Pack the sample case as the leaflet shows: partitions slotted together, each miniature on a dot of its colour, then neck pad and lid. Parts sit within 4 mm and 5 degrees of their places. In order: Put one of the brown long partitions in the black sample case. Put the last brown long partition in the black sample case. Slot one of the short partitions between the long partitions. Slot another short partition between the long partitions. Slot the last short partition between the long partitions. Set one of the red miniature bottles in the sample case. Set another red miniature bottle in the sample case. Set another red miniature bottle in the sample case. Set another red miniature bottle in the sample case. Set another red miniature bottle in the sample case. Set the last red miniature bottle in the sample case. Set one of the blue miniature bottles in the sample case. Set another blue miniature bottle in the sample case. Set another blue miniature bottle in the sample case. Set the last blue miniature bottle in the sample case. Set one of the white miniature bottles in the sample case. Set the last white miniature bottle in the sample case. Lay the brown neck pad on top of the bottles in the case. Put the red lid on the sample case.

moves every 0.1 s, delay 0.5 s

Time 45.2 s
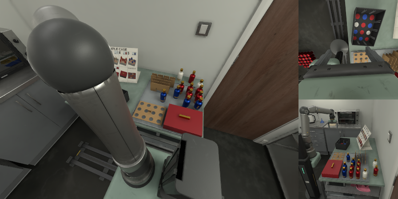C549 R422593361500600500532500595110e474520288 E429549

hold
B500500498
B500500493
B500500487
B500500480
B500500473
B500500467
B500500461
B500500455
B500500449
B500500444
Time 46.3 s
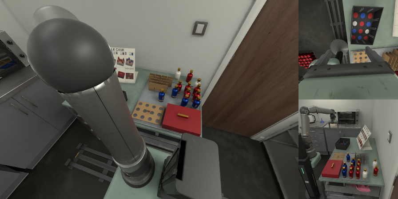C549 R422593361500600500532500595110e474520288 E429549

B500500439
B500500435
B500500431
B500500427
B500500424
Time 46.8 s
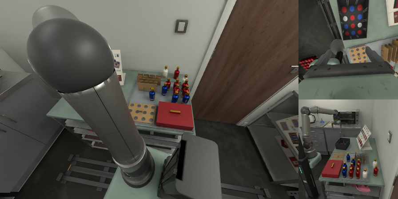C549 R422593361500600500532500595110e474520288 E429549

B500500422
B500500420
B500500418
B500500417
B500500417
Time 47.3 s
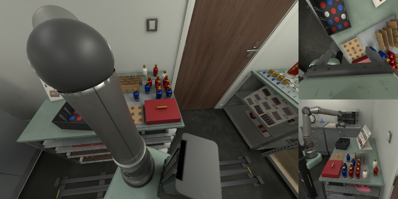C549 R422593361500600500532500595110e475520289 E429549

B500500417
B500500418
B500500419
B500500421
B500500423
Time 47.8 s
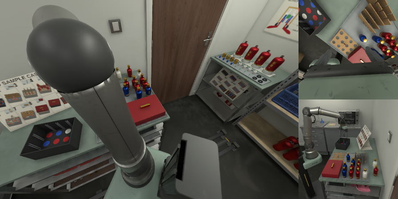C549 R422593361500600500532500595110e474520288 E429549

B500500426
B500500430
B500500434
B500500438
B500500442
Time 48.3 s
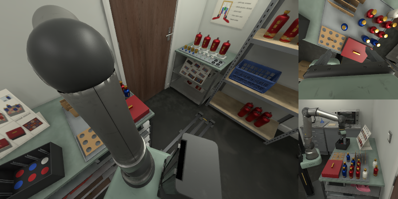C549 R422593361500600500532500595110e474520288 E429549

B500500447
B500500453
B500500459
B500500465
B500500471
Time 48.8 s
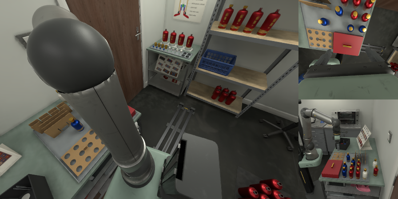C549 R422593361500600500532500595110e474520288 E429549

B500500477
B500500483
B500500490
hold
hold
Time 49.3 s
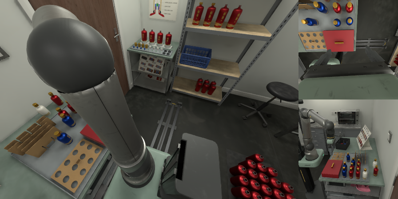C549 R422593361500600500532500595110e474520288 E429549

hold
E510500
E532500
E563500
E595500
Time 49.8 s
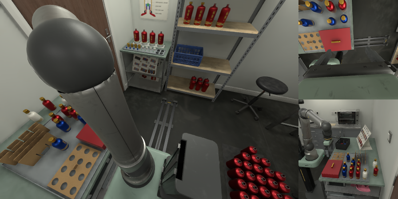C549 R422593361500600500532500595110e474520288 E429549

E623500
E642500
E650500
E648500
E635500
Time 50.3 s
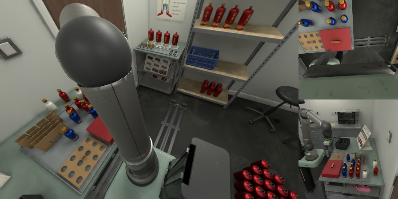C549 R445593372500600500547500588110e484520292 E438549

E613500
E582500
hold
hold
hold
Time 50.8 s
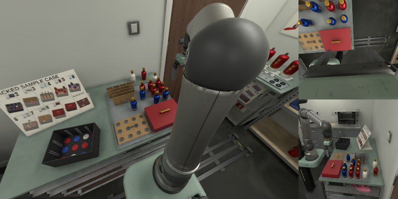C549 R558593371500600500595500531110e530520286 E482549

hold
hold
hold
hold
R492503508500499500460
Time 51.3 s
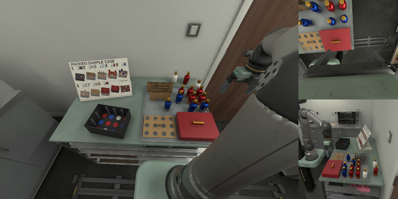C549 R603593342500600500600500496110e547520273 E503549

R482507517500498500460
R473512525500494500460
R469514530500490500460
R468514531500487500460
R469513530500484500479
R470512528500482500500
R472511527500482500500
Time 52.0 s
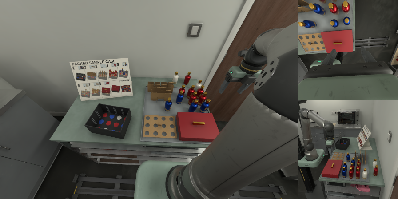C549 R598595347500600500600500498070e547520274 E503549

R473511526501482500500
R473511526501482500500
R473511526500482500500
R473512526500482500500
R473512526500482501500
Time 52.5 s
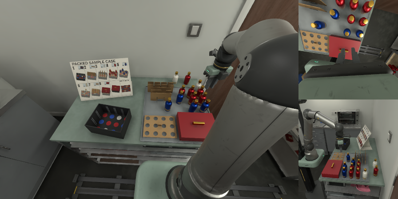C549 R581603363500600500596500526020e546522282 E503549

R473511526500482501500
R473512526501482500500
R473512525501482500500
R474513525500482500500
R474514526500482500500
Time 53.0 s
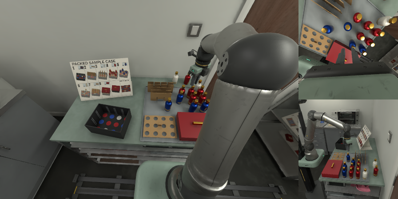C549 R566609378500600500582500558020e544525292 E503549

R473514525500482500500
R473514525501482500500
R475515525501482500500
R475516525500482500500
R473519526500482500500
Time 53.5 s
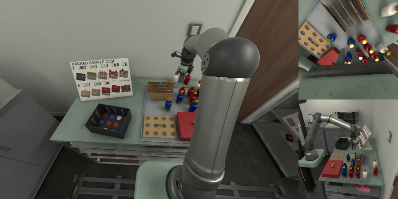C549 R551616392500600500557500582020e542531305 E503549

R472522526501483500500
R472526526501486500500
R475529524500490500500
R482529517500494501500
R491524509501497501500
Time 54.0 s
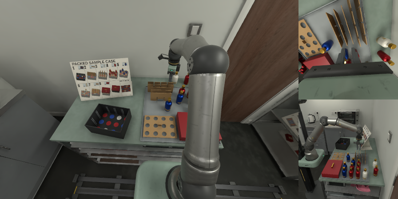C549 R537624406500600499525500597020e540540318 E503549

R497513504501499500500
hold
hold
hold
hold
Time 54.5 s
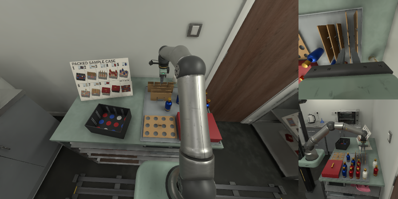C549 R524639418500600500505500600020e535554331 E503549

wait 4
R501506499
R501514499
R501518500
R500517500
R500515500
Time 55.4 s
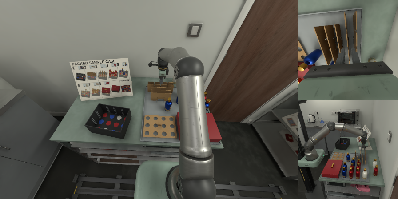C549 R524641418500600500504500600020e535556333 E503549

R500512500
hold
hold
R500500500
hold
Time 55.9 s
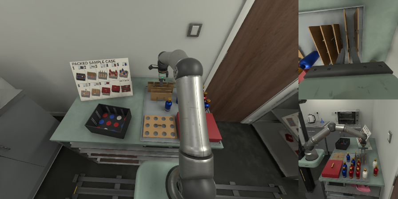C549 R524648418500600500504500600020e535557334 E503549

R500500500500500500480
hold
hold
hold
R500498500
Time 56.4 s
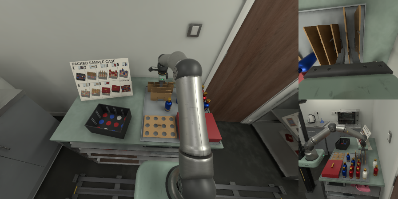C549 R524651418500600500504500600020e535559335 E503549

R500490500
R500479500
R500467500
R498459499
R492456494
R484459487499500500500
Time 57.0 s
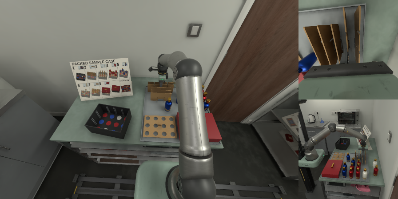C549 R524650418500600500504500600002e535558335 E503549

R473468479
R466479472500501500500
R462487469500502500500
R461492468499502500500e483482477
R460496468499502500500
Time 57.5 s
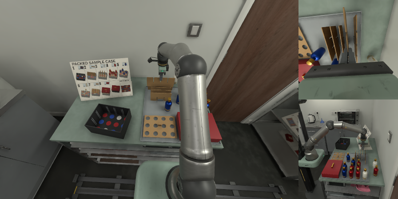C549 R522630416500600500505500600002e535552330 E503549

R460497468500503500500
R461499468500503500500
R460500468500502500500
R460500467500502500500
R460500467499503500500
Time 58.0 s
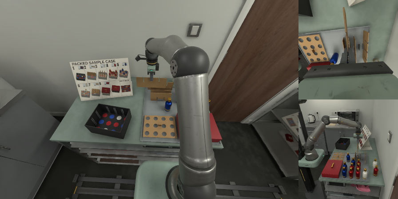C549 R502621400500600500507500600002e528541318 E503549

R460499468499503500500
R461500468500502500500
R460500468500502501500
R460500468500503501500
R460501468500503500500
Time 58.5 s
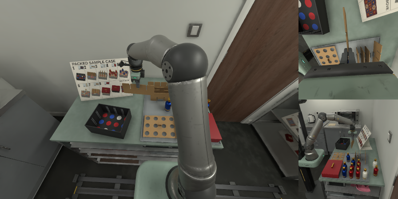C549 R480621382500600500512500599002e520535307 E503549

R461501468500502500500
R462503469
R465504471499501500500
R472505477
R480506484
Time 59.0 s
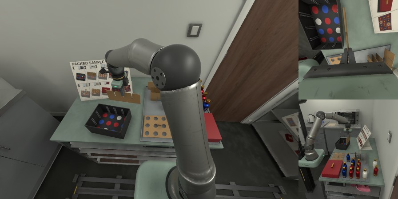C549 R458621365500600500518500598002e514532299 E503549

R490504492
hold
R500500500
hold
hold
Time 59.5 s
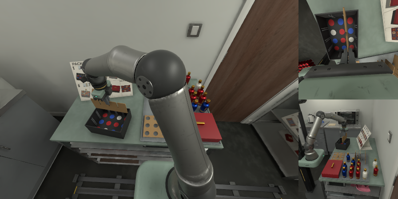C549 R440623350500600500520500598002e506533296 E503549

hold
R500508501501501500500
R500515502
R500516501501500500500
R500514500
R500513500
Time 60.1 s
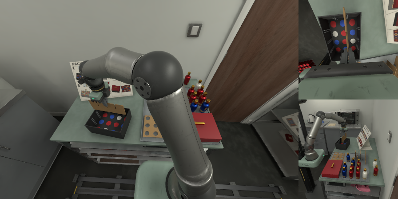C549 R438624348500600499520501598002e505534296 E503549

R500513501
R501514500
R500517500
R500522500
R500526500
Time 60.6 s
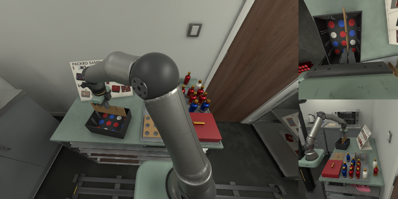C549 R438631349500600501520499598002e503535297 E503549

R500527500
R500525500
R500519500
R500514500
R500507500
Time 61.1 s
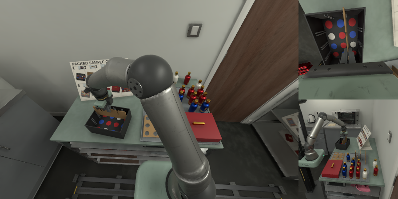C549 R438639349500600501520499598002e501537300 E503549

hold
hold
R500501500500500500518
hold
hold
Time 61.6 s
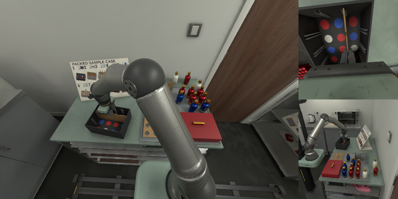C549 R438651349500600501520499598002e498541303 E503549

hold
R500494500
R500483500
R504473503
R511467509
R521471519
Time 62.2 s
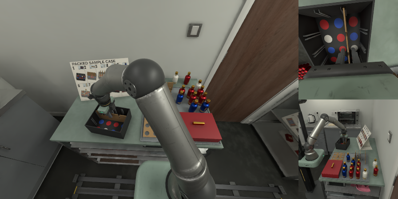C549 R438652349500600501520499598020e497541303 E503549

R531481529e515494502
R538491535499499500500
R540495536500498500500
R541498536500498500500
R540499536500498500500
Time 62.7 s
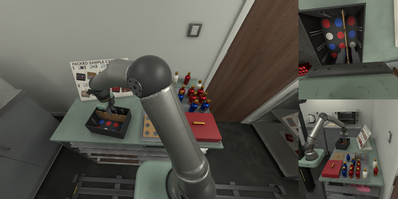C549 R440641351500600501520499598020e502538301 E503549

R540500536500497500500
R540500536500497499500
R540500537500497499500
R540501537500497500500
R541500536500498500500
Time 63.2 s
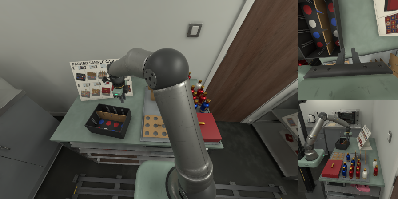C549 R460635369500600501518500598020e511536305 E503549

R541500536500498500500
R540501536500497500500
R540501536500497500500
R540502536500497500500
R540503536
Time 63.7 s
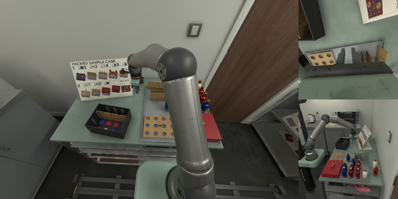C549 R483635389500600500512500599020e519540315 E503549

R539505535501498500500
R538508534501498500500
R531512528
R522515520
R512512511
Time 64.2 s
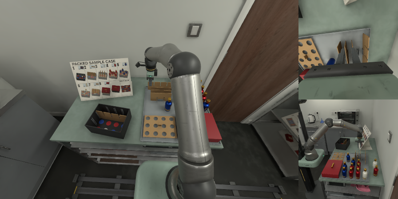C549 R505636409500600499507501600020e528549326 E503549

R505506504
hold
R500500500
hold
R499504500
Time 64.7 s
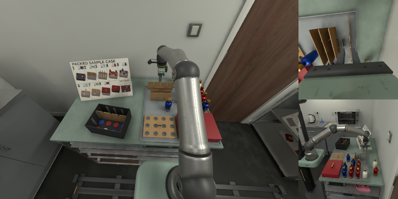C549 R522640424500600500505500600020e535563338 E503549

R499509500500499500500
R499514500
R500516500
R500515500
R500512501
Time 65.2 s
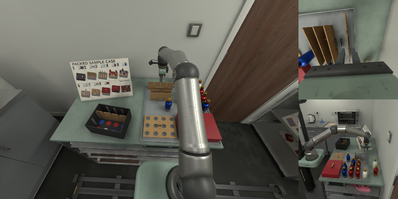C549 R524642426500600500505500600020e536564339 E503549

R500508500
hold
hold
hold
hold
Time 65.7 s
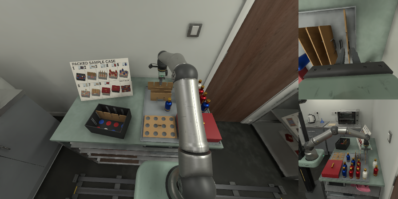C549 R524650426500600500504500600020e536566340 E503549

R500500500500500500480
hold
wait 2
R500495500
R500484500
R499472499
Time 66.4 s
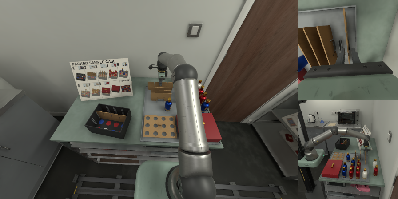C549 R524651426500600500504500600011e536567340 E503549

R497462498
R491457492
R483459483
R476465475499501500500
R470474469
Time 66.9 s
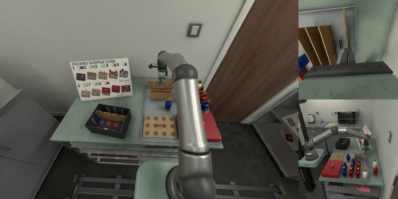C549 R524648426500600500504500600002e536566340 E503549

R466482466500501500500
R464488464500502500500
R464493463499503500500
R464497463
R464498463500502500500
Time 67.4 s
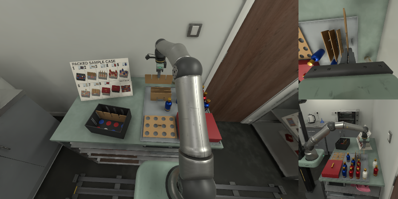C549 R517627419500600500505500600002e533554331 E503549

R464499463500502500500
R463500463499502500500
R463500462499502500500e486489478
R463500463500502500500
R464499463500502500500
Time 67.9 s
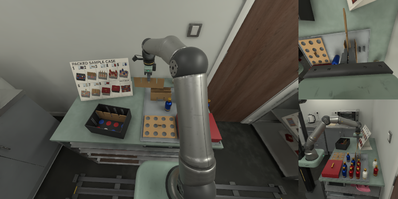C549 R498621400500600500508500600002e527540317 E503549

R465500464500503500500
R464500463
R463500462500502500500
R463500463499502500500
R463500463499502500500
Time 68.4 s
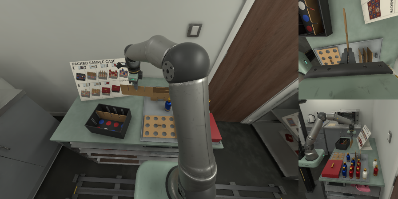C549 R477621379500600500512500599002e520533305 E503549

R464501463500502500500
R465502463500502501500
R466502465
R470504470
R477507477
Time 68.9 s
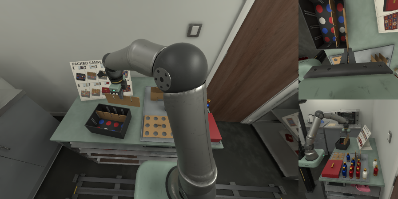C549 R457621358500600500517500599002e514530296 E503549

R487506487
R495503495500501500500
hold
hold
hold
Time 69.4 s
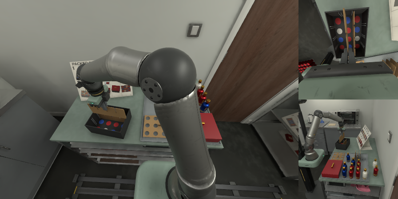C549 R439622339500600500519500598002e508530291 E503549

hold
hold
R499500501
hold
R500500500
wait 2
R500507500
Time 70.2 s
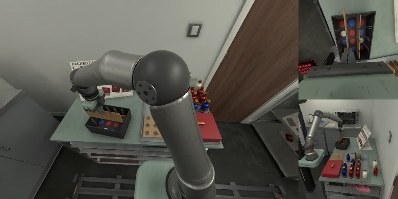C549 R435624335500600500520500598002e506531291 E503549

R501514499501499500500
R501515500
R500513500
R500513500
R500513500
R500515500
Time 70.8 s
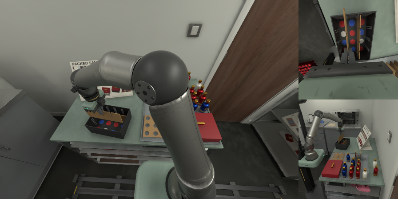C549 R435626335500600500520500598002e505531291 E503549

R500517500
R500522500
R500526500
R500527500
R500524500
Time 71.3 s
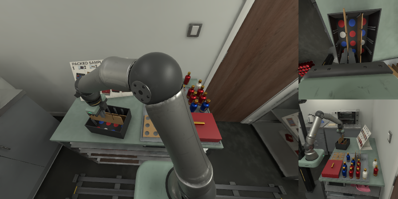C549 R435634335500600500519500598002e503533293 E503549

R500519499
R500513499
R500507500
hold
hold
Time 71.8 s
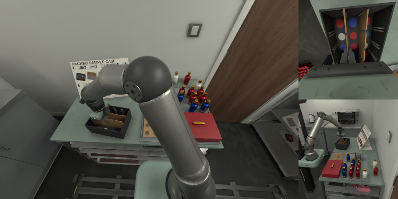C549 R435647335500600500519500598002e499536296 E503549

R500500500500500500518
hold
hold
hold
R500494500
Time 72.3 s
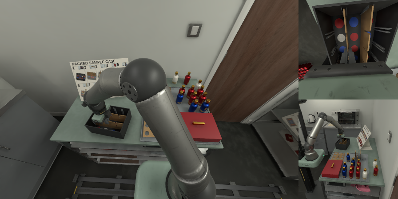C549 R435652335500600500519500598002e497539298 E503549

R500485500
R503475502
R508468505
R518471512
R530481521
R539490527
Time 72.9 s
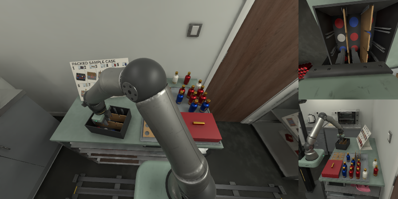C549 R435651335500600500519500598020e498538298 E503549

R542495528500499499500
R542497528500498500500
R542498528500497500500
R542499529500497500500
R541500529500497500500
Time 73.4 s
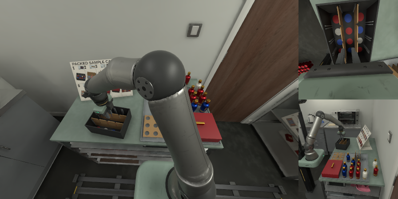C549 R443637341500600500519500598020e507532295 E503549

R542500528500498499500
R542500528500498499500
R541500528500497500500
R542500528500497500500e511503509
R542500528500497500500
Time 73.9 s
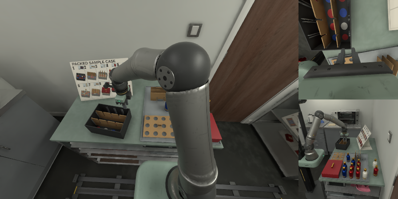C549 R466635356500600500515500599020e517530297 E503549

R541501528500497500500
R542503529500498500500
R542504528500498500500
R541506527500498499500
R538508526500498499500
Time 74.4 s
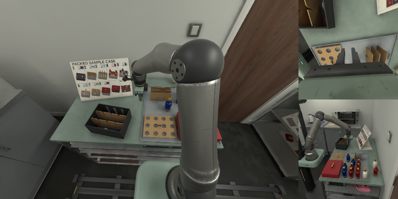C549 R487635370500600500511500599020e525531302 E503549

R531511521
R522514515
R512512508501500500500
R504506503
hold
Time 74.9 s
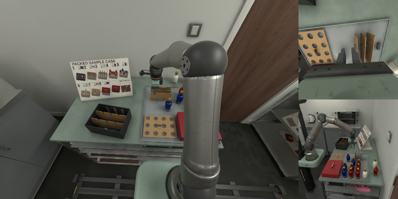C549 R512637387500600499506501600020e532535311 E503549

hold
R501506500
R502512500
R502516500
R501515499
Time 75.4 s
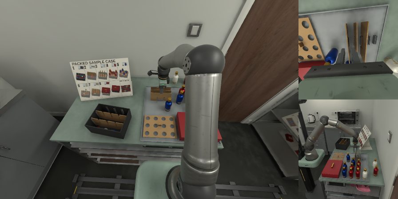C549 R523642394500600500504500600020e536539317 E503549

R501513500
R500510500
R500506500
hold
hold
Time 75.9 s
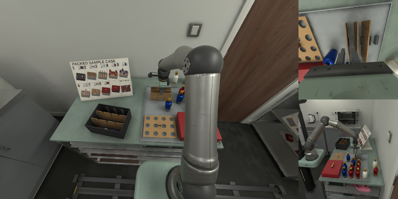C549 R523647394500600500504500600020e536541319 E503549

hold
R500500500500500500480
hold
hold
hold
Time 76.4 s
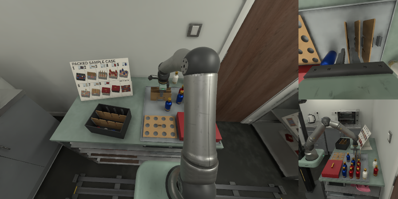C549 R523651394500600500505500600020e536542320 E503549

R500494500
R500483500
R499470499
R496460498
R488456494500502500500
R476459488500505500500
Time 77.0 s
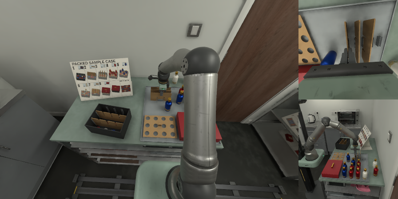C549 R523651394500600500504500600002e536542320 E503549

R467467484500509500500
R463477483500514500500
R464485483499517500500
R467491484499518500500
R470494484500518500500
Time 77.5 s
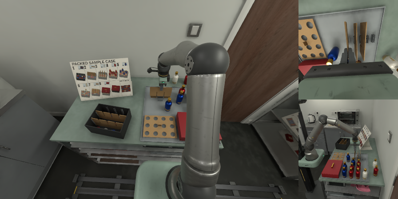C549 R521634393500600500506500600002e536536313 E503549

R470496485500518500500
R469498485500518500500
R469499485500518501500
R469499485500519501500
R470500486500519500500
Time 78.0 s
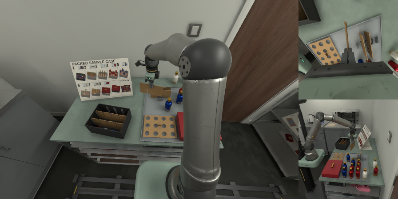C549 R502622384500600500532500595002e529531304 E503549

R470500485499518500500
R470500485499518500500
R469500485500518500500
R468500485500518500500
R469500485500518500500
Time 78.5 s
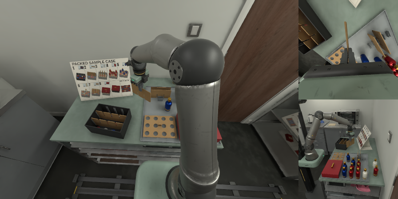C549 R485621376500600500563500578002e522530300 E503549

R470500485500518500500
R470500485500518500500
R469500485500518500500
R469501485500518501500
R470500485500518501500
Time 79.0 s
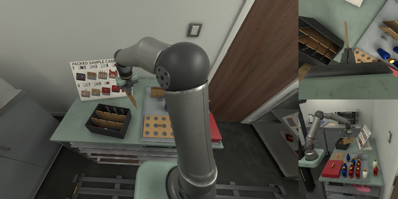C549 R468621367500600500586500551002e515530297 E503549

R469500485500519500500
R467501484500519500500
R463502482500517500500
R460502480500514500500
R462505481500511500500e476510494
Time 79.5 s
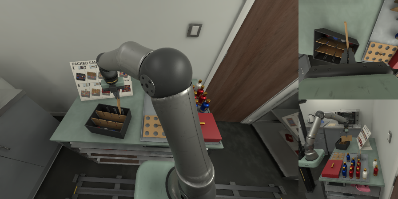C549 R453621360500600500598500522002e508532295 E503549

R470507485
R481506491500502501500
hold
hold
R500500500
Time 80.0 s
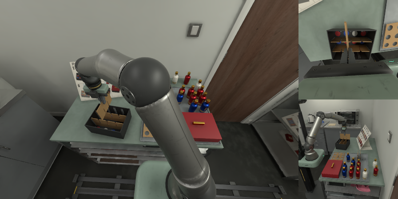C549 R432622349500600499599500486002e497536293 E503549

hold
R500504500
R500510499501500499500
R500514499
R500515499
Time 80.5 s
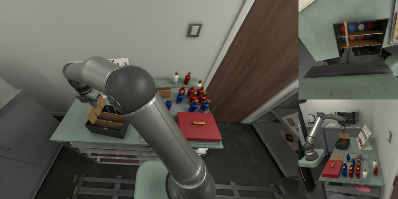C549 R423624345500600499598500480002e491539292 E503549

R500514500
R500514501
R500515502
R501515501
R501520501
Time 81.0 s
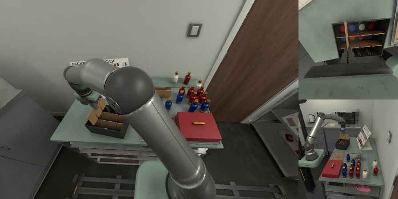C549 R423628345500600500598500480002e490540292 E503549

R500525501
R500527501
R500526500
R500522500
R500516500
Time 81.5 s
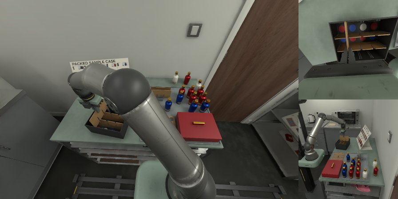C549 R423636345500600500598500480002e488541293 E503549

R500510500
R500504500
hold
hold
R500500500500500500518
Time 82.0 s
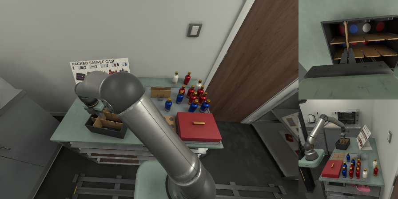C549 R423649345500600500598500480002e485546296 E503549

hold
hold
hold
R500494500
R500483500
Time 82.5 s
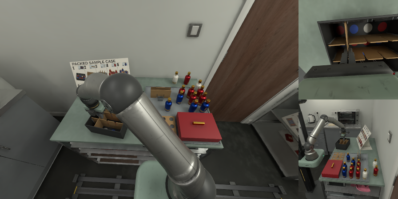C549 R423652345500600500598500480002e484547297 E503549

R504473503
R512468507
R524471514500501500500
R537482521500504500500
R544491525500508499500
R545495526500513499500
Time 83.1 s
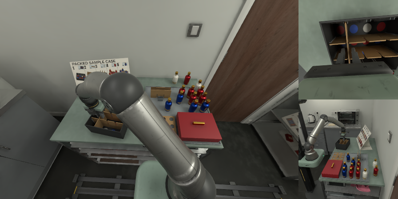C549 R423648345500600500598500480020e485545296 E503549

R542497524500516500500
R538499522500518500500
R536500521500518500500
R535500520500518500500
R536500521500519500500
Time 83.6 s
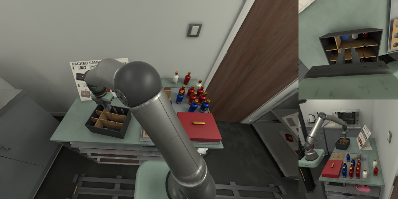C549 R438636353500600500597500474020e495538295 E503549

R535500520500519500500
R535500520500518500500
R535500520500518500500
R534500520500518500500
R535500521500518500500
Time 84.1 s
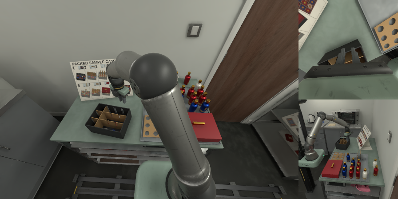C549 R460635366500600500583500444020e503535298 E503549

R535500520500518500500
R535500520500519500500
R536501520500519499500
R535501521500518500500
R535502521500518500500
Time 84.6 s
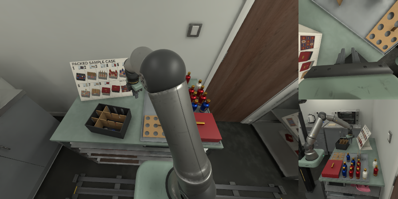C549 R479635377500600500558500418020e508535302 E503549

R537503521500518500500
R538505522500517500500
R541508523500514500500
R536511521501510500500
R526514515501505500500
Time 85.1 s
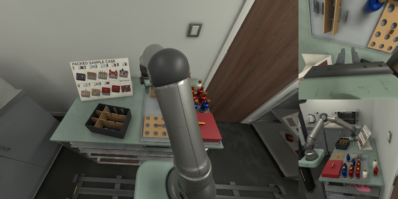C549 R498635388500600500526500403020e512538308 E503549

R514512508
R505506503
R500502500500500499500
R500500500
R500500500500500500500
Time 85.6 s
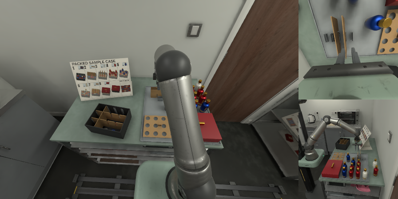C549 R519639400500600500497500400020e517544318 E503549

R500503500
R499509500
R498514500
R498515500
R499514500
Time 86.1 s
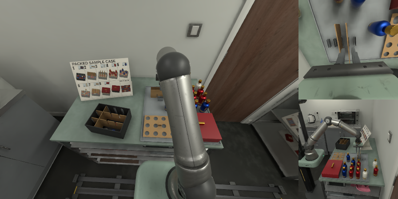C549 R523642402500600500496500400020e518546320 E503549

R500513500
R500508500
R500503500
hold
hold
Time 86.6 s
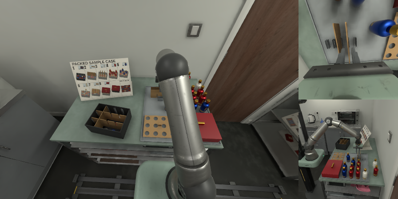C549 R522648402500600500496500400020e517548322 E503549

R500500500500501500480
hold
hold
hold
R500494500
R500484500
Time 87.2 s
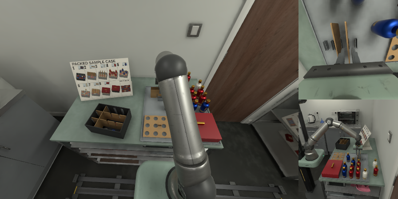C549 R522651402500600500496500400020e517549323 E503549

R499471499
R496460498
R489456493500498500500
R480459485500495500500
R471466479500491500500
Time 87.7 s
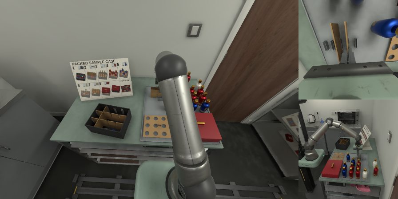C549 R522651402500600500495500400002e517549323 E503549

R466476476500487500500
R465485476499483500500
R467490477499482500500
R468494478500482500500
R468496478500482500500
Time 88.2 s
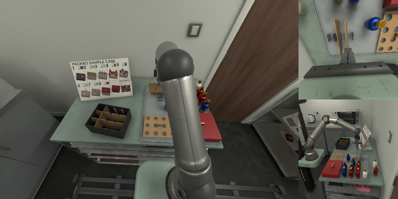C549 R517630399500600501499501400002e517540314 E503549

R468498478499482500500
R468499478499482500500
R468500478500482500500
R468500477500482500500
R468500478500482500500
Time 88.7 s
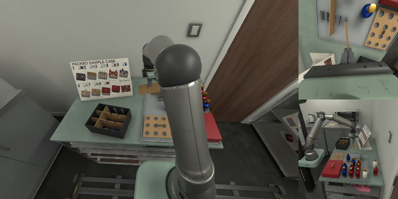C549 R499622386500600500529501404002e515533302 E503549

R468500478500482500500
R468500478500482500500
R468500478500482500500
R468500477499482500500
R468500477499482500500
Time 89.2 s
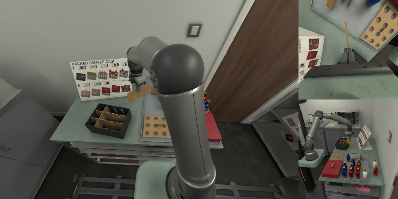C549 R481621374500600500560500420002e513530295 E503549

R468501478500482501500
R467501477500482501500
R465502475500483500500
R462503474500485500500
R465505476500490500500e484505494
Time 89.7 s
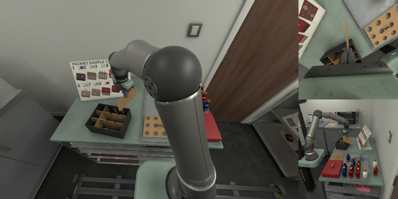C549 R464621361500600500584500445002e510529291 E503549

R473506481500495500500
R483506488
R493503496
hold
hold
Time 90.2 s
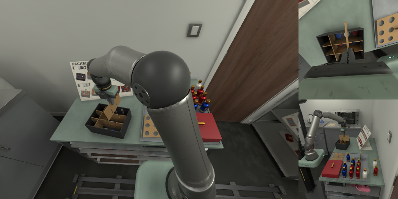C549 R445622348500600500597500475002e505531289 E503549

hold
R501507500
R502513500
R501515500
R500514500
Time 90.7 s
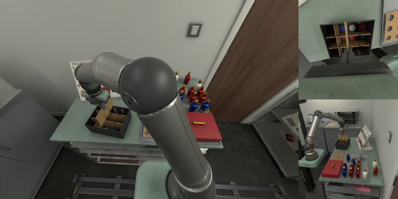C549 R436624342500600500598500479002e500532287 E503549

R500514500
R500515502
R501514502
R501517501
R501522501
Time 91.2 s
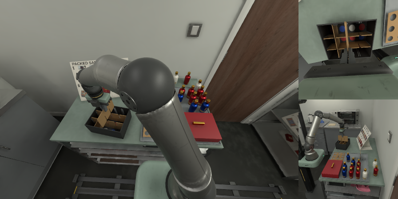C549 R437629342500600500598500479002e499533288 E503549

R500527501
R500527502
R500525501
R501519501
R501514501
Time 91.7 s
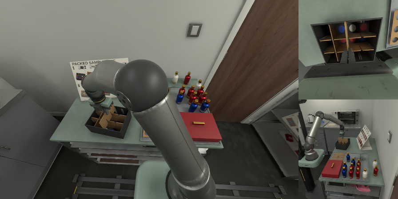C549 R437638342500600499598500479002e497535290 E503549

R500507501
hold
hold
R500500501500500500518
hold
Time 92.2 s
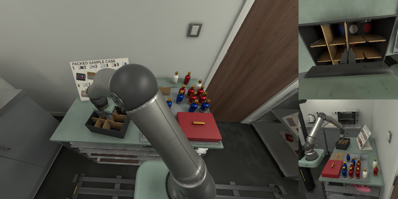C549 R437650342500600500598500479002e493539294 E503549

hold
hold
R500498499
R500489500
R501478501
R507470505
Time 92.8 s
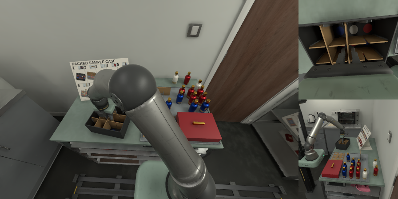C549 R437651342500600500598500479020e492540294 E503549

R515467511
R527475521500502500500
R537487529500505500500
R540495532499511500500
R538496530500515500500
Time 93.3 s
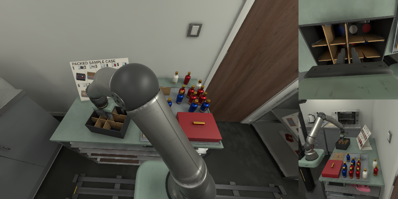C549 R437647343500600500598500479020e494538293 E503549

R534497527500517500500
R532499525500518500500
R531500525500518499500
R530500524500518499500
R530500523500519500500
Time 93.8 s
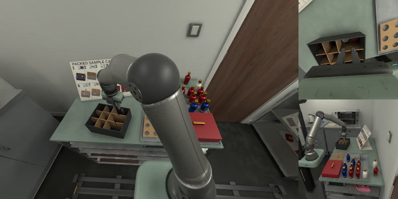C549 R452636355500600500596500471020e503533294 E503549

R530500523500519500500
R531500524500518500500
R530501524500518500500
R530500524501518500500
R530500524501518500500
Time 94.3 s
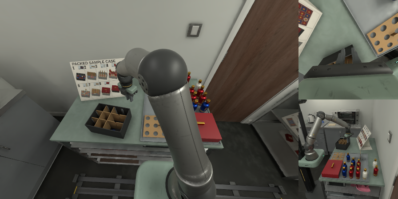C549 R470635369500600500580500441020e507534298 E503549

R530501523500518500500
R530500524500518500500
R530501523500518500500
R531501524500518499500
R531502525500518499500
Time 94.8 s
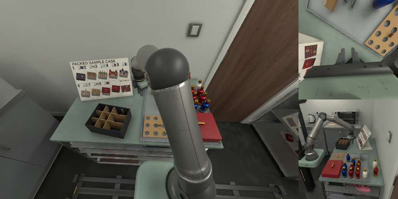C549 R487635382500600500554500416020e510536304 E503549

R532504525500518500500
R534507527501516500500
R535510527501512500500
R527514521500507500500
R518515514500504500500
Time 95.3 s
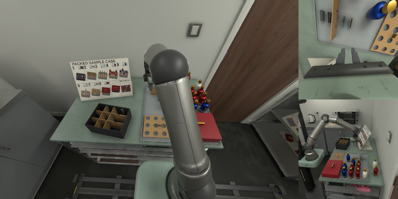C549 R504635395500600500522500403020e513541313 E503549

R508510506
hold
hold
hold
R499506501
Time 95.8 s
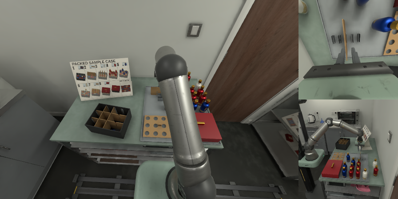C549 R521640409500600500497500400020e517549324 E503549

R498512501
R498515500
R498515500
R499513500501499500500
R500511500
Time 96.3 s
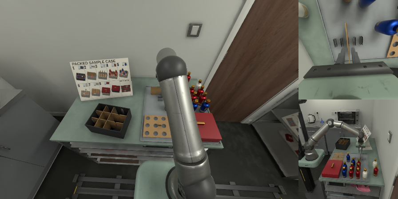C549 R523642410500600500495500400020e518551326 E503549

R500506499500500500500
R500502500
hold
hold
R500500500500500500480
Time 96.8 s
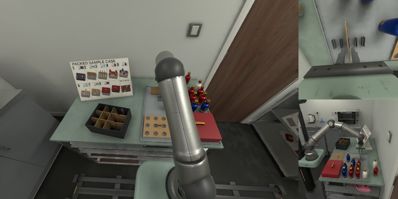C549 R523650410500600500496500400020e517554328 E503549

hold
hold
hold
R500498500
R500489500
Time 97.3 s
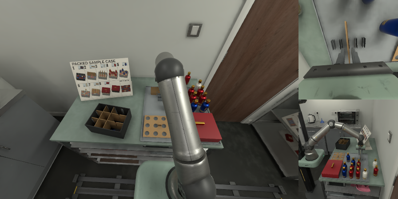C549 R523651410500600500496500400020e517554328 E503549

R500478500
R498466498
R495458495
R487457487500497500500
R479462479500494500500
R472471473499489500500
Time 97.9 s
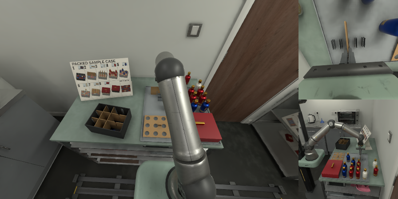C549 R523649410500600500496500400002e517553328 E503549

R470480471499484499500
R471488472500482500500
R473492473500482500500
R474495474499483500500
R473497474499483500500
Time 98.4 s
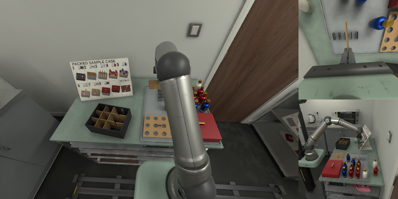C549 R517628405500600501500501400002e517543318 E503549

R473498474500482500500
R472499474500482500500
R473500474499482500500
R473500474499482500500
R473500474500482500500
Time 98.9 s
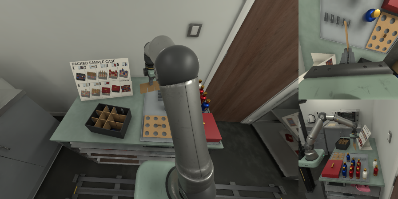C549 R503622391500600501529501404002e515534305 E503549

R473500474500482500500
R473500474499482500500
R473500474499482500500
R473500473500482500500
R473500474500482501500
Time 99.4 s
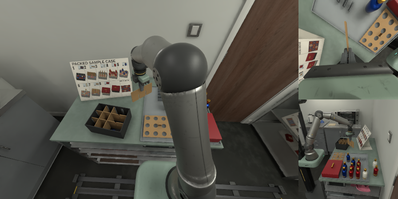C549 R486621375500600500562500422002e515530296 E503549

R472501473500483500500
R471502472500483500500
R469502470499484500500
R469503469499488500500
R473506474500493500500
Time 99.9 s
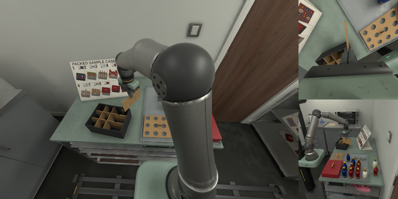C549 R471621361500600500586500448002e514527289 E503549

R481507481500496500500
R490504491
R497501497
hold
hold
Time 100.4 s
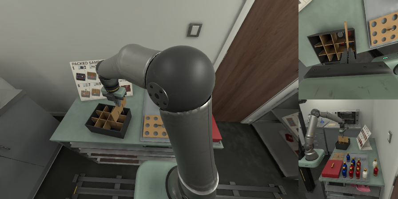C549 R455622345500600500597500476002e511527284 E503549

R501507501
R502514501e495502500
R501515501501500501500
R500513500
R501513501500500500500
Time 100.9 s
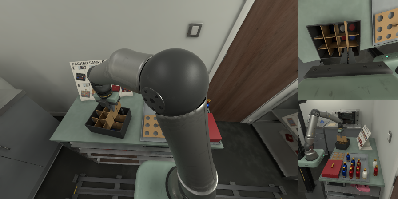C549 R450624339500600500598500479002e509527283 E503549

R501516502
R500515501
R500517501
R500522501
R500527501
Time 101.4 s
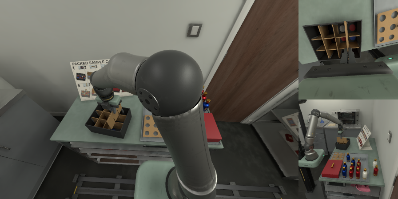C549 R450629339499600501598501479002e507528284 E503549

R500527501
R500524501
R500519501
R500514500
hold
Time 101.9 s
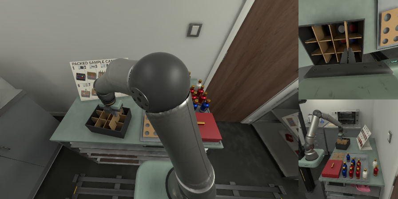C549 R450639339500600500598500479002e504530287 E503549

R500502500
hold
hold
R500500500500500500540
R500500500500500500540
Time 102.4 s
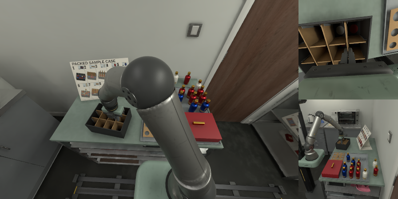C549 R450651340500600500598500479002e499534291 E503549

R500500500500500500533
hold
R500494500
R500483500
R503471501
R509462503
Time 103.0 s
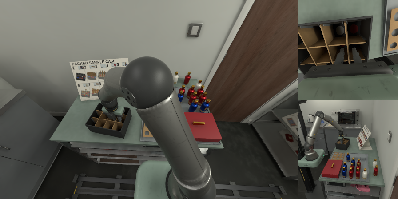C549 R450651340500600500598500479026e499534291 E503549

R522464508
R537474514
R547485517
R551491518
R551495518
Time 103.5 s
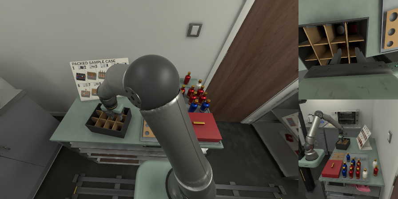C549 R451644340500600500598500479044e503532289 E503549

R551497518
R552499518
R552499519
R552500519
R551500518
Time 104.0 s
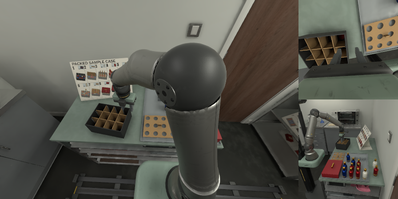C549 R471632347500600500598500479044e516525284 E503549

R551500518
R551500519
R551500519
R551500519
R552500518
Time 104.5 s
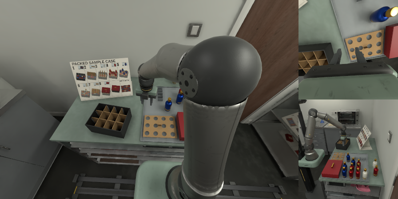C549 R500631357500600500598500479044e525524285 E503549

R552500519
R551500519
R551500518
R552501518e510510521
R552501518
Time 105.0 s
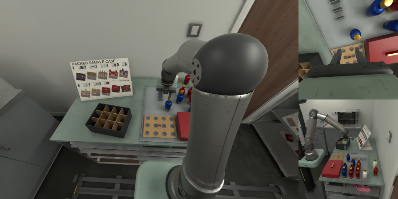C549 R528631368500600500598500479044e531525291 E503549

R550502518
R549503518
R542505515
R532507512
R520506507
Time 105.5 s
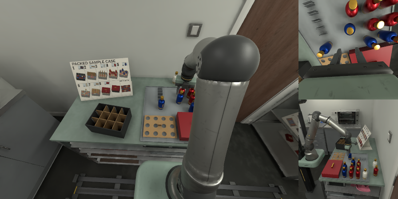C549 R557631378500600500598500479044e537529301 E503549

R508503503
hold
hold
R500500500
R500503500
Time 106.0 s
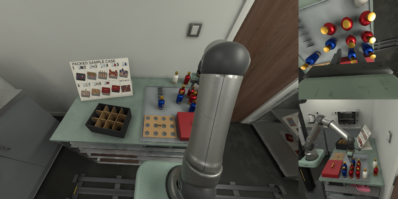C549 R581633387500600500598500479044e546536312 E503549

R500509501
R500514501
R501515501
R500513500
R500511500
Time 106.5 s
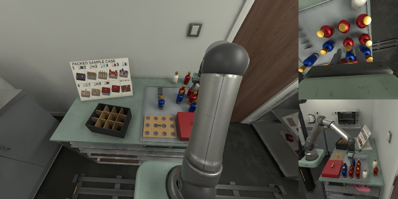C549 R583634387500600500598500479044e547537313 E503549

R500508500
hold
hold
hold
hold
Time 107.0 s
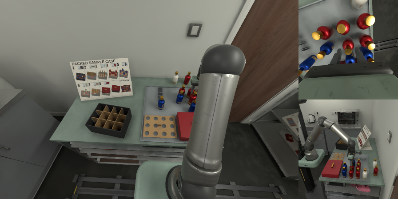C549 R583640388500600500598500479044e547539316 E503549

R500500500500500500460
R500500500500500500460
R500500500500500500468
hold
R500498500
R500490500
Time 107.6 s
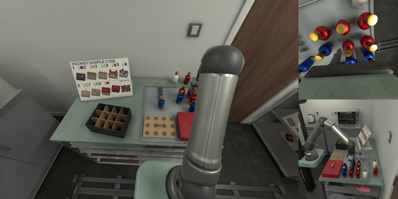C549 R583642388500600500598500479044e548540317 E503549

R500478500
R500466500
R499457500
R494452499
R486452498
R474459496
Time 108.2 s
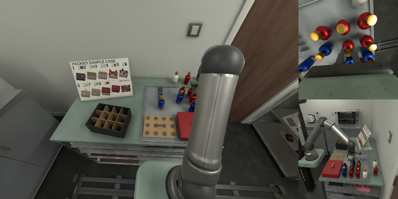C549 R583640388500600500598500479022e548539316 E503549

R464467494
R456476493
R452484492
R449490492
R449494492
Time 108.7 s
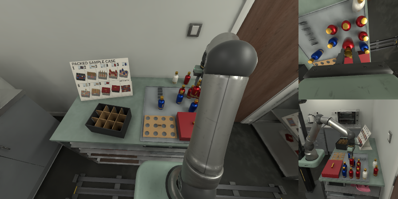C549 R581620387500600500598500479022e545533307 E503549

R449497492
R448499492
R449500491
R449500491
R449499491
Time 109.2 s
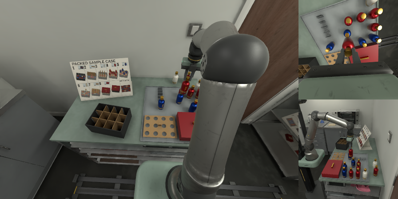C549 R559606384500600500598500479022e538527297 E503549

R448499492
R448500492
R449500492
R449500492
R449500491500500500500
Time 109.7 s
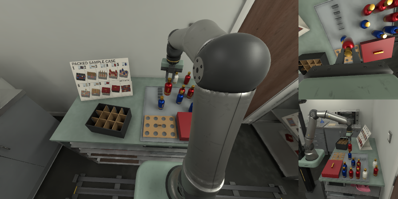C549 R528605378500600500598500479022e532525290 E503549

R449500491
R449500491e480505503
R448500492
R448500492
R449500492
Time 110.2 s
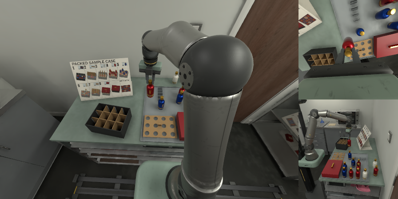C549 R499605374500600500598500479022e525525290 E503549

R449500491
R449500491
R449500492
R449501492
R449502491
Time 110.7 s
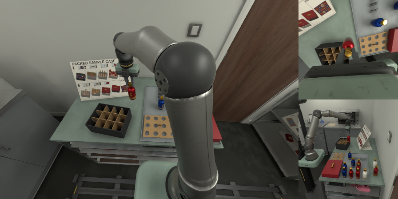C549 R470605369501600500598500479022e514529292 E503549

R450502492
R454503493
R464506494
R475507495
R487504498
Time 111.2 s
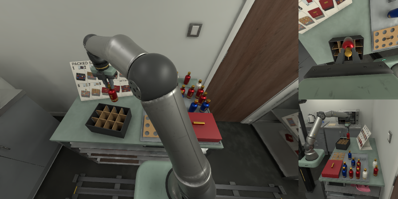C549 R442605364501600500598499479022e501536296 E503549

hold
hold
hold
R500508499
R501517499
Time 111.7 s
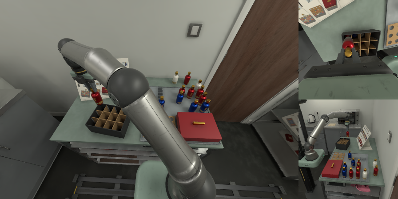C549 R420608361500600500598500479022e487546300 E503549

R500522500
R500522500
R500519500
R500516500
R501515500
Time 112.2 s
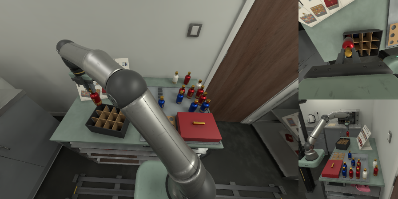C549 R419609360500600500598500479022e487547300 E503549

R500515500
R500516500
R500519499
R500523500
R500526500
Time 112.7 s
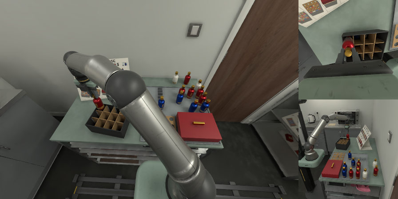C549 R419620360500600500598500479022e486548301 E503549

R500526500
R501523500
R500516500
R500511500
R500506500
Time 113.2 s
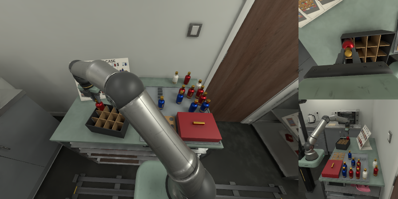C549 R419631360500600500598500479022e485550302 E503549

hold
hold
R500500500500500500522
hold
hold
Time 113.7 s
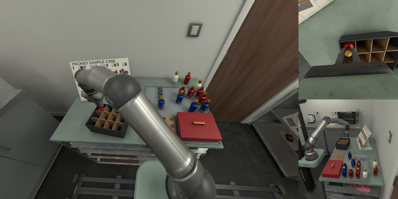C549 R419642360500600500598500479022e483553304 E503549

hold
R500494500
R500483500
R510476501
R526476504
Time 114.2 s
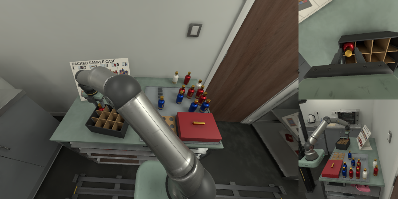C549 R419642360500600500598500479044e483553304 E503549

R541481506
R550488507
R553493507
R554496508
R554498508
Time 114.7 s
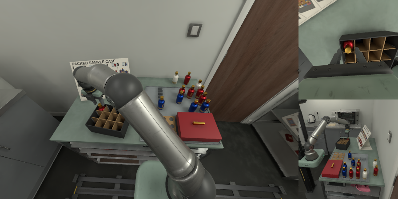C549 R421636361500600500598500479044e485550303 E503549

R554499508
R554499508
R555500508
R555500508
R554500508
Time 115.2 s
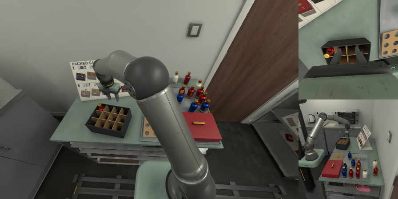C549 R447630364500600500598500479044e501537299 E503549

R554500507
R554499508
R554499508
R554500508
R554500508
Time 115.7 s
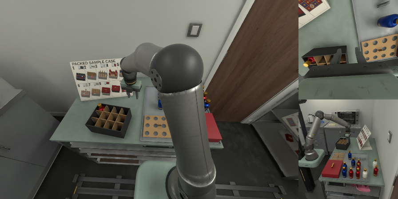C549 R478630369500600500598500479044e515530297 E503549

R554500508
R554500508e512500503
R554500508e511501505
R554500508
R555500508
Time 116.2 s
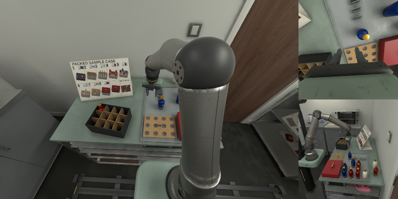C549 R508630373500600500598500479044e525528296 E503549

R554500507
R554500507500499500500
R554500508
R555500508
R554501508
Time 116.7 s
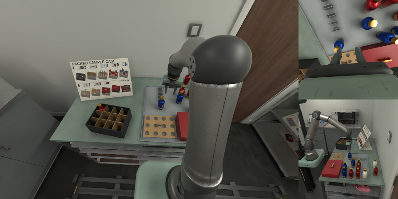C549 R538630378500600500598500479044e533528298 E503549

R554502508
R553503508
R551504507
R544506506
R533509505
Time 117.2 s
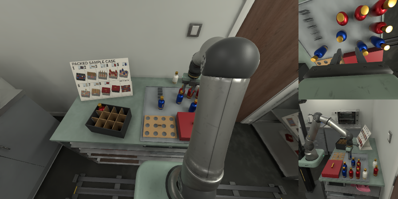C549 R568629382500600500598500480044e543531305 E503549

R520509503
R508505501
hold
hold
hold
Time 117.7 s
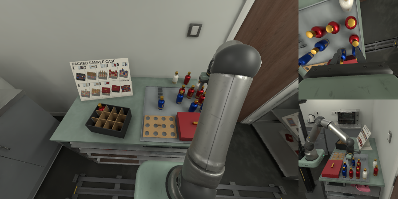C549 R596631386500600500598500480044e554538313 E503549

hold
R500499499
hold
hold
hold
R500506501
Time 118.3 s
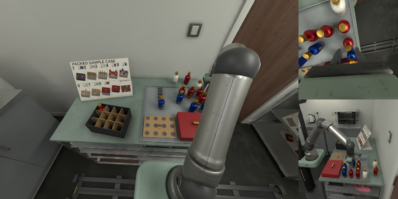C549 R601634387500600500598500480044e557540315 E503549

R500512502
R500516502
R500515500
R500513500
R500510500
R500506500
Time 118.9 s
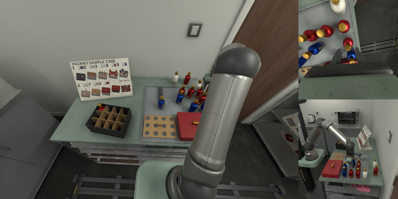C549 R601634387500600500598500480044e557541316 E503549

hold
hold
R500500500500500500460
R500500500500500500460
R500500500500500500474
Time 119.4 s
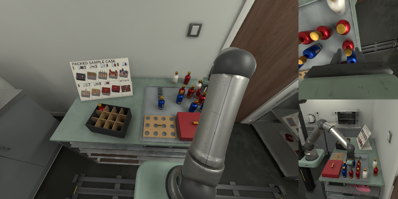C549 R601642387500600500598500480044e558543318 E503549

hold
R500498500
R500489500
R500477500
R499465500
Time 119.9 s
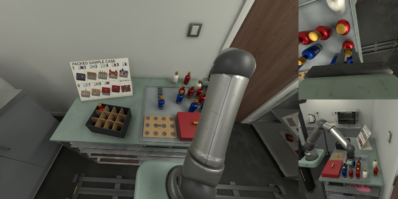C549 R601642387500600500598500480021e558543318 E503549

R496456499
R489452497
R480454494
R470460492
R462467489
R456476488
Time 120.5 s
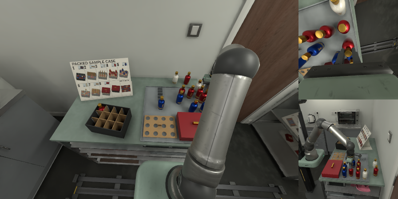C549 R601633387500600500598500480022e557540315 E503549

R452483487
R450490486
R449494485
R450497486
R449499486
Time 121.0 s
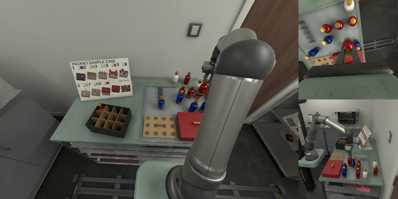C549 R588610383500600500598500480022e550531303 E503549

R449500486
R449500485
R449499485
R449499486
R450500486
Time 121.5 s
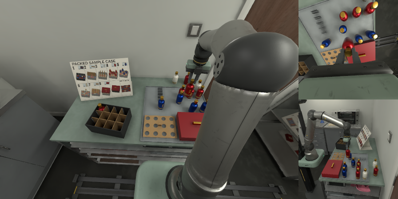C549 R561605375500600500598500480022e541524290 E503549

R449500486
R449500485
R450500485
R450499486500500500500
R449499486
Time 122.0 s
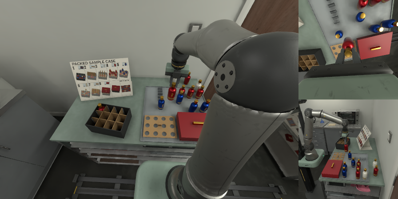C549 R532605367500600500598500480022e536521280 E503549

R449500486
R449500486
R449500486
R450500486
R450500485
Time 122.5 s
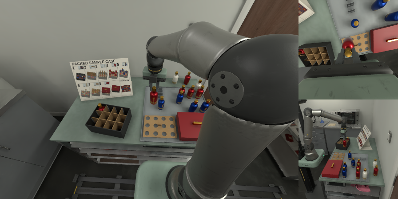C549 R504605359500600500598500480022e532521277 E503549

R449500486
R449500486e477507508
R449500486
R449500485
R450500486
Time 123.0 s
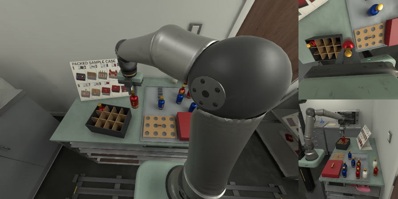C549 R476605351501600500598499480022e525522280 E503549

R449501486
R450502486
R451503486
R454503486
R464505490
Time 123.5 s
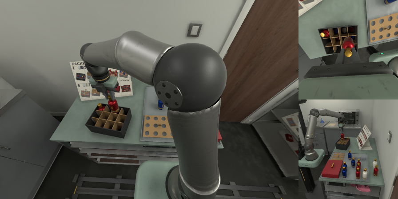C549 R448605343501600500598499480022e513526285 E503549

R475507493
R487504497
R496501499
hold
hold
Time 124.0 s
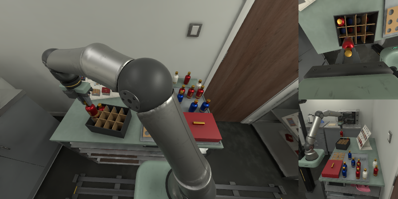C549 R421606335501600500598499480022e497535290 E503549

hold
hold
hold
R500500501
hold
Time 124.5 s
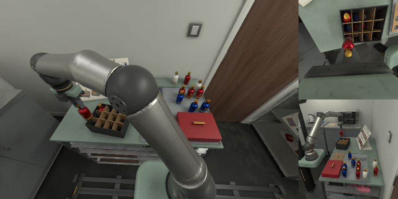C549 R414608334500600500598500480022e492538291 E503549

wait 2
R501508499
R501517498
R501521499
R500521500
R500519500
R500516500
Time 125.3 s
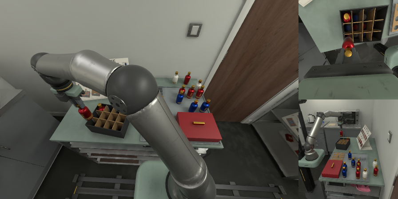C549 R414608334500600500598500480022e492538291 E503549

R500514500
R501515500
R500516500
R500518500
R500523500
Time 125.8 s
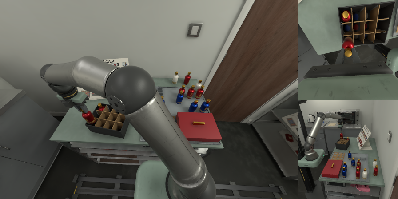C549 R414619333500600500598500480022e491539292 E503549

R500527500
R500526499
R500522499
R501517500
R500512500
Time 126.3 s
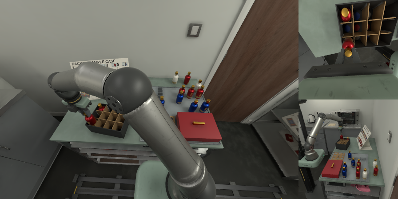C549 R414628334500600500598500480022e489541293 E503549

R500505500
R500501500
hold
hold
R500500500500500500522
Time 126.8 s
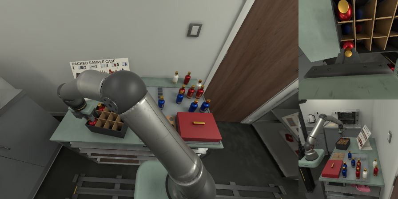C549 R414640333500600500598500480022e486544295 E503549

hold
hold
hold
R500494500
R500483500
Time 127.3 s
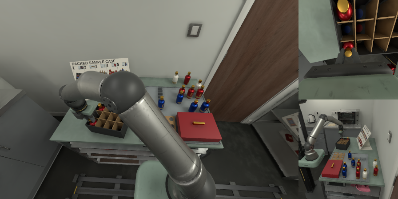C549 R414643333500600500598500480024e486544295 E503549

R508476504
R523476511
R536481517
R544488520
R548493522
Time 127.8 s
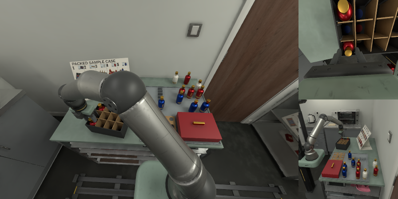C549 R414641333500600500598500480044e486544295 E503549

R549496524
R548498524
R548499523
R549500522
R549500523
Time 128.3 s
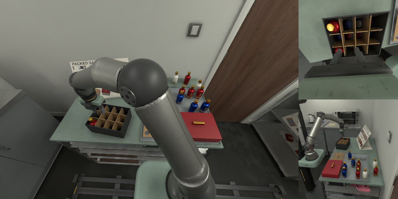C549 R431631341500600500598500480044e497536294 E503549

R549500523
R548499523
R549500523
R549500524
R548500523
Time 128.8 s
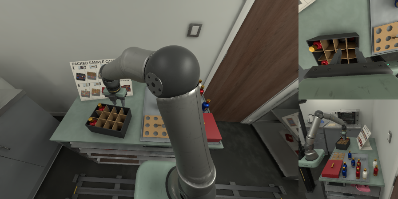C549 R455630353500600500598500480044e511531294 E503549

R548500523
R549500523
R549500523
R549500523
R548500523
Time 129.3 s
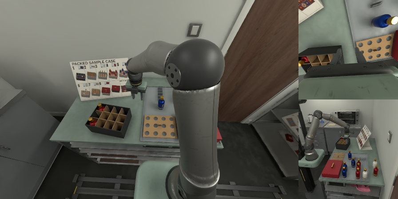C549 R485630367500600500598500480044e521529296 E503549

R548500523
R549500523
R549500523
R548500523
R548501523
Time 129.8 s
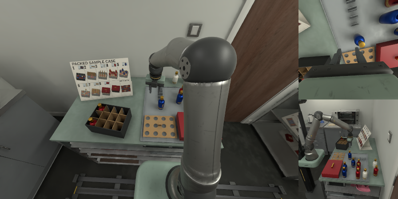C549 R512630380500600500598500480044e529529301 E503549

R549502523
R548503523
R546504522
R539507519
R529510514
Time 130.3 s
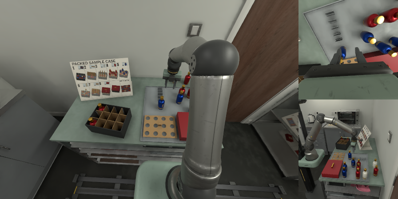C549 R536630391500600500598500480044e537534309 E503549

R517508508
R507504503
hold
hold
hold
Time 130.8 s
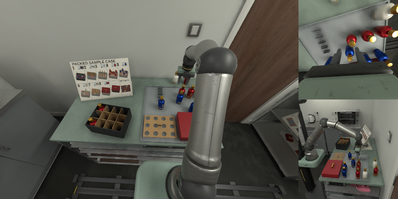C549 R563632404500600500598500480044e547542320 E503549

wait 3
R500499499
hold
R500500500
hold
R500501500
R500506501
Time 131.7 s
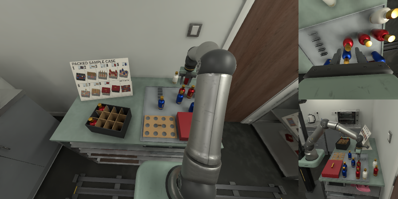C549 R566634405500600500598500480044e549545322 E503549

R499511501
R499514501
R500515501
R500514500
R500510500
R500504500
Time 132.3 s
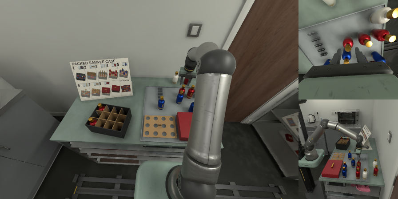C549 R566636406500600500598500480044e549545322 E503549

R500502500
hold
hold
R500499500500500500460
R500500500500500500460
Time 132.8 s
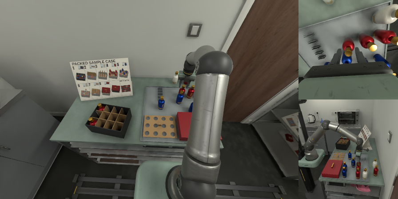C549 R566642406500600500598500480044e549547325 E503549

R500500500500500500465
hold
R500498500
R500489500
R500477500
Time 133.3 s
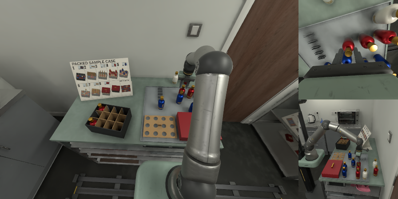C549 R566642406500600500598500480022e549547325 E503549

R500464500
R498456499
R491452496
R482453492
R472460488
R463467484
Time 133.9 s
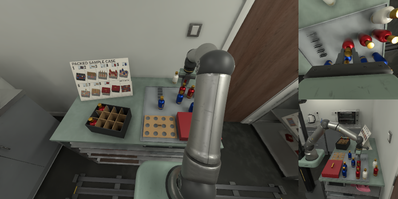C549 R566635406500600500598500480022e549545323 E503549

R457477481
R454484479
R453491478
R452495478
R452497478
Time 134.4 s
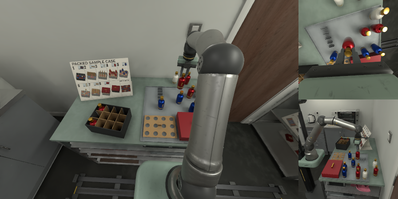C549 R556612401500600500598500480022e545538314 E503549

R451499478
R451499478
R451500479
R452500478
R452500478
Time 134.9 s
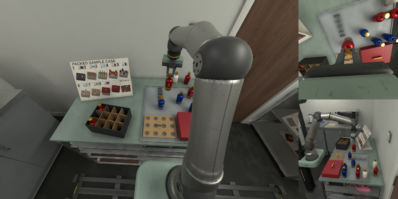C549 R530605390500600500598500480022e536530302 E503549

R451499478
R451500478
R452500478
R451499478
R451499479
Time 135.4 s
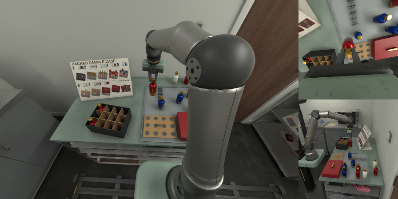C549 R503605377500600500598500480022e530526294 E503549

R451500479
R452500478
R452500478
R452501478
R451502478
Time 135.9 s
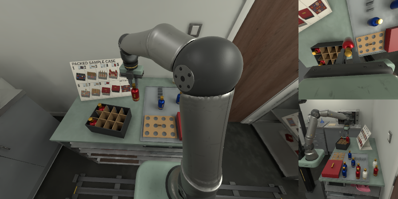C549 R476605365500600500598500480022e523526290 E503549

R452502478
R456503480
R466505485
R476507489
R488504494
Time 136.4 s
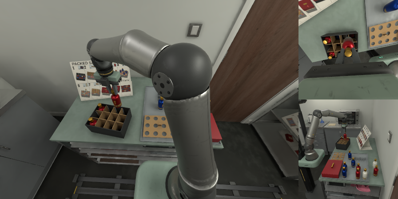C549 R449605353500600500598500480022e514528291 E503549

R496501498
hold
hold
hold
hold
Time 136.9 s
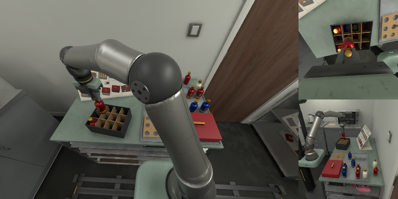C549 R430608344500600500598500480022e503533293 E503549

hold
R501500501
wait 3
R499508499
R499517499
R499521499
R500521499
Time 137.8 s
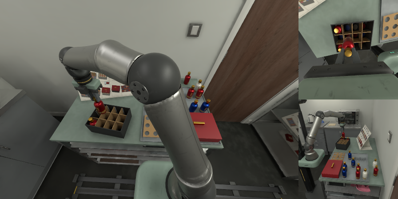C549 R430608345500600500598500480022e503533293 E503549

R500519500
R500517500
R500515500
R500514500
R500516500
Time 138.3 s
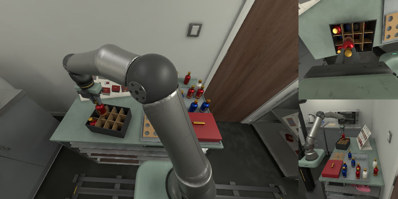C549 R430615344500600500598500480022e502534294 E503549

R500519500
R501523500
R500526500
R500526500500500501500
R500523500
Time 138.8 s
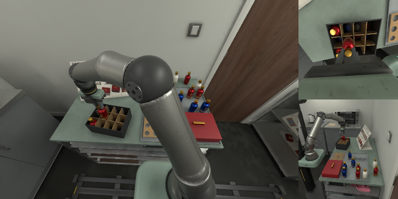C549 R430625344500600500598500480022e500536296 E503549

R501516500
R500512500
R500506500
hold
hold
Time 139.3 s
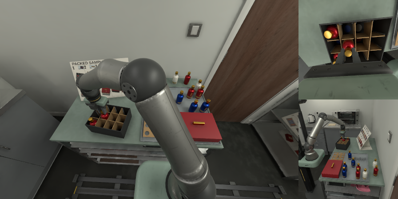C549 R430638344499600500598501480022e497539298 E503549

R500500500500500500522
hold
hold
hold
R500494500
R500484500
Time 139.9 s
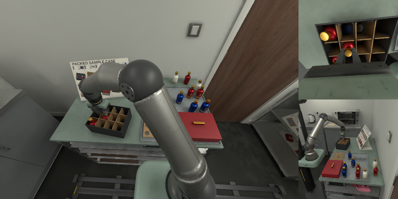C549 R430643344499600500598501480022e496540300 E503549

R508477503
R522476509
R536480514
R544488517
R548494519
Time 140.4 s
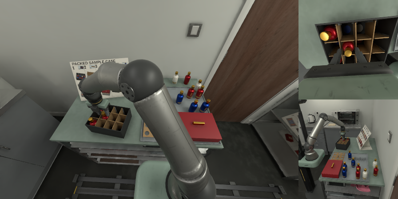C549 R430642344499600500598501480044e496540299 E503549

R549496520
R550498519
R550499519
R549499520
R549500520500500499500
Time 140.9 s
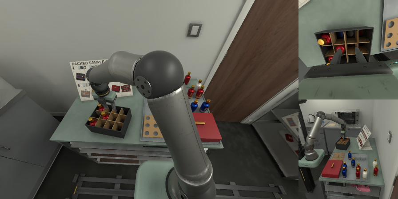C549 R444631350499600500598501480044e507533297 E503549

R550500519
R550500519
R549500520
R549500520
R549500519
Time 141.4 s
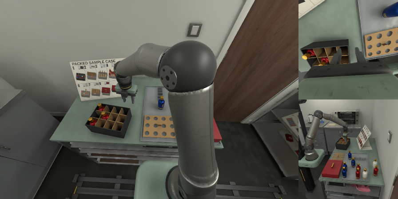C549 R471630361499600500598501480044e519529296 E503549

R550500519
R549500519
R549500519
R550500520
R550500520
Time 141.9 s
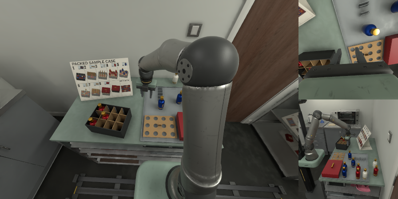C549 R499630371500600500598500480044e528528297 E503549

R549500519
R549500519
R549500519
R549500520
R549501520
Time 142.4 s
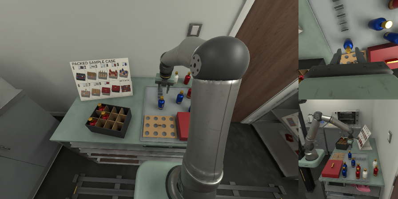C549 R524630381500600500598500480044e536530302 E503549

R550502519
R549503519
R546504518
R539507516
R530509511
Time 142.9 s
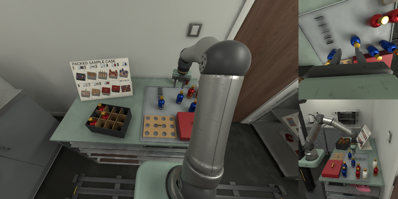C549 R554630393500600500598500480044e545535311 E503549

R518508507
hold
R501500501
hold
hold
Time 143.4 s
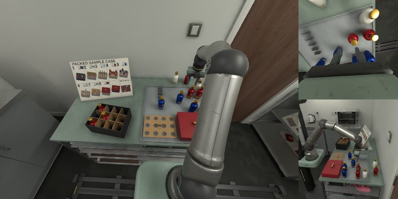C549 R579632403500600500598500480044e556544320 E503549

R499506500
R499512500
R500515500
R500515500
R500513500
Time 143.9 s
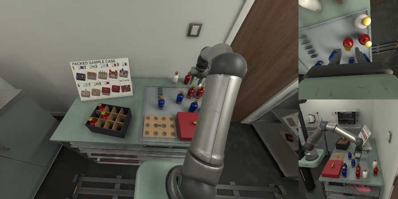C549 R584634405500600500598500480044e558547323 E503549

R500510500
R500505500
hold
hold
hold
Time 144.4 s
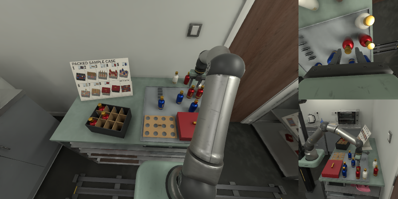C549 R584640405500600500598500480044e559549324 E503549

R500500500500500500460
R500500500500500500460
R500500500500500500460
R500500500500500500490
R499494500500500500490
R499483500500500500490
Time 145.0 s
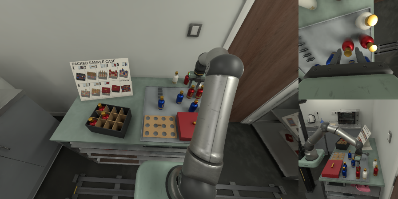C549 R584642405500600500598500480044e559550325 E503549

R499469499
R498458499
R492452497
R484451493
R474456488
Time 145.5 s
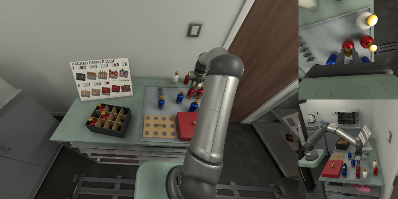C549 R584641405500600500598500480022e558549325 E503549

R465464484
R458473481
R454481479
R452488479
R451493479
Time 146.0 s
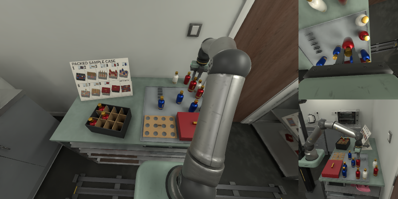C549 R580619403500600500598500480022e555542318 E503549

R451497478
R451499477
R450499478
R450499478
R450500478
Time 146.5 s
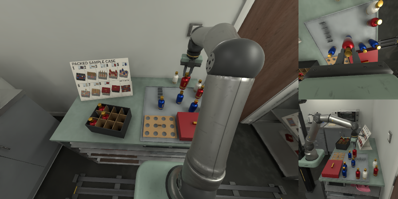C549 R557606393500600500598500480022e545531304 E503549

R450500478
R451500478
R451499477
R450499477
R450500478
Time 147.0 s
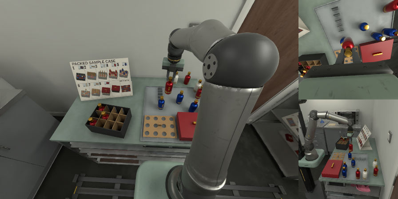C549 R529605380500600500598500480022e537525293 E503549

R450500478
R450500478
R451500478
R451500478
R450500478
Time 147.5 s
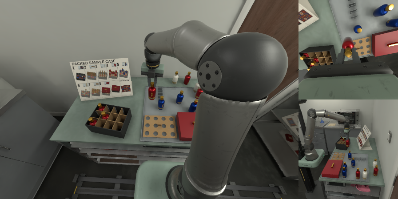C549 R502605368500600500598500480022e532523286 E503549

R450501478
R451502478
R453502478
R459504481
R469507486
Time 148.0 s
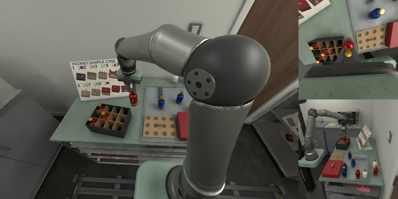C549 R474605356500600500598500480022e525523284 E503549

R481506492
R492503497
hold
R501499500
hold
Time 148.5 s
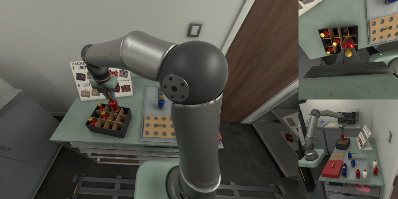C549 R449607344500600500598500480022e516526288 E503549

R501504500
R501512500500500499500
R501519500
R500522499
R500521500
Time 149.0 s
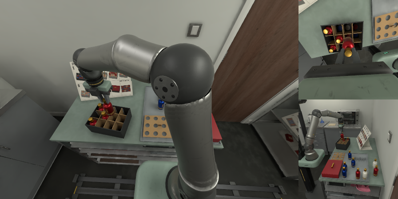C549 R443608342500600500598500480022e513527289 E503549

R500518500
R500515500
R500514500
R500515500
R500517500
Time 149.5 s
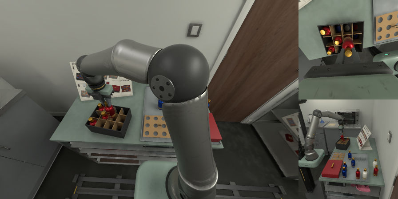C549 R444616342501600500598499480022e512528290 E503549

R501520500
R500525500
R500527500
R500525500
R500519499
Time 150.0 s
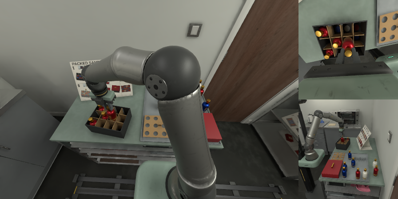C549 R444625342501600500598499480022e510530293 E503549

R500514499
R500508500
R500503500
hold
hold
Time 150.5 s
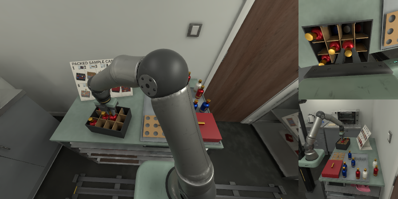C549 R444638342501600500598499480022e507533297 E503549

hold
R500500500500500500522
hold
hold
hold
R500494500
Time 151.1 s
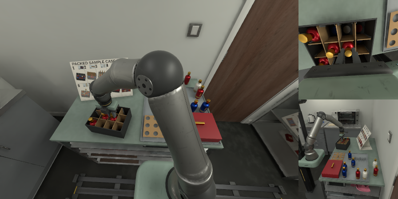C549 R444642342501600500598499480022e505534298 E503549

R500483500
R509476503
R524476510
R538481515
R546488518
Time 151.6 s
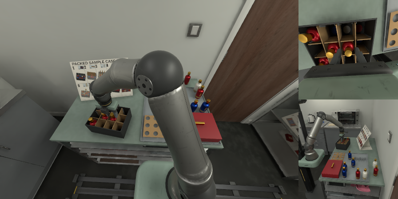C549 R444642341501600500598499480044e505534298 E503549

R550494519
R551497520
R551498520
R550499520
R550499520
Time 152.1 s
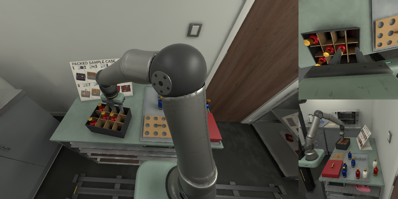C549 R453632345501600500598499480044e513530294 E503549

R551500520
R551500520
R550500520
R550500520
R551500520
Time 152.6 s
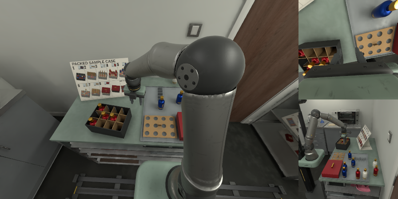C549 R481630356500600500598500480044e524526291 E503549

R551500520
R551500520
R550500520
R550499520
R550500520500500500500
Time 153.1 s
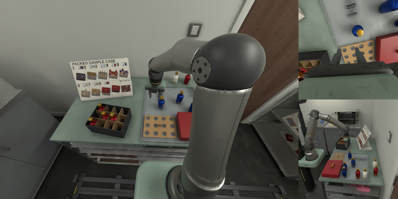C549 R512630368501600500598499480044e532525293 E503549

R551500520
R551500520e521510516
R550500520
R551500520
R550501520
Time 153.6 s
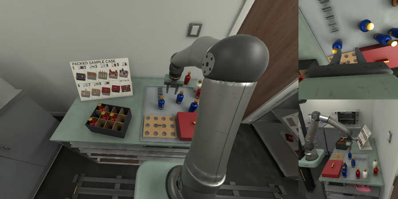C549 R540629379501600500598499480044e540528299 E503549

R551501520
R551502520
R549503519
R548504519
R541506516
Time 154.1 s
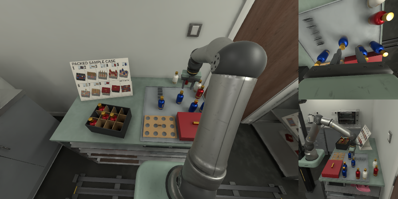C549 R568629391500600500598500480044e551534308 E503549

R530510512
R518509507
R508504503
hold
hold
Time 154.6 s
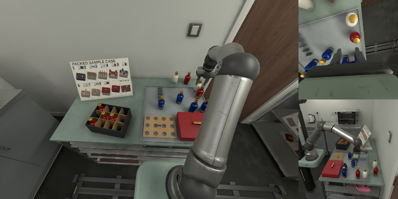C549 R595631401500600500598500480044e563545319 E503549

hold
R499506501
R499512501501500501500
R500515501
R500515500
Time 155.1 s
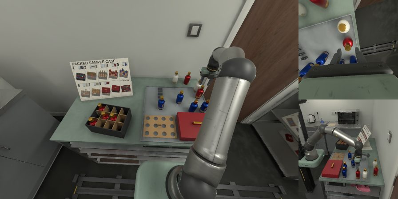C549 R602634404500600500598500480044e568551323 E503549

R499514500
R500510500
hold
R500501500
hold
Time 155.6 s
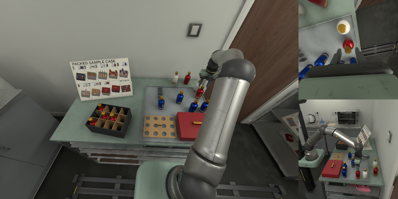C549 R602639404500600501598500480044e569552324 E503549

hold
hold
hold
R500500499
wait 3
R500500500500500500460
R500500500500500500460
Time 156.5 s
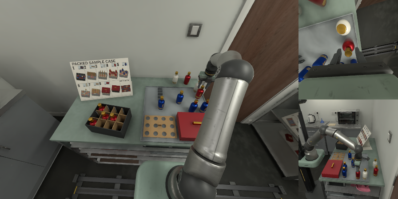C549 R602642404500600501598500480044e569554325 E503549

R500500500500500500474
hold
R500494500
R500484500
R499470500
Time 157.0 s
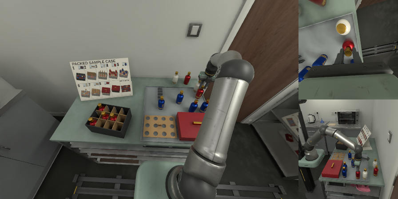C549 R602642404500600501598500480021e569553325 E503549

R498459499
R492453497
R484452495
R474456491
R465463487
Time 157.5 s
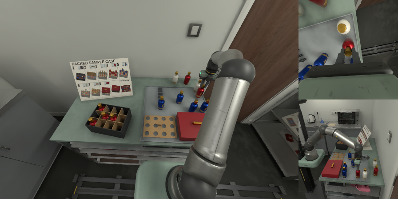C549 R602637404500600501598500480022e569552324 E503549

R458472485
R454480484
R452487482
R450492482
R449496482
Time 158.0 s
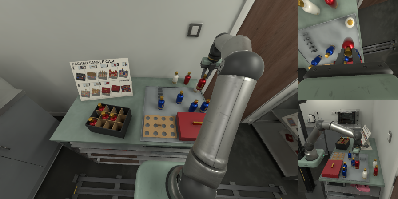C549 R593613401500600501598500480022e563544317 E503549

R450499482
R450499481
R449500482
R449500482
R450500482
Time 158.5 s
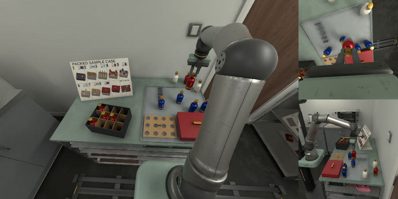C549 R569605392500600501598500480022e551532304 E503549

R450499481
R449499481
R449500482
R449500482
R450500482
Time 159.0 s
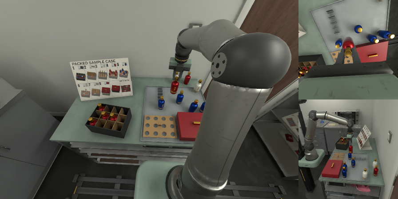C549 R541605382500600501598500480022e542526293 E503549

R450499482500500500500
R450499482
R449500482
R450501482
R450501482
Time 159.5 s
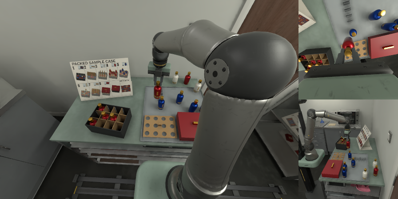C549 R510605371500600501598500480022e535523287 E503549

R450501482500500500500
R452503483
R459504485
R469506488
R481505493
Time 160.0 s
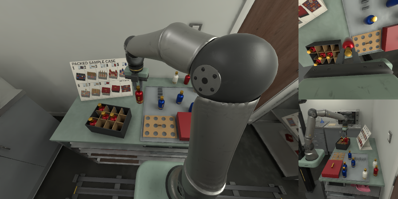C549 R485605362500600501598500480022e529523286 E503549

R492503497
hold
hold
hold
R500499500
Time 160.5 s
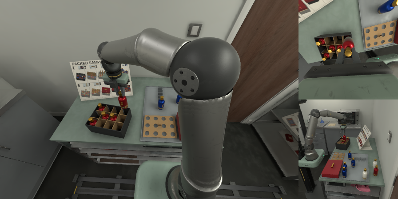C549 R462607353501600501598500480022e522526289 E503549

hold
R500499501
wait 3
R500508499
R500517499500500501500
R500522499
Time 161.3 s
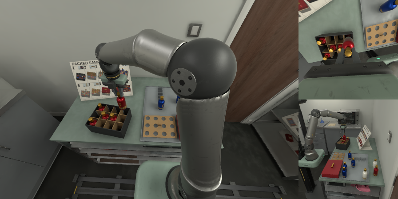C549 R460608352500600501598500480022e521526289 E503549

R501522499
R500520500
R500517500
R500515500
R500514500
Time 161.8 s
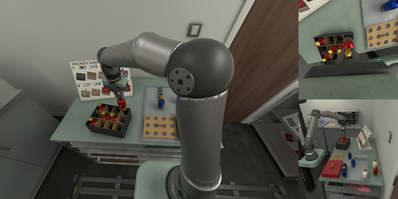C549 R460613352499600501598501480022e520526290 E503549

R500516500
R500519500
R500523500
R500526500
R500526500
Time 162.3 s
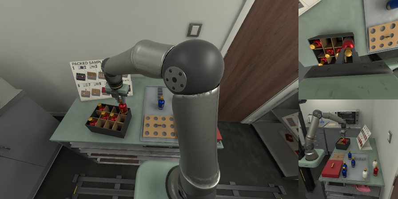C549 R460623352499600501598501480022e519528293 E503549

R500522500
R500517499
R500512499
R500506500
hold
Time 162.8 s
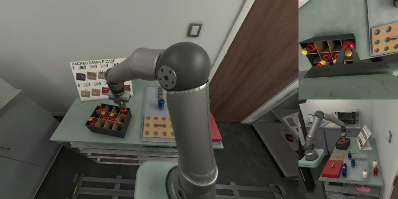C549 R460636352499600501598501480022e516530297 E503549

hold
R500500501500500500522
hold
hold
hold
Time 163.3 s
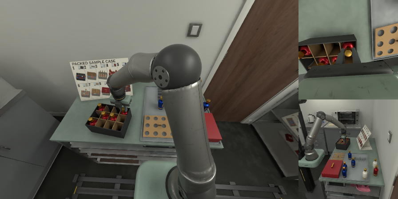C549 R460642352499600501598501480022e514533301 E503549

R500495499
R500484500
R507477505
R518476513
R529481521
R536487528501500500500
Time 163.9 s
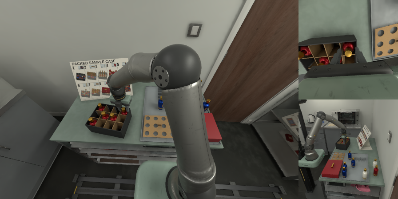C549 R460642352499600501598501480044e514533301 E503549

R540493531502500499500
R542497531503500499500
R542498531504500499500
R542499532505500499500e515501507
R541499533505500499500
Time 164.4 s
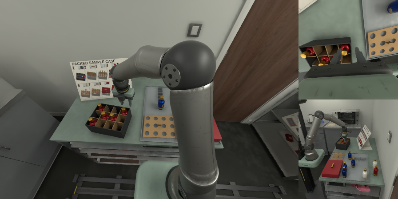C549 R467632358499600501598501480044e520530298 E503549

R541500533506500499500
R541500532506500498500
R542500532506500498500
R542499533506500499500
R542499532506500499500
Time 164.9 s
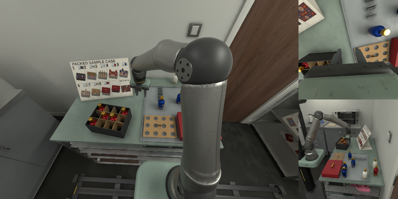C549 R490630375501600507598501480044e527529300 E503549

R541500532506500498500
R541500532506500498500
R542500532506500499500
R542499532506500499500
R541499532506500499500
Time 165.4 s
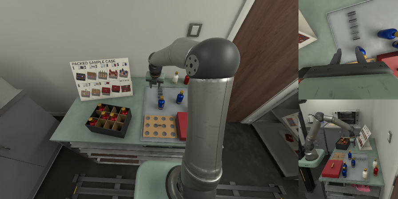C549 R513630393503598517598501480044e534531305 E503549

R541500532506501499500
R541500532506501498500
R541499532506500498500
R542499532506500499500
R542500532506500499500
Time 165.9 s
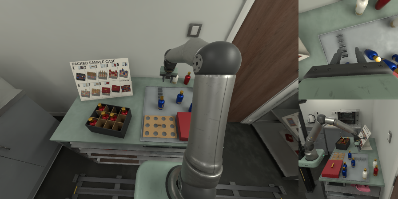C549 R536629411505596528598500481044e541536312 E503549

R541501532506500499500
R541502532505500499500
R540503531504500499500
R538505530503500499500
R532508524502500499500
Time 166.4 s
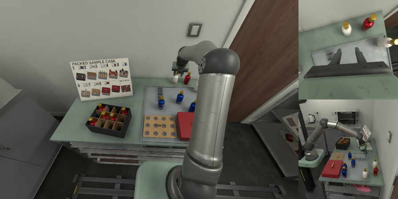C549 R559629429508592538598500480044e551544321 E503549

R524511517
R514509510
R506505504501500500500
R500501501
hold
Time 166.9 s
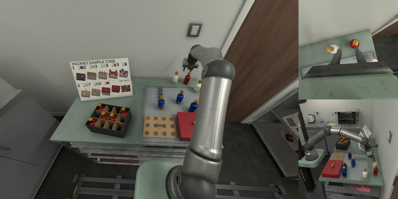C549 R581630446509589545598500480044e561559332 E503549

hold
hold
hold
hold
hold
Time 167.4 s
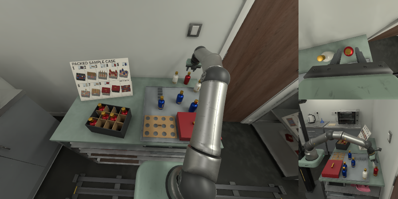C549 R588634451509588546598500480044e565567336 E503549

R500507500
R501514500
R501517500
R500515500
R500513500
R500511501
R500506500
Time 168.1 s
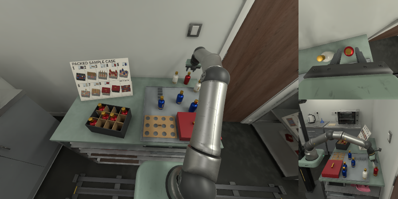C549 R588636451509588546598500480044e565567337 E503549

hold
hold
hold
R500500500500500500460
R500500500500500500460
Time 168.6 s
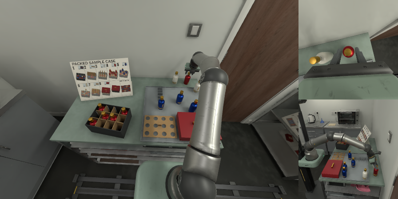C549 R588643451509588546598500480044e565570338 E503549

R500500500500500500471
hold
R500498500
R500489500
R500477500
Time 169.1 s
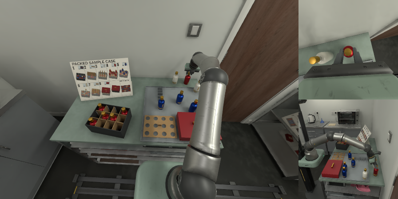C549 R588643451509588546598500480022e565570338 E503549

R499465499
R497456497
R492451493
R486453487
R478459480e491465477
R472465474e489461471
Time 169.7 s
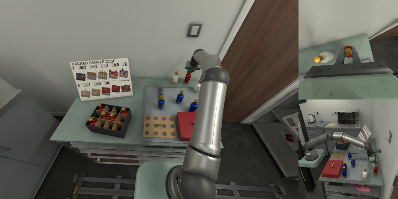C549 R588637451509588546598500480022e565568337 E503549

R468473469e485461468
R464481467
R462489465
R462493464
R462497464
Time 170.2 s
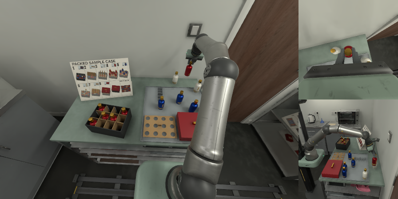C549 R580613444509588546598500480022e561555329 E503549

R461499464
R461500464
R461499464
R461500464
R461500464
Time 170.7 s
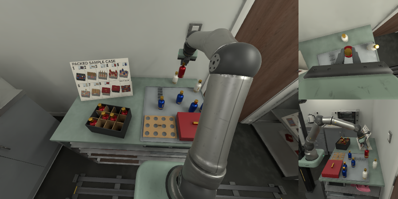C549 R560605425510588546598500480022e551536311 E503549

R462499464
R462500464
R462500464
R461500464
R461500464
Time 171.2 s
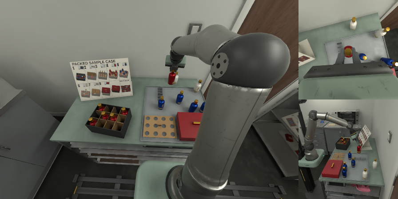C549 R538605405509588546598500480022e542526294 E503549

R461500464
R461500464
R461499464
R461499465
R461500464
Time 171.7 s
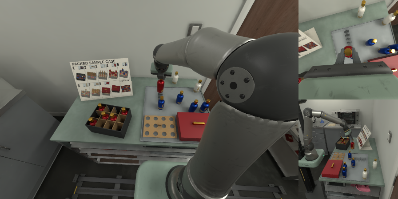C549 R517605385509588546598500480022e536521278 E503549

R461501464
R462500464
R461500465
R461500464
R461501464
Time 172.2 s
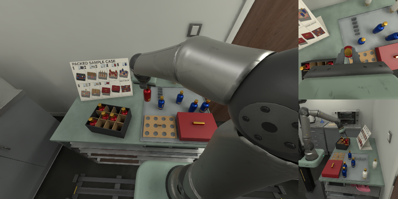C549 R495605365509588546598500480022e534519267 E503549

R462501464
R462502466
R465504468
R472506474
R480507482
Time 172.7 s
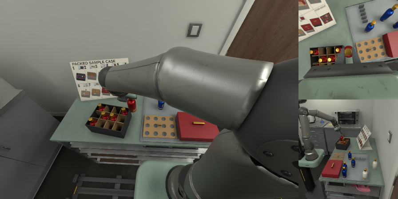C549 R474605345509588546598500480022e532519263 E503549

R490504491
hold
hold
hold
hold
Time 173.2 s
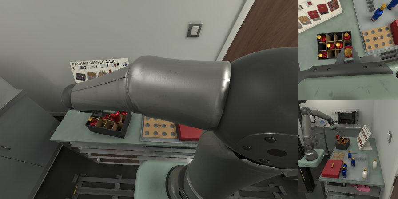C549 R456607328509588546598500480022e527520267 E503549

hold
R500509500
R501518500
R501522500
R500522500
R500520500
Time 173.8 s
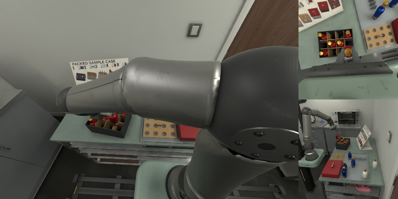C549 R454608327509588546598500480022e526520268 E503549

R500516500
R500514499
R500515499
R500517500
R500519500
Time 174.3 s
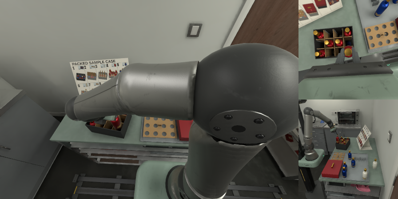C549 R455618327509588546598500480022e523521272 E503549

R500523500
R500526500
R500526500
R500523500
R500517499
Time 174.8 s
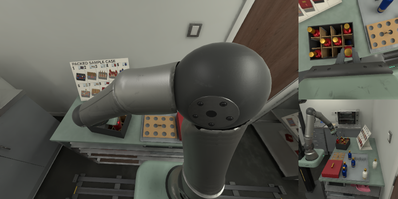C549 R455627327509588546598500480022e520522276 E503549

R500512499e495505509
R500506500
hold
hold
R500500500
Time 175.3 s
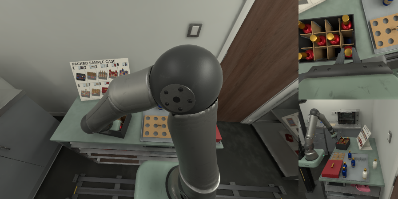C549 R455641326509588546598500480022e513526283 E503549

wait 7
R500500500500500500522
hold
hold
hold
R500498500
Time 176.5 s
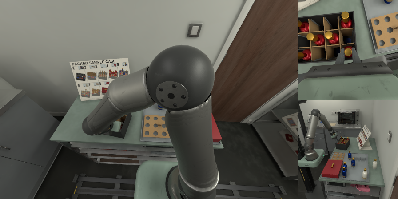C549 R455643326509588546598500480022e512527286 E503549

R500488500
R503478502
R514474509
R526476516
R537484521498500500500
R543493525496500500500
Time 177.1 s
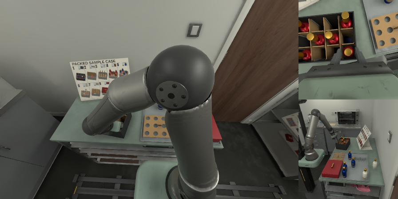C549 R455642326509588546598500480044e512527285 E503549

R545499527493500501500
R545500526491500502500
R546500526490501502500
R546501526490500502500
R545501526490500502500
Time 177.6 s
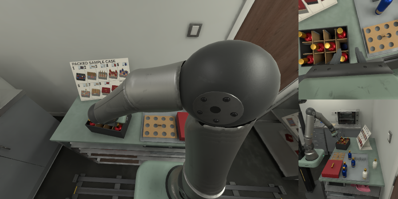C549 R465631333509589545598500481044e523522276 E503549

R546501525490500502500
R546501525490500502500
R546501525489500502500
R545500526489500502500
R545501526490499501500
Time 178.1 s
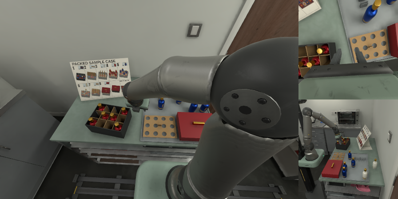C549 R488630346507595531598500480044e532520273 E503549

R544502525492499501500
R540504523494500501500
R531507518
R521509512499500500500
R511506506
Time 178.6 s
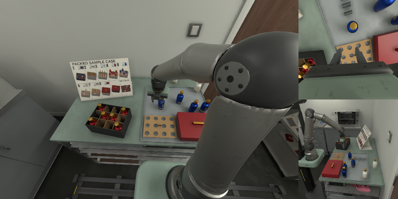C549 R515631361502600510598500480044e538522284 E503549

hold
hold
hold
hold
hold
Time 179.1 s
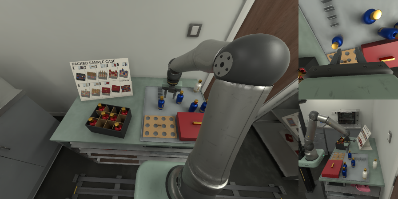C549 R534634372500600500598500480044e545527296 E503549

R499500500
hold
R499500500
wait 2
R499500501
R492499503
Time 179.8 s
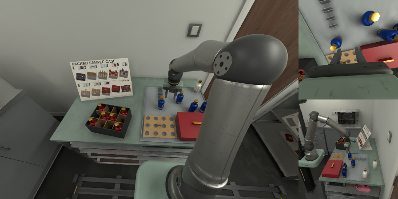C549 R535634373500600500598500480044e545527297 E503549

R483500505
R476501507
R474503508
R480510506
R489517504
R496518502e502506511
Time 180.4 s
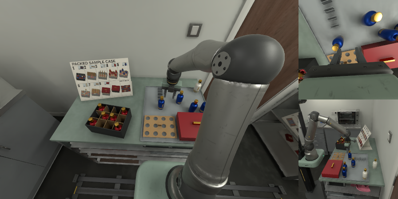C549 R532634374500600500598500480044e544527297 E503549

R499514500e504505508
R500508500
hold
R500500500
hold
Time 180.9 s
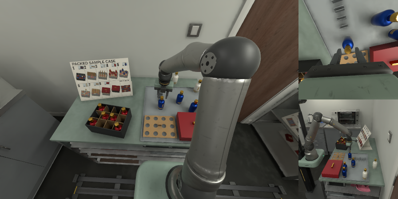C549 R523639377500600500598500480044e541530303 E503549

hold
hold
R500500500500500500460
R500500500500500500460
R500500500500500500477
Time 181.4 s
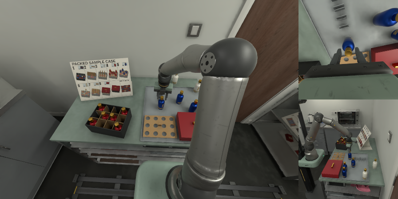C549 R522642377500600500598500480044e542531305 E503549

hold
R500494500
R500484500
R499472500
R499461500
R494455498
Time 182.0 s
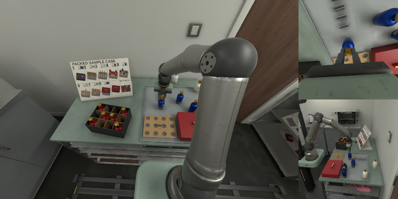C549 R522642377500600500598500480022e542531305 E503549

R486454496
R475458493
R466463491
R460471489
R456480488
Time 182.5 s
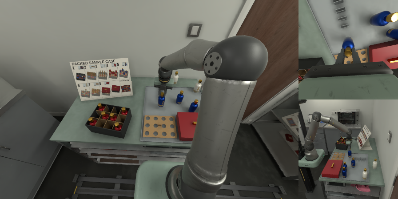C549 R522631377500600500598500480022e542528300 E503549

R452487487
R450492487
R450495487
R450498486
R450499486
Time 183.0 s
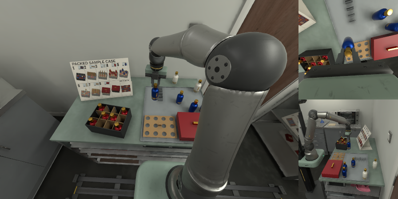C549 R507609372500600500598500480022e537525291 E503549

R450500486
R450500486
R450500486
R450500487
R451500487
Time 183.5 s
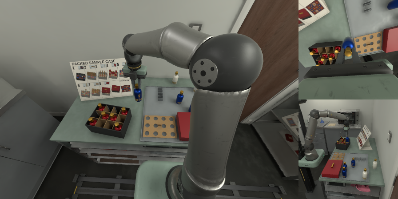C549 R480605365500600500598500480022e530526292 E503549

R450501486
R450501486
R451502486e472517512
R453503487
R460505490
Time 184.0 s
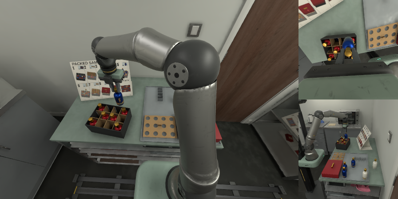C549 R452605357500600500598500480022e519530298 E503549

R470506491
R482505495
R493502498
R499501500
hold
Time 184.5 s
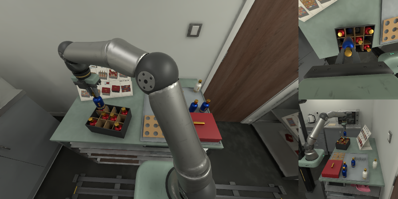C549 R425606350500600500598500480022e503539304 E503549

hold
hold
hold
R501499500
hold
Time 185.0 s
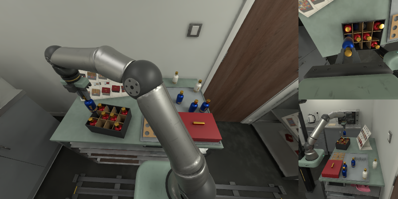C549 R416608347500600500598500480022e496543305 E503549

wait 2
R500508500
R500517499
R500522499
R500522499
R500519500
R500516500
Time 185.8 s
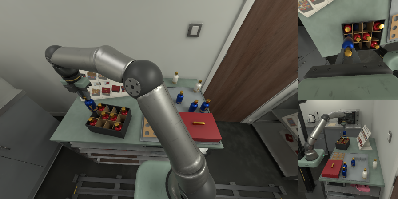C549 R417608347500600500598500480022e497543305 E503549

R500515500
R500515500
R500516500
R500518499
R500523499
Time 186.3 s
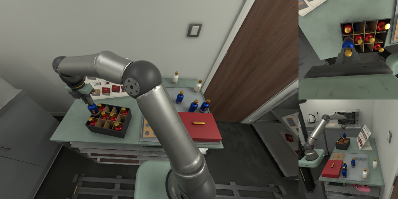C549 R417619347500600500598500480022e496544306 E503549

R500527500
R501526500
R500522500
R500517500
R500512500
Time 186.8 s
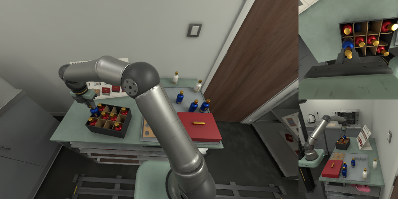C549 R417627347500600500598500480022e495546308 E503549

R500506500
hold
hold
R500501500500501500522
hold
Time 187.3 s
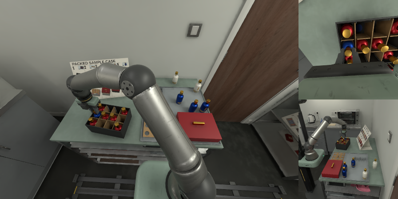C549 R417640347500600500598500480022e493550310 E503549

hold
hold
R500493500
R500483500e505496499
R509477501e512490498
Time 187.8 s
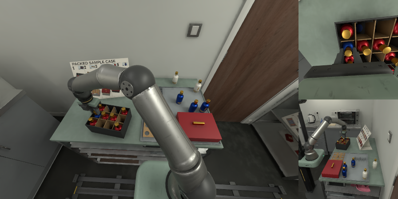C549 R417643347500600500598500480042e492550310 E503549

R524476504
R538480505
R547487506
R550493506
R552496507
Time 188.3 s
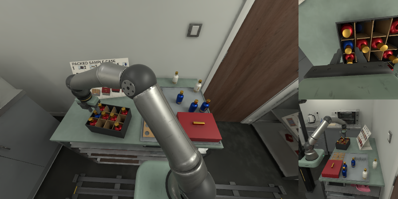C549 R417638347500600500598500480044e493549310 E503549

R552498507
R553499507
R553500507
R553500507
R552500507
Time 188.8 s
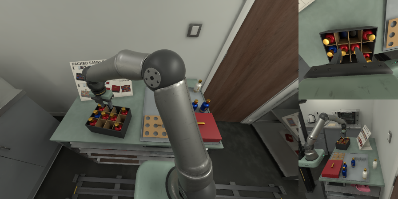C549 R440630350500600500598501480044e509537305 E503549

R552500507
R552500507
R552500507
R553500506
R553500506
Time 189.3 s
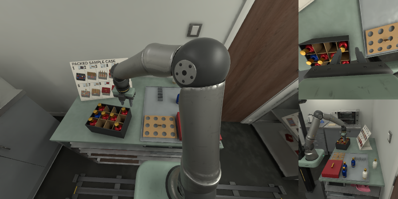C549 R469630354499600500598501479044e524529298 E503549

R552499507
R552499507
R553500507
R552500507
R552500507
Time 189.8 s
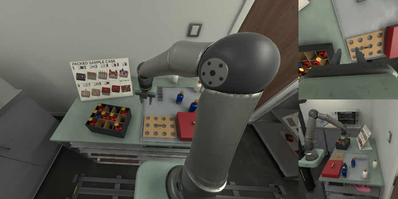C549 R499630358500600500598500480044e534524290 E503549

R553500507e516501501
R553500507
R552500507
R551501507
R552502507
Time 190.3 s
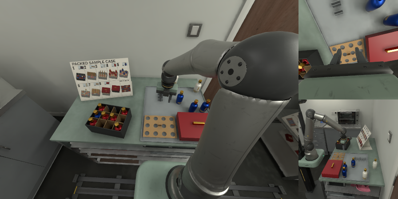C549 R527630362500600500598500480044e541523286 E503549

R552503507
R550504507
R543507505
R531509503
R518507503
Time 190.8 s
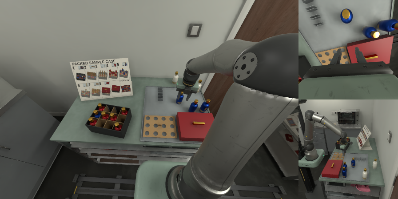C549 R557630365500600500598500480044e549524288 E503549

R507504502
hold
hold
R500500500500499500500
hold
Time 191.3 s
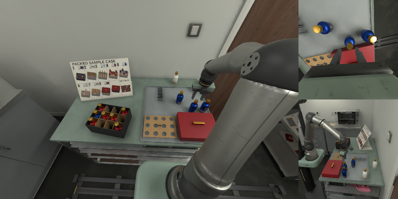C549 R579633368500600500598500479044e558527293 E503549

hold
R500506500
R499512501
R499515501
R500514500
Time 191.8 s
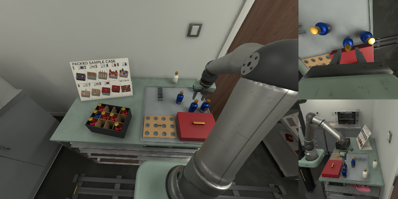C549 R580634368500600500598500480044e559528294 E503549

R500512499
R500510500
hold
R500501500
R500500500
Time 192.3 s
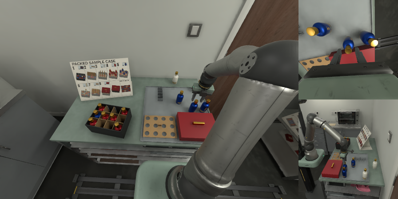C549 R580638369500600500598500480044e560529296 E503549

hold
R500500500500500500460
R500500500500500500460
R500500500500500500462
hold
R500498500
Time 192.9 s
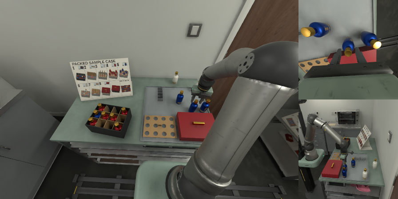C549 R580642369500600500598500480044e561530298 E503549

R500489500
R500477500
R499465500
R496457500
R488453499
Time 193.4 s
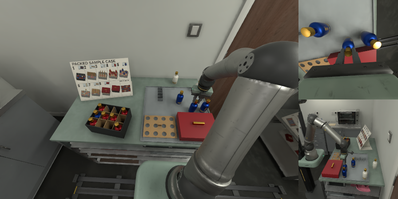C549 R580642369500600500598500480022e561530298 E503549

R479454498
R469460498
R461468497
R455477497
R451483497
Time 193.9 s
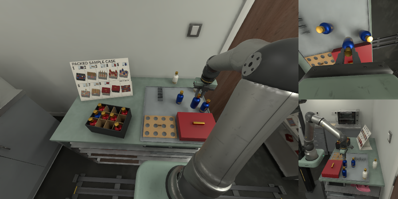C549 R578625369500600500598500480022e557527292 E503549

R449489497
R448494496
R448498496500500500500
R448499496
R448500496
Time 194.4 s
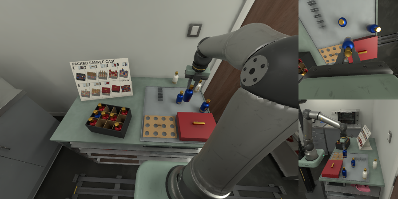C549 R558607367500600500598500480022e548522282 E503549

R447500496
R447500497
R448500497
R448500496
R448500496
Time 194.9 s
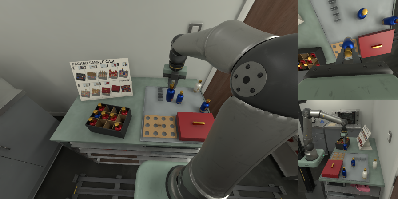C549 R532605365500600500598500480022e542521279 E503549

R447500496e493506517
R447499497
R448499497
R448500496
R447501496
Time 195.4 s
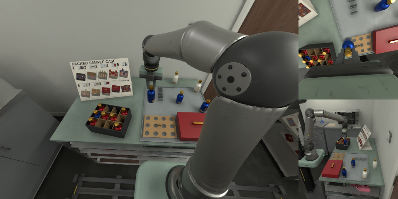C549 R503605363500600500598500480022e537522283 E503549

R447501496
R448501496
R448501496
R450502497
R453503497
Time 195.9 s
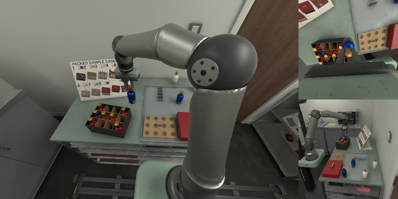C549 R471605361500600500598500480022e530526293 E503549

R463505497
R474507498
R487505499
R496502500
R500499500
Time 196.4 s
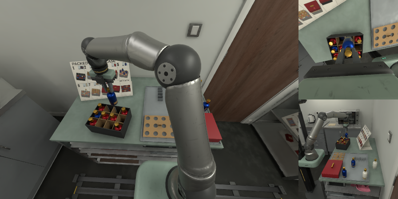C549 R442606359500600500598500480022e516534304 E503549

hold
R500501500
R500508500
R500516500
R501521499
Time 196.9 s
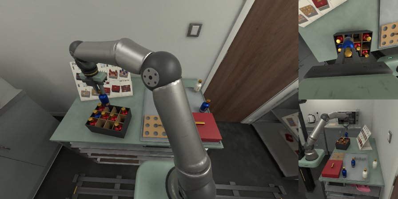C549 R433608358500600500598500480022e507540308 E503549

R501521499
R500519500
R500516500
R500514500e501503506
R500514500
R500516500
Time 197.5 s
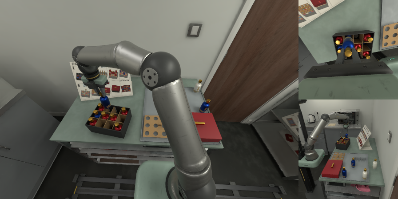C549 R433614358500600500598500480022e507540309 E503549

R500519499
R500524500
R500527500
R500525500
R500522500
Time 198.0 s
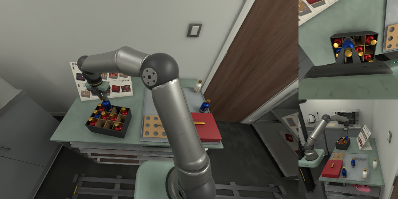C549 R433624358500600500598500480022e507542311 E503549

R501517500
R500511500
R500505500
R500502500
hold
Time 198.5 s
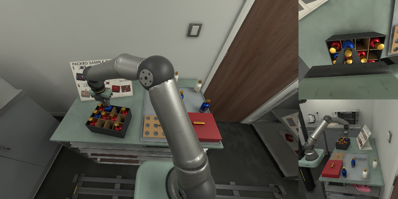C549 R433636358500600500598500480022e505545314 E503549

hold
R500500500500500500522
hold
hold
hold
R500494500
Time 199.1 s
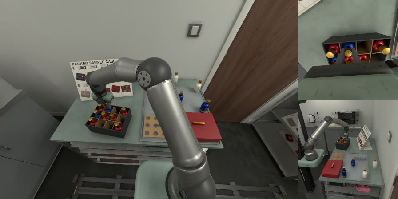C549 R433643358500600500598500480022e504547316 E503549

R500483500
R509476500
R525476502
R540481503
R549487503e534480487
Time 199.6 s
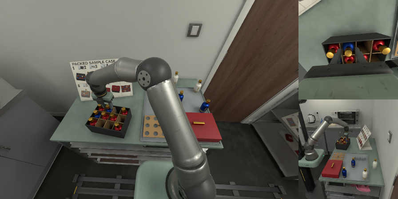C549 R433643358500600500598500480044e504547316 E503549

R553493503e534481487
R554496504
R553498503
R553499504
R554500504
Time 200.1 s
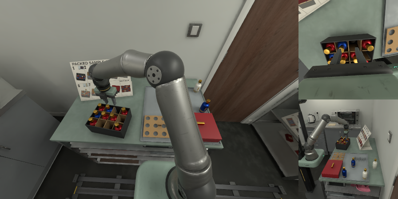C549 R440633358500600500598500480044e512540311 E503549

R554500504
R554499504
R554500504
R553500503
R553500503
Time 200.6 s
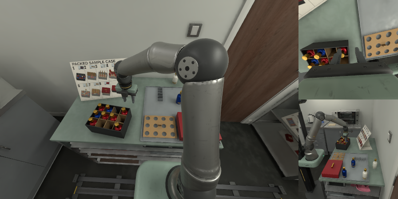C549 R472630361500600500598500480044e528530302 E503549

R554500504
R554500504
R554500503
R554500503
R554499504
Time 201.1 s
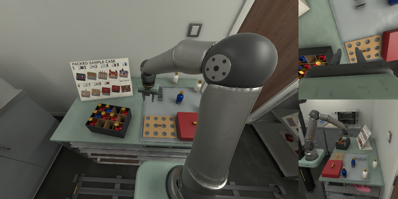C549 R502630363500600500598500480044e538525293 E503549

R553499504e517502499
R553500504
R554500504
R554500504
R554501504
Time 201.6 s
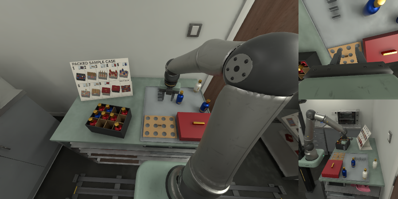C549 R532630364500600500598500480044e545524288 E503549

R553501503
R553502503
R553503504
R551504504
R544506503
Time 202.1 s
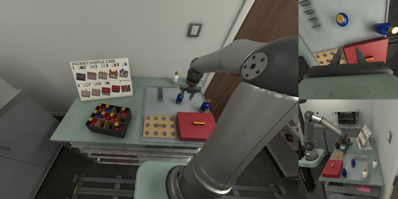C549 R562629367500600500598500480044e555525289 E503549

R533510502
R519509502
hold
R501500500
hold
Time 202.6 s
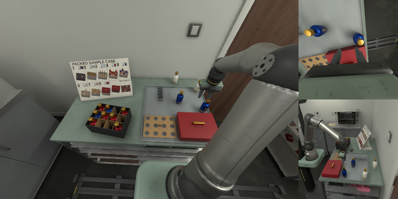C549 R588630368500600500598500480044e565529293 E503549

hold
R500506500
R499512501
R499515501
R500514500
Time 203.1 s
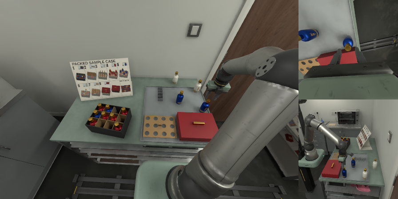C549 R601634369500600500598500480044e570532296 E503549

R500512500
R500510500
R500506500
hold
hold
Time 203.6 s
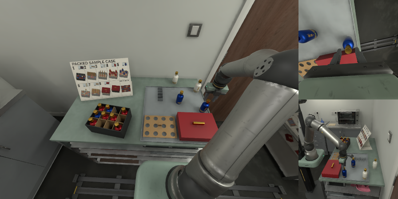C549 R600639369500600500598500480044e571533297 E503549

R500500500500500500460
R500500500500501500460
R500500500500501500477
R500500500500500500500
R500498500
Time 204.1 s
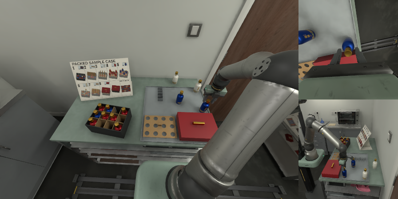C549 R600642369500600500598500480044e572535299 E503549

R500488500
R500476500
R498464499
R495456499e490488483
R487452497
R479453494
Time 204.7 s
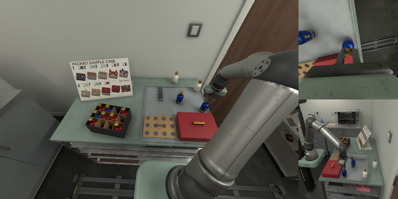C549 R600642369500600500598500480022e572535299 E503549

R467460492
R459468490
R454477488
R451485487
R449491487
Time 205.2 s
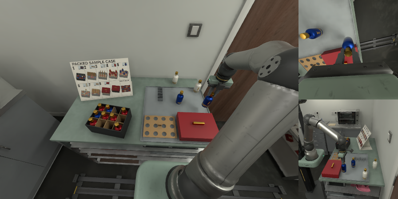C549 R597622369500600500598500480022e566529291 E503549

R447495487
R447498486
R448499486
R448499487
R448500487
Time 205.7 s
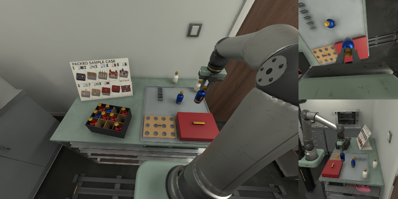C549 R575606363500600500598500480022e552522279 E503549

R448500486
R448500486
R447500487
R447500487
R448499487
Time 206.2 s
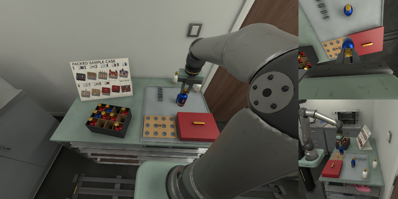C549 R546605356500600500598500480022e541519269 E503549

R448499487
R448500487
R448500487
R448500487
R448500486
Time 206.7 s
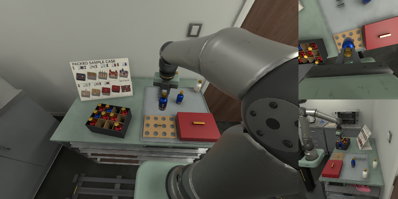C549 R520605349500600500598500480022e536519264 E503549

R447500486
R447500487e497506530
R448501487e494508534
R449501487
R449502487
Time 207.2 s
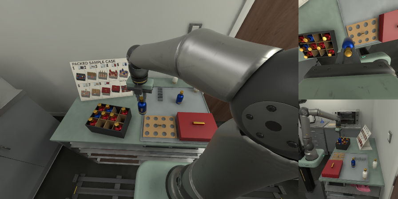C549 R491605341500600500598500480022e535519268 E503549

R452503488
R462506490
R473507493
R486504497
hold
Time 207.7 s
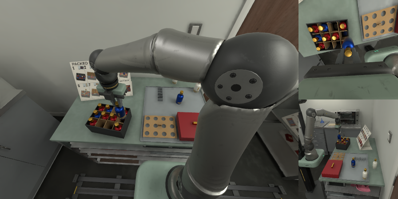C549 R459606333501600500598499480022e531523285 E503549

hold
hold
R501509500500499500500
R501517499
R501522499
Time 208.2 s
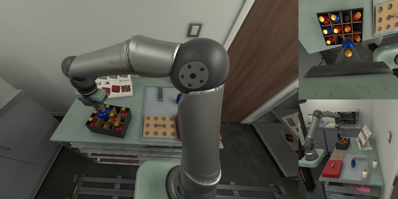C549 R441608328500600500598500480022e522528295 E503549

R501522499
R500519500
R500516500
R500515500e498505508
R500514500e498505509
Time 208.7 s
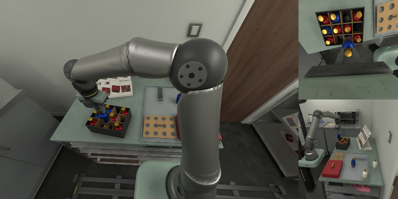C549 R441612328500600500598500480022e522528296 E503549

R500516500
R500518500
R500523500
R500526500
R501526500
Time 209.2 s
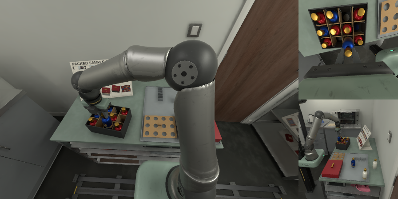C549 R441623328500600500598500481022e520530300 E503549

R500523500
R500517500
R500512500
hold
R500501500
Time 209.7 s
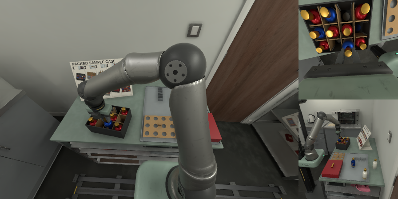C549 R441634328500600500598500480022e517534304 E503549

hold
hold
R500501500500500499522
hold
R501501500500500500500
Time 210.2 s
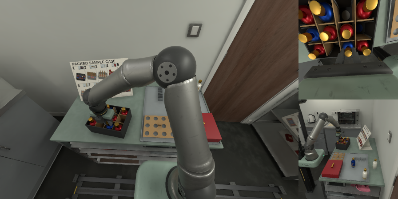C549 R441643328500600500598500480022e515536307 E503549

hold
R500493500
R499483500
R508476504
R523476512e523489490
R536481519
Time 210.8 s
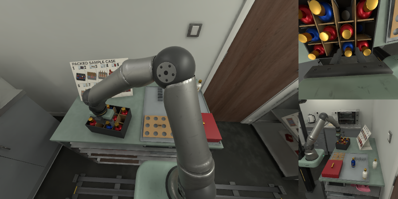C549 R441643328501600500598499480044e514536307 E503549

R544488523
R547493524
R548497525
R548499525
R548499524
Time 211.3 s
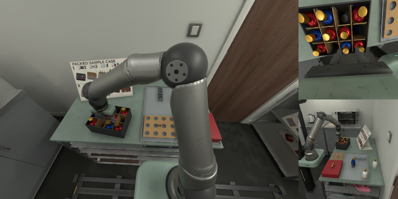C549 R446634331500600500598500480044e520532303 E503549

R548499525e521497495
R548500525
R548500525
R548500525
R549500526
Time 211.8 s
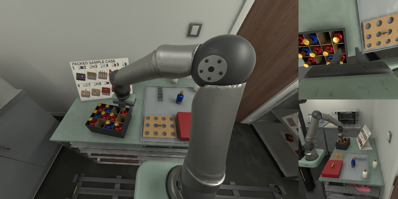C549 R471630344500600500598500480044e534527296 E503549

R549500526
R548500525
R548500525e520505507
R548500525e522507509
R548500525
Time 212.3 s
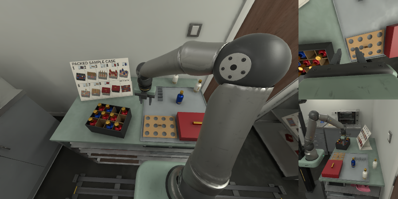C549 R498630358500600500598500481044e544526295 E503549

R548501525
R548501525
R547502525
R546504524
R539507520
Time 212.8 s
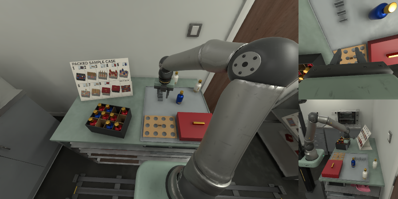C549 R525630372500600500598500480044e555529298 E503549

R529509515
R517507509
R508504504
hold
hold
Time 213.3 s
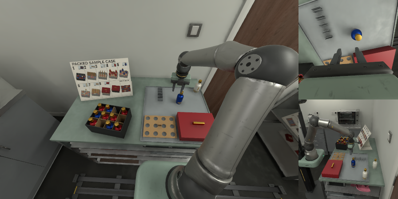C549 R548631384500600500598500481044e565535304 E503549

hold
hold
R499506500e505503501
R498511500500501501500
R500514501
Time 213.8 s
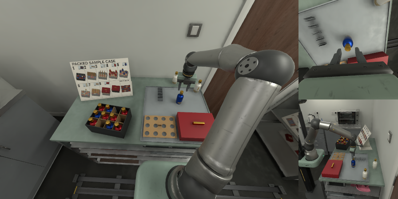C549 R560634390500600500598500480044e569539308 E503549

R499514501
R500513500
R500510499
R500505499
hold
hold
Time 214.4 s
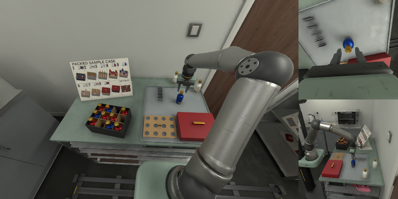C549 R559638390500600500598500480044e571540309 E503549

R500500500500500500460
R500500500500500500460
R500500500500500500462
hold
R500498500
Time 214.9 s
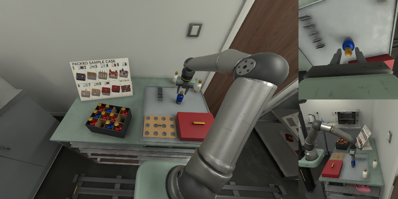C549 R559642390500600500598500480044e571542311 E503549

R500489500
R500477500
R498464500
R496456498
R489452494
R481453491
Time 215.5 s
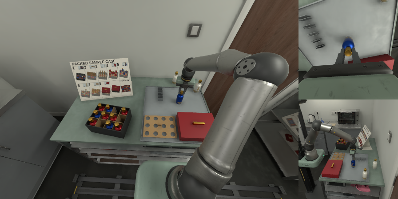C549 R559642390500600500598500480022e571541310 E503549

R471460486
R464468482e483485480
R458477479e483487481
R456484478
R453490477
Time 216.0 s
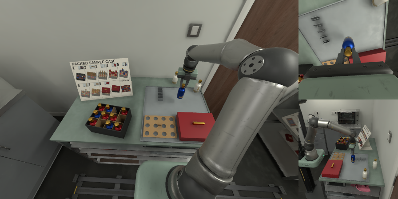C549 R557622389499600500598501479022e566535303 E503549

R452495476
R452498476
R453499476
R453499476
R452500477
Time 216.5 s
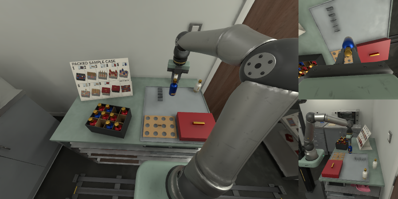C549 R537606379500600500598500480022e556527293 E503549

R452500477500499500500
R453500476
R452499476e492500502
R452500476
R453501477
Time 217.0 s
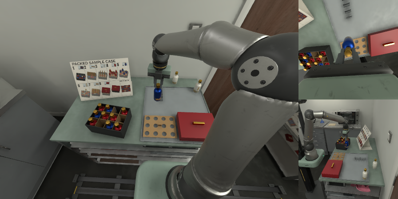C549 R510605365500600500598500480022e546523285 E503549

R452501477
R454502477
R457503478
R466505483
R476507489
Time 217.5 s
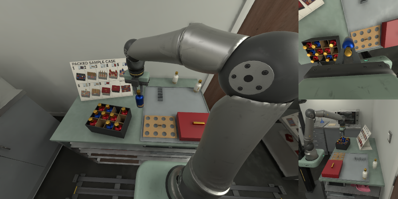C549 R484605352500600500598500480022e540523285 E503549

R488505494
hold
hold
hold
R500508499
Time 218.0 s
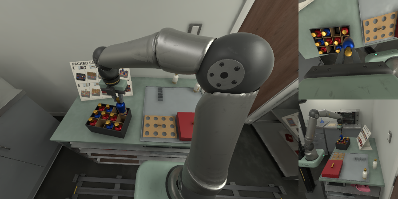C549 R462606341500600500598500480022e532525291 E503549

R500517499
R500522500
R500521500500500501500e501505510
R501519500
R501516501
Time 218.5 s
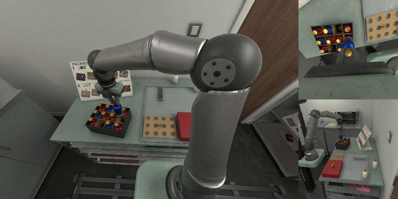C549 R457608339500600500598500480022e531526293 E503549

R499514500
R500514500
R501516500
R500519500
R500523500
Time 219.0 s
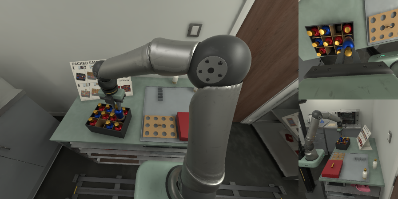C549 R457619339499600500598501480022e531527297 E503549

R500527500
R500526500
R500522499
R501516500
R500511500
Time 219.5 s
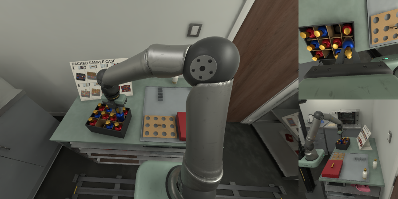C549 R457627339499600500598501480022e529530301 E503549

R500506500
hold
hold
R500500500500500500522
hold
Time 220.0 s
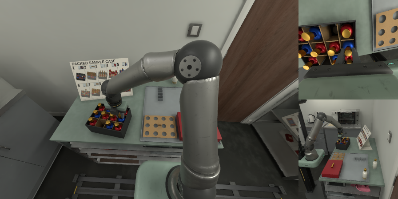C549 R457641339499600500598501480022e527533306 E503549

hold
hold
R500498500
R500489500e504497497
R502479501e508494493
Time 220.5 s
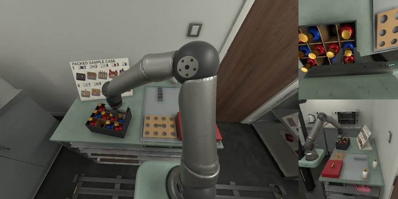C549 R457642339499600500598501480043e526534307 E503549

R515476508
R528478516
R539484522
R544491525
R547496526501500499500
R547497526
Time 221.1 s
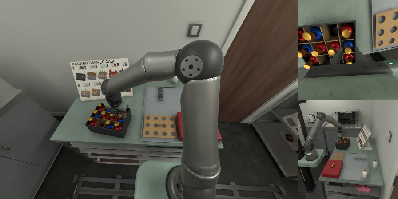C549 R457638339499600500598501480044e528532306 E503549

R547498526501500499500e520499497
R546499527502500499500
R547500527
R546500527502500500500
R547500527502500500500
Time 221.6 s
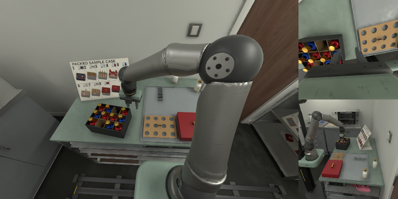C549 R476630349499600500598501480044e539528298 E503549

R547500526502500499500
R547500526e519506506
R547500526502500499500e520508507
R547500527
R546500527502501499500
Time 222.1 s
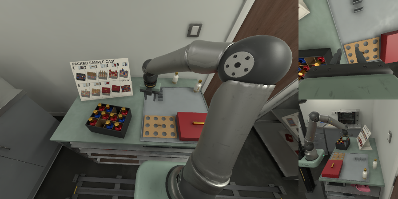C549 R504630365500600503598501481044e549528297 E503549

R546500527
R547500526502500499500
R547500527
R547500527502500500500e522515512
R547500527502500500500e522516512
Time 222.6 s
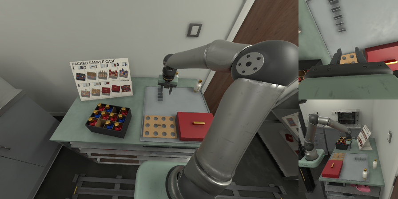C549 R530629380501600506598501481044e559531301 E503549

R547500526503500499500e520517512
R545500526
R546500527502500499500
R547501527
R546502526502500499500
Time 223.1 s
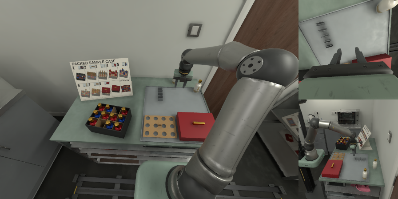C549 R556629395501600509598500480044e570538306 E503549

R545504526
R542506524
R533508519
R523509512
R511506506
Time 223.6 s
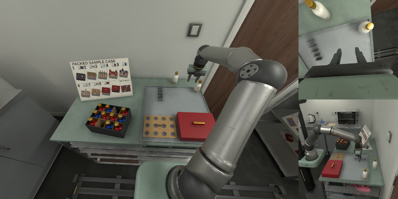C549 R582629410502599512598500481044e580549315 E503549

hold
hold
hold
R500506501
R499512501
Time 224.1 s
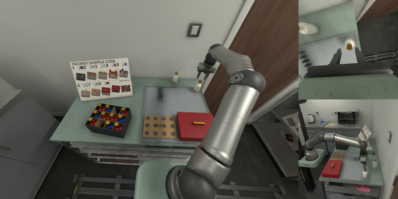C549 R601632420503599513598500480044e585564324 E503549

R499516501500501501500
R500515501e506507500
R501513500
R500510500
R499505500
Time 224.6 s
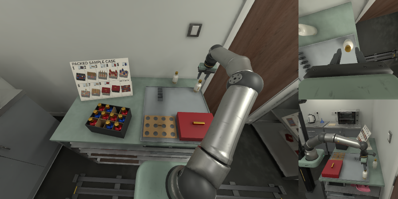C549 R603634421503599514598500480044e585565325 E503549

R499502500
hold
hold
R500500500500500500460
R500500500500500500460
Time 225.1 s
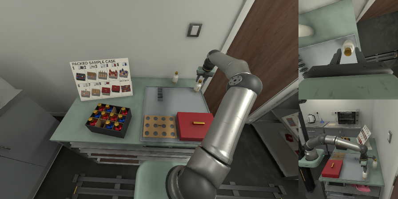C549 R603641422502599514598500480044e587568326 E503549

R500500500500500500462
hold
R500498500
R500489500
R500477500
R498465500
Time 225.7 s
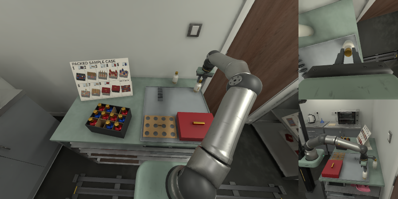C549 R603642422502599514598500480022e587568326 E503549

R496457499
R489453495
R482453492
R473459488
R465467485e488472481
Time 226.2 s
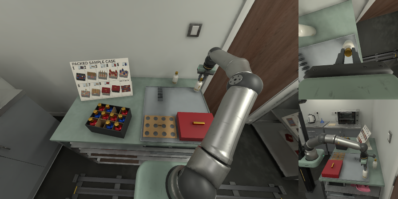C549 R603636422502599514598500480022e586567325 E503549

R458476482e488472479
R455483481
R453489480
R452493480
R452497480500499500500
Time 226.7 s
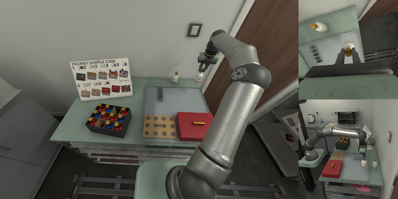C549 R593612417503599514598500480022e580555320 E503549

R452499479
R452499479
R451499480e483487487
R452500480e484489488
R452500479e483490489
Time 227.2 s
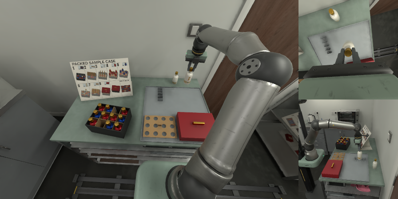C549 R570605408503599514598500479022e571541309 E503549

R452499479
R452499480
R452500480
R452500480
R452500480
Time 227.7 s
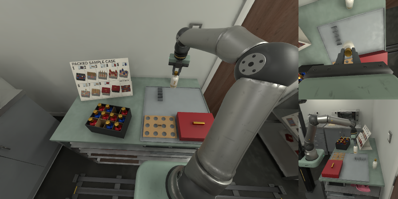C549 R540605395503599514598500480022e561532301 E503549

R451499479
R451499479e487498500
R452500480
R453500480
R451500479
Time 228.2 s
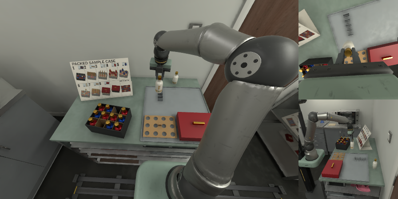C549 R516605385503599514598500480022e551527296 E503549

R452500480
R452500480
R452501480
R452501479e481508513
R454502481
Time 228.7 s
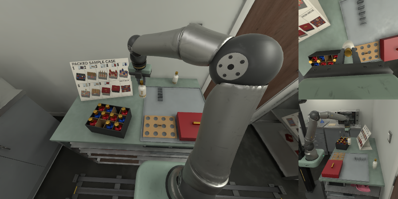C549 R487605372503599514598500480022e542527296 E503549

R457503482
R465506485
R476507490
R488504495
hold
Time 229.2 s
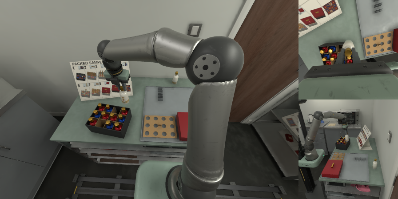C549 R460606361503599514598500480022e532529301 E503549

hold
hold
R500508500
R500517500
R499522500
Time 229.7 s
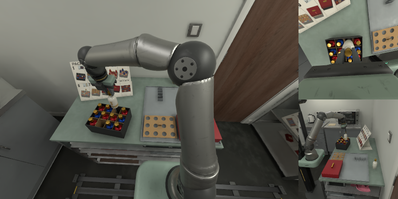C549 R446608355503599514598500480022e523533305 E503549

R500522500
R500519500
R500516500
R500514500
R500514500e500505507
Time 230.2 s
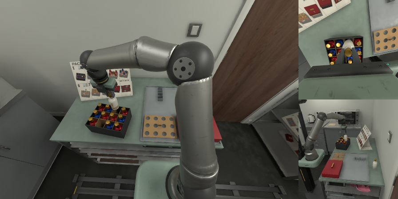C549 R446613355503599514598500480022e523533306 E503549

R500516499
R500519500
R500523500
R500527500
R500526500
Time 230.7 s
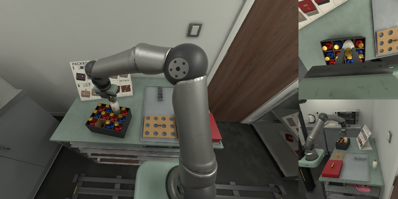C549 R446623356503599514598500480022e521535308 E503549

R501523500
R500516500
R500511500
R500506500
hold
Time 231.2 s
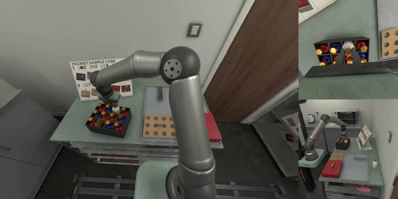C549 R446636356503599514598500480022e520539313 E503549

hold
R500500500500500500522
hold
hold
hold
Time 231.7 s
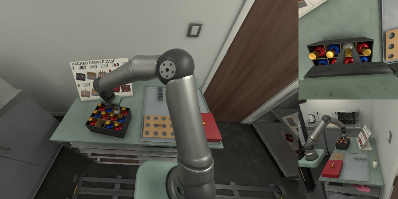C549 R446642356503599514598500480022e518541315 E503549

R500495500
R500484500
R506477505e510493496
R517476514
R528481523
R535487529
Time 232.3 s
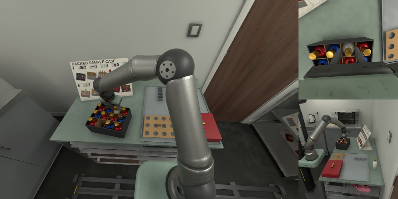C549 R446643356503599514598500480044e518541315 E503549

R539493532501500499500
R540496533503500499500
R539498533504500499500
R540499534504500499500e520502503
R540499534504500499500
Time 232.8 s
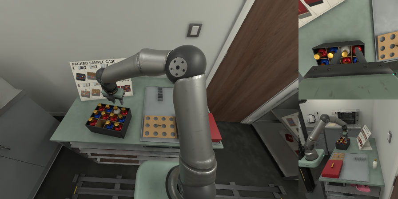C549 R453632361502599514598500480044e524538313 E503549

R540499534504500499500
R539500534505500499500
R540500534505500499500
R541499534505500499500
R540499534504500499500
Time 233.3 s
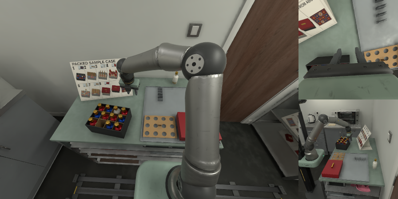C549 R475630379504598519598500480044e535537313 E503549

R540500534504500499500e517508509
R540500534505500499500e517509509
R540500533505500499500e516509509
R539499534505500499500e515510509
R539499534505501499500e515512510
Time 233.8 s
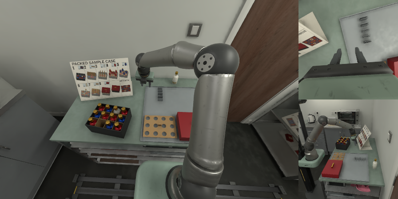C549 R497629398505596527598500481044e544538315 E503549

R540499534505501499500
R541500534505500499500
R540500534505500499500
R539501533505500499500
R539502533504500499500
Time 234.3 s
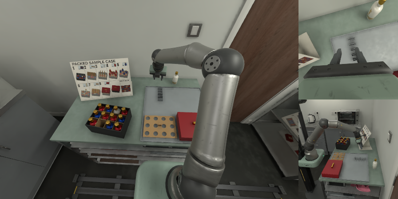C549 R517629415507594534598500481044e553544320 E503549

R539503533503500499500
R538505531503500499500
R531508526
R522511519
R512510511
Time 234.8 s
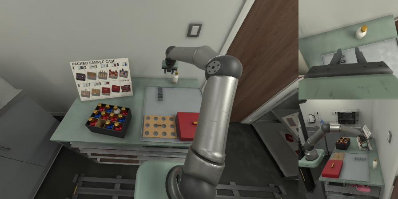C549 R541629436509590543598500480044e561552327 E503549

R505504504
hold
hold
hold
R499507500
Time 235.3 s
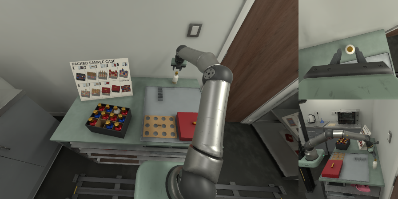C549 R559633451509588546598500480044e565566335 E503549

R499513500
R499516501500500501500e505507502
R500516500
R501514500
R500511500
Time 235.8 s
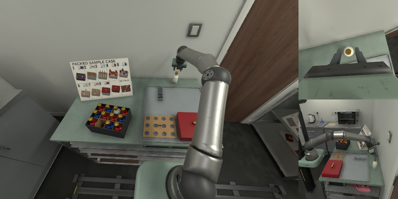C549 R561634452510588546598500480044e566568336 E503549

hold
R500502500
hold
hold
R500500500500500500460
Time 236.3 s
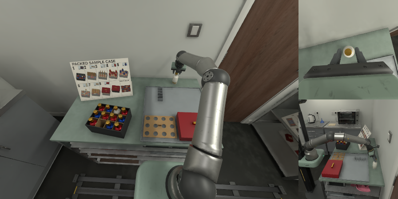C549 R561642452509588546598500480044e567571337 E503549

R500500500500500500460
R500500500500500500460
R500500500500500500490
R500494500500500500490
R500484500500500500490
R499470500
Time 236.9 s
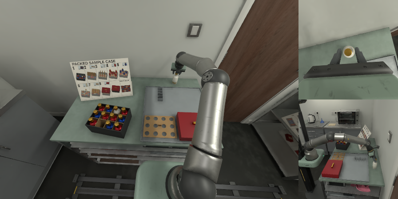C549 R561644452509588546598500480044e567571338 E503549

R498460499
R495454495
R490453490
R482455484e495475484
R475461478
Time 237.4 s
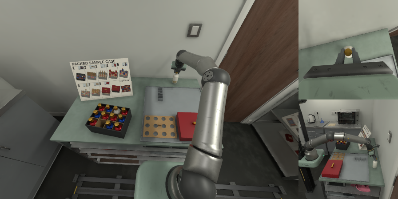C549 R561639452509588546598500480022e567570337 E503549

R471469473
R467477470
R464485467
R462491466
R461495465
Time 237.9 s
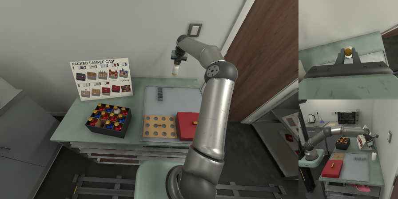C549 R554615447509588546598500480022e564559331 E503549

R462498465
R462499465e487482479
R461499465e487484480
R461500465e485485480
R461500465e483487481
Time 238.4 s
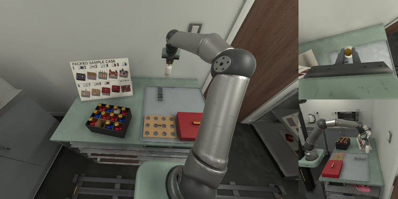C549 R535605429509588547598500480022e558542318 E503549

R462500466e484489482
R461500465e484490483
R461500465e484491484
R461499465e485492485
R462500465e486494487
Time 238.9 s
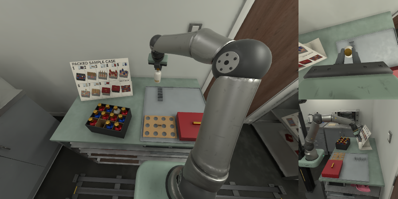C549 R514605410509588546598500480022e550532305 E503549

R462500465
R461500465
R461499465
R461500465
R461500465
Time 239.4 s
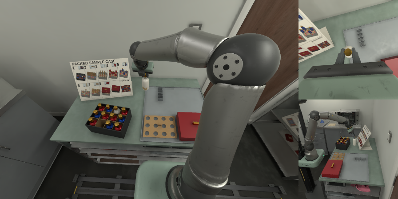C549 R494605392509588546598500480022e541527296 E503549

R461500466
R462500466
R461500465
R461500465500500500500
R461501465e482507509
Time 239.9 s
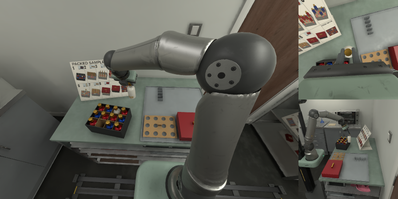C549 R471605371509588546598500480022e533524290 E503549

R461501465
R462502466
R464503467
R469505472
R476506479
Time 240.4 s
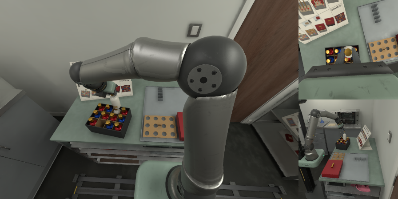C549 R449605351509588546598500480022e524526290 E503549

R485506487
hold
hold
hold
hold
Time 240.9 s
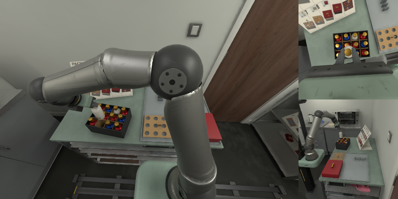C549 R430607334509588546598500480022e512530294 E503549

R500508499
R500517499
R500522500
R500522500
R500519500e495506508
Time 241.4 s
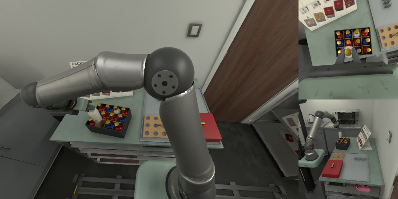C549 R428608332509588546598500480022e509532295 E503549

R500516500e496505508
R500514500
R500515499
R500516500
R500518500
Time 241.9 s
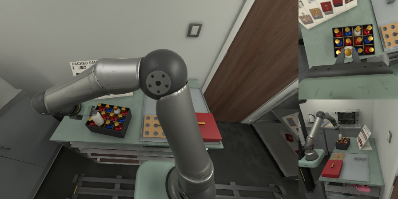C549 R428618332509588546598500480022e507533297 E503549

R500523500
R500527500
R500526500
R500523499
R500517500
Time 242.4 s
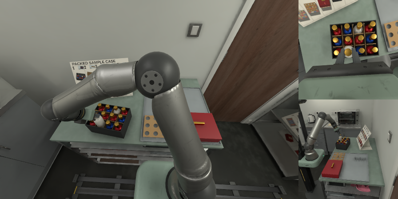C549 R428627332509588546598500480022e504536300 E503549

R500512500e497506506
hold
R500501500
hold
hold
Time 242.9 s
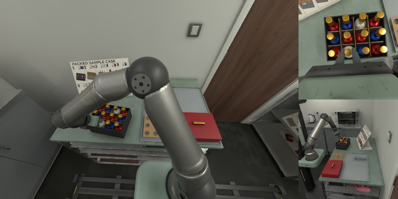C549 R428640332509588546598500480022e499540303 E503549

R500500500500500500514
hold
hold
hold
R500494500
R500484500
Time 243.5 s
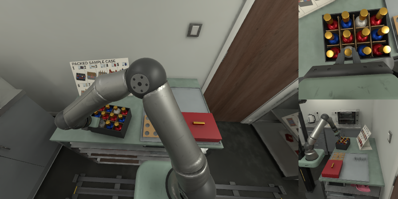C549 R428642332509588546598500480022e499542305 E503549

R509476501
R523475502
R536480503499497500500
R545488504498492500500
R545494503497487500500e543477479
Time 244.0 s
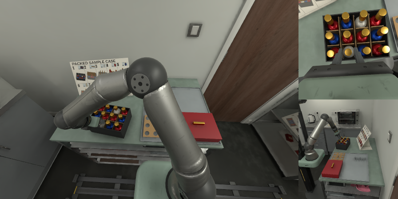C549 R428640332509588546598500480036e499541304 E503549

R538498502496484500500e538482479
R531500502494483500500
R528499502494483499500
R527499502495483499500
R526500501495482499500
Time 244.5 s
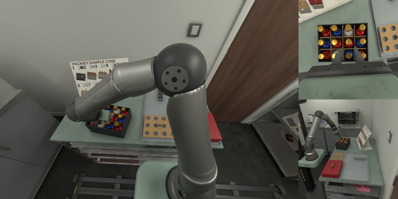C549 R445630334505589545599500489036e514530296 E503549

R527501501495482498500
R527501501495482498500
R527500501495482498500e514496486
R528500501495482497500e514498489
R528501501495483497500e516499494
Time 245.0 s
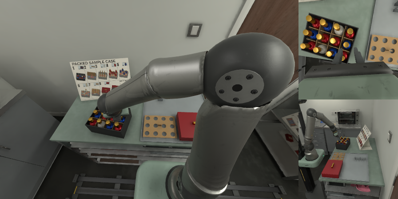C549 R461630334492593536598500521036e531522283 E503549

R528501501496483497500e523501503
R529501502496482497500e531503511
R530502502496482496500e535506515
R529504501497482496500
R528505501497483496500
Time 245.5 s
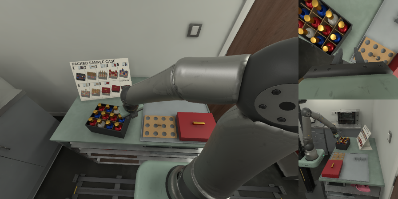C549 R476630335486596523585500553036e539520274 E503549

R528506501497483495500
R528508501497482495500
R528510501497482495500
R527512502498483495500
R525515502499483495500
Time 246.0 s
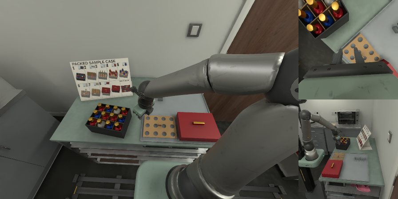C549 R492632335486598512562500578036e556522279 E503549

R524518501499483495500
R522524501499483495500
R520532501499484495500
R515535502499488496500e503513525
R509531501500494498500e500512523
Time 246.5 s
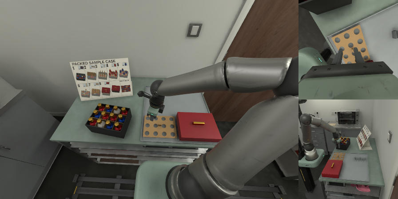C549 R507637336492600503533500594036e570528286 E503549

R503521500501498499500
R501508499
R500501500500500500500
hold
hold
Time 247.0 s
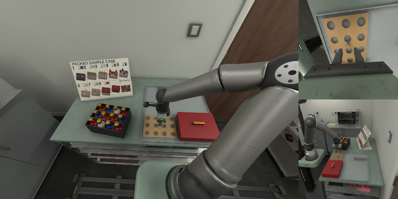C549 R518653337500600500506500600036e574534297 E503549

hold
R500509500
R500517500
R500519500
R500515500
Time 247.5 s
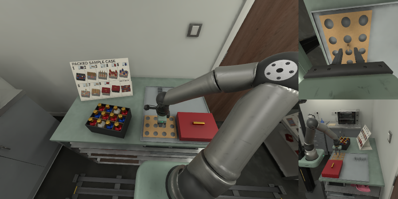C549 R518657337500600500504500600036e574536301 E503549

R500509500
hold
hold
hold
R500500500500500500464
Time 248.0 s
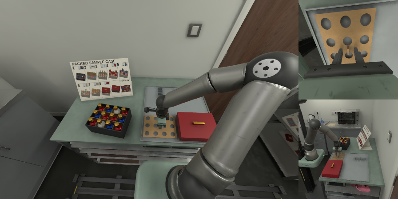C549 R518663337500600500505500600036e572539306 E503549

hold
hold
hold
R500498500
R500490500
R500479500
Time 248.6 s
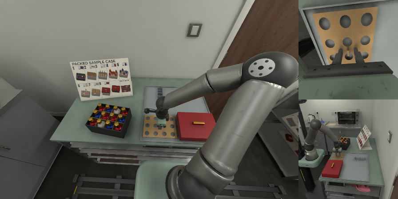C549 R518665337500600500505500600027e572539307 E503549

R499468500e507489476
R497460501e507488472
R490456501e502488474
R481456501e496490481
R471461502499502500500e489492492
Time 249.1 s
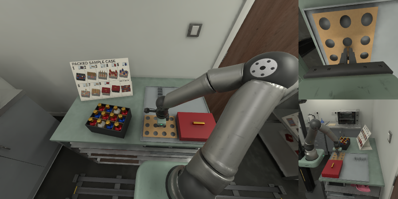C549 R518663337500600500505500600005e572538306 E503549

R463467503499503500500e482494502
R456475504500503500500e476496510
R453482504500503500500
R451489504500503500500
R450493504500503500500
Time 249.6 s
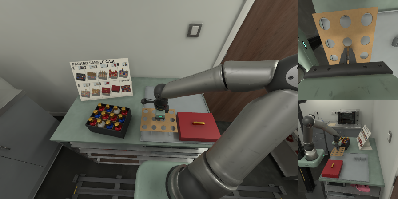C549 R514642337500600501505499600005e573532292 E503549

R449497504500503501500
R449499504501503501500e469511528
R450500504501503501500
R450501504500503500500
R449502504500503500500
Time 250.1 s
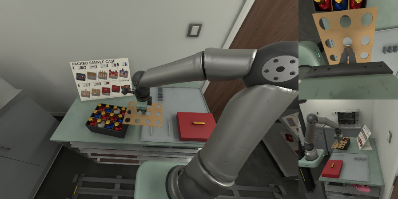C549 R490629339501600500511500599005e559530298 E503549

R449502504501503501500
R452503503e465519518
R457506503500501500500e467521517
R471512503500501500500
R485515501
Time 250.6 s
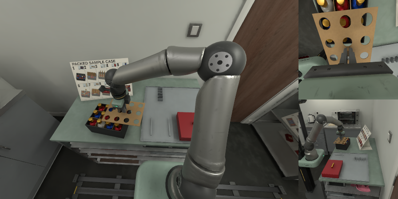C549 R462628341501600500516500599005e540536313 E503549

R495510501
hold
hold
hold
R500505500
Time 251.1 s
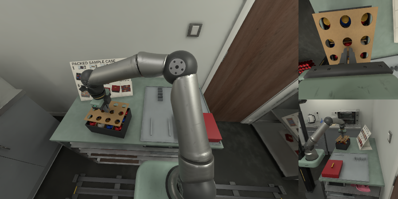C549 R439630343501600499520500598005e522546322 E503549

R500510499
R500511500
R501511500
R500511500
R500511499
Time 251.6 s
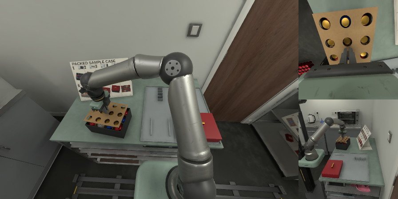C549 R437634343500600500520500598005e520547323 E503549

R500510499
R500508500
R500507501
R500506501
R500504500
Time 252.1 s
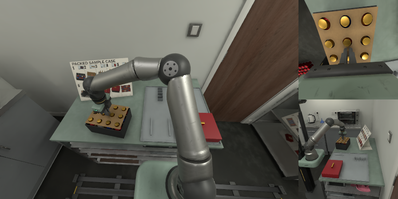C549 R437640343500600500520500598005e519549324 E503549

hold
hold
R500501500500499500535
hold
R500501500500500500500
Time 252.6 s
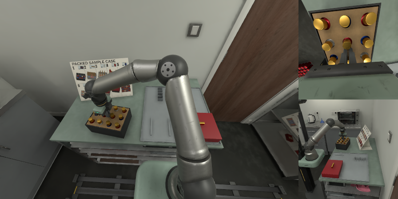C549 R437644343500600500520500598005e518550325 E503549

hold
R500498500
R500489500
R503479500e508493496
R514474499
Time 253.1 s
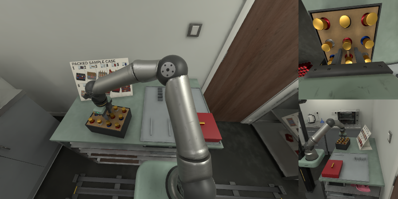C549 R437645343500600500519500598040e518550325 E503549

R527475498
R539482497
R547490497
R552496497499499500500e540482481
R552499497e539485480
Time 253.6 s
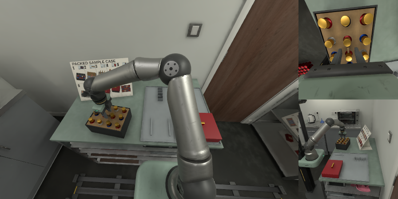C549 R437640343500600500519500598040e520549324 E503549

R552501497500498500500e536486477
R551500496500498499500e534486474
R552499497500498499500e532488473
R552500497
R552500497499498500500
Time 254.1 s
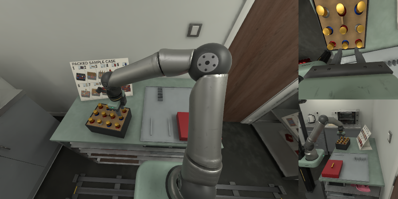C549 R462632341499600500519500598040e538538315 E503549

R551500497499498500500
R552500497500498499500e531497472
R552500496500498499500
R553500497500498500500
R552500497500498499500
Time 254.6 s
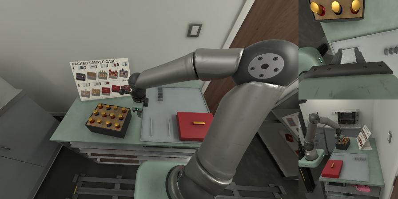C549 R491632340500600500515500599040e557530300 E503549

R552500497500498499500
R552500497
R552500496499498500500
R551500497
R552501498500498499500
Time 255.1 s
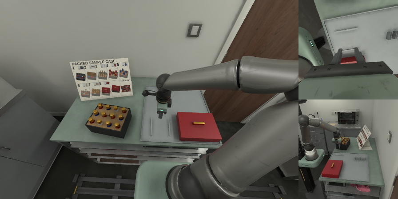C549 R517632338499600500511500599040e575529284 E503549

R552501497
R551504497500498499500
R549509497
R543518497
R534527498500499500500e517516496
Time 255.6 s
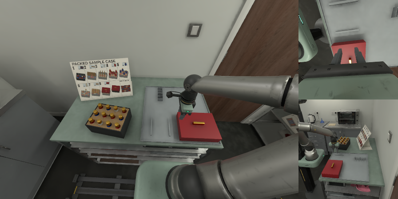C549 R548632336499600500508500600040e593536269 E503549

R520529499e514513503
R508524500e507508507
R502513500e502503506
Re500500502
R500501500
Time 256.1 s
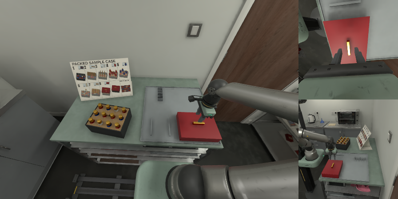C549 R574638334500600500505500600040e604544257 E503549

hold
R499501500
R499508500
R499516500
R499518500500501500500
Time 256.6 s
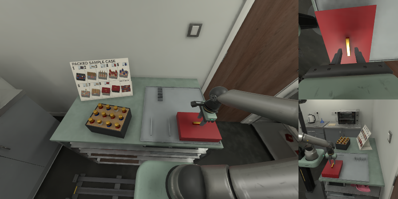C549 R578646334500600500504500600040e608548259 E503549

R499515500
R500509500
hold
R500500500
hold
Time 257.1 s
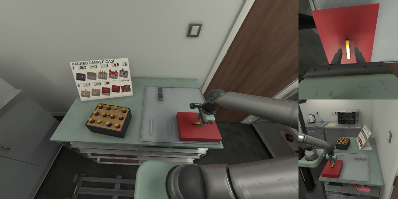C549 R578651334500600500504500600040e609549261 E503549

R500500500500500500460
hold
hold
hold
R500498500
R500489500
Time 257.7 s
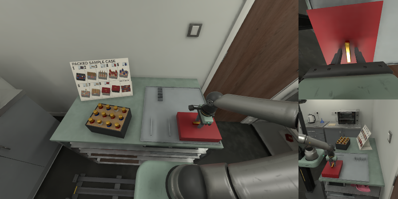C549 R577654334500600500505500600040e610550263 E503549

R500477500e495494488
R499465500e492491484
R496456501e490489482
R487452501e487488486
R479454501e485487492
R468461502e484486500
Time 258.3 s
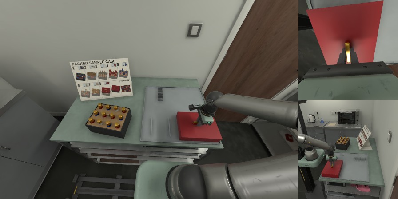C549 R577652334500600500505500600013e609549262 E503549

R460468503500501500500e482485508
R453477504500502500500
R450484503500502500500
R448490503
R447494503500501500500
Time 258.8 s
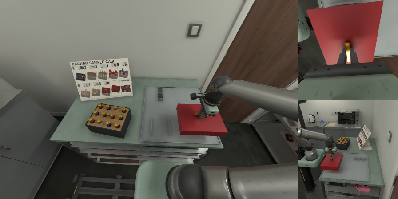C549 R573632335500600500505500600013e603543254 E503549

R447497504500502501500
R447499504500502501500
R447500504500502500500e460484521
R446500504500502500500e455484518
R447500504501502500500
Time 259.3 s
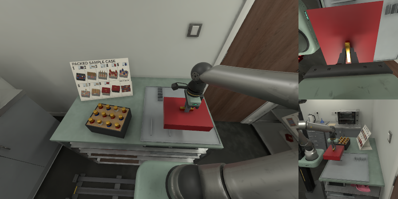C549 R547618336501600500508500600013e591534262 E503549

R448500504501502501500
R452500503500502501500e456492510
R457499503e468498515
R458499503501501500500e484505526
R457500504500502500500e488508533
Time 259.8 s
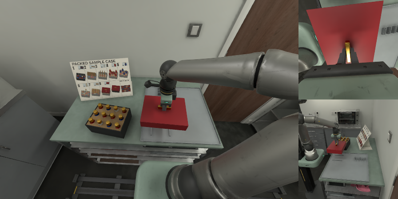C549 R517617338501600500511500599013e571525274 E503549

R454500504e485510535
R450500503500501501500e481512535
R448500503501502501500e476514535
R447500503
R447500503500501500500
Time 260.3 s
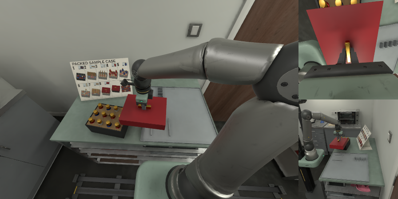C549 R494617339501600500514500599013e552523283 E503549

R447501503500501500500
R448504503500501501500
R454510503
R464517502
R481522501e484515514
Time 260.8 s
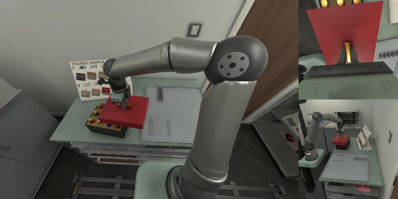C549 R467617341501600500518500598013e540530303 E503549

R495521500e495509510
R501512501
R501503500
hold
hold
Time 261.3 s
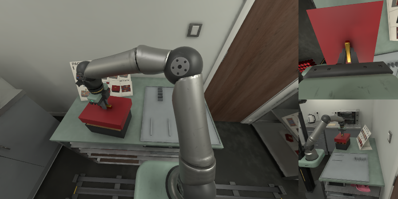C549 R438622343501600499520500598013e521541316 E503549

hold
R500502500
R500504501501501500500
R500504501
R500504500
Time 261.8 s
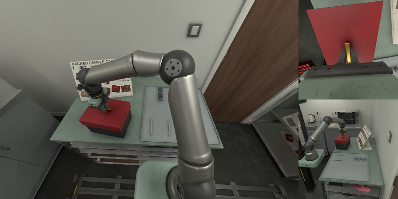C549 R437628343500600500520500598013e520543319 E503549

R500505499
R500504499
R500504500
R500504500
R500504500
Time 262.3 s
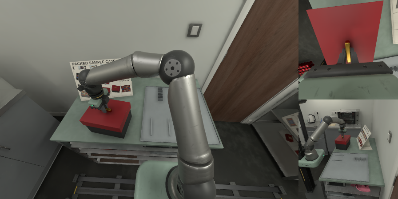C549 R437630343500600501520499598013e519544319 E503549

R500504500
R500505500
R500505500
R500504500
R500504500
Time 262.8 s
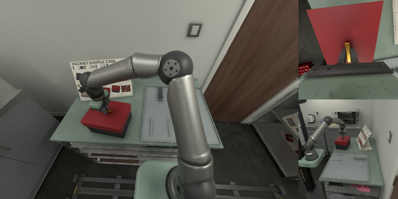C549 R437633343500600501520499598013e519544319 E503549

hold
hold
hold
R501501500500500500527
hold
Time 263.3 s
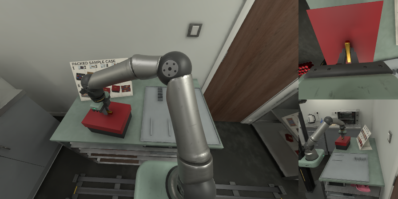C549 R437636343500600501520499598013e518545320 E503549

R500501500
hold
R500497500
R500487500
R501475499
R504463497
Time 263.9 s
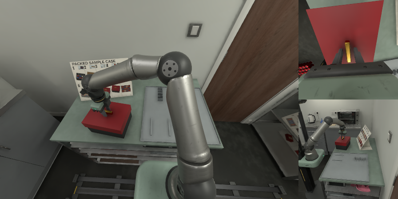C549 R437636343500600500520500598040e518545320 E503549

R509458492e514484484
R518461485
R524469481
R522479481
R515489486
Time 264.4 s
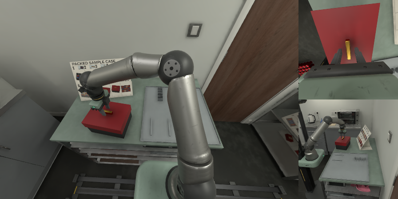C549 R437631343500600500520500598040e519543319 E503549

R508496494
hold
R500500500
hold
hold
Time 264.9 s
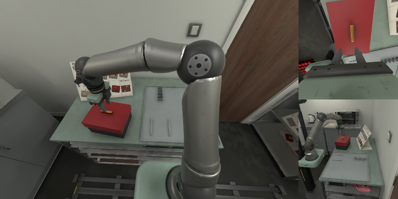C549 R446612335500600501520499598040e529532306 E503549

hold
hold
hold
hold
hold
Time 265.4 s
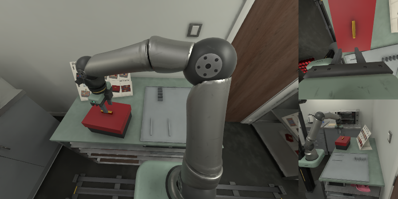C549 R448611333500600500520500598040e531531304 E503549

hold
hold
hold
hold
hold
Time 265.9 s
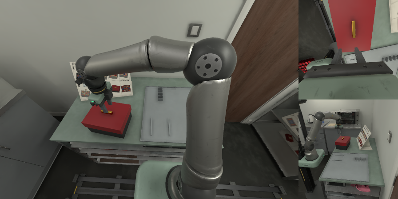C549 R448611333500600500520500598040e531531304 E503549

done
